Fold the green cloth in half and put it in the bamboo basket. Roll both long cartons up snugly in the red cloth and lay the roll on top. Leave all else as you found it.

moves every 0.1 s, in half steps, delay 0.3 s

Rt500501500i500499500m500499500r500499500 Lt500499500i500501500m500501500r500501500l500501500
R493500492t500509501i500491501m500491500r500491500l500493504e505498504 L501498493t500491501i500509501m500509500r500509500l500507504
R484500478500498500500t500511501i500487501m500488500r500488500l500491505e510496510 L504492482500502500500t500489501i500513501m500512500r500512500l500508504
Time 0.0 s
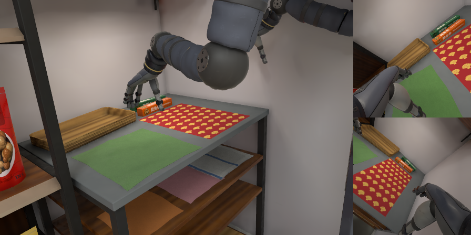C519 R568541528500600500420500561096t515488623i521606624m504606625r487607622l472604602e649514468 L471563474500600500580500439096t515512623i521394624m504394625r487393622l472396602e520519384

R472500458t500515501i500486501m500488500r500488500l501491504e507498508 L507486465500506500500t500485501i500514501m500512500r500512500
R457500438502496501500t500513500i500488500m500488500r500488500l501490504e501500506 L510480449502508501500t500487500i500512500m500512500r500512500l501507503
R447500428502494501500t500512500i500489500m500488500r500488500l500492503e488506499 L510478439502508501500t500488500i500511500m500512500r500512500l501508503
R445500424502494501500t500512500i500489500m500488500r500488500l500490502e482508501 L511476437500508500500t500488500i500511500m500512500r500512500l500512502
R444500423499496502500t500505500i500495500m500494500r500494500l500494500e480510510 L511476440500508500500t500495500i500505500m500506500r500506500l500508501
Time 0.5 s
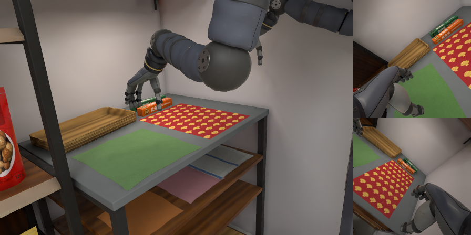C519 R564541522500600500420500560075t515502624i521591626m504593625r488593622l472595607e651513470 L472561469500600500578500437075t515498625i521409626m504407625r488406622l472404606e520519379

R445500424499494502500t500503500i500495500m500495500r500495500e476512514 L511476440500508500500t500497500i500505500m500505500r500505500l500505500
R447502425t500503500m500496500r500497500l500497499e470514515 L511476440500508500500t500497500m500504500r500504500l500504500
R447502425499494502500m500499500r500497500l500496500e464516517 L513476439502508501500t500498500m500501500r500503500l500504500
R445500424500494503500t501511499i500494499m500497499e458518515 L511476437502508501500t500489499i500506499m500503499
R445500424502494501500t500502500i500498500m500499500e450518525 L511476437500508500500t500498500i500502500m500501500
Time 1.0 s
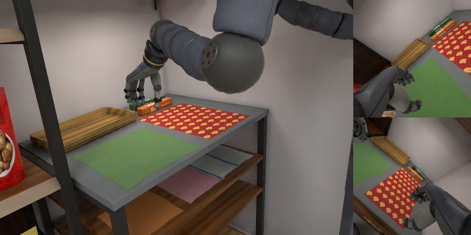C519 R548541500499600501417499555049t515514624i521578626m504579625r488579622l473583609e644516472 L476553451499600501572501431049t515486624i521422626m504421625r488421622l473417609e520514357

R445500424500494500500t500499500i500501500e442516536 L510476439500508500500t500501500i500499500
R444502426499494502500e434516542 L511476440500508500500
R446502427499496502500e428514533 L511476440500508500500
R447500425500496500500i500501500e430512501 L513476439500508500500i500499500
R452500432500494500500t500499500 L510478445500508500500
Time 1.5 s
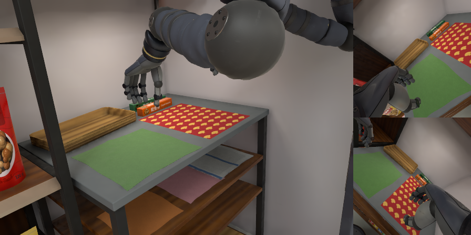C519 R533541479498600502414497551044t515518624i521576625m504577625r488578622l472580609e630521479 L479547434498600502567503426044t515483624i521424625m504423625r488422622l472420609e520503338

R459500442 L509484453500506500500
R476500463499498502500 L506490469
R491500485 L503494490500502500500
hold
L500500503
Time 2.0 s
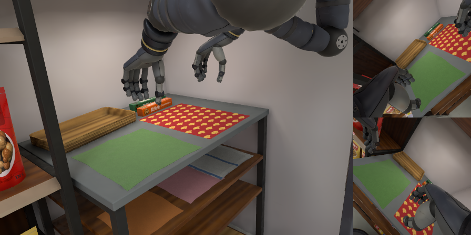C519 R521542464498600502412497548046t515517624i521577625m504577625r488578622l472580609e617523476 L481542421498600503563503422045t515484624i521423625m504423625r488422622l472420609e519490325

hold
hold
hold
L500500497
hold
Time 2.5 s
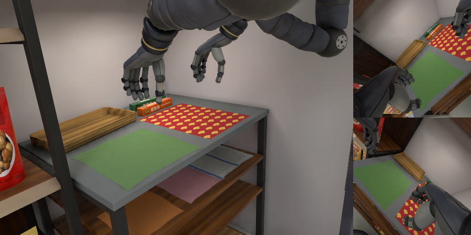C519 R521542463497600501412497548046t515516624i521577625m504577625r488578622l472580609e616523475 L481542421498600503562503422045t515484624i521423625m504423625r488422622l472420609e519488323

hold
hold
hold
B498500498
B490500487
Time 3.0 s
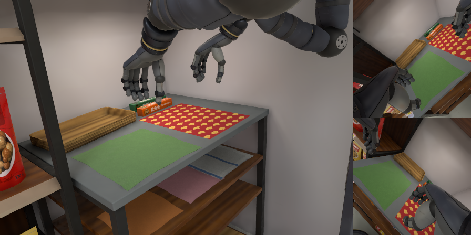C519 R521542463497600501412497548046t515516624i521577625m504577625r488578622l472580609e616523475 L481542421498600503562503422045t515484624i521423625m504423625r488422622l472420609e519488323

L502500501 B476501469
R506498499502500501500 B464501454
B460502452
L509496495 B467501460
B482500478
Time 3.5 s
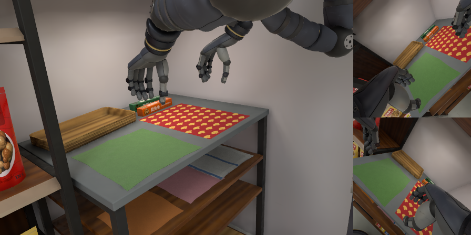C519 R528542464498600501415497553046t515516624i521577625m504577625r488578622l472580609e622523471 L485542424499600502557503418045t515484624i521423625m504423625r488422622l472420609e519488323

B495500498
R483506509 L484508508 B501500512
B502500522
B501500531
B500500539
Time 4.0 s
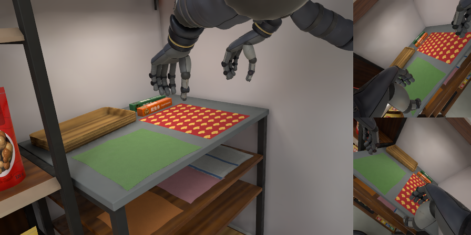C519 R541542461497600502420496560046t515516624i521577625m504577625r488578622l472580609e637523459 L495542425498600503550503414045t515484624i521423625m504423625r488422622l472420609e520488323

B499500547
R498500499500498500500 B500500555
L494502501500498500500 B500500562
R496500502 B500500568
B500500572
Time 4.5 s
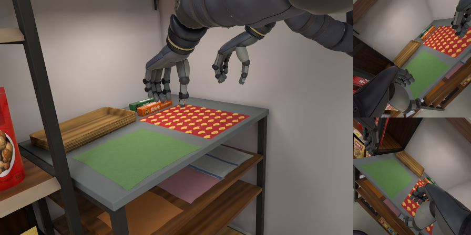C519 R534541450497600502412496546046t515516624i521577625m504577625r488578622l472580609e629523463 L495542407498600503563504422045t515484624i521423625m504423625r488422622l472420609e534488310

B500500576
B500500580
B500500582
B500500583
B500500582
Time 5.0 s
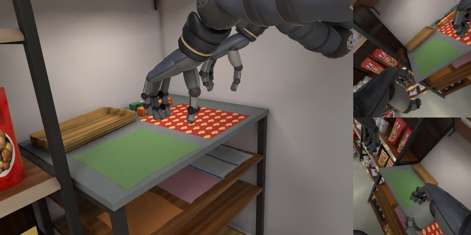C519 R526541432496600501403496523046t515516624i521577625m504577625r488578622l472580609e616523467 L498542380497600502580504441045t515484624i521423625m504423625r488422622l472420609e557488298

R500500500 B500500580
B500500577
B500500574
B500500569
B500500563
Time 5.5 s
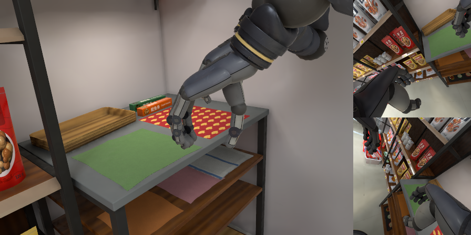C519 R522542404496600500401496490046t515516624i521577625m504577625r488578622l472580609e595523467 L513542347497600501595504470045t515484624i521423625m504423625r488422622l472420609e599488288

B500500556
B500500549
B500500540
R500500503 L499500502 B500500532
B500500522
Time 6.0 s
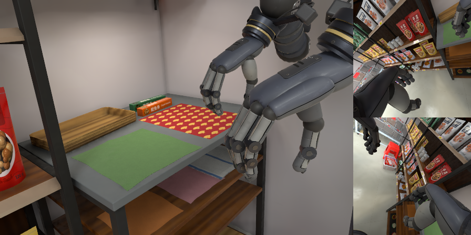C519 R525542386496600499405496468046t515516624i521577625m504577625r488578622l472580609e582523463 L529542328496600500600504492045t515484624i521423625m504423625r488422622l472420609e627488289

B500500513
R499500502 L498500503 B501500503
R499500502 B502500492
B504500481
B507500469
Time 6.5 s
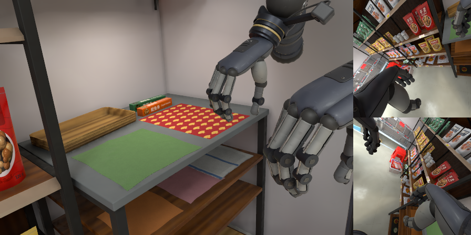C519 R527541380497600499408496461046t515516624i521577625m504577625r488578622l472580609e578523462 L535542322496600500600504500045t515484624i521423625m504423625r488422622l472420609e635488291

R496500502500502500500 L497500500500502500500 B510500459
B512499450
L496500502 B514499442
B516499435
R500500503 B517499430
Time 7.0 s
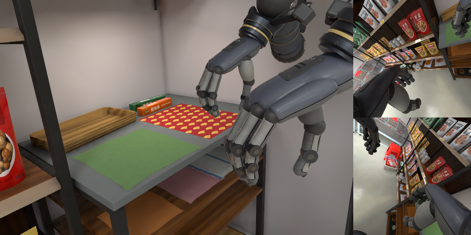C519 R520541389496600499404496473046t515516624i521577625m504577625r488578622l472580609e580523464 L521542331496600500599504487045t515484624i521423625m504423625r488422622l472420609e617488288

B518499425
B519499421
B519498419
B519498419
B519498422
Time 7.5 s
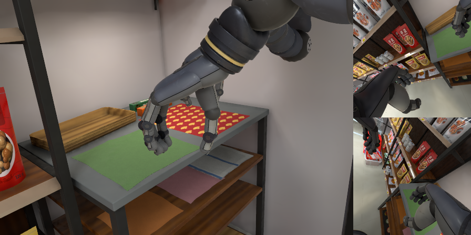C519 R509541411496600500400496500046t515516624i521577625m504577625r488578622l472580609e587523467 L494542355497600501592504461045t515484624i521423625m504423625r488422622l472420609e575488288

B518498426
B517499429
B516499435
B514499442
R501500498 B512499450
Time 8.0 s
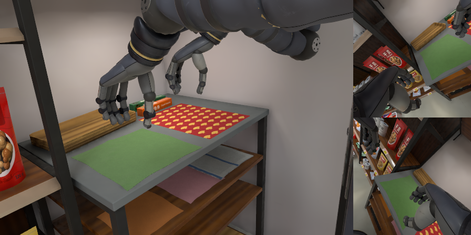C519 R504542436497600501404496526046t515516624i521577625m504577625r488578622l472580609e593523469 L475542385497600502579504438045t515484624i521423625m504423625r488422622l472420609e539488298

B510499459
B507499469
B505499480
L502498497 B502499491
R500500497 L501500496
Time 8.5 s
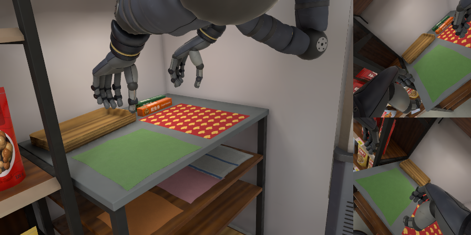C519 R504542455497600502411496545046t515516624i521577625m504577625r488578622l472580609e599523469 L466542411498600503565503424045t515484624i521423625m504423625r488422622l472420609e508488314

L501500496
hold
hold
hold
R499502502 L500502500 B500500500
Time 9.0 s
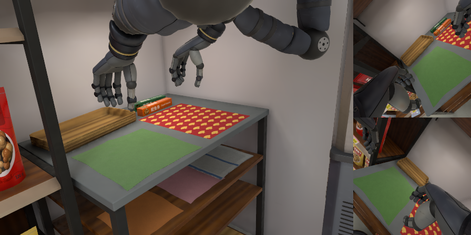C519 R505542455497600502411496546046t515516624i521577625m504577625r488578622l472580609e599523469 L466542412498600503564504423045t515484624i521423625m504423625r488422622l472420609e506488315

R500510500e500510500 L500510500e500510500
R501522498e500522500 L500522500e500522500
R501534498e500534500 L500532500e500534500
R500544500e502540501 L500542500e502542501
R500552503e504542501 L500554500e503548502
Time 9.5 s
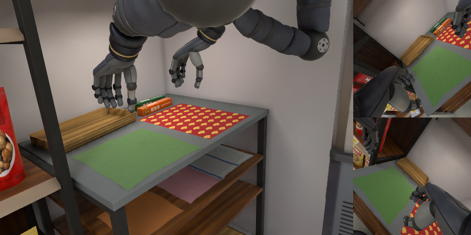C519 R505543456497600502411496546046t515516624i521577625m504577625r488578622l472580609e599524469 L466543412498600503563504423045t515484624i521423625m504423625r488422622l472420609e506489315

R502548501e503542500 L502550501e502546501
R500542500e500542500 L500542500e500542500
R500540500e500542500 L500538500e498540499
R500542500e500542500 L500540500e500542500
R500542500e500542500 L500542500e500542500
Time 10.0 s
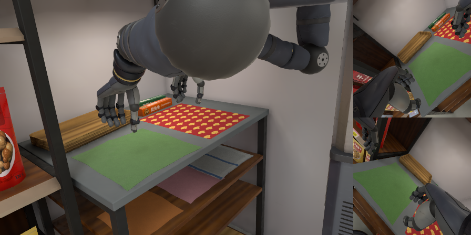C519 R505556456497600502411496546046t515516624i521577625m504577625r488578622l472580609e600534469 L466556412498600503564504423045t515484624i521423625m504423625r488422622l472420609e507500316

R500542500e500542500 L500542500e500542500
R500540500e500542500 L500540500e500542500
R500540500e500542500 L500540500e500542500
R500540500e500542500 L500542500e500542500
R500542500e500542500 L500542500e500542500
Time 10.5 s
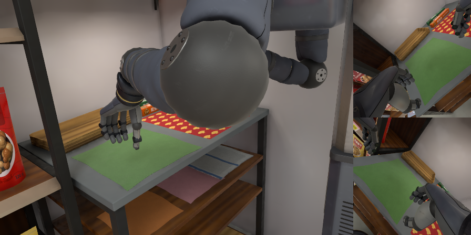C519 R505567456497600502411496546046t515516624i521577625m504577625r488578622l472580609e600545469 L466567412498600503564504423045t515484624i521423625m504423625r488422622l472420609e507511316

R502540501e500542500 L500540500e498542499
R502540501e500542500 L500540500e497542500
R500536500e498542499 L500536500e496540499
R500526500e496538499 L502524501e496534499
R500512500e496522499 L502512501e497518498
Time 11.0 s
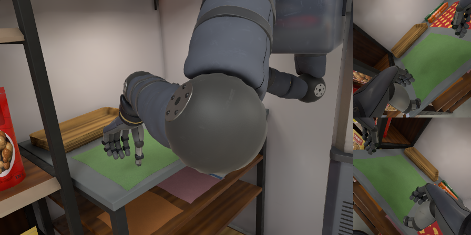C519 R505579456497600502411496546046t515516624i521577625m504577625r488578622l472580609e600559469 L466579412498600503564504423045t515484624i521423625m504423625r488422622l472420609e507524316

L500504500e500504500
hold
hold
hold
R502512497498500496500 L504512501497500498500
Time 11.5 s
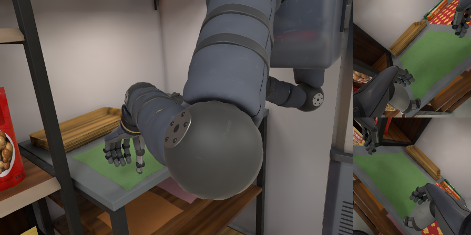C519 R505582456497600502411496546046t515516624i521577625m504577625r488578622l472580609e599564469 L466583412497600503563504423045t515484624i521423625m504423625r488422622l472420609e506529315

R507524495496500492500 L506524502494500495500
R509536492493500489500 L509536502491500493500
R510542490494500488500 L510542503489500491500
R509538492495500491500 L509538502491500493500
R505528497 L504526501
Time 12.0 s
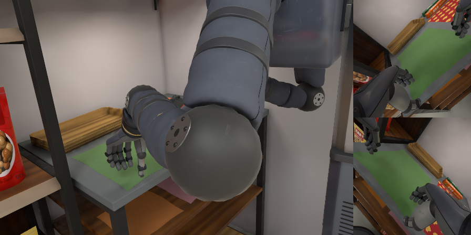C519 R506587454502600499411502546046t515516624i521577625m504577625r488578622l472580609e600564468 L467587412501600499564499423045t515484624i521423625m504423625r488422622l472420609e506531318

R503516500498500499500 L500516500
R500508500 L500508500
R500508500
Lm500499500
Li500498500
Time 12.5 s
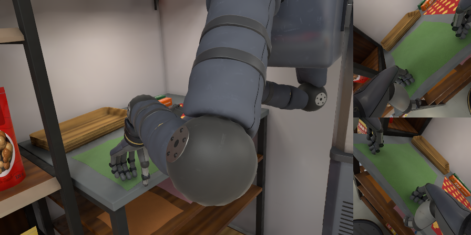C519 R507593453505600497412506546046t515516624i521577625m504577625r488578622l472580609e601563468 L468593413504600495563494423045t515484624i521424625m504423625r488422622l472420609e506534320

hold
R503508500i500502500 L501508498
R505508497 L504508495498500496500m500498501
R509510492499500494500 L510508490i501497501
R515510487m500500501 L518508484
R523510480i501500501 L526510477
R528510474i501499501 L532510472495500496500i500502500m501504500
R529510472i500499500m501492500 L533510470i500502500m501509500
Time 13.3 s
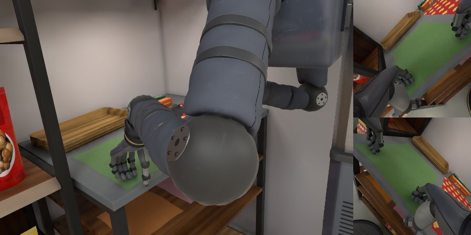C519 R508593453505600497412506547048t515516624i521579625m504580625r488578622l472580609e602563467 L469593412504600496563494423048t515484624i521421625m504420625r488422622l472420609e507533318

R526508477m502487499 L527506475497500495500m501512500
R518504484m502485499 L519502479498500496500i500501500m501514499
R511496489500500500500m502486499 L513496487501500498500m501513499
R508490493504500508500m501491499e514500508 L508490493506500505500m500509499
R507492498511500519500m500501500 L505492497517500514500m500499500
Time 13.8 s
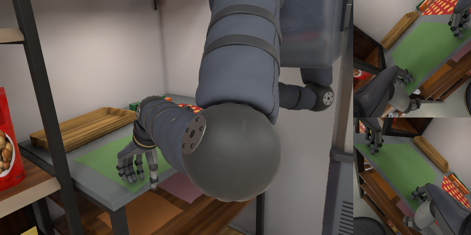C519 R512592449505600498412506547050t515516624i521578626m503585626r488578622l472580609e605563465 L474592407504600495563494423050t515484624i521422626m504416626r488422622l472420609e510529315

R507500501516500528500m499505500 L504500495525500520500m500495500
R508508496517500534500 L505508494529500525500
R507510495517498536500m499503500 L505510494530500526500
R502514497517498536500 L502514497530500526500
R499516502518500535500 L499516502530500526500
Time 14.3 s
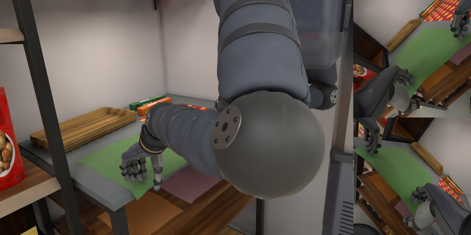C519 R514592447490599506412488546045t515516624i521578625m504575625r488578622l472580609e614562468 L476591405494599509563511423045t515484624i521422626m504425625r488422622l472420609e525526309

R495520503518500535500e512496520 L495518506531500525500
R493520505517500534500e503498522 L493520505530500523500
R493516505513500528500 L493516505525500520500
R495512503510500523500 L496512505518500516500
L498506503511500509500
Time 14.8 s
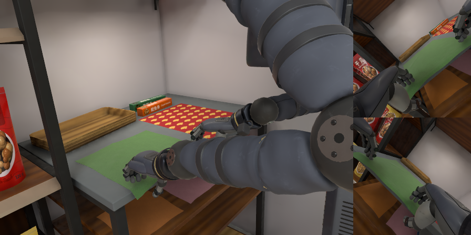C519 R513595448462590521420457541046t515516624i521578625m504577625r488578622l472580609e620560472 L475595406473590534557543430046t515484624i521422626m504423625r488422622l472420609e543529313

R499502502502500504500
hold
hold
R500500500
hold
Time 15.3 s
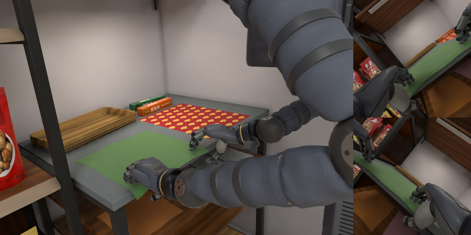C519 R512597449448581528429441537046t515516624i521578625m504577625r488578622l472580609e619560474 L474597407463581546551559438046t515484624i521422626m504423625r488422622l472420609e550534319

L500500503
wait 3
R498500503t500505500i500495500m500496500r500495500l500495500 L495500503500500503500t500495500i500506500m500505500r500505500l500506500
R492500507 L492498507
R487498513t500505500i500495500m500496500r500495500l500495500 L487498510t500495500i500506500r500505500l500505500
R486496514500500503500t500504500i500495500m500496500r500495500l500495500 L484496510502498501500t500496500i500506500m500505500r500505500l500505500
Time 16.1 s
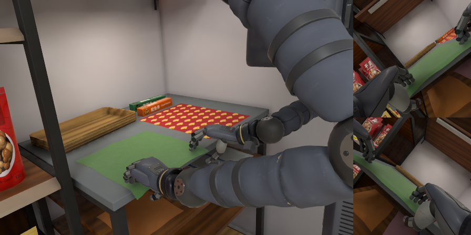C519 R512597449448581528429441537046t515516624i521578625m504577625r488578622l472580609e619560474 L474597408463581546551559438045t515484624i521422626m504423625r488422622l472420609e550535319

R490496513t500504500i500495500m500496500r500495500l500495500 L488498509t500496500i500506500r500505500l500505500
R495496506t500504500i500495500m500496500r500495500l500495500 L495498503t500496500i500506500m500505500r500505500l500505500
R502496501t500504500i500495500m500496500r500495500l500495500 L500496500t500496500i500506500m499505500r500505500l500505500
R504496498t500504500i500495500m500496500r500495500l500495500 L502494497t500496500i500506500m499505500r500505500l500505500
R504496498t500504500i500495500m500496500r500495500l500495500 L504496495t500496500i500507500m500505500r500505500l500505500
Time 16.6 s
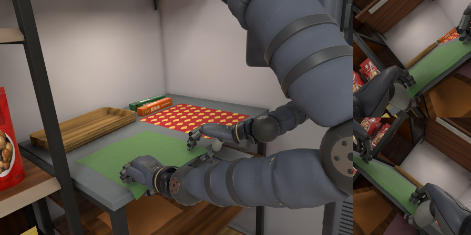C519 R509596452447580528429440537031t515524624i521569625m504570625r488569622l472571609e618561476 L470596410462580546551560439029t515477624i521433626m505431625r488431622l472430609e548537321

R504496498t500504500i500495500m500496500r500494500l500495500 L504496495t500495500i500507500m500505500r500505500l500505500
R504496498t500505500i500495500m500496500r500494500l500495500 L504496495t500495500i500507499m500505500r500505500l500505500
R505496497t500505500i500495500m500496500r500494500l500495500 L502494497t499495500i500508499m500505500r500505500l500505500
R504494498t500505500i500495500m500496500r500494500l500495500 L502494497t499495500i499507499m500505500r500505500l500505500
R503492500t500505500i500494500m500496500r500494500l500495500 L501494498t500495500i499506500m500505500r500505500l500505500
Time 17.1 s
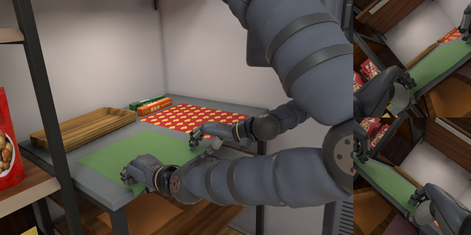C519 R510595451447580528429440537018t515529624i521561626m504564625r488561622l472563609e619560475 L471595409461580546551560439015t516470625i522442626m504439625r488438622l472437609e549535320

R502492501t499505500i500494500m500495500r500494500l501495500 L501492498t500495500i500505499m500505500r500505500l501505500
R502492501t499505500i500494500m500495500r500494500l501495500 L500492500t500494500i500506499m500505500r500506500l501505500
R502492501t500505500i500494499m500495500r500494500l500495500 L500492500t500494500m500505500r500506500l500505500
R499494502t500505500i500494498m500495500l500495500 L499494502t500493500m500506500r500506500l500505500
R499496502500500497500t500507499m500495500l500496500 L499496502t500493499i500503499m500502499
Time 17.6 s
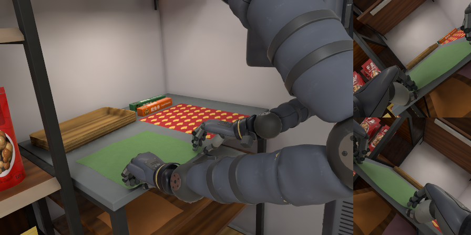C519 R510593451447580528429440537003t515537625i521553626m504557625r488552622l472555609e620560475 L471593409461580546551560439001t515464625i521449626m504447625r488446622l472445609e549534319

R499496502t500508499m500495500 L497496500497500500500t501488496i499505498m501503498
R499496502498500493500t500503499i499498499m500495500 L497496500494500495500t501483494i499508497m501504497
R499496502493500489500t501507498i499496499m500499499 L498496499491500493500t502482494i499509497m501505498
R499496502495500491500t501512496i499493498m501498498 L500496500491500493500
R500498500497500495500t502517495i499490497m501497498 L500498500494500495500
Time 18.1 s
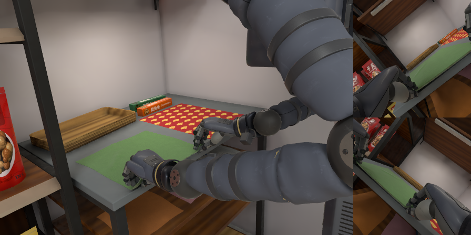C519 R510592451448581528428441537000t515539626i522552626m504551626r488547622l472549609e620560475 L471592409462581545551559438000t515464626i521451625m504449626r488453622l472451609e548534318

R502500501498500496500 Lm500504498
hold
hold
hold
Rt501515494
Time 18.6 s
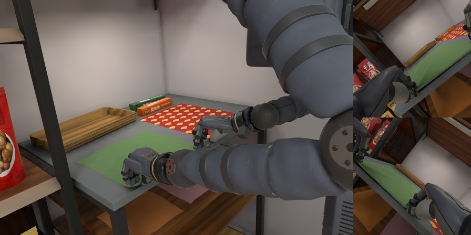C519 R510592451453585524425447539000t515540626i521552626m504550626r488547622l472549609e620560474 L471591409466585541554553435000t515462626i523450626m504450626r488453622l472451609e546532316

R504502498 L502502497498500499500
R510504490500500497500 L510504490495500496500
R521514483496500492500 L520514480492500494500
R531524473493500489500 L529526472491500493500
R535542469493500487500 L535542469487500490500
R532558469494500485500e505498487 L533558470487500487500
R529568472492500484500t501516495e501500488 L529568472487500487500
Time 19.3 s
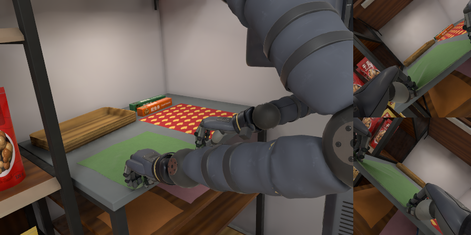C519 R512593449456586523423450540000t515540625i521552626m504550626r488547622l472549609e621560473 L473593407468587538555550433000t515462626i523450626m504451626r488453622l472451609e546531315

R527572475491500485500e499502489 L525572474486502489500
R526572477491500485500e497502488 L526572477486502489500
R524570479492500484500e494502485 L523570477486500489500
R521560483494500485500e493502487 L520558480487498490500
R515542487494500488500e495502491 L515540487491500493500
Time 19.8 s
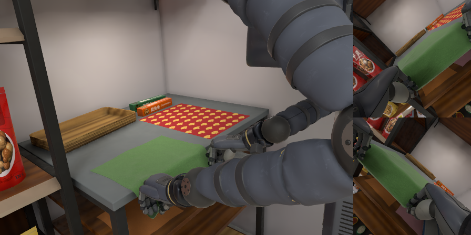C519 R522611441468593516417464543000t515540625i522552626m504550626r488547622l472549609e623560469 L483611398478594527559535427000t515462626i523450626m504451625r488453622l472451609e547530315

R505504497495500491500e500500497 L504504495492500494500
R492458507496500492500 L489460507492500494500
R482424516496500492500 L482424516492500494500
R478406521495500491500 L477404520492500494500
R476398524495500491500e488504503 L474398523492500494500
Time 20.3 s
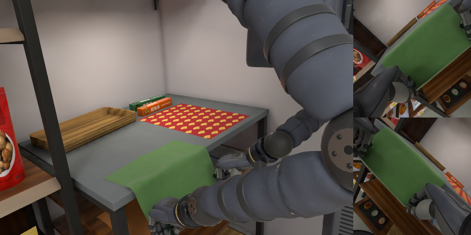C519 R526621437478597511414475545000t515540625i522552626m504550626r488547622l472549609e622560467 L487621394485597518562524425000t515462626i523450626m504451625r488453622l472451609e546532316

R472398526496500489500e474508500 L472398526492500494500
R464404533494500488500e458512492 L464404533491500493500e406476484
R455410541494500485500e436516488 L454408543489500489500e379488499
R446418549492500484500e415516489 L443418550486500486500
R440430554490500480500e399512489 L438432553481500485500e377528546
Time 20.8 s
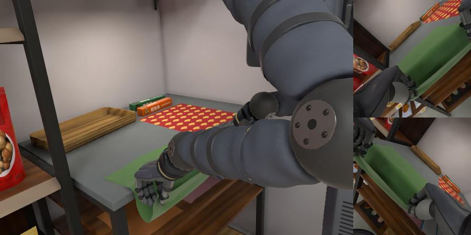C519 R520594443488599506412486546000t515540625i522553626m504550626r488547622l472549609e617561466 L481594400491599510563514424000t515462626i523450626m504451625r488453622l472451609e527522307

R441452553489500476500e392508494 L440452554480500484500e399552571
R445476551489500476500e393502520 L444474552478500483500e410558582
R459492539490500480500e419498535 L458490541483500486500
R481498521e460498525 L477496523
hold
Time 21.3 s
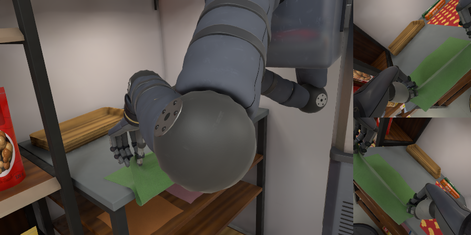C519 R507577454503600498412504547000t515541625i522553626m504551626r488547622l472549609e597564464 L468577412503600497564496423000t515462626i523450626m504451625r488453622l472451609e502527316

R504502498
hold
hold
L496504502
hold
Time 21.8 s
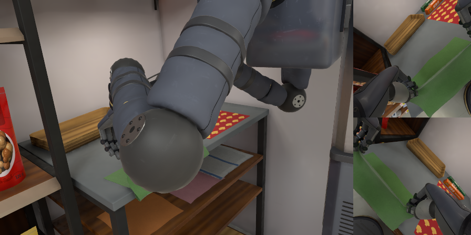C519 R502576459512599493412514546000t515541625i522553626m504551626r488547622l472549609e586563469 L463576416509599489563486424000t515462626i523450626m504451625r488453622l472451609e493533325

hold
R493512509498500496500e487498520 L492510507497502495500
R480522520494500488500e470494538 L482522516492502491500
R467538532492500481500e457490542 L471536528487500487500
R462548539490500480500e453488547 L465546531483500486500
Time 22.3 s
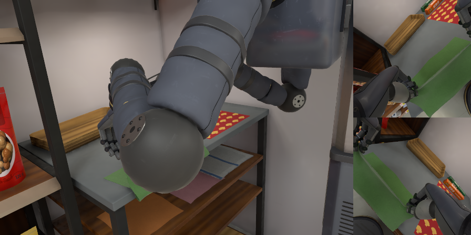C519 R502576459512599493412514546000t515541625i522553626m504551626r488547622l472549609e586563469 L463576416509599489563486424000t515462626i523450626m504451625r488453622l472451609e493533325

R464552536490502480500e457486548 L467546532483500486500
R470548532492502484500e463484550 L471542528486500489500
R479538524496502489500e475486541 L478534521491500493500
R488528516498502493500e483490528 L485524516494500495500
R495516509 L491512508
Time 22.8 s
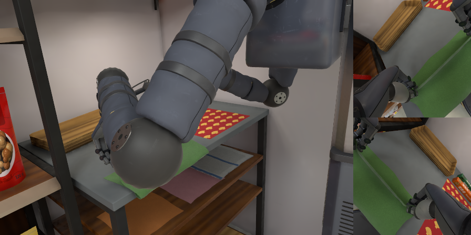C519 R493586466529595485416532544000t515541625i522553626m504551626r488547622l472549609e573560482 L456586423521595475560468427000t515462626i523450626m504451625r488453622l472451609e485541342

hold
R502506504500500500500
hold
hold
hold
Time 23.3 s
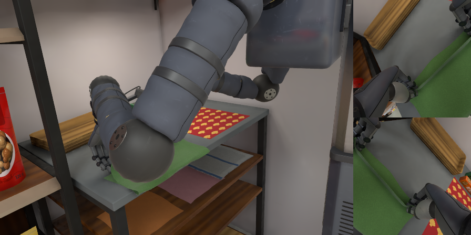C519 R491590469533593483418537543000t515541625i522553626m504551626r488547622l472549609e570558485 L453590425524593471559463428000t515462626i523450626m504451625r488453622l472451609e484542347

R500500503t501514495r500501500e498498509 L497498500
R499498504t501506497i499498499m500503499r499508501l498507501e495494516 L496496502t501493497i498501499m500496500r499493501l498493501
R497492508503500502500t500489499i500514501m499514500r499524503l498516502e493492522 L493490505502500501500t500509499i500486501m500486501r499480502l498481502
R494486511503502505500t500479500i499520500m500527502r499524501l499524501e495492526 L492482507505500504500t500520499i500476500m500474502r499471501l499476500
R494474508507502513500t499476500i500522499m500520500r500522500l502522499e500492533 L493470505513500510500t500523500i499478500m500480500r500482499l501480499
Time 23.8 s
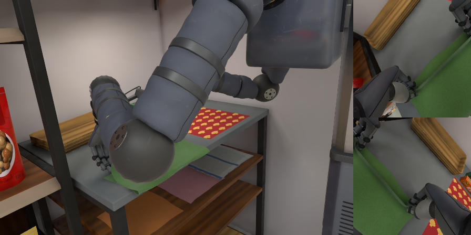C519 R491590469533593483418537543000t515541625i522553626m504551626r488547622l472549609e570558486 L453590425524593472559463428000t515462626i523450626m504451625r488453622l472451609e484542347

R498464503511500521500t500484500i500513498m500512499r501510497e509492537 L499462502519500515500t500515500i499485499r501492498l502490499
R512464491516500528500r501505498l502507498e527500527 L507462491524500521500m500495498r501496498l502493499
R526470480518500532500t500498500 L519470479527500524500i500498500
R539480467517500534500 L533480468530500523500m500498500
R546488460517500534500 L540486462530500523500
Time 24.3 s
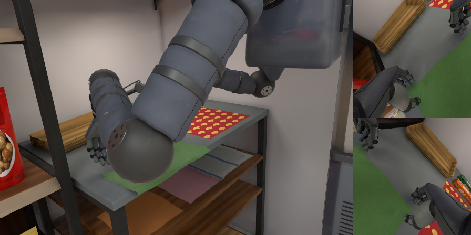C519 R489584471524596488415527545041t515519625i521575626m504575626r487576623l472576610e570556494 L451584427518596479561473426040t515481625i521425626m504427626r487427622l472425610e484541344

R549492457517500531500 L544490461527500524500
R549494457517500531500t500501500e570514482 L544494461527500524500
R551504458517500534500e573512481 L546504460530500523500
R552514457517500534500e571506487 L549514457530500523500
R553522455518500532500e566502491 L550522453528500522500
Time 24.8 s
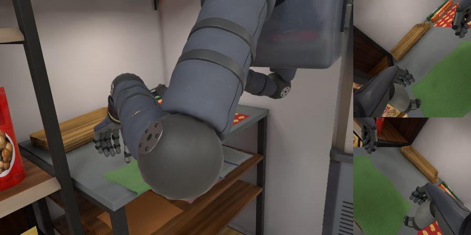C519 R498579463494600504412493547045t515517625i521576625m504576625r487577622l473579609e585560494 L459579420496600505563507423044t515483625i521423626m504424625r487424621l473421609e500533322

R550530455518500532500 L550530453527500524500
R542540462517500531500 L543542458526500523500
R533548468513498528500 L536552467524500521500
R520556478511498524500 L525560481522500517500
R510560485510500520500e501502493 L516562490517500514500
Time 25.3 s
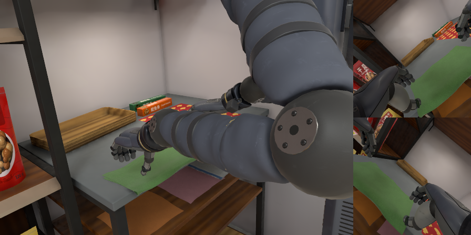C519 R511584451462590521420457542044t515518625i521576625m504576625r487577622l473579609e606561489 L471583408473590534557543430044t515483625i521423626m504424625r487424621l473421609e541526311

R503548490507500513500 L508548496511500509500
R501528496504500508500 L506528499506500505500
R501512498 L503512500503500502500
R500504500
hold
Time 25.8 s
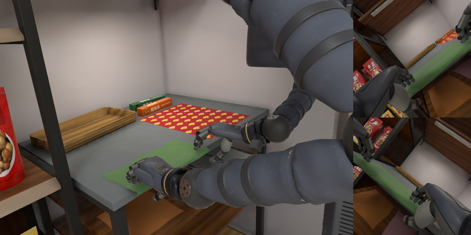C519 R515597446446579529430439536044t515518625i521576625m504576625r487577622l473579609e607561487 L476596404462579547550561438044t515483625i521423626m504424625r487424621l473421609e553532318

L499500502
hold
hold
R492498507t500506500i500496500m500495500r500495500l500494500 L492498507t500494500i500507500m500505500r500505500l500505500
R486496514 L485496513
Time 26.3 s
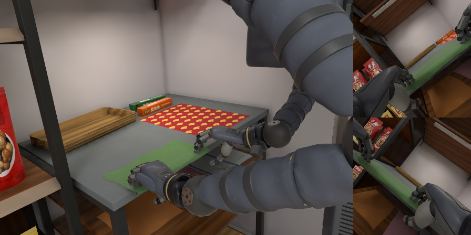C519 R515598446446579529430438536044t515518625i521576625m504576625r487577622l473579609e607561487 L476597404461579548550562439044t515483625i521423626m504424625r487424621l473421609e553532319

R477494523i500496500m500495500r500495500l500494500 L476496521501498498500t500494500i500507500m500505500l500505500
R472494526t500505500i500496500m500495500r500495500l500495500 L473496525t500495500i500507500m500505500r500504500l500505500
R480494520t500505500i500496500m500495500r500495500l500495500 L480496520t500495500i500507500m500505500r500504500l500505500
R490494510t500505500i500496500m500495500r500495500l500495500 L490494510t500495500i500507500m500505500r500504500l500505500
R500496503t500505500i500496501m500495500r500495500l500495500 Lt500495500i500507500m500505500r500504500l500505500
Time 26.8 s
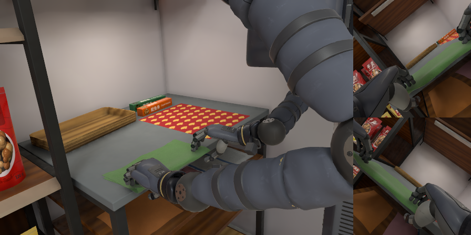C519 R511597449446579529430438536034t515523625i521572625m504571625r487571622l473572609e606561488 L473597408461579548550562440032t515477625i521431626m504429625r487428621l473426609e551535320

R503496500t500505500i500496501m500495500r500495500l500496500 L501496498t500495500i500507500m500505500r500504500l500505500
R504496498t500505500i500495500m500495500r500495500l500496500 L502496497t500495500i500508499m500505500r500504500l500505500
R504496498t500506500i500493500m500495500r500495500l500496500 L504498495t500495500i500509499m500505500r500504500l500505500
R504496498t500506500i500493500m500495500r500495500l500496500 L504496495t500495500i499509499m500505500r500504500l500505500
R504494498t500506500i500494500m500495500r500495500l500496500 L504494495t500495500i499509499m500505500r500504500l500505500
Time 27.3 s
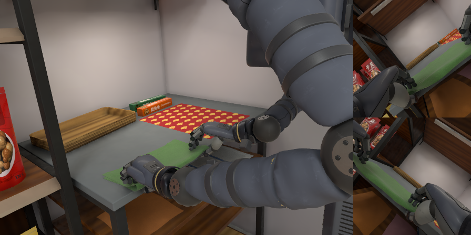C519 R509595451446579529430439537017t515531625i521565626m504562625r487563622l473564609e605561490 L471595409461579548550562440014t515469625i522441626m504438626r487436621l473435609e549536320

R504492498t500506500i500493500m500495500r500495500l500496500 L502494497t500495500i499509498m500506500r500504500l500505500
R503492500t500506500i500493500m500494500r500494500l500496500 L501494498t500494500m500506500r500504500l500505500
R502490501t499501499i500493499m500494500r500494500l500496500 L500492500t500494499m500506499r500504500l500505500
R499492502i500492498m500494500r500494500l500496500 L497490500t500491499m500506499r500504500l500505500
R499494502m500494499r500494500l500496500 Lt500496499i500502500m500506500r500504500l500505500
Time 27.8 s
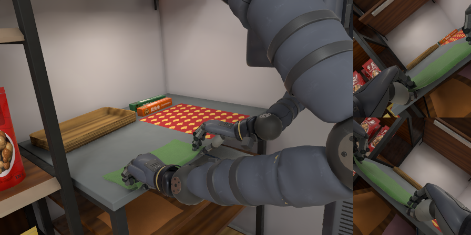C519 R510594451446579529430439536001t516539625i521555626m504554626r487555622l472558609e606561490 L471594409461579548550562440001t515464625i521450625m504446626r487442621l472443609e549535319

R499494502t500509498i499496499m500499499l500493500 L499494502t500491497i500504499m500502499r500509500l500505500
R499488502500500497500t501514496i499495498m501500498 L499488502497500498500t501486495i499508497m500503497
R498480503498500496500t501517495i499493497m501499498 L496480502495500496500t501482494i499510496m500503497
R496470505496500492500t501516495e495498509 L495470503494500495500
R497468508495500491500 L495466503492500494500
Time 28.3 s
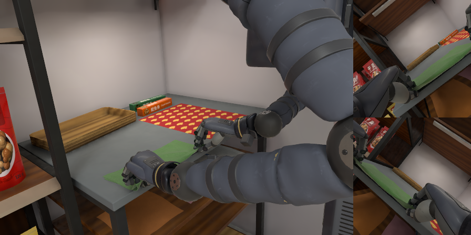C519 R510592451446579529430439536000t515537625i521551626m504550626r487547622l472551609e606561490 L471592409461579548551561439000t515463626i521449626m504449626r487450622l472450609e549534319

R496478505 L496478502
R499492502 L499492502
hold
hold
R490486510500500497500 L489486511498500499500
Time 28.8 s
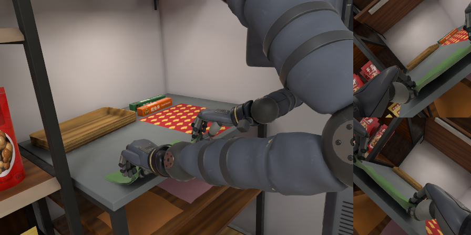C519 R509586452450583526427444538000t516540625i522553626m504551625r487547622l472549609e606560491 L470586409465583543553556436000t516462625i522449626m503448626r487453621l472451609e546531315

R474470523499500494500 L476470524495500496500
R456452539496500492500 L458452541494500495500
R444438552495500491500e455496528 L445438554492500494500
R438430563e447492535 L439430564
R437432567497500498500e448486538 L440432570497500498500
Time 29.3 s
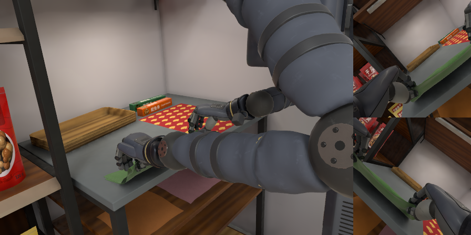C519 R505580457453585525425447539000t516540625i522553626m504551625r487547622l472549609e602560493 L466580414466585541554553435000t516462625i522449626m503448626r487453621l472451609e538532315

R440434570498500499500e449482539 L442432571
R443434570e451480540 L443432570
R443434572e451476540 L443434570
R443434572e448472540 L442434571
R442434571e448468540 L440434573
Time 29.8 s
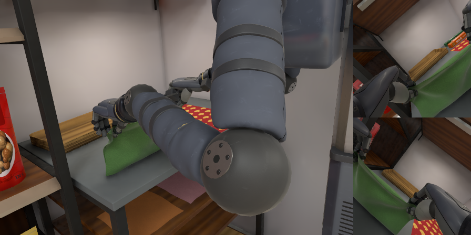C519 R490564472456587523423450540000t516540625i522553626m504551625r487547622l472549609e591558501 L451564430468587538555550433000t515461625i522449626m503450625r487453621l472451609e515538321

R443436570e450466537 L442434571
R447440565e454466533 L447438565
R456448557e462470529 L454446555
R472464536e475480519 L472464536
R486482517e488490509 L486482517
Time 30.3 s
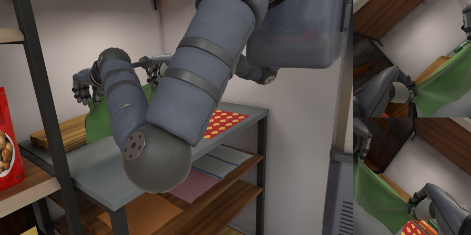C519 R475546491456587523423450540000t516540625i522553626m504551625r487547622l472549609e577550512 L436547449468587538555550433000t515461625i522449626m503450625r487453621l472451609e490542340

R496494505 L496494505
hold
L500498500
hold
hold
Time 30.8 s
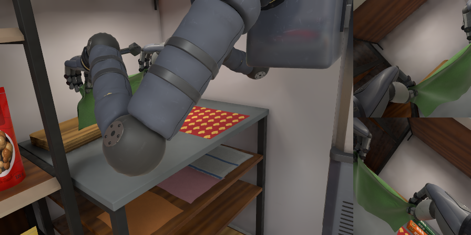C519 R469540498456587523423450540000t516540625i522553626m504551625r487547622l472549609e572545516 L430540456468587538555550433000t515461625i522449626m503450625r487453621l472451609e481542350

hold
hold
hold
hold
R500506500e500506500 L500506500e500504497
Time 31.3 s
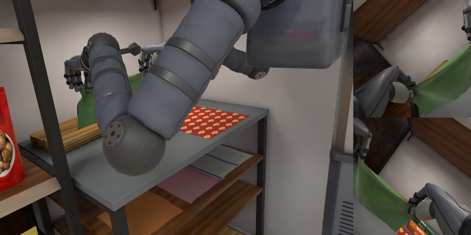C519 R469540498456587523423450540000t516540625i522553626m504551625r487547622l472549609e572545516 L430540456468587539555550433000t515461625i522449626m503450625r487453621l472451609e481542351

R500520500e500520500 L500522500e500520497
R500538500e500536500 L501538498e501536498
R500548500e501544498 L500548500e503544500
R500548500e503544500 L500548500e503544500
R500542500e500542500 L500542500e500542500
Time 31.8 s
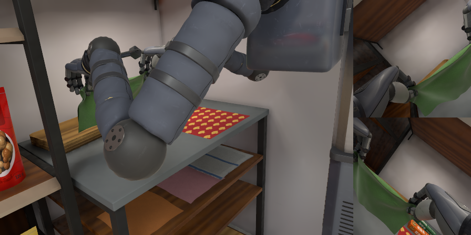C519 R469543498456587523423450540000t516540625i522553626m504551625r487547622l472549609e572547516 L430543456468587539555550433000t515461625i522449626m503450625r487453621l472451609e481544350

R500528500e494538501 L500528500e494538501
R500512500e494520501 Le494520501
hold
hold
hold
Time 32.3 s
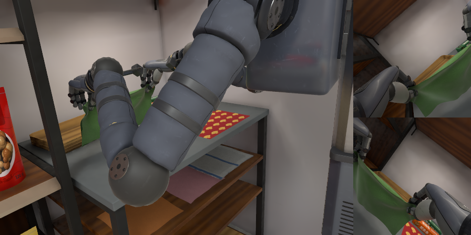C519 R469554498456587523423450540000t516540625i522553626m504551625r487547622l472549609e571559516 L430554456468587539555550433000t515461625i522449626m503450625r487453621l472451609e480556350

hold
R500500500 L500502500
hold
hold
hold
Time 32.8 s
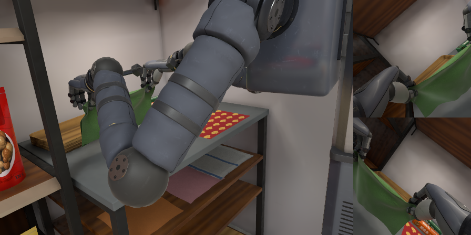C519 R469554498456587523423450540000t516540625i522553626m504551625r487547622l472549609e572559516 L430554456468587539555550433000t515461625i522449626m503450625r487453621l472451609e480555350

hold
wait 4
R488498516500498500500 L490498513500498500500
R471494533500496500500 L478494528498492499500
R448492556500494503500 L460490548498486499500
R433488572500490503500 L449488562498480499500
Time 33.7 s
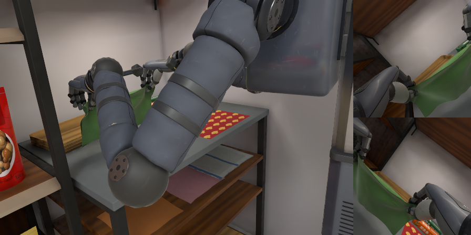C519 R469554498456587523423450540000t516540625i522553626m504551625r487547622l472549609e572559516 L430554456468587539555550433000t515461625i522449626m503450625r487453621l472451609e480555350

R426486582500490503500e477458536 L443488570497478498500
R425486583502490504500e471454533 L442488571497478498500
R421488581502490504500e466456524 L437488567498480499500
R419492574500492503500e456456514 L432492564497484500500
R411498565 L420500559498490499500
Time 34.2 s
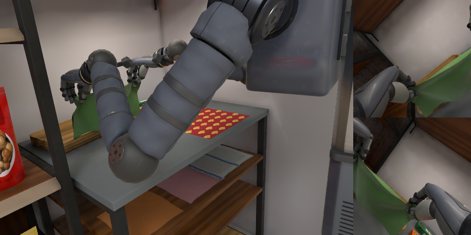C519 R453551516453586521421449534000t516540625i522553626m504551625r487547622l472549609e567552523 L418551471465588532566548442000t515460625i522449626m503450625r487453621l472451609e476557371

R406506558500498500500 L408508555
R400512553 L401512552500498500500
R401514552 L402514550
R414514545 L414514545
R426516539502500504500 L425516540
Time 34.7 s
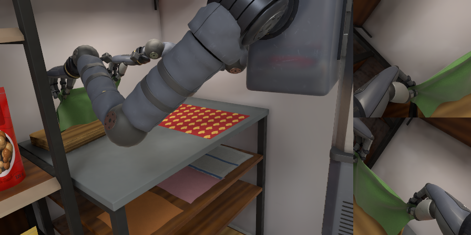C519 R430551534451586518420448530000t516540625i522553626m504551625r487547622l472549609e553540525 L397551487463589526572545448000t515460625i522449626m503450625r487453621l472451609e469550394

R444522532504500511500 L438522533500500500500
R461530523506500518500 L452530526
R480538515508500516500 L470538515
R493542505506500512500e485504473 L487540507
R507542495502500501500e503510492 L502542494
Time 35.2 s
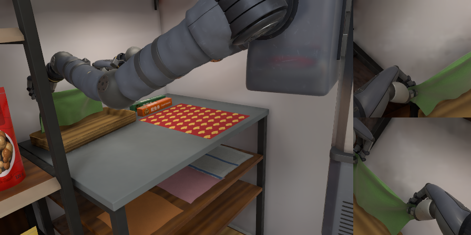C519 R409557546446582520424442529000t516540625i522553626m504551625r487547622l472549609e531525512 L375557499464590526573544448000t515460625i522449626m503450625r487453621l472451609e464531415

R517540485498500493500e515520510 L517540485500500500500
R525540481494502485500e524522519 L529544477500500497500
R531544476493500479500 L539544472498500496500
R535544474492500481500 L542544469497500495500
R538544471494500485500 L542544469497500495500
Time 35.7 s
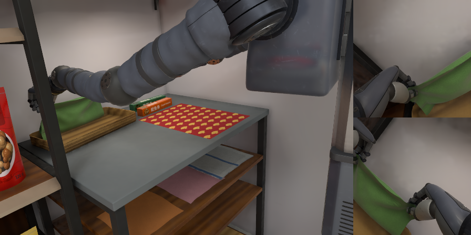C519 R411568544447582520423443529000t516540625i522553626m504551625r487547622l472549609e532529511 L377568498464590526573544448000t515460625i522449626m503450625r487453621l472451609e466535413

R541544471496500489500 L542544469495500493500
R541542471497498490500 L542544472495500493500
R538542474497500490500 L538542474495500493500
R531540476496500489500 L533542478493500492500
R525536481495500491500 L525536481495500491500e506512479
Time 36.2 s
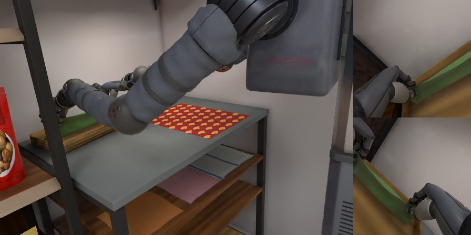C519 R420579537457589516417454531000t516540625i522553626m504551625r487547622l472549609e540535515 L387579491468592523575539446000t515460625i522449626m503450625r487453621l472451609e470547404

R521530486496500492500 L520530485496500492500
R515520491 L513520490497500495500
R507508495500500497500 L508508496
hold
L500500500
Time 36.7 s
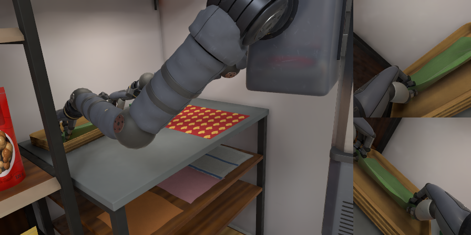C519 R428589532465593513413462533000t516540625i522553626m504551625r487547622l472549609e546542516 L395589485475595518577531445000t515460625i522449626m503450625r487453621l472451609e473553398

hold
Rt500509497i499494498m500500499r500503500l499503501 Lt501489496i499507497m501500499r500497501l499497501
R501496498t499496499i499507500m499511501r499513501l498513502 L501496498t500503499i499493501m500489501r499489501l498489501
R504488495500498500500t499483500i499518500m500517501r499522501l499524501 L504488495t500516500i499483501m500483501r499478502l499477501
R508480493500498503500t499479500i499520500m500520501r499523500l501525499 L509480492t500521500i499479501m500480501r500479500l501476499
R513468490i500515499m500515500r501515499l502516498e521500522 L514468488502498501500i499485500m500485500r501486499l502484499
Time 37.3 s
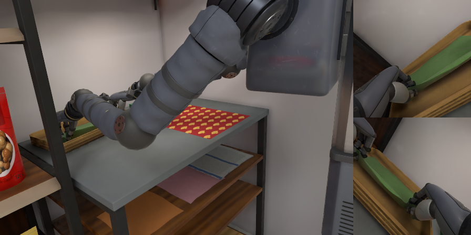C519 R428589531465593513413463533000t516540625i522554626m504551625r487548622l472550609e546542516 L395589485475595518577531445000t515460625i522448626m504449625r487451622l472449610e473553397

R520456488502500504500r501508499e526500525 L518456486503498502500i500491498r501492499l502493499
R517458488502500504500 L517456488502500504500r500495499
R512472491500500503500 L511470493i500498499r500497500
R505488497 L505488497502500501500
hold
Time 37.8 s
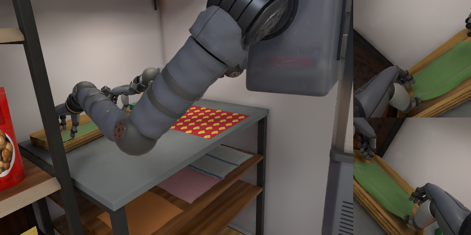C519 R431581529463592514414460531039t515520624i521574625m504574626r487574622l472577609e550542520 L398581482473594519577533446038t515480624i521427626m504426626r487427622l472424610e474555394

R500500500
hold
hold
R500494500 L500494500
R500480500e500482500 L500480500e498480499
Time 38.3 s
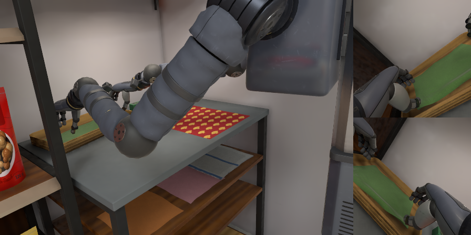C519 R432578528462591514414460531040t515519624i521574625m504575626r487575622l472577609e552543521 L399578482472594520577534446040t515481624i521426625m504426626r487425622l473424610e474555392

R500462500e500464500 L500464500e498462499
R501452498e502454501 L500452500e498454499
R501452498e500456503 L501450498e497456500
R500456500e500458500 L501454498e500458500
R500468500e500462497 L500470500e503460500
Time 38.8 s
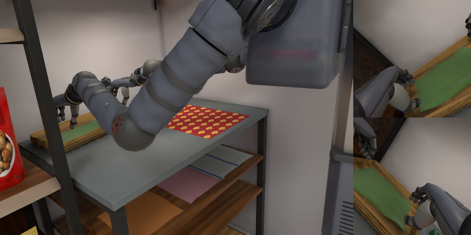C519 R432572528462591514414460531040t515519624i521574625m504575626r487575622l472577609e552539522 L399573482472594520577534446040t515481624i521426625m504426626r487425622l473424610e474551392

R500486500e500478497 L500488500e503476500
hold
hold
hold
hold
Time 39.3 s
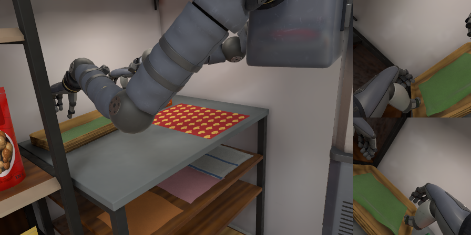C519 R433565528462591514414460531040t515519624i521574625m504575626r487575622l472577609e552529521 L399565481472594520577534446040t515481624i521426625m504426626r487425622l473424610e474541391

hold
R500496500
R498492503500502503500
R497484508e500512490
R497478513501504506500e501518483
R498474522501506506500e502520481
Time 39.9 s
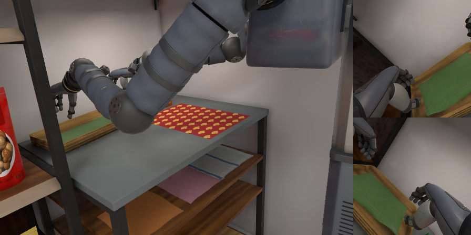C519 R432564528462591514414459531040t515519624i521574625m504575626r487575622l472577609e552529521 L399565481472594520577534446040t515481624i521426625m504426626r487425622l473424610e474541391

R502474532501508506500e502522478
R508476542501510506500e502528471
R516480554501514506500e505530468
R526488564500516503500e506530467
R538500571498518499500e506530467
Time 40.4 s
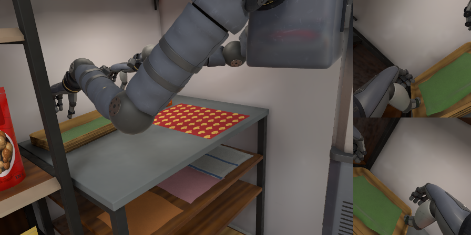C519 R432558533459590516417456535040t515519624i521574625m504575626r487575622l472577609e552533518 L399565481472594520577534446040t515481624i521426625m504426626r487425622l473424610e474541391

R548514575497520498500e508532463
R559528577498520496500e508532463
R566538575498520493500e510528465
R571546568496520489500e509524466
R571550558496518489500e509522469
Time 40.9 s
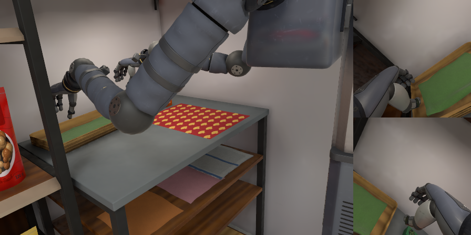C519 R440557551460589521424455548040t515519624i521574625m504575626r487575622l472577609e554541509 L399565481472594520577534446040t515481624i521426625m504426626r487425622l473424610e474541391

R565550546496516489500e509520472
R558542536497512490500e507514478
R544532525496510492500e505510484
R529522515e503506490
R512510507500502497500
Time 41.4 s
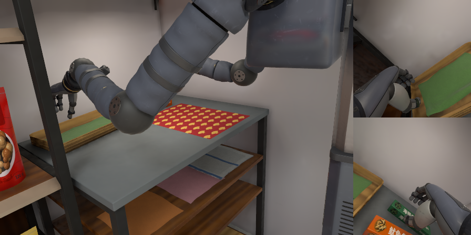C519 R460571569473593523430464562040t515519624i521574625m504575626r487575622l472577609e557548499 L399565481472594520577534446040t515481624i521426625m504426626r487425622l473424610e474541391

hold
hold
hold
hold
R500502497t500495500i500505500m500505500r500506500l501505500 L521500496498504499500t500503500i500497500m500497500r500497500l500496500
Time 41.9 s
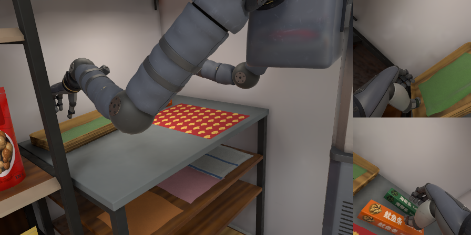C519 R466574571476595522431467565040t515519624i521574625m504575626r487575622l472577609e558549498 L399565481472594520577534446040t515481624i521426625m504426626r487425622l473424610e474541391

R500504497t500486500i500514500m500513500r500513500l500514500e507502508 L545502492497508498500
R500506497t500479500i500521500m500518500r500520500l500519497e511502511 L571506484497514498500
R501508498500502500500t501479500i500523500m500521500r501518500l500518494e511500511 L594508480495518496500t500501500
R501516498t501484499m500517499r500513499e510500510 L607508477495520496500
R498526499r500509499l500506497e510500510 L610508477497522495500
R499540502t500496499r500506500l499506497e510500513 L610510477495522493500
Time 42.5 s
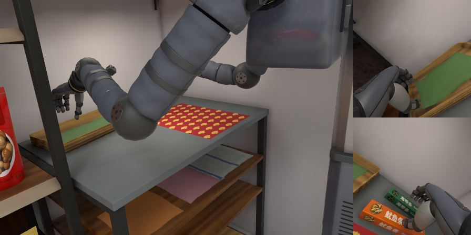C519 R466575571476595522431467565065t514507625i521588626m504587626r487587622l472591609e559549499 L408565480474595520574532441045t515483624i521423625m504423626r487423622l473420610e476544386

R493548505m500501500e508496519 L610510477494522495500
R486542514l499504498e497486526 L610510477494522495500
R479526524e481474528 L610508477495522493500
R469510529 L610508480495522493500
R467502530 L609510484494520495500
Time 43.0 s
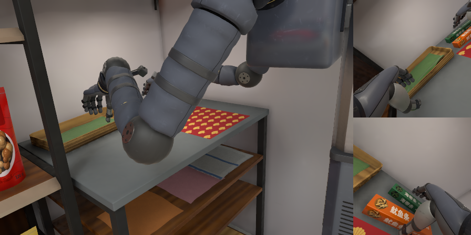C519 R465584571477595523432468566096t515491624i521603625m504603625r488604622l472600604e561549503 L437567473482596520562527427046t515484624i521423625m504423626r487422622l473420610e483550372

R474500523 L607512493491518493500
R486500514t500502501 L606512507488516493500
L609514520486516492500
R499498502 L609514527485514493500
R500500500 L609514530485512493500
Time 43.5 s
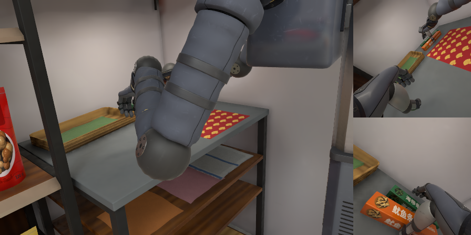C519 R458588578477595522432468566096t515489623i521603625m504603625r488604622l472601604e553539510 L469570468491598516548518414046t515484624i521423625m504423626r487422622l473420610e492554365

L606514530485512493500
L606516530483512492500
L606516530483512492500
Rt500499500 L601516531487512495500
L591518530491510495500
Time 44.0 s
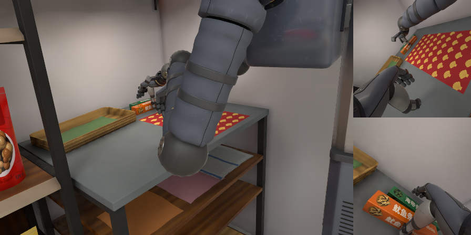C519 R457587579477595523432467566096t515491624i521603625m504603625r488604622l472601604e552539510 L499574475498600503537504407046t515484624i521423625m504423626r487422622l473420610e501559379

L577522532
L567524535497502498500e533504536
L560524534e530502533
L552524534e528500529
L540518524e517500521
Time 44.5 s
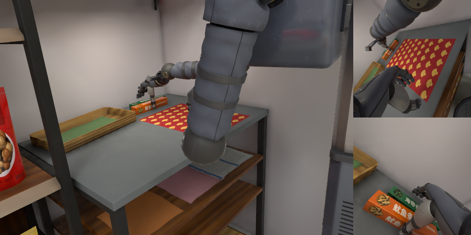C519 R457587579477595523432467566096t515490624i521603625m504603625r488604622l472601604e552539510 L522579482501600494530494405046t515484624i521423625m504423626r487422622l473420610e511561390

L524510514e502498514
L511504506e495498506
hold
hold
R502500501497500498500 L505506507e496498505
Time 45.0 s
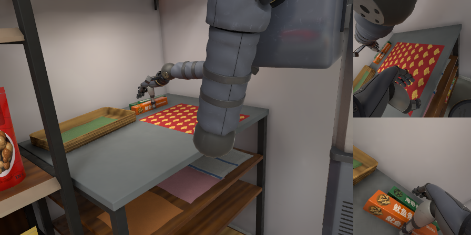C519 R457587579477595523432467566096t515490624i521603625m504603625r488604622l472601604e552539510 L534584489502600493530492405046t515484624i521423625m504423626r487422622l473420610e516561397

R500502503494502495500 L513512515e490494515
R501504506490502490500 L523522529e482490529
R501506506486502486500 L527528534e476484537
R504508508487502485500 L523530529e474484533
R502506507488502486500 L518528519503500500500e477486523
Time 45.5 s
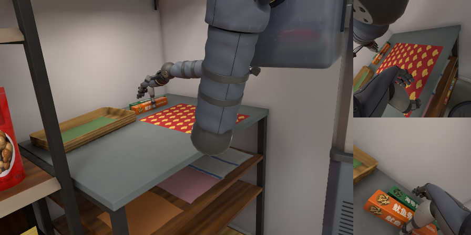C519 R458588579478595521432470567096t515490624i521603625m504603625r488604622l472601604e551538510 L536586491502600493530493405046t515484624i521423625m504423626r487422622l473420610e514560399

R502508504492502491500 L511520506e481492511
R502506501495502496500 L508512496e483494505
R503508500 L514508486e483494502
R500506500 L522508479m501500500e482494504
L528508474e483494502
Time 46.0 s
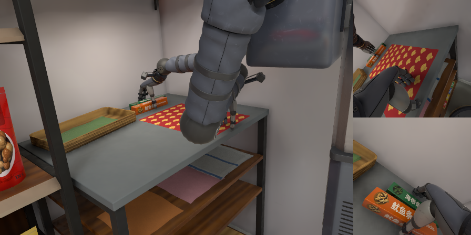C519 R459590580490599510430486571096t515490624i521603625m504603625r488604622l472601604e545529514 L541593497502600494530494405046t515484624i521423625m503423625r487422622l473420610e508556407

L531508471m502504500e494500498
L531508471i501502500e506504492
L531506471m501506500e511508489
L524504476
L515498481m501507500
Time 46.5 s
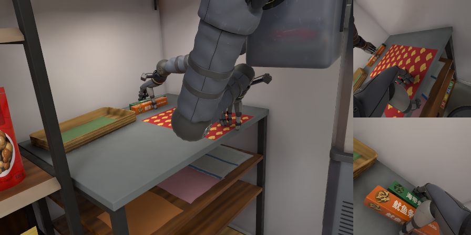C519 R458591580491599510431487571096t515490624i521603625m504603625r488604622l472601604e544528514 L546593493501600496530496405048t515484624i521422625m504419625r487422622l473420610e505555407

L500486487498500499500
L487472495502500501500m500502500
L470466497506500502500i499499500m499498500
L462468496509500502500m499497500
L470478497506500502500
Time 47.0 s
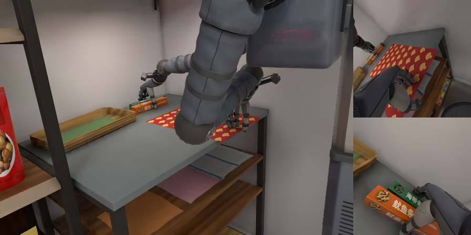C519 R459591580490599510431486571096t515490624i521603625m504603625r488604622l472601604e544528514 L550592488502600495530494405044t515484624i522423625m505426625r487422622l473420610e506556405

L484488498503500502500
hold
hold
hold
hold
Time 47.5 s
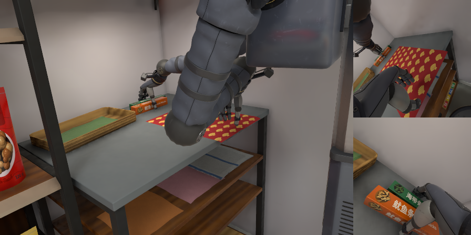C519 R459591580491599510431486571096t515490624i521603625m504603625r488604622l472601604e544528514 L543585488500600500530500405046t515484624i521423625m504423625r487422622l473420610e501555402

R501500498t500505501i500497500m500495500r500496500l500496502 L482496494503498500500
R502500497t500513501i500490500m500487500r500489500l500490505 L460490484504498501500
R505500497i500489500r500489500l500490504 L431482471506496502500e447488458
R504500495t500498500i500489500m500488500r500489500l500490503 L412476464506496502500
R504502495i500496500m500495500r500491500l500496501 L398474461509496502500
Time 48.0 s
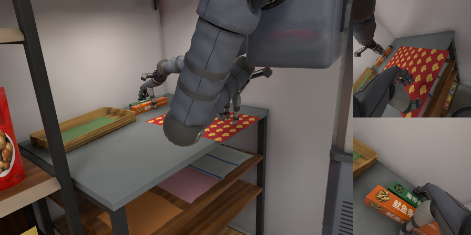C519 R459591580490599510431487571094t515492624i521600626m504601625r488601622l472599605e545529514 L540584487500600501531501405046t515484624i521423625m504423625r487422622l473420610e500555401

R505502494t500494499i500501500m500501500r500496500l500499501 L398474458509496502500
R508500493t500505501i500499500m500501500 L401474458508496503500e438464423
R507498495t500515502i500495500m500498500r500499500l500498500 L401474458508496503500e442458422
R507490495t500515502i500493500m500496500l500499500 L402478453508494503500e451456413
R506478492498500499500i500494500m500496500 L406484444508494503500e460452405
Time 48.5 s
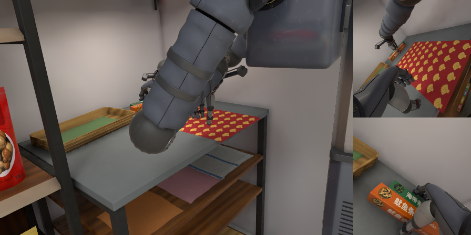C519 R460591579491599510431486571081t515495625i521590626m504590625r488589622l472590609e547532513 L513577476497600509534509406046t515484624i521423625m504423625r487422622l473420610e481548381

R508456486497500498500t500508500i500494500m500496500r500498500l500499500 L412488434508494503500e467446396
R514438478495500496500i500494500 L420494424508494503500e478440389
R519442456t500508500i500494500e537532496 L423498419508496503500
R523462432498498496500t500509500i500493500l500499500e550538498 L422498418508496503500
R528484410t500510500m500497500e563540501 L422496418508494503500
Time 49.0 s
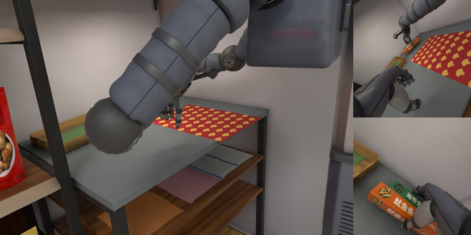C519 R462585577492599508431489571069t516503626i521587625m504587625r488587622l472588609e550535512 L490573463494599515538516409046t515484624i521423625m504423625r487422622l473420610e471538361

R527494397498496499500l500499500e568536505 L425498418506494502500
R529502388t499511500m500496500l500499500e561532497 L430500414506494502500
R529502388498496499500r500499500e549534480 L435502408505496504500
R528500390l500499500e537536466 L443502404505496504500
R528500390498498499500i499493500e532532462 L449504406504496501500
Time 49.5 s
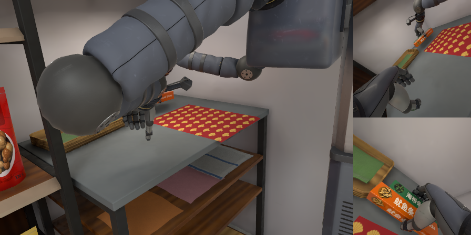C519 R470578552494600507429491570068t516503626i521586626m504586625r488587622l472586609e567547511 L467572439490597522542524413046t515484624i521423625m504423625r487422622l473420610e471512329

R528498390498498499500t500512500l500499500e532520479 L458504424503496500500
R527500391498496499500r500499500l500498500e529518479 L471502447
R528502393i500493500e524520473 L487502475
R528502393e519512482 L496500492
R528500390498498499500r500499500l500498500e515512481
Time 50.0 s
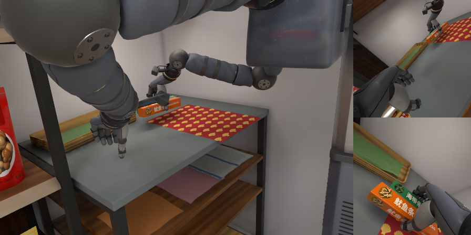C519 R476578525494600506427491568068t515503625i521586626m504586626r488586622l472586609e575553505 L455573419488596525544527415046t515484624i521423625m504423625r487422622l473420610e476494317

R527500391498496499500e509510482
R528500390e504508482
R528500393500498500500m501496499e501510470 L500500500
R530502394500496500500
R529504395t499513500
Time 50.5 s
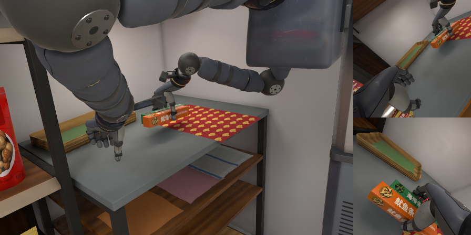C519 R485579493494600505426492566068t515503625i521586626m504586626r488586622l472584609e580557498 L454573417488596525545527415046t515484624i521423625m504423625r487422622l473420610e477491316

R525508403l501499500
R524514412
R522520420500500500500m500496499e505508461
R519522431
R513516454l500499500
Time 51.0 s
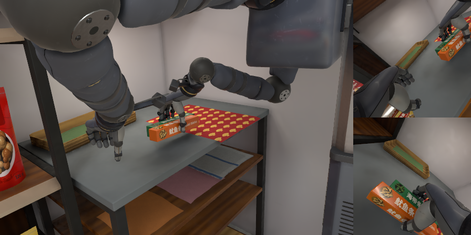C519 R492581466494600506425492565068t515503625i521586626m504585625r488586622l473584609e581561484 L454573417488596525545527415046t515484624i521423625m504423625r487422622l473420610e477491316

R508508473500498500500
R504502488
hold
Rl500500501
hold
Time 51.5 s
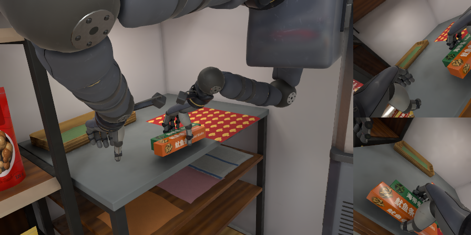C519 R495585455493600506424491565068t515503625i521585626m504585625r488586622l473584609e582562479 L454573417488596525545527415046t515484624i521423625m504423625r487422622l473420610e477491316

Rl500499500
Rt500513501l499500500
Rl499500500
Rl500499500
Rt500513500
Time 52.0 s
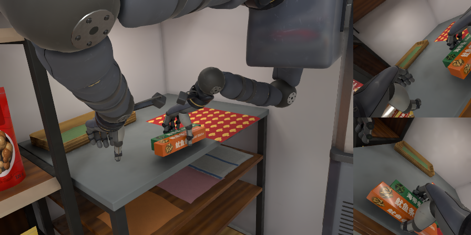C519 R495585455493600506424491565068t515503625i521585626m504585625r488586622l472584609e582562479 L454573417488596525545527415046t515484624i521423625m504423625r487422622l473420610e477491316

Rl501499500
Rl501499500
hold
hold
Rl500499500
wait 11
Rm500496499
hold
hold
Rr500499499
hold
Rr500498500
Rr500498500
hold
hold
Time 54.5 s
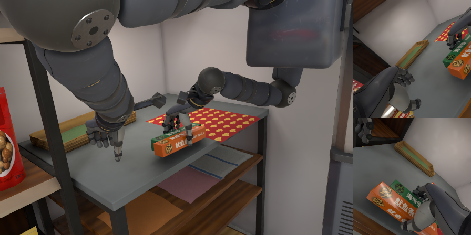C519 R495585455493600506424491565068t515503625i521585626m504585625r488585621l472584609e582562479 L454573417488596525545527415046t515484624i521423625m504423625r487422622l473420610e477491316

hold
hold
hold
hold
hold
Ri500494500
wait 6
R500508500
R501518498500502500500
R501526498m499496500
R501526498
R503520500
R503510500t500514500
R501504498
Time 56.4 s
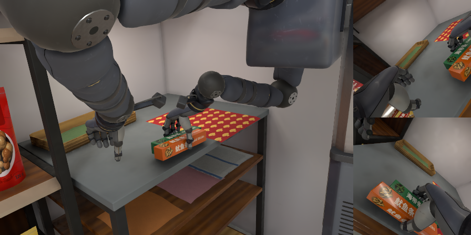C519 R495588454493600506425491565068t515503625i521585626m504585625r488585621l472584609e583562478 L454573417488596525545527415046t515484624i521423625m504423625r487422622l473420610e477491316

Rm501497499l499498501
hold
hold
Rm500496500l500498500
hold
hold
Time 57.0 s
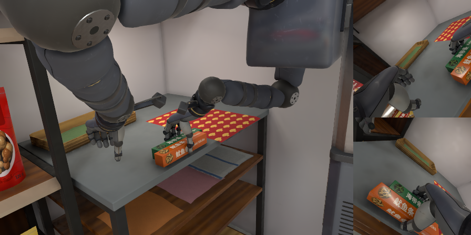C519 R495591454493600506425491565068t515503625i521586626m504585625r488585621l472585609e584563478 L454573417488596525545527415046t515484624i521423625m504423625r487422622l473420610e477491316

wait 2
Rt499513500
hold
Rl501497501
Rt500512501m500497500l501498501
Rt500505501i500497500m500499500r500499500l500499500
R500496500t500499500i500501500m500501500r500501500l499500500
R500482500t500499500i500502500m500502500r500502500l499502499
R502462501t500498500i500503500m500503500r500504500l500504500
R506446505502502504500t500497500i500504500m500504500r500505500l501502500
R513436510507506508500t500495500i500508500m500509500r500510500l501506499e492498507
R525442517513510513500i500507500l501508498
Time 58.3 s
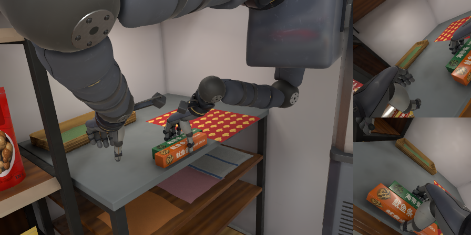C519 R495589454493600506425491565071t515501625i521587626m503586625r488586621l472585609e584563478 L454573417488596525545527415046t515484624i521423625m504423625r487422622l473420610e477491316

R537458524519514518500t500500499l500507498
R545470527522516520500m501502500
R545474527523516523500l500502499
R536480523519514518500e538504500
R523488516511510511500e534504489
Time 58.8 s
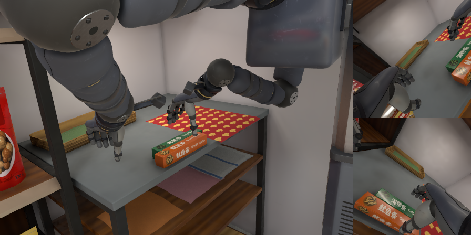C519 R501574459483597518432476569084t515497625i521596626m503596625r488597621l473596607e587563480 L454573417488596525545527415046t515484624i521423625m504423625r487422622l473420610e477491316

R511494509506504505500e521504489
Re508502496
hold
R500500500
hold
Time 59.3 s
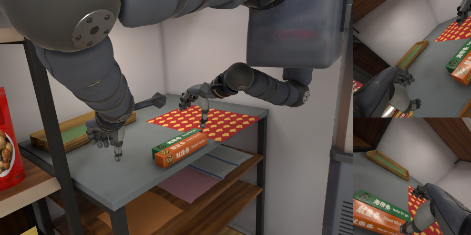C519 R507570464474591531442460571083t515498624i521596626m504596625r488597621l473597606e594563480 L454573417488596525545527415046t515484624i521423625m504423625r487422622l473420610e477491316

R502500501499502502500
R505502504498504503500
R507504511495506503500e521500489
R511506519493510505500e536502477
R519510528492516507500e548500471
R528516535493520509500e559498467
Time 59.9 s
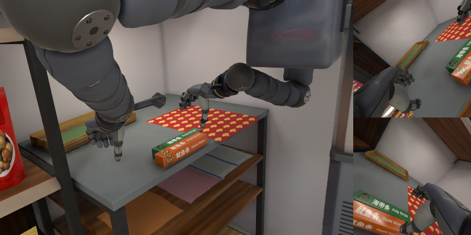C519 R508570464473591530444460572083t515498624i521596626m504596625r488597621l473597606e596563479 L454573417488596525545527415046t515484624i521423625m504423625r487422622l473420610e477491316

R537520544493522509500e571494462
R548522553495524509500e580488456
R560524560498526509500e585480453
R572526564502526507500e590472451
R583524565506526505500e590464451
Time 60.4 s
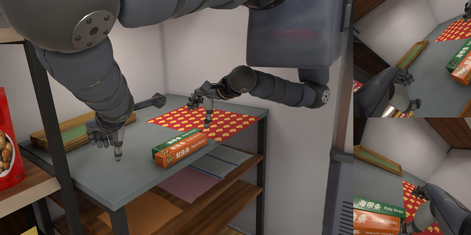C519 R514574472472592528457462582084t515498624i521596626m504596625r488597621l473597606e608563472 L454573417488596525545527415046t515484624i521423625m504423625r487422622l473420610e477491316

R593522566509524502500e590456451
R599518565513520500500e587448454
R601512559515516497500e582444457
R599508552515512494500e575440462
R594502546516508492500e567440466
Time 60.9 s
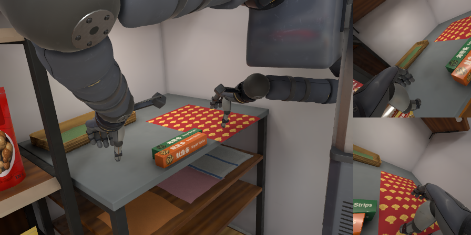C519 R537581491475589538481457588084t515498624i521596626m504596625r488597621l473597606e637552456 L454573417488596525545527415046t515484624i521423625m504423625r487422622l473420610e477491316

R584498538516504492500e558440472
R572494531513500493500e547446476
R559492526512500491500e538454481
R546494519509500492500e525464487
R531494512507500495500e517474491
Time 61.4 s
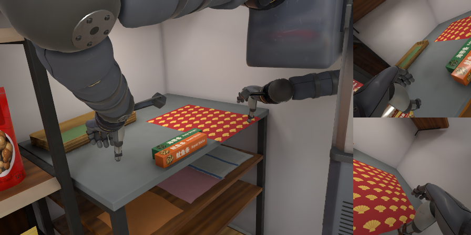C519 R560582503483585550485447584084t515498624i521596626m504596625r488597621l473597606e651539449 L454573417488596525545527415046t515484624i521423625m504423625r487422622l473420610e477491316

R516496505e509486495
Re504496498
hold
hold
Rt500502500i500499500m500498500r500498500l499502499 L516500512502500501500
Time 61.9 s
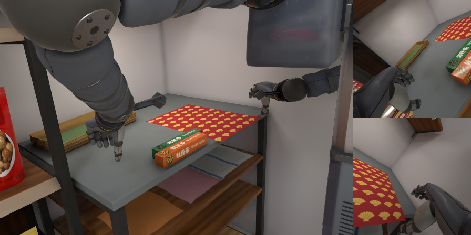C519 R571580508487582556481442580084t515498624i521596626m504596625r488597621l473597606e658530446 L454573417488596525545527415046t515484624i521423625m504423625r487422622l473420610e477491316

Rt500511500i500491500m500490500r500489500l500495502 L535500527503502502500
Rt500513500i500489500m500488500r500487500 L561502545503504502500
Rt500512500i500490500m500488500r500487500l500493503 L578504559503506502500
Rt500510500i500489500m500489500r500495500l500489502 L588504566503506502500
Rt500503500i500499500m500499500r500496500l500490501 L589504568503506502500
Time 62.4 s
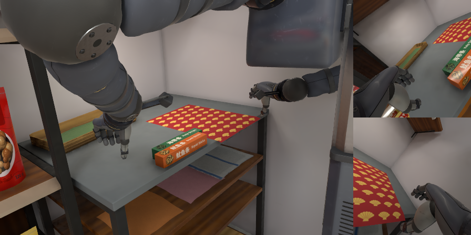C519 R571580508487582556481442580072t515504624i521590626m504590625r488590621l472596607e658530446 L459573420487596526543529415046t515484624i521423625m504423625r487422622l473420610e476494317

Ri500499500m500498500r500497500l500496500 L591502569503508502500
R502502501t500499500i500498500m500499500r500496500l500496500 L591502569506508502500
R502508504t500506500i500494500m500496500 L588504569506506502500e517596559
R503516505t499500500i500500499m499500500 L589504568505506504500
R505524507503498500500t500506500i500498500m500498500 L589504568505508504500
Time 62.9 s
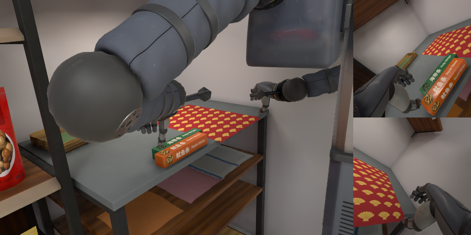C519 R571580508487582556482442580053t516513624i521581626m504580625r488579621l473584609e658530446 L485574440487594531537533413046t515484624i521423625m504423625r487422622l473420610e479521328

R506528505t499500500m500499500 L591506566506506502500
R506530505i500498500 L591514559509504502500e557578563
R505530507502500501500t500499500 L594524551513504505500e569566549
R505532507503500500500 L595536544518502506500e582556531
R507532508503500500500 L594542538521500506500e592548522
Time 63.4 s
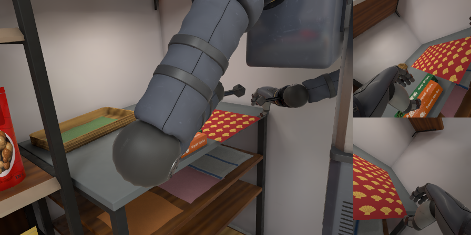C519 R572586509486581557481441579046t515517624i521577626m504578625r488578621l473580609e658532448 L509576458486592537532539414046t515484624i521423625m504423625r487422622l473420610e489545345

R507530508 L588548534522500507500e586538517
R505530507502500501500 L575550531519502508500
R505526507503500500500 L555554528515502507500
R503520505503500500500 L534556524512500504500
R502510501 L518546519509500502500
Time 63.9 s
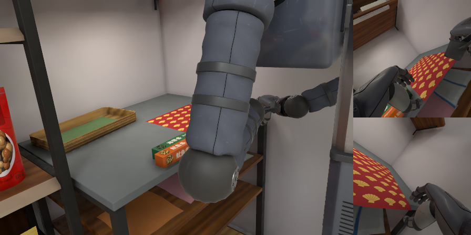C519 R574594511486580559481440577046t515517624i521577625m504578625r488578621l473580609e656534451 L533587469481583552528556422046t515484624i521423625m504423625r487422622l473420610e511557352

R500504500 L510532513506500502500
L505516507
hold
hold
hold
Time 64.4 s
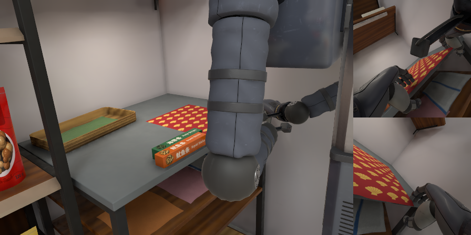C519 R574597512486579560481439577046t515517624i521577625m504578625r488578621l473580609e655535451 L538597474478579558526562426046t515484624i521423625m504423625r487422622l473420610e518560356

hold
R493498505t500504500i500496500m500496500r500496500l500496500 L492498504t500496500i500504500m500504500r500504500l500503500
R487498510t500505500i500495500m500495500r500495500l500495500 L485498509t500495500i500505500m500505500r500505500
R478496516i500495500m500495500r500495500 L478496516500502497500t500495500i500505500m500505500r500505500l500503500
R474496517t500504500i500495500m500495500r500495500l500495500 L475496519t500495500i500505500m500505500r500505500l500503500
R479496514500500503500t500504500i500495500m500495500r500495500l500495500 L479494514t500496500i500505500m500505500r500505500l500504500e481500511
R488496506t500504500i500495500m500495500r500495500l500495500 L489494507t500496500i500505500m500505500r500505500
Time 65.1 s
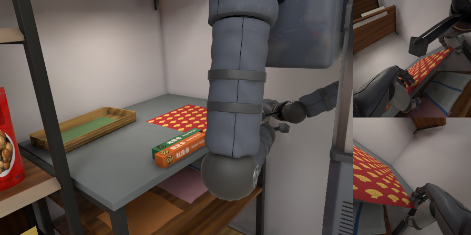C519 R572597513486579560481439577038t515520624i521573625m504574625r488574621l473576609e655536452 L536597475479579558526562426038t515480624i521427625m504427625r487426622l473422610e517560357

R496496499500500500500t500504500i500495500m500495500r500495500l500495500 L498496499t500496500i500505500m500505500r500505500l500504500
R501496496t500505500i500495500m500495500r500495500l500495500 L501496496t500495500i500505500m500505500r500505500l500504500
R502496494t500505500i500495500m500495500r500495500l500495500 L501496496t500495500i500505500m500505500r500505500l500504500
R501496496t500505500i500495500m500495500r500495500l500495500 L501496496t500495500i500505500m500505500r500505500l500505500
R501494496t500505500i500495500m500495500r500495500l500495500 L501494496t500495500i500505500m500505500r500505500l500505500
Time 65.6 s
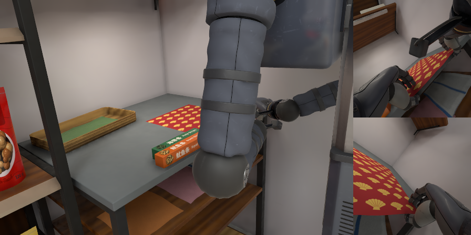C519 R569596515485579560481439577024t515526625i521565625m504565625r488566621l473568609e652539452 L533596477480579558526561425023t515474625i521435625m504435625r487435622l472428610e514560359

R501494496t500505500i500495500m500495500r500495500l500495500 L501494496t500495500i500505500m500505500r500505500l500506500
R501494496t500505500i500495500m500495500r500495500l500495500 L501494496t500495500i500505500m500505500r500506500l500506500
R500492497t500505500i500495500m500495500r500495500l500495500 L501492496t500495500i500505500m500505500r500506500l500506500
R500492497t500505500i500495500m500495500r500495500l500495500 L500490497t500495500i500506500m500505500r500506500l500506500
R498492499t499505500i500495500m500495500r500495500l500495500 L498492499t500495500i500506500m500505500r500506500l500506500
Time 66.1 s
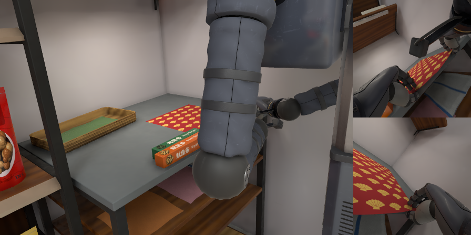C519 R569595514485579560481439577010t515533625i521558625m504558625r488559622l473561609e653538451 L533595476480579558526561425009t515467625i521442626m504442625r487442622l472436610e514560358

R497492500t499505500i500494500m500495500r500495500l500495500 L497494500t499495500i500506499m500506500r500506500l500506500
R497492500t500506500i500494499m500495500r500495500l500495500 L497494500t499494500i500506499m500506500r500505500l500506500
R497494500t500507499m500495499r500495500l500495500 L497492500t500493499l501506500
R497492500t500508499 L497490500t500493499i500504499m500502499l501505499
R494482501t501506498m500499499 L496482505t501491497i500505498m500504498
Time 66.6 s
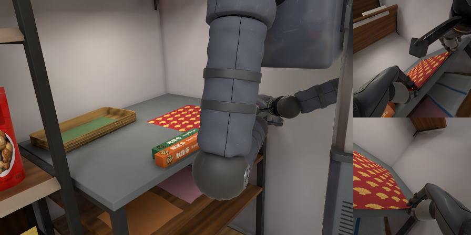C519 R568592514485579560481439577000t515539625i521552626m504551626r488551622l473553609e653538451 L533593475480579558526561425000t515462625i521448626m504450626r487451622l472445610e514559357

R492472501t501510496i499492497m500498498 L495474506t501486495i499508497m501505497
R490472503t502515494i499490496m500496498 L495472506t501484494i499510496m501506497
R493480502 L495480503
R497490500 L499490502
R498496499 L500496500
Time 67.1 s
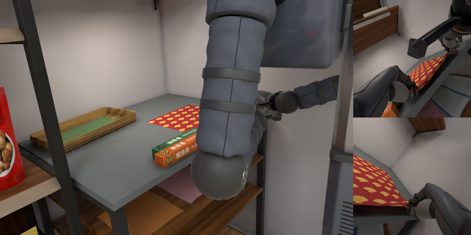C519 R567587514485579560482439577000t515541625i522551626m504548625r488547622l473549609e653537450 L532587476480579558526561425000t515461625i521449626m504452626r487453622l473451609e513559357

hold
hold
hold
hold
hold
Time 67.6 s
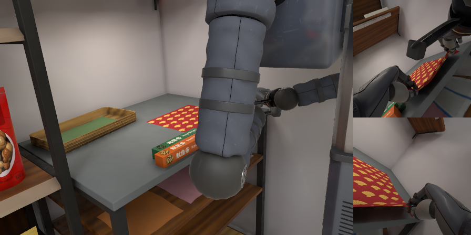C519 R566586514485579560481439577000t515541625i522551626m503548625r488547622l473549609e653537449 L532586477480579558526561426000t515460625i522449626m504452626r487453622l473451609e512559357

hold
R490486510 L490486510
R476470521 L476470521
R458450538502500501500 L458450538503500500500e466500534
R446434549 L446434549e453498547
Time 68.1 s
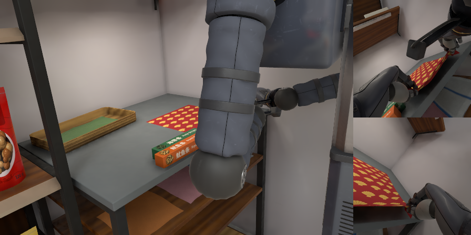C519 R566586514486579560481439577000t515541625i522551626m503548625r488547622l473549609e653537449 L531586477480579558526561425000t515460625i522449626m504452626r487453622l473451609e512559357

R438426556503500500500e452550541 L440426557502500501500e448494556
R438424556504500501500e442554554 L438424556503500502500e449490559
R440424557e437552565 L438422556e447486560
R441424556504500501500e427550567 L440422554503500500500e446482562
R441420553504500501500e418546563 L442420554504498501500e448476563
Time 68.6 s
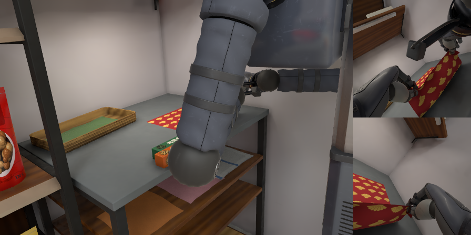C519 R551568528485577561482437575000t515541625i522551626m503548625r488547622l473549609e642549457 L517568490479577560525563427000t515460625i522449626m504452626r487453622l473451609e500558370

R442420551504500501500e409540558 L442420551506498502500
R443418550506500502500e406532558 L443418550508500503500
R446416549509500502500e405524563 L445416548508500503500
R446414549509500502500e402514563 L447416548508500503500
R446416549508500503500e401504565 L446416549508500503500
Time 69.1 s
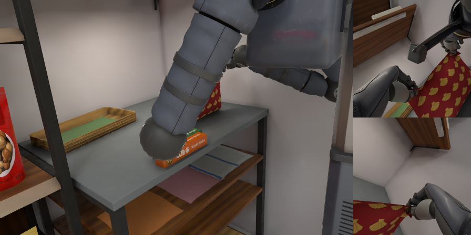C519 R537549541485575564483434573000t515541625i522551626m503548625r488547622l473549609e624559471 L503549503478575562525566429000t515460625i522449626m504452626r487453622l473451609e489553384

R447416548508500503500e403494566 L445416548509500502500
R446416546509500502500e404486564 L446416546509500502500
R443416544510498503500e408478562 L444416542510500503500
R441416540512498504500e422468571 L439416539512498504500
R440418531515496504500e431464565 L437418532512498504500
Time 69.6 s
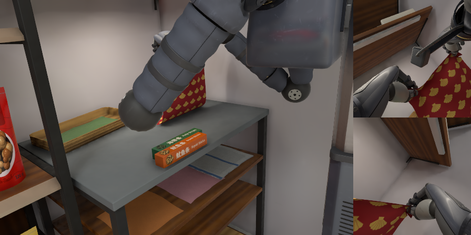C519 R523526554483570569484429568000t515541625i522551626m504548625r488547622l473549609e598562488 L488526517476570567523571434000t515460625i522449626m504452626r487453622l473451609e477543398

R437424519515492504500e440462554 L436424521513496505500
R431444491510488503500e453468537 L431444491511492506500
R426464465508482503500e459478516 L426466462508490503500
R423480439506478502500e470484512 L421482438506490502500
R420490427503474502500e475484513 L418492426504488501500
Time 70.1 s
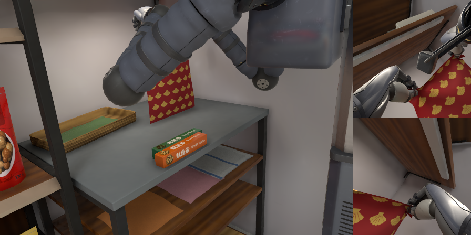C519 R506504563479562576484421560000t515541625i522551626m504548625r488547622l473549609e577554505 L471504525472562574522579442000t515460625i522449626m504452626r487453622l473451609e469531406

R421496425503474502500e476480517 L418496423502486501500
R421500425502474501500e473480515 L420498424502486501500
R421498425502474501500e469476517 L421498425502486501500
R424498422502474501500e467474512 L422498424502486501500
R436502417500474500500e472476513 L433502417500486500500
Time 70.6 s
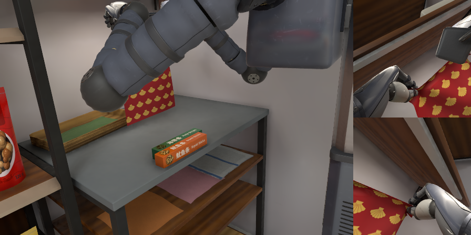C519 R482500544460558571472419551000t514541625i522551626m503548625r488547622l473549609e566547510 L447500506462558572527581448000t515460625i522449626m504452626r487453622l473451609e461528387

R452508412498476499500e477480513 L451508410498486499500
R480524416497480498500t502514495e493486515 L480526413497490498500
R506544424494486495500e509504502 L505544422494494495500
R531566438491492493500e530526485 L531564438492496494500
R545578449489496491500e545542469 L547578450489498494500
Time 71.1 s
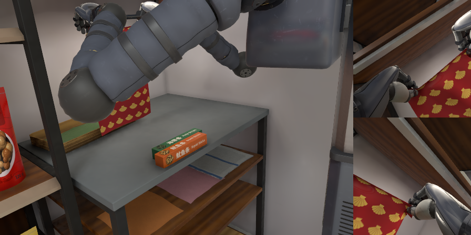C519 R466502521447558561461419544000t514541625i522550626m503548625r488547622l473549609e560541514 L432503483454559567534581452000t516460625i522449626m504452626r487453622l473451609e461526365

R553582452491500493500e555550459 L553584452488500493500
R555584452492500491500 L554584451489500491500
R555582449492500491500 L557582450491500493500
R557580450492500491500 L557580450492500494500
R558580449491500493500 L558580449492500494500
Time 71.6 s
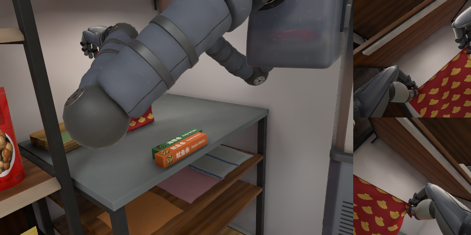C519 R476521507448566554455425548000t514541625i522550626m503548625r488547622l473549609e568549508 L442521470457566561538575446000t516460625i522449626m504452626r487453622l473451609e468530351

R558578449492500494500e561522474 L558580449489500494500
R558578449493500492500e560516476 L558580449489500494500
R558580449492500491500e559514473 L558580449491500493500
R556580448492500491500e559512473 L558578449491500493500
R555580449493500492500e557508473 L557578450492500494500
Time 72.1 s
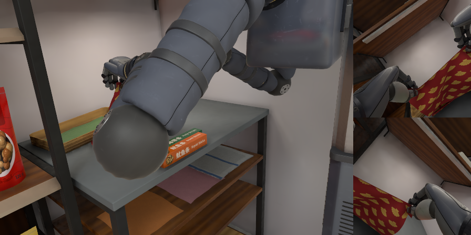C519 R492543493453573549450432553000t514541625i522551626m503548625r488547622l473549609e585558500 L457543455461574555543568440000t516460625i522449626m504452626r487453622l473451609e483534335

R554574451493500492500e554504474 L554576451492500494500
R554570451492500494500e550502475 L554570451492500494500e551488464
R553558452492500494500e544502476 L553556452491500495500
R550548455493500492500e539500477 L551548454491500495500
R544540461495500493500e532500479 L544542461494500495500
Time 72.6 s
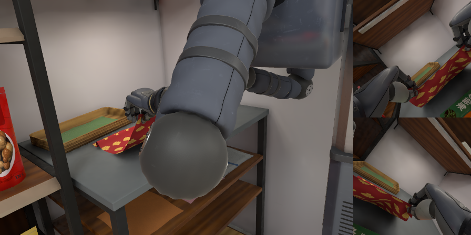C519 R508565478458580543445440558000t514541625i522551626m503548625r488547622l473549609e604561492 L474566440466580549547560435000t516460625i522448626m504452626r487453622l473451609e501532320

R536540467495500493500e525498484 L535542469494500495500
R526540477495500493500 L526540477494500495500
R517538485494500495500 L518538484494500495500
R510534490494500495500 L513532490494500495500
R508526493495500496500 L508526493495500496500
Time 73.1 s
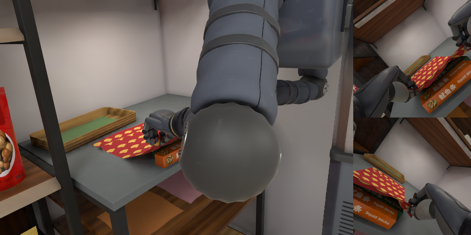C519 R519577468463584539442446561000t514541625i522551626m503548625r488547622l473549609e612560487 L485578430469584544549554431000t516460625i522448626m504452626r487453622l473451609e511529314

R505514497 L504514498
hold
L500500500
hold
hold
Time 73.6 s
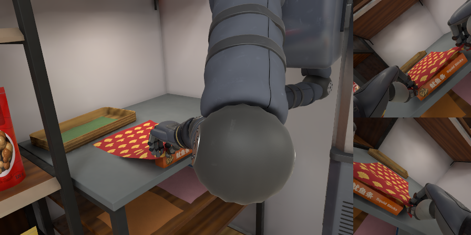C519 R521583466465586537441450563000t514541625i522551626m503548625r488547622l473549609e614560486 L487583428471586541550550430000t516460625i522448626m504452626r487453622l473451609e513530314

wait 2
R502500497t502513496i498492497m501498499r500501500l499500500 L504500495i498509497m500504498
R508500493t501499501i499506502m500511503r498511503l496510502 L509500492t500494497i499501499m500497499r499492501l498493502
R513500487t500470503i500532504m500536504r498532505l495533502 L513500487t500511500i499487501m500484501r498476503l497484502
R515498484498500499500t501457501i500546501m500547501r499549501l499548495 L512498484t500522499i500477500m500474500r498470501l500473500
R503494487495498493500t501455498m501542497r501542497l501535494 L499488482497502498500t500524500i500478500m500480500r501482499l501480500
R485490493490496490500t501472496i499524496r502525496l504521493 L481476482492506497500t500515500i500486499m500488499r502493498l501488499
R466486501486492486500r502511497l503509496e469508501 L455468483491508495500t500506500i500493499m500493500r502496498l501493499
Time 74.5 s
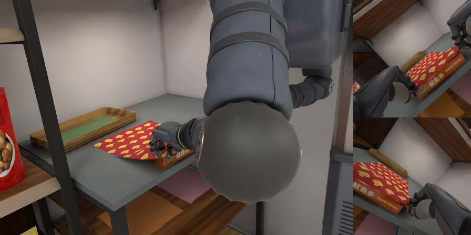C519 R523583465465586537441450563010t514536626i521560628m503561628r486560625l469562612e615560485 L488583427471587541550550430000t515461625i521447626m504447626r486444623l471444610e514529313

R453480504482490481500m500503499l502506497e453510501 L434464484489508494500m500495500
R446480498480492480500e440512489 L421470484486508492500
R441482491480494480500 L416480485486510492500
R439486487480496480500 L411486484486508492500
R440488483482498481500 L410488485486508492500
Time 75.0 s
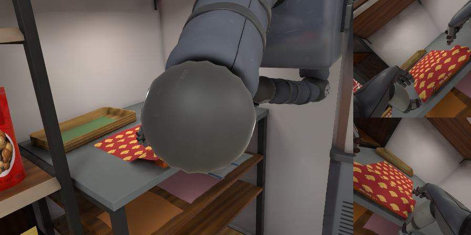C519 R518580463473593526433463564096t515491624i521601626m504603625r488603622l472602604e610562484 L481577422476590537548544424045t515484625i521424626m504424626r488423622l472421609e500516310

R442496480485498483500 L419490487488506493500
R448502479488498486500 L435490489489504494500
R455506480490498490500 L467494494
R464506482493498492500 L491498498
R479504488 L501500498500500500500
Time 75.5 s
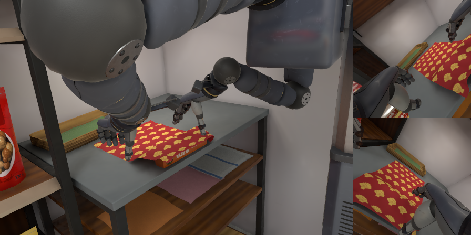C519 R502577458490599509426487566096t515490624i521601626m504603625r488604622l472603603e591564475 L458573418485595526545530416046t515484625i521423625m504422626r488422621l472420609e481497314

hold
hold
hold
hold
Re495498513
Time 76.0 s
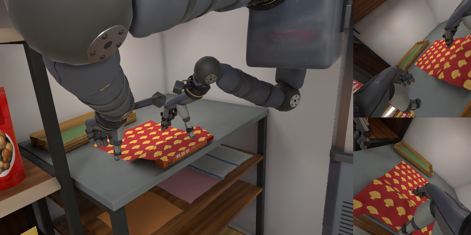C519 R494579454497600504424495565096t515490624i521601626m504603625r488604622l472603603e582563470 L454572416487596524544527415046t515484625i521423625m504422626r488422621l472420609e479494314

Re479492547
R500500500e462486574
Re452478584 L500500503
Re447470583
Re445464576
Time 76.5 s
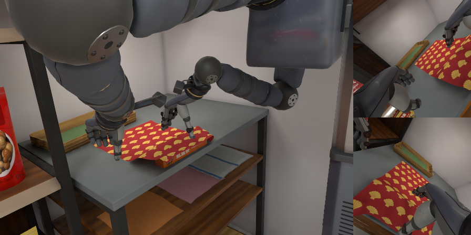C519 R495578454496600504424494565096t515490624i521601626m504603625r488604622l472603603e578561479 L454572416487596524544527415046t515484625i521423625m504422626r488422621l472420609e479494314

Re444460571
Re444454565
Re444448558
Re444442552
Re441438546
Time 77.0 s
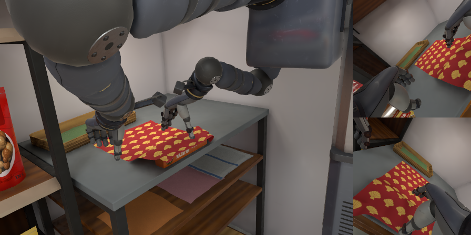C519 R495579454496600504425494565096t515490624i521601626m504603625r488604622l472603603e563551499 L454572417487596524544527415046t515484625i521423625m504422626r488422621l472420609e479494314

Re441436540
Re441432533
Re442426526
Re444422520
R500498500498500499500e445420512
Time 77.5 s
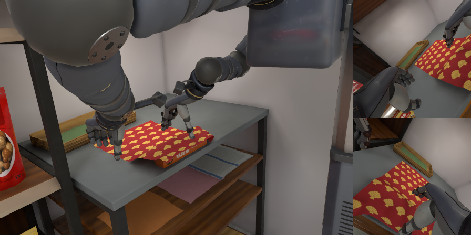C519 R495579455496600504425494565096t515490624i521601626m504603625r488604622l472603603e551538509 L454572417487596524544527415046t515484625i521423625m504422626r488422621l472420609e479494314

Re445416505
R500500500e456428498
Re477462497
hold
hold
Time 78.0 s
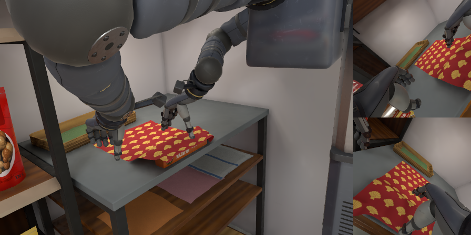C519 R495579455496600503425495565096t515490624i521601626m504603625r488604622l472603603e535518513 L454572417487596524544527415046t515484625i521423625m504422626r488422621l472420609e479494314

hold
R500508500
R500520500
R502534501
R503542500502498501500
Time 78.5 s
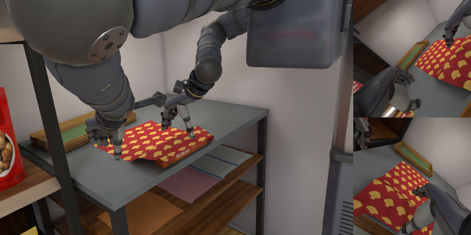C519 R495579455496600503424495565096t515490624i521601626m504603625r488604622l472603603e533513513 L454572417487596524544527415046t515484625i521423625m504422626r488422621l472420609e479494314

R500542500
R500536500e502512491
R500524500
R502514501
hold
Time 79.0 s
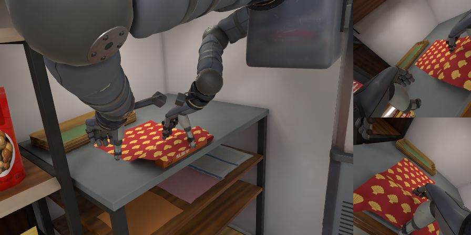C519 R495588455496600504424494565096t515490624i521601626m504603625r488604622l472603603e534518511 L454572417487596524544527415046t515484625i521423625m504422626r488422621l472420609e479494314

R500500500
hold
hold
hold
hold
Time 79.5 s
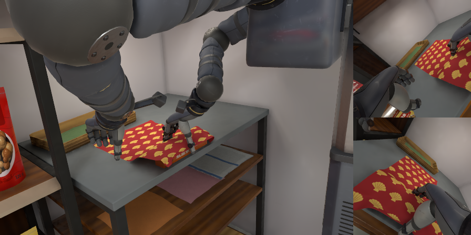C519 R495591455496600504424494565096t515490624i521601626m504603625r488604622l472603603e534518511 L454572417487596524544527415046t515484625i521423625m504422626r488422621l472420609e479494314

hold
hold
hold
hold
hold
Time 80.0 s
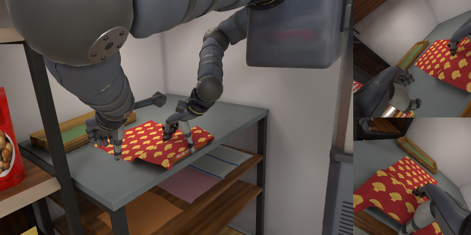C519 R495591455496600504424494565096t515490624i521601626m504603625r488604622l472603603e534518510 L454572417487596524544527415046t515484625i521423625m504422626r488422621l472420609e479494314

R503500500t500503501m500498500r500499500l500499501
Rt500511501i500493500m500490500r500490500l500492504
R504500498t500513500i500491500m500488500r500488500l500491504
R504500495i500490499m500488500r500489500l500492504
R505500494t499508499i500491499m500490500r500489500l500491503
R505500497t499498500i500496500m500495500r500496500
R505500497i500494500m500495500r500496500
R507498495t500509500i500497500m500499500r500496500l500497500
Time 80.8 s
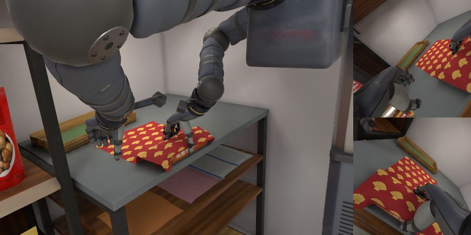C519 R495591454496600504424494565072t515503624i521591625m504590625r488591622l472593608e534519510 L454572417487596524544527415046t515484625i521423625m504422626r488422621l472420609e479494314

R507492495t501516500i500495500m500499500
R504480495t501521499i500494500m500498499
R502458497498500499500
R502434497495500496500e490466515
R505412497492500491500t500518499i500492500m500496500e490456520
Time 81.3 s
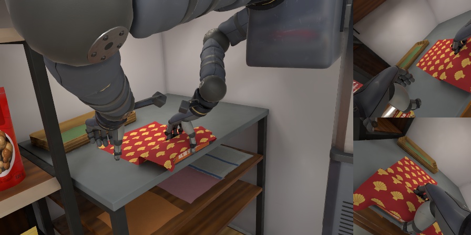C519 R497590453496600504424495565069t516504624i521588625m504588625r488586622l472586609e534519510 L454572417487596524544527415046t515484625i521423625m504422626r488422621l472420609e479494314

R507396495490502487500r500498500e491454521
R508390493488500486500e494456518
R509388492488500486500e486438517
R515390487488500486500r500498500e477410510
R520392480491500488500e472386501
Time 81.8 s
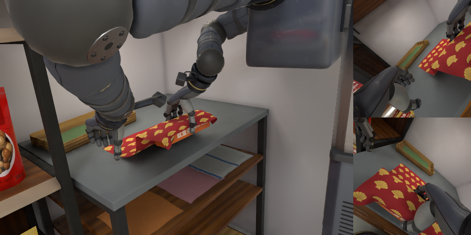C519 R498569451503600497424504565069t516505624i521589625m504589625r488587622l472586609e532509515 L454572417487596524544527415046t515484625i521423625m504422626r488422621l472420609e479494314

R524394476493500489500e475370493
R529394472493500489500e484364485
R532398469492500491500e496364482
R536408467493500492500e506370477
R540444465e503402467
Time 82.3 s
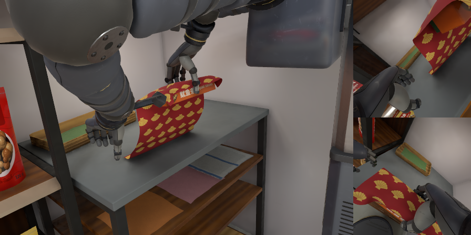C519 R504540446514598488425518564069t516505624i521589625m504589625r488587622l472586609e526479515 L454573417487596524544527415046t515484625i521423625m504422626r488422621l472420609e479494314

R538484464497500498500e493454467
R523538477e482522478
R502578497500500500500e479566491
R481594518503500502500e487592507
R464592533505500507500e499614527
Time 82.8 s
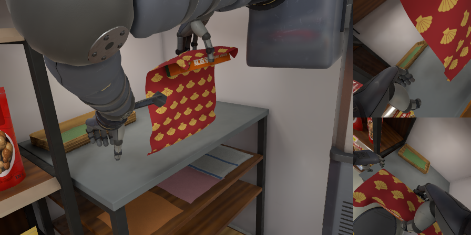C519 R514526437518597484426524563069t516505624i521589625m504589625r488587622l472586609e525461508 L454572417487596524544527415046t515484625i521423625m504422626r488422621l472420609e479494314

R455586544507500508500e514616534
R450582550508500509500e519578530
R446582552509500512500
R442578551509500512500
R442580551509502512500 L506500502
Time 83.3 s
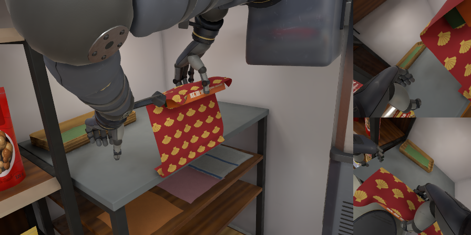C519 R506550444514598488425518564069t516505624i521589625m504589625r488587622l472586609e526487513 L454573417487596524544527415046t515484625i521423625m504422626r488422621l472420609e479494314

R444578552509502512500e509526507 L518504506502498501500
R446574552509500512500e508524503 L542508515502496501500
R446564549508500509500e514538508 L564512525503494502500
R449554549507500508500e518546509 L579514529506494502500
R450544547507500508500 L585514531506492502500
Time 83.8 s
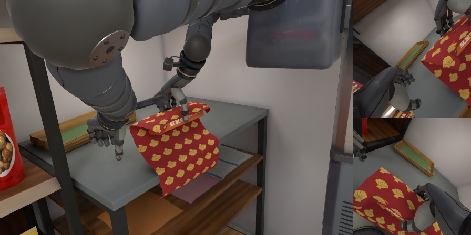C519 R490572458504600496424506565069t516505624i521589625m504589625r488587622l472586609e529495516 L456573418486596525545528415046t515484625i521423625m504422626r488422621l472420609e481498314

R451536546504500508500 L587514532503492502500e547586509
R456530539502500507500e518536506 L582514531503492502500e551586512
R468522531503500505500e516536505 L564512525503494502500
R481514521 L545508517
R491504508 L524504509502500501500
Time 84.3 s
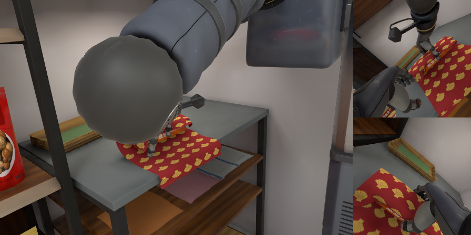C519 R478584470499600501424498565069t516505624i521589625m504589625r488587622l472586609e532502518 L475576425483595527550532419046t515484625i521423625m504422626r488422621l472420609e489515315

hold
hold
hold
R500498500
hold
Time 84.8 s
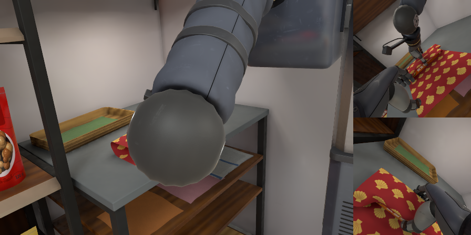C519 R473588475496600503424495565069t516505624i521589625m504589625r488587622l472586609e534507519 L486578429481594528551534421046t515484625i521423625m504422626r488422621l472420609e497526317

hold
hold
R500504500
R500510500502500501500
R501514498
R500512500
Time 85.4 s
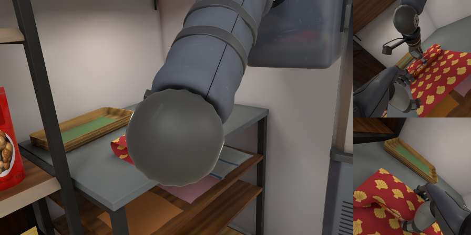C519 R473588475496600503424495565069t516505624i521589625m504589625r488587622l472586609e534507519 L485578429481594528551534421046t515484625i521423625m504422626r488422621l472420609e497525317

R500508500
hold
hold
hold
hold
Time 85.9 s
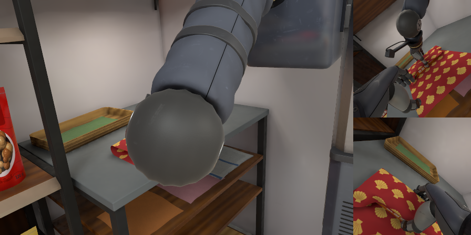C519 R473591475496600504424494565069t516505624i521589625m504589625r488587622l472586609e534509517 L485578429481594528551534421046t515484625i521423625m504422626r488422621l472420609e497525317

hold
Re509516502
R501498498e529550505
Re546576503
R500500500e551582497
Re553580488
Re552578480
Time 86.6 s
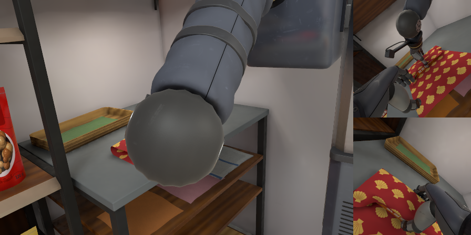C519 R473591474496600504424495565069t516505624i521589625m504589625r488587622l472586609e537513518 L485578429481594529551534421046t515484625i521423625m504422626r488422621l472420609e497525317

Re551576471
Re550572463
Re549568454
Re546564447
Re544560441
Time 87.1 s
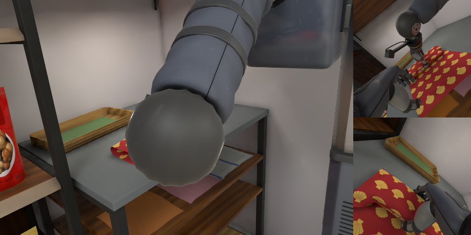C519 R473591474496600504424495565069t516505624i521589625m504589625r488587622l472586609e550534514 L485578429481594528551534421046t515484625i521423625m504422626r488422621l472420609e497525317

Re542554434
R500498500e540548427
Re537542420
Re532536413
Re528528410
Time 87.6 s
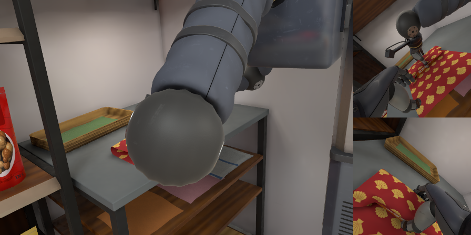C519 R473591475496600504424495565069t516505624i521589625m504589625r488587622l472586609e562551499 L485578429481594528551534421046t515484625i521423625m504422626r488422621l472420609e497525317

Rt499515500i500493501m500497500r500499500l501500500e518516435
R501498498t499505501i500499501m500501500r500504500l500505499
R502486501t499496500i500504500m500505500r500508500l500508498e493496515
R499470502t499493500i500505500m500506500r500508500l500506499e486490534
R502454501t499492500i501505500e482490529
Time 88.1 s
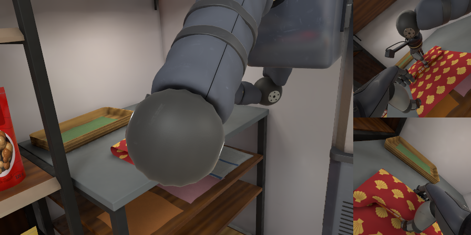C519 R473591474496600504424495565069t516506625i521590626m504590625r488588622l473588609e571560478 L485578429481594529551534421046t515484625i521423625m504422626r488422621l472420609e497525317

R507444498500502500500t500495500l500502499e486494514
R528448494505506504500t500499500i500501500l500502499
R556462490509510507500i500499500
R587482487513514510500
R605496486516516512500
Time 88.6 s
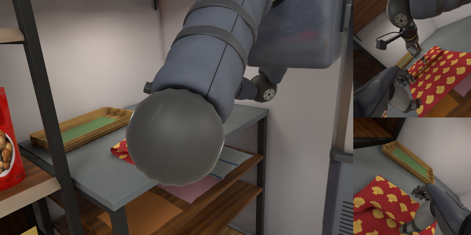C519 R475579474494600505426492566083t515498625i521596626m504595625r488596622l473595607e568558483 L485578429481594528551534421046t515484625i521423625m504422626r488422621l472420609e497525317

R614502485517518514500
R615504483517518514500
R613504482517518514500
R613504482517518514500
R599504484516516512500
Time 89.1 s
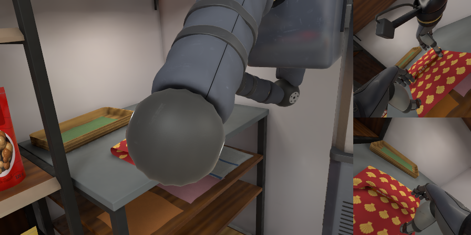C519 R498577471485597519437476574082t515498625i521595626m504595625r488596622l473596606e586563481 L485578429481594528551534421046t515484625i521423625m504422626r488422621l472420609e497525317

R577504489513514510500e577492474
R546502493508508506500e555494472
R518502496e525496484
hold
hold
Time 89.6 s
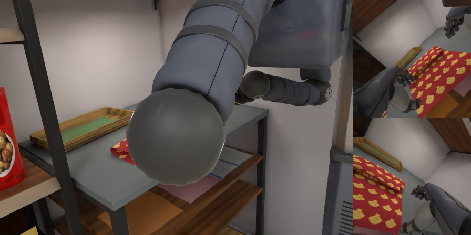C519 R523577468478592534451460577082t515498625i521595626m504595625r488596622l473596606e610562477 L485578429481594528551534421046t515484625i521423625m504422626r488422621l472420609e497525317

hold
hold
R503506492502500501500t500504500i500496500m500495500r500496500l500488503 L505506494504498501500
R505514487505500504500t500511500i500489500m500488500r500489500e515498481 L508512486509498505500
R509522479511500506500i500489500m500488500r500489500l500489502e525496469 L513520477513500510500
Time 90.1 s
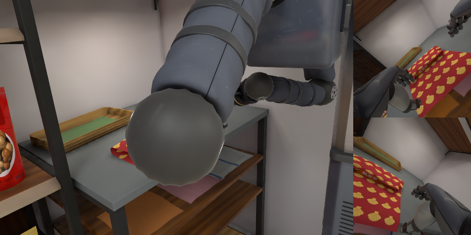C519 R524577468478591535451459577082t515498625i521595626m504595625r488596622l473596606e613562475 L485578429481594528551534421046t515484625i521423625m504422626r488422621l472420609e497525317

R512528471514500508500t500510500i500489500m500488500r500489500l500494500e521496473 L518524471519500512500
R513532467514500508500t500509500i500496500m500495500r500496500l500496500 L523528467520500513500
R512534469513500510500t500502500i500495500m500495500r500495500 L522532469519500512500e593502479
R509534476511500509500t500502500i500496500r500496500 L517534475516500512500e576506491
R505536487511500506500t500499500i500500499m500499500l500499500 L512536484513500510500e547512501
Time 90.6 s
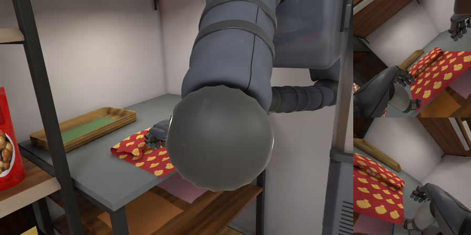C519 R526582463474587542454451574056t515510625i521582626m504581626r488583622l473581609e616561471 L488582424475588539549547426046t515484625i521423625m504422626r488422621l472420609e507524312

R501540498509500505500t500505499i500498499m500499499 L505538497511500506500e520520510
R498540506506500505500t500503500i500499500m500499500 L499538507508500503500
R495536509503500502500t500503500i500497501m500498500 L496536512505500504500
R497532510503500502500t500507499i500495500m500497500 L497530510505500504500
R499518504t500500499i499500500m500501500 L498518506
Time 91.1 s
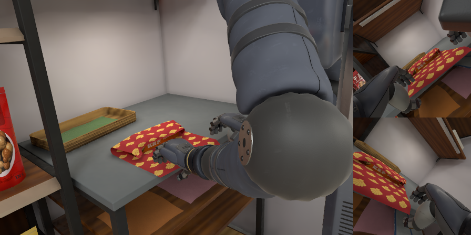C519 R527592459468580550457440568048t515515624i521578625m504578625r488578622l473580609e616561469 L491592420468581550545559433046t515484625i521423625m504422626r488422621l472420609e523527310

R502506501t500499500i500502500m500501500
R500500500i500503500
hold
Rt500504500i500495500m500496500r500495500l500496500 Lt500494500i500504500m500505500r500504500l500504500
R493498505t500505500i500495500m500495500l500495500 L493500505t500493500i500505500m500506500r500505500l500505500
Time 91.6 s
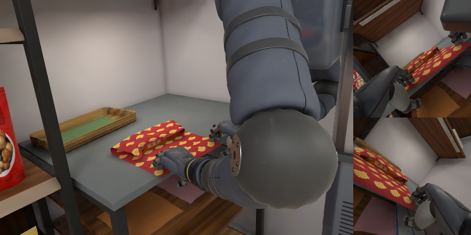C519 R527597461467579552458438567045t515517624i521577625m504577625r488578622l473580609e615562469 L491597422466579552544562435046t515484625i521423625m504422626r488422621l472420609e522531314

R487498510t500505500i500495500m500495500r500494500l500495500 L487498510i500505500m500506500r500505500l500505500
R478498518501498498500t500504500i500495500m500495500r500494500l500495500 L479496517t500495500i500505500m500506500r500505500l500505500
R474496520t500504500i500495500m500495500r500494500l500495500 L474496520t500495500i500505500m500506500r500505500l500505500
R479496517t500504500i500495500m500495500r500494500l500495500 L480496515499502502500t500495500i500505500m500506500r500505500l500505500
R489496507t500504500i500495500m500495500r500494500l500495500 L491496505t500495500i500505500m500506500r500505500l500505500
R497496500t500504500i500495500m500495500r500494500l500495500 Lt500495500i500505500m500506500r500505500l500505500
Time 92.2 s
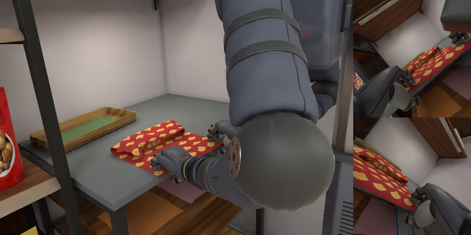C519 R523597463467579552457438566033t515522624i521570625m504570625r488570622l473573609e613562471 L488597424466579552544562435031t515476625i521430626m504431626r488429622l472427609e522534315

R502496497t500504500i500495500m500495500r500494500l500495500 L500496497t500495500i500506500m500506500r500505500l500505500
R504496495t500504500i500495500m500495500r500494500l500495500 L501496496t500494500i500506500m500507499r500505500l500505500
R504496495t500505500i500495500m500495500r500494499l500495500 L504496495t500494500i500506500m500507499r500505500l500505500
R501494496t500505500i500495500m500495500r500494499l499495500 L504496495t500494500i500506500m500507499r500505500l500505500
R501494496t500505500i500494500m500495500r500494500l499495500 L504494495t500494499i500506500m500507499r500505500l501505500
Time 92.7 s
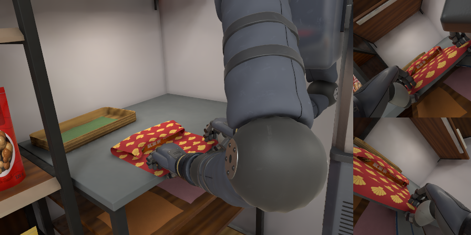C519 R522596465467579552457439566019t515528624i521563625m504562625r488561622l473565609e613562471 L486596425466579551543562434015t515469625i521438626m504438626r488437622l472435609e521533315

R502492497t500505500i500494500m500495500l500495500 L502494497t499493499i500506499m500507499r500505500l501506500
R501492498t500505500i500494500m500495500r500495500l500495500 L501492498t499494499i500506499m500506499r500505500l500505500
R501492498t500505500i500494500m500495500r500494500l500495500 L500492500i500506499m500506499r500505500l500505500
R498492499t499505500i500494499m500495500l500495500 L498492499t500493499m500507499r500505500l500505500
R498492499t499505500i500494499m500494500l500495500 L498492499t500497499i500506499r500505500l500505500
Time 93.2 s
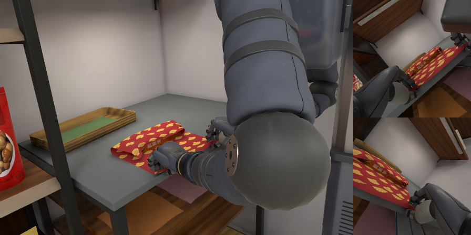C519 R522594464467579552457439566004t515536625i521554626m504555626r488553622l472557609e613562470 L486594424466579551543562434001t515462625i521446626m504446626r488444622l473443609e521532314

R497492500t499507500l500495500 L497492500t500493498i499503499m501503498r500505500l500504500
R499494502t500508499 L499494502t501488496i499506498m501504497
R499492502t500508497m500498498 L499492502t501483495i499508497m501505497
R496482502t501512495i499492497m500496497 L499482504t501483495
R492472501t501516494i499490497m500494497 L498472506
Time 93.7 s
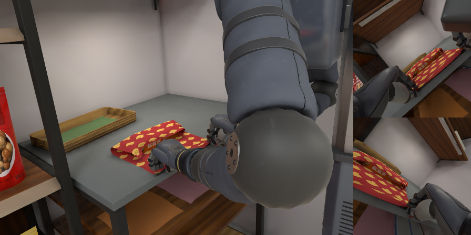C519 R522592463467579552457439566000t515538626i521551626m504549627r488547622l472550609e613562470 L486592424466579551543562434000t515463626i522449626m503449627r488451622l472450609e521531314

R492472501e492500504 L496472505
R494480501e492500507 L496478505e511498499
R498490503 Le510500500
R499496502
hold
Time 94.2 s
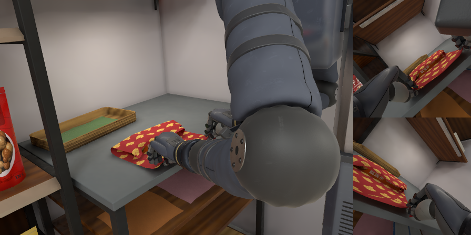C519 R520587464467579552457439566000t515539625i522550626m503549626r488547622l472548609e612562470 L485587425466579551543562434000t515461626i522447626m504448627r488453622l472451609e522530313

hold
hold
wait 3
R493484509496500499500 L490482510497498498500
R484466520491500495500 L480464522492498494500e469502504
R475452531488500493500 L473448535489500491500e400488508
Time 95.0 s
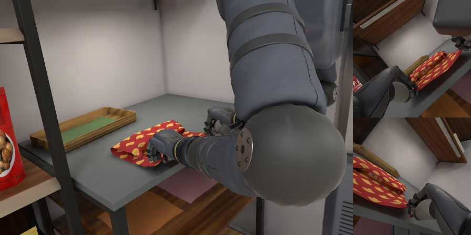C519 R520586464467579552457438566000t515539625i522550626m503549626r488547622l472548609e612562471 L485586426466579551543562434000t515461626i522447626m504448627r488453622l472451609e523530313

R468444538486500492500i498492497 L466444540487500490500e364480518
R457440545485502490500 L457442542483500489500
R449438552483502489500 L449440549481500488500
R442440558481500488500 L441442556480500487500
R431450565480500487500e413500510 L431452565480500484500
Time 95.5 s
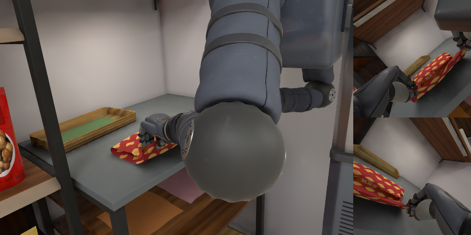C519 R514575471472585544454448572000t515539625i522550626m503549626r488547622l472548609e606563472 L478575433471585544547553430000t515461626i522447626m504448627r488453622l472451609e500528317

R423466572477500484500e404494516 L426466572478500483500e416516594
R422488574474500485500e408490517 L422488574474500482500
R426512569472500483500i499491497e415486527 L426508572472502481500
R432534564471500482500e425480548 L433530567472502481500
R442550558469500481500e438478543 L439548559470500479500
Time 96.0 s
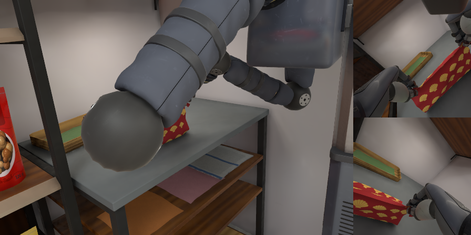C519 R499563485482594529450466580000t514539625i522550626m503549626r488547622l472548609e588563474 L463564447481594528553534422000t515461626i522447626m504448627r488453622l472451609e480529333

R452564549469500481500e452480539 L450560547470500479500
R462566536471500482500e463480544 L463562537472500481500
R476554524474500485500e473480547 L476554524475498483500
R489538514480500490500e483484538 L486538514481498488500
R498520506489500494500 L496518505489500494500
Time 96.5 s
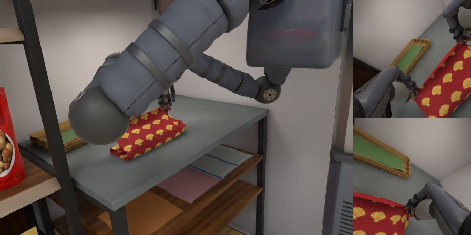C519 R481575501501600498447502585000t515540625i522550626m503549626r488547622l472548609e568557486 L446575463501600498555498416000t515461626i522447626m504448627r488453622l472451609e466532365

hold
L500498497
hold
hold
hold
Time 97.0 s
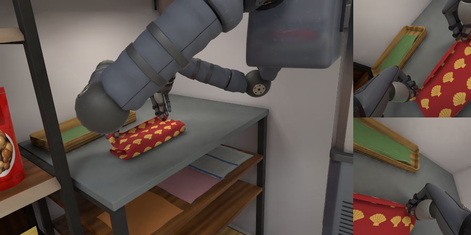C519 R479582504508599486447516583000t515540625i522550626m503549626r488547622l472548609e565555491 L444582466509599486555484418000t515461626i522447626m504448627r488453622l472451609e465533372

hold
R498498503e497496510 L498498503
R492498507t501511496i498495498m501498498r500503500l499503500e494492518 L492498507t501488496i498506498m500503498r500497500l500498500
R487496513t501500498i499505500m500508500r500507500l499509501e488488521 L487496513t500500498i499496500m500495499r499489501l499491501
R483494515t501489499i499514501m501516499r500517500l500516501e486486524 L485494516t500510499i499490500m500487499r499479502l499484501
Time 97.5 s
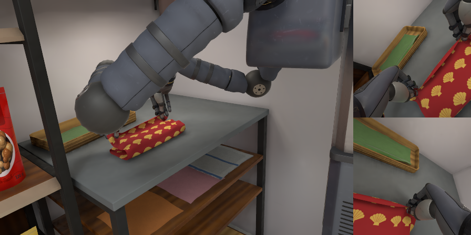C519 R479582504508599486447516583000t515540625i522550626m503549626r488547622l472548609e565555492 L443582466509599487555484418000t515461626i522447626m504448627r488453622l472451609e465533372

R485486516t501486500i500516500r500520501l500516500e484482530 L485486513t500513499i500486499r500486500l500484500
R489476511t500487500i500513499m500512499r500513500e486480534 L487476510t500513500i500488499m500489499r501493499
R502466504503500502500t500494500i500506499m500505500l501506499e496488525 L495464509502500501500t500506500r501496498l501494499
R519462495509502505500t500498500l501504499e511500511 L506460505503498502500
R549468480517502511500 L522462502506496505500r500497500
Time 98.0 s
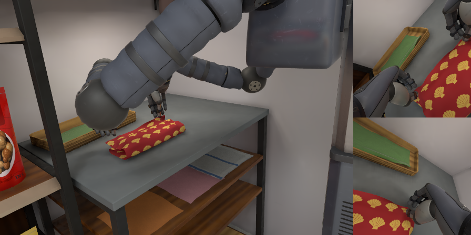C519 R476580507508599487447516584015t515532624i521562626m504562625r488562622l472563610e563552497 L440580468509599487555484418014t515468624i521439626m504438626r487436623l471436610e464532376

R574480467526504515500l500501500 L534470499508494506500
R591490462530504516500 L544480499509492507500
R595492460530504516500 L546486503509492507500
R596498461529506518500 L548496507506494505500
R596502461528506517500e597520480 L551502510505494504500
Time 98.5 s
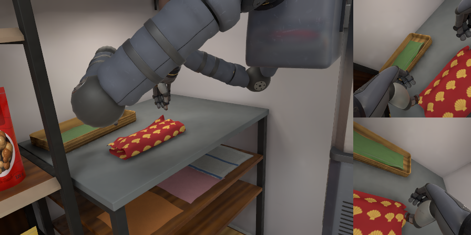C519 R486572503499600502449498586027t515526624i521568625m504567625r488568622l473570609e575556499 L444571470506600492558490419026t515474624i521432625m504432625r488432622l472431609e464531374

R596506461524504514500e606520456 L554506509505492504500
R596510461521504512500e615518435 L555506508505492504500
R587510467521504509500e607506439 L554506509506492505500
R571508474517504508500e581496465 L554506509506492505500
R540504485509502505500 L553506511505494504500
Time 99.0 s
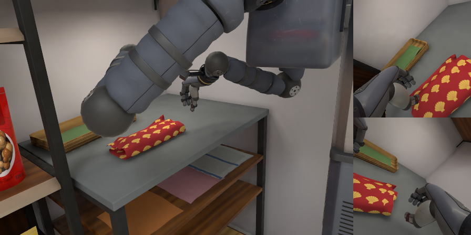C519 R511572494485595527455469584027t515526624i521568625m504567625r488568622l473570609e602561491 L458571472501600498564498423026t515474624i521432625m504432625r488432622l472431609e468537374

L550508511503494502500
L541508509503494502500
L531506506503494502500
L519500502
hold
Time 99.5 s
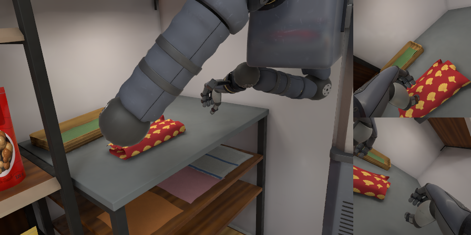C519 R523573489481591536458459581027t515526624i521568625m504567625r488568622l473570609e613560486 L471572475497600503569504427026t515474624i521432625m504432625r488432622l472430609e474543378

hold
hold
hold
L500506500t500505500i500496500m500496500r500496500l500495500
L500512500t500513500i500487500m500487500r500489500l501489500
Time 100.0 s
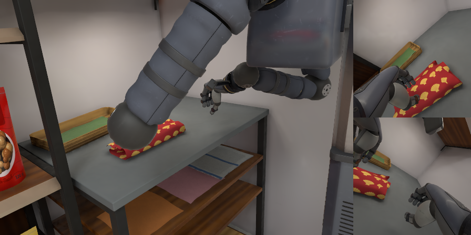C519 R523573489481591536458459581027t515526624i521568625m504567625r488568622l473570609e613560486 L475572475496600504570505429026t515474624i521432625m504432625r488432622l472430609e475544379

L500520500t500521500i500480500m501484501r500482500l500482500
L500524500t500525500i500476500m501479501r500476500l500481498
L500528500t500526499i500474499m500477501r500477501l500481495
L500534500t500518498m500479499r500482500
L501540498t500510498r500490499l500489495
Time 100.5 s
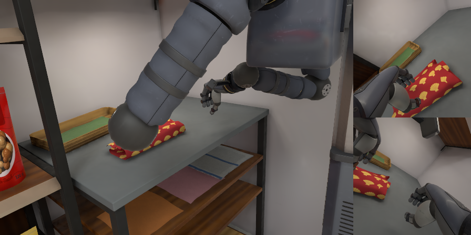C519 R523573489481591536458459581027t515526624i521568625m504567625r488568622l473570609e613560486 L475575475496600504570505429049t515485625i521420625m504421625r488421622l473419610e476545378

L500544500m500494499r500494499
L500544500
L500540500e505502497
L500528500e502500497
L500520497
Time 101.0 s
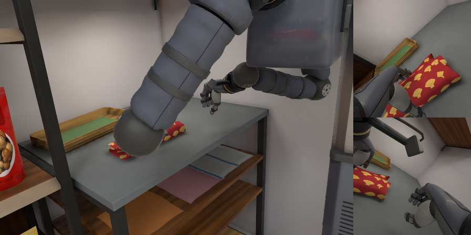C519 R523573489481591536458459581027t515526624i521568625m504567625r488568622l473570609e613560486 L474586475496600504570505429096t515512623i521394624m504394625r487394622l473398603e480547376

Li500503501
L502510497497500500500i500504502
R500500500 Li500506502
hold
Li500506502
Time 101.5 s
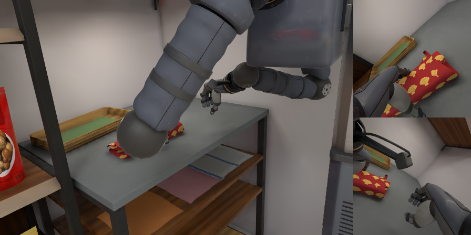C519 R523573489481591536458459581027t515526624i521568625m504567625r488568622l473570609e613560486 L474590476496600505570507429096t515512623i521390623m504394625r487393622l473397603e480547375

Li500506502
hold
Lt500491501i500503501m500505500r500504500l500504502
Lt500483501i500502500m500513500r500512500l500510505
L501506496t500484501i500501500l500510505
L500506497t500487500m500512500r500511500l500511503
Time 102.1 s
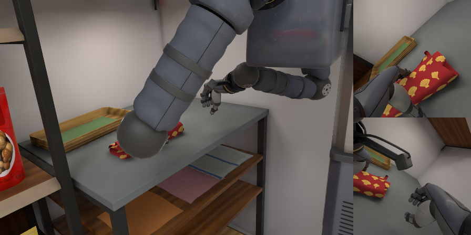C519 R523573489481591536458459581027t515526624i521568625m504567625r488568622l473570609e613560486 L474590476495600505570507429096t515510623i522393624m504395625r487394622l473398604e480548376

L497506500m500512500r500512500l500504502
L499504502t500495500i500504501m500502500r500502500l500498500
L499504502t500488500i500507501m500502500r500501500l500498500
L498502503t500481499i500509501m500503500r500502500
L495502503m500504500r500502500
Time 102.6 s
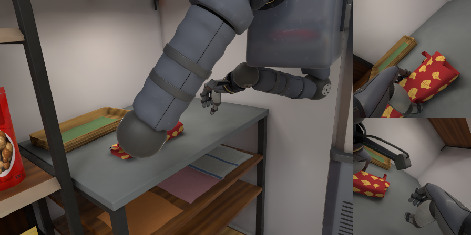C519 R523573489481591536458459581027t515526624i521568625m504567625r488568622l473570609e613560486 L473591476495600504570506429076t515495624i521398625m504408625r487408622l473409608e480547376

L495496503t501481499r500502500
L495486503
L495464503
L495442503
L483430505
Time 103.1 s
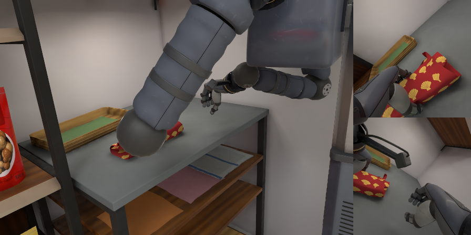C519 R523573489481591536458459581027t515526624i521568625m504567625r488568622l473570609e613560486 L472590477496600504570506429075t515495624i521401626m504409625r487409622l473407608e480547377

L463428509e466472514
L440430514502500501500e459464516
L421434519
L411448529502498501500
L408464540502494501500
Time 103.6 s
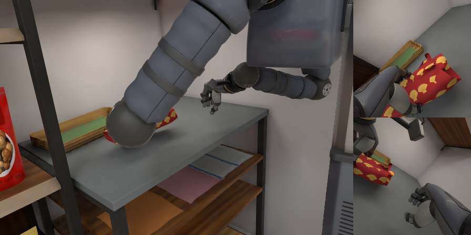C519 R523573489481591536458459581027t515526624i521568625m504567625r488568622l473570609e613560486 L467575479496600504570506429074t515495624i521402627m504409625r487409622l473407608e475543379

L409482551502492501500
L407492557502490501500
L405496560500490503500e488468564
L406498558502490504500e490464568
L416498551503490502500
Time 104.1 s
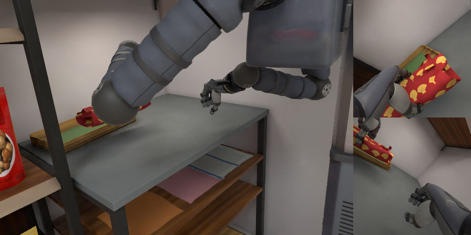C519 R523573489481591536458459581027t515526624i521568625m504567625r488568622l473570609e613560486 L443565489495600505573507432074t515495624i521402627m504409625r487409622l473407608e467535389

L432498541502492501500
L460498525
hold
hold
hold
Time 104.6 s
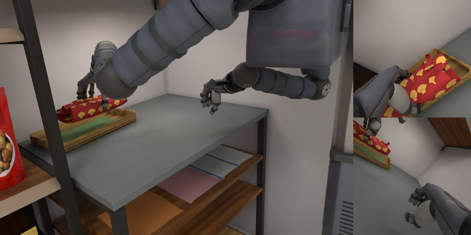C519 R523573490481591536458459581027t515526624i521568625m504567625r488568622l473570609e613560486 L420565503494600505578508438074t515495624i521402627m504409625r487409622l473407608e465525408

hold
hold
hold
hold
hold
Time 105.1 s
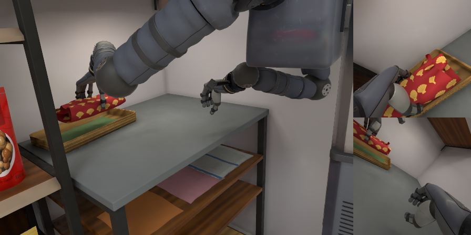C519 R523573489481591536458459581027t515526624i521568625m504567625r488568622l473570609e613560486 L420565503493600505578508438074t515495624i521402627m504409625r487409622l473407608e465525407

R500510500e500510500 L500508500e498510499
R500528500e500528500 L500524500e498526499
R500540500e500540500 L500540500e498540499
R500542500e500544500 L500540500e500542500
R500534500e500538500 L500532500e500536500
R501518498e500522500 L503516500e500522500
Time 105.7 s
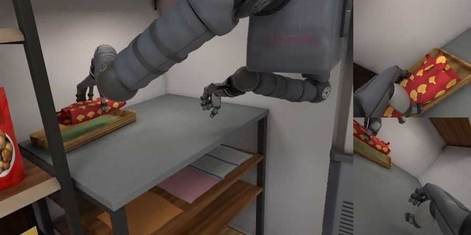C519 R523578489481591536458459581027t515526624i521568625m504567625r488568622l473570609e613565486 L420570503493600505578509438074t515495624i521402627m504409625r487409622l473407608e465530407

Le500506500
L500498500
hold
hold
hold
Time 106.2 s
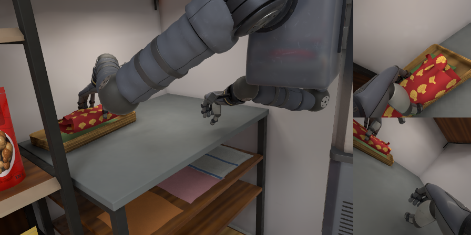C519 R523583489481591536458459581027t515526624i521568625m504567625r488568622l473570609e613570486 L420575503493600505578509438074t515495624i521402627m504409625r487409622l473407608e465535407

hold
L492504507502500501500
L480510515
L469518524500500503500
L461526528502500504500
L465534526
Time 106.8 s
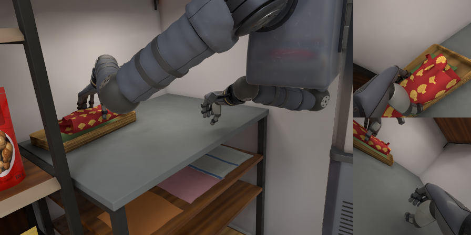C519 R523583489481591536458459581027t515526624i521568625m504567625r488568622l473570609e613570486 L419576504493600506578509438074t515495624i521402627m504409625r487409622l473407608e465535408

L468534521
L475530516503500502500
L479524514503498505500
L482518514503498505500
L485512513503500505500
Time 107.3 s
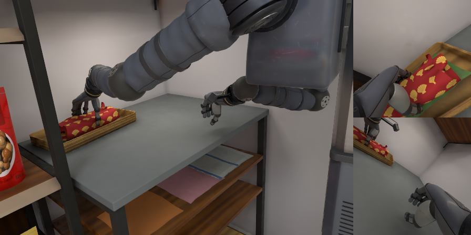C519 R523583489481591536458459581027t515526624i521568625m504567625r488568622l473570609e613570486 L409584511491599507578511438074t515495624i521402627m504409625r487409622l473407608e469530421

L489506507
L495504503502500504500
hold
hold
L498502499500500500500
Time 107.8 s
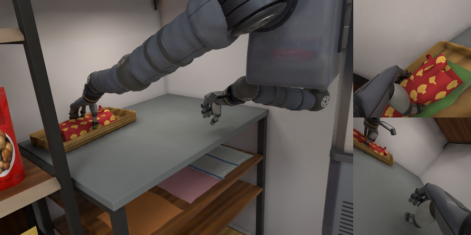C519 R523583489481591536458459581027t515526624i521568625m504567625r488568622l473570609e613570486 L406587513488599509578515439074t515495624i521402627m504409625r487409622l473407608e472527427

hold
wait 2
L498500499500500500500i499503500r500500501
L498492499t501488501i499502500m500499500r500497500l500498499
L500474500498500499500t500502502i500499500m500494501r500493500l499495498
R500500500 L503454500498500496500t500510501i500497499m500490500r500490500l499492497
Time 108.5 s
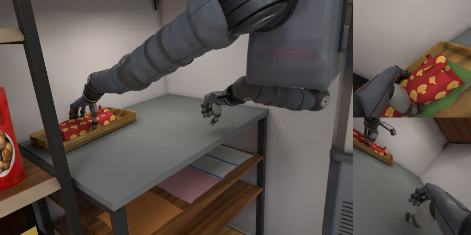C519 R523583489481591536458459581027t515526624i521568625m504567625r488568622l473570609e613570486 L406587513487599510578516439074t515495624i521402627m504409625r487409622l473407608e472527427

L507436498498500496500t500513499i500496499r500492500
L513432493498500496500
L532440485498498499500t500504499l500498499
L555452475500498503500e478530437
L577460464503498505500e484542424
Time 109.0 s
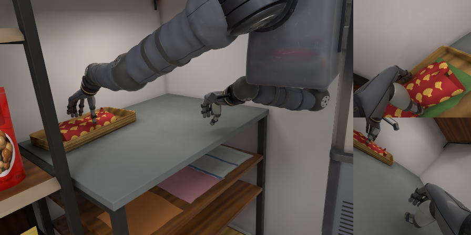C519 R523583489481591536458459581027t515526624i521568625m504567625r488568622l473570609e613570486 L406579513490599508578513439087t515504625i521402627m504400626r487400622l472401605e469526424

L590464456507496508500e491544424
L599466455507496508500
L597466457507496508500
L580474466505496507500
L555484475
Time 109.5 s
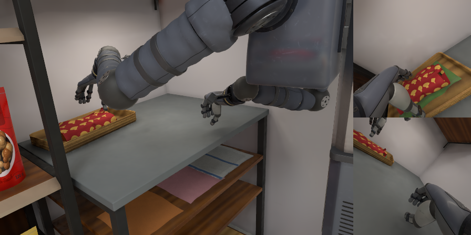C519 R523583489481591536458459581027t515526624i521568625m504567625r488568622l473570609e613570486 L421565505486598510579518441093t515508624i521399626m504399625r487399622l472399604e465534407

L528492487500500500500
L511498496500500500500
hold
hold
hold
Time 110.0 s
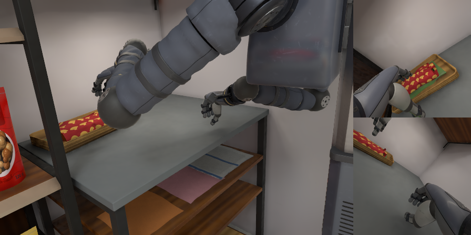C519 R523583489481591536458459581027t515526624i521568625m504567625r488568622l473570609e613570486 L439559497480597514579524444093t515508624i521399626m504399625r487399622l472399604e466541398

hold
hold
hold
hold
hold
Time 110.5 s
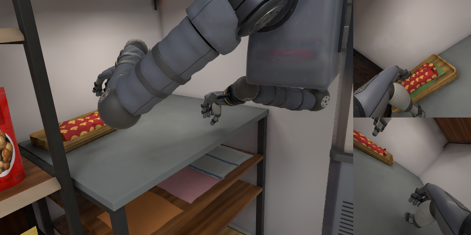C519 R523583489481591536458459581027t515526624i521568625m504567625r488568622l473570609e613570486 L439559497480597514579524444093t515508624i521399626m504399625r487399622l472399604e466541399

hold
hold
hold
hold
hold
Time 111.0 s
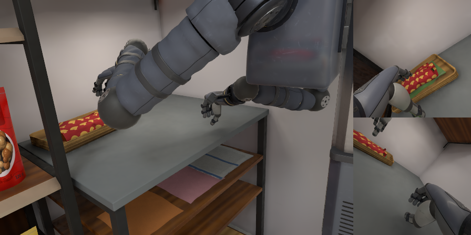C519 R523583489481591536458459581027t515526624i521568625m504567625r488568622l473570609e613570486 L439559497480597514579524444093t515508624i521399626m504399625r487399622l472399604e466541399

done
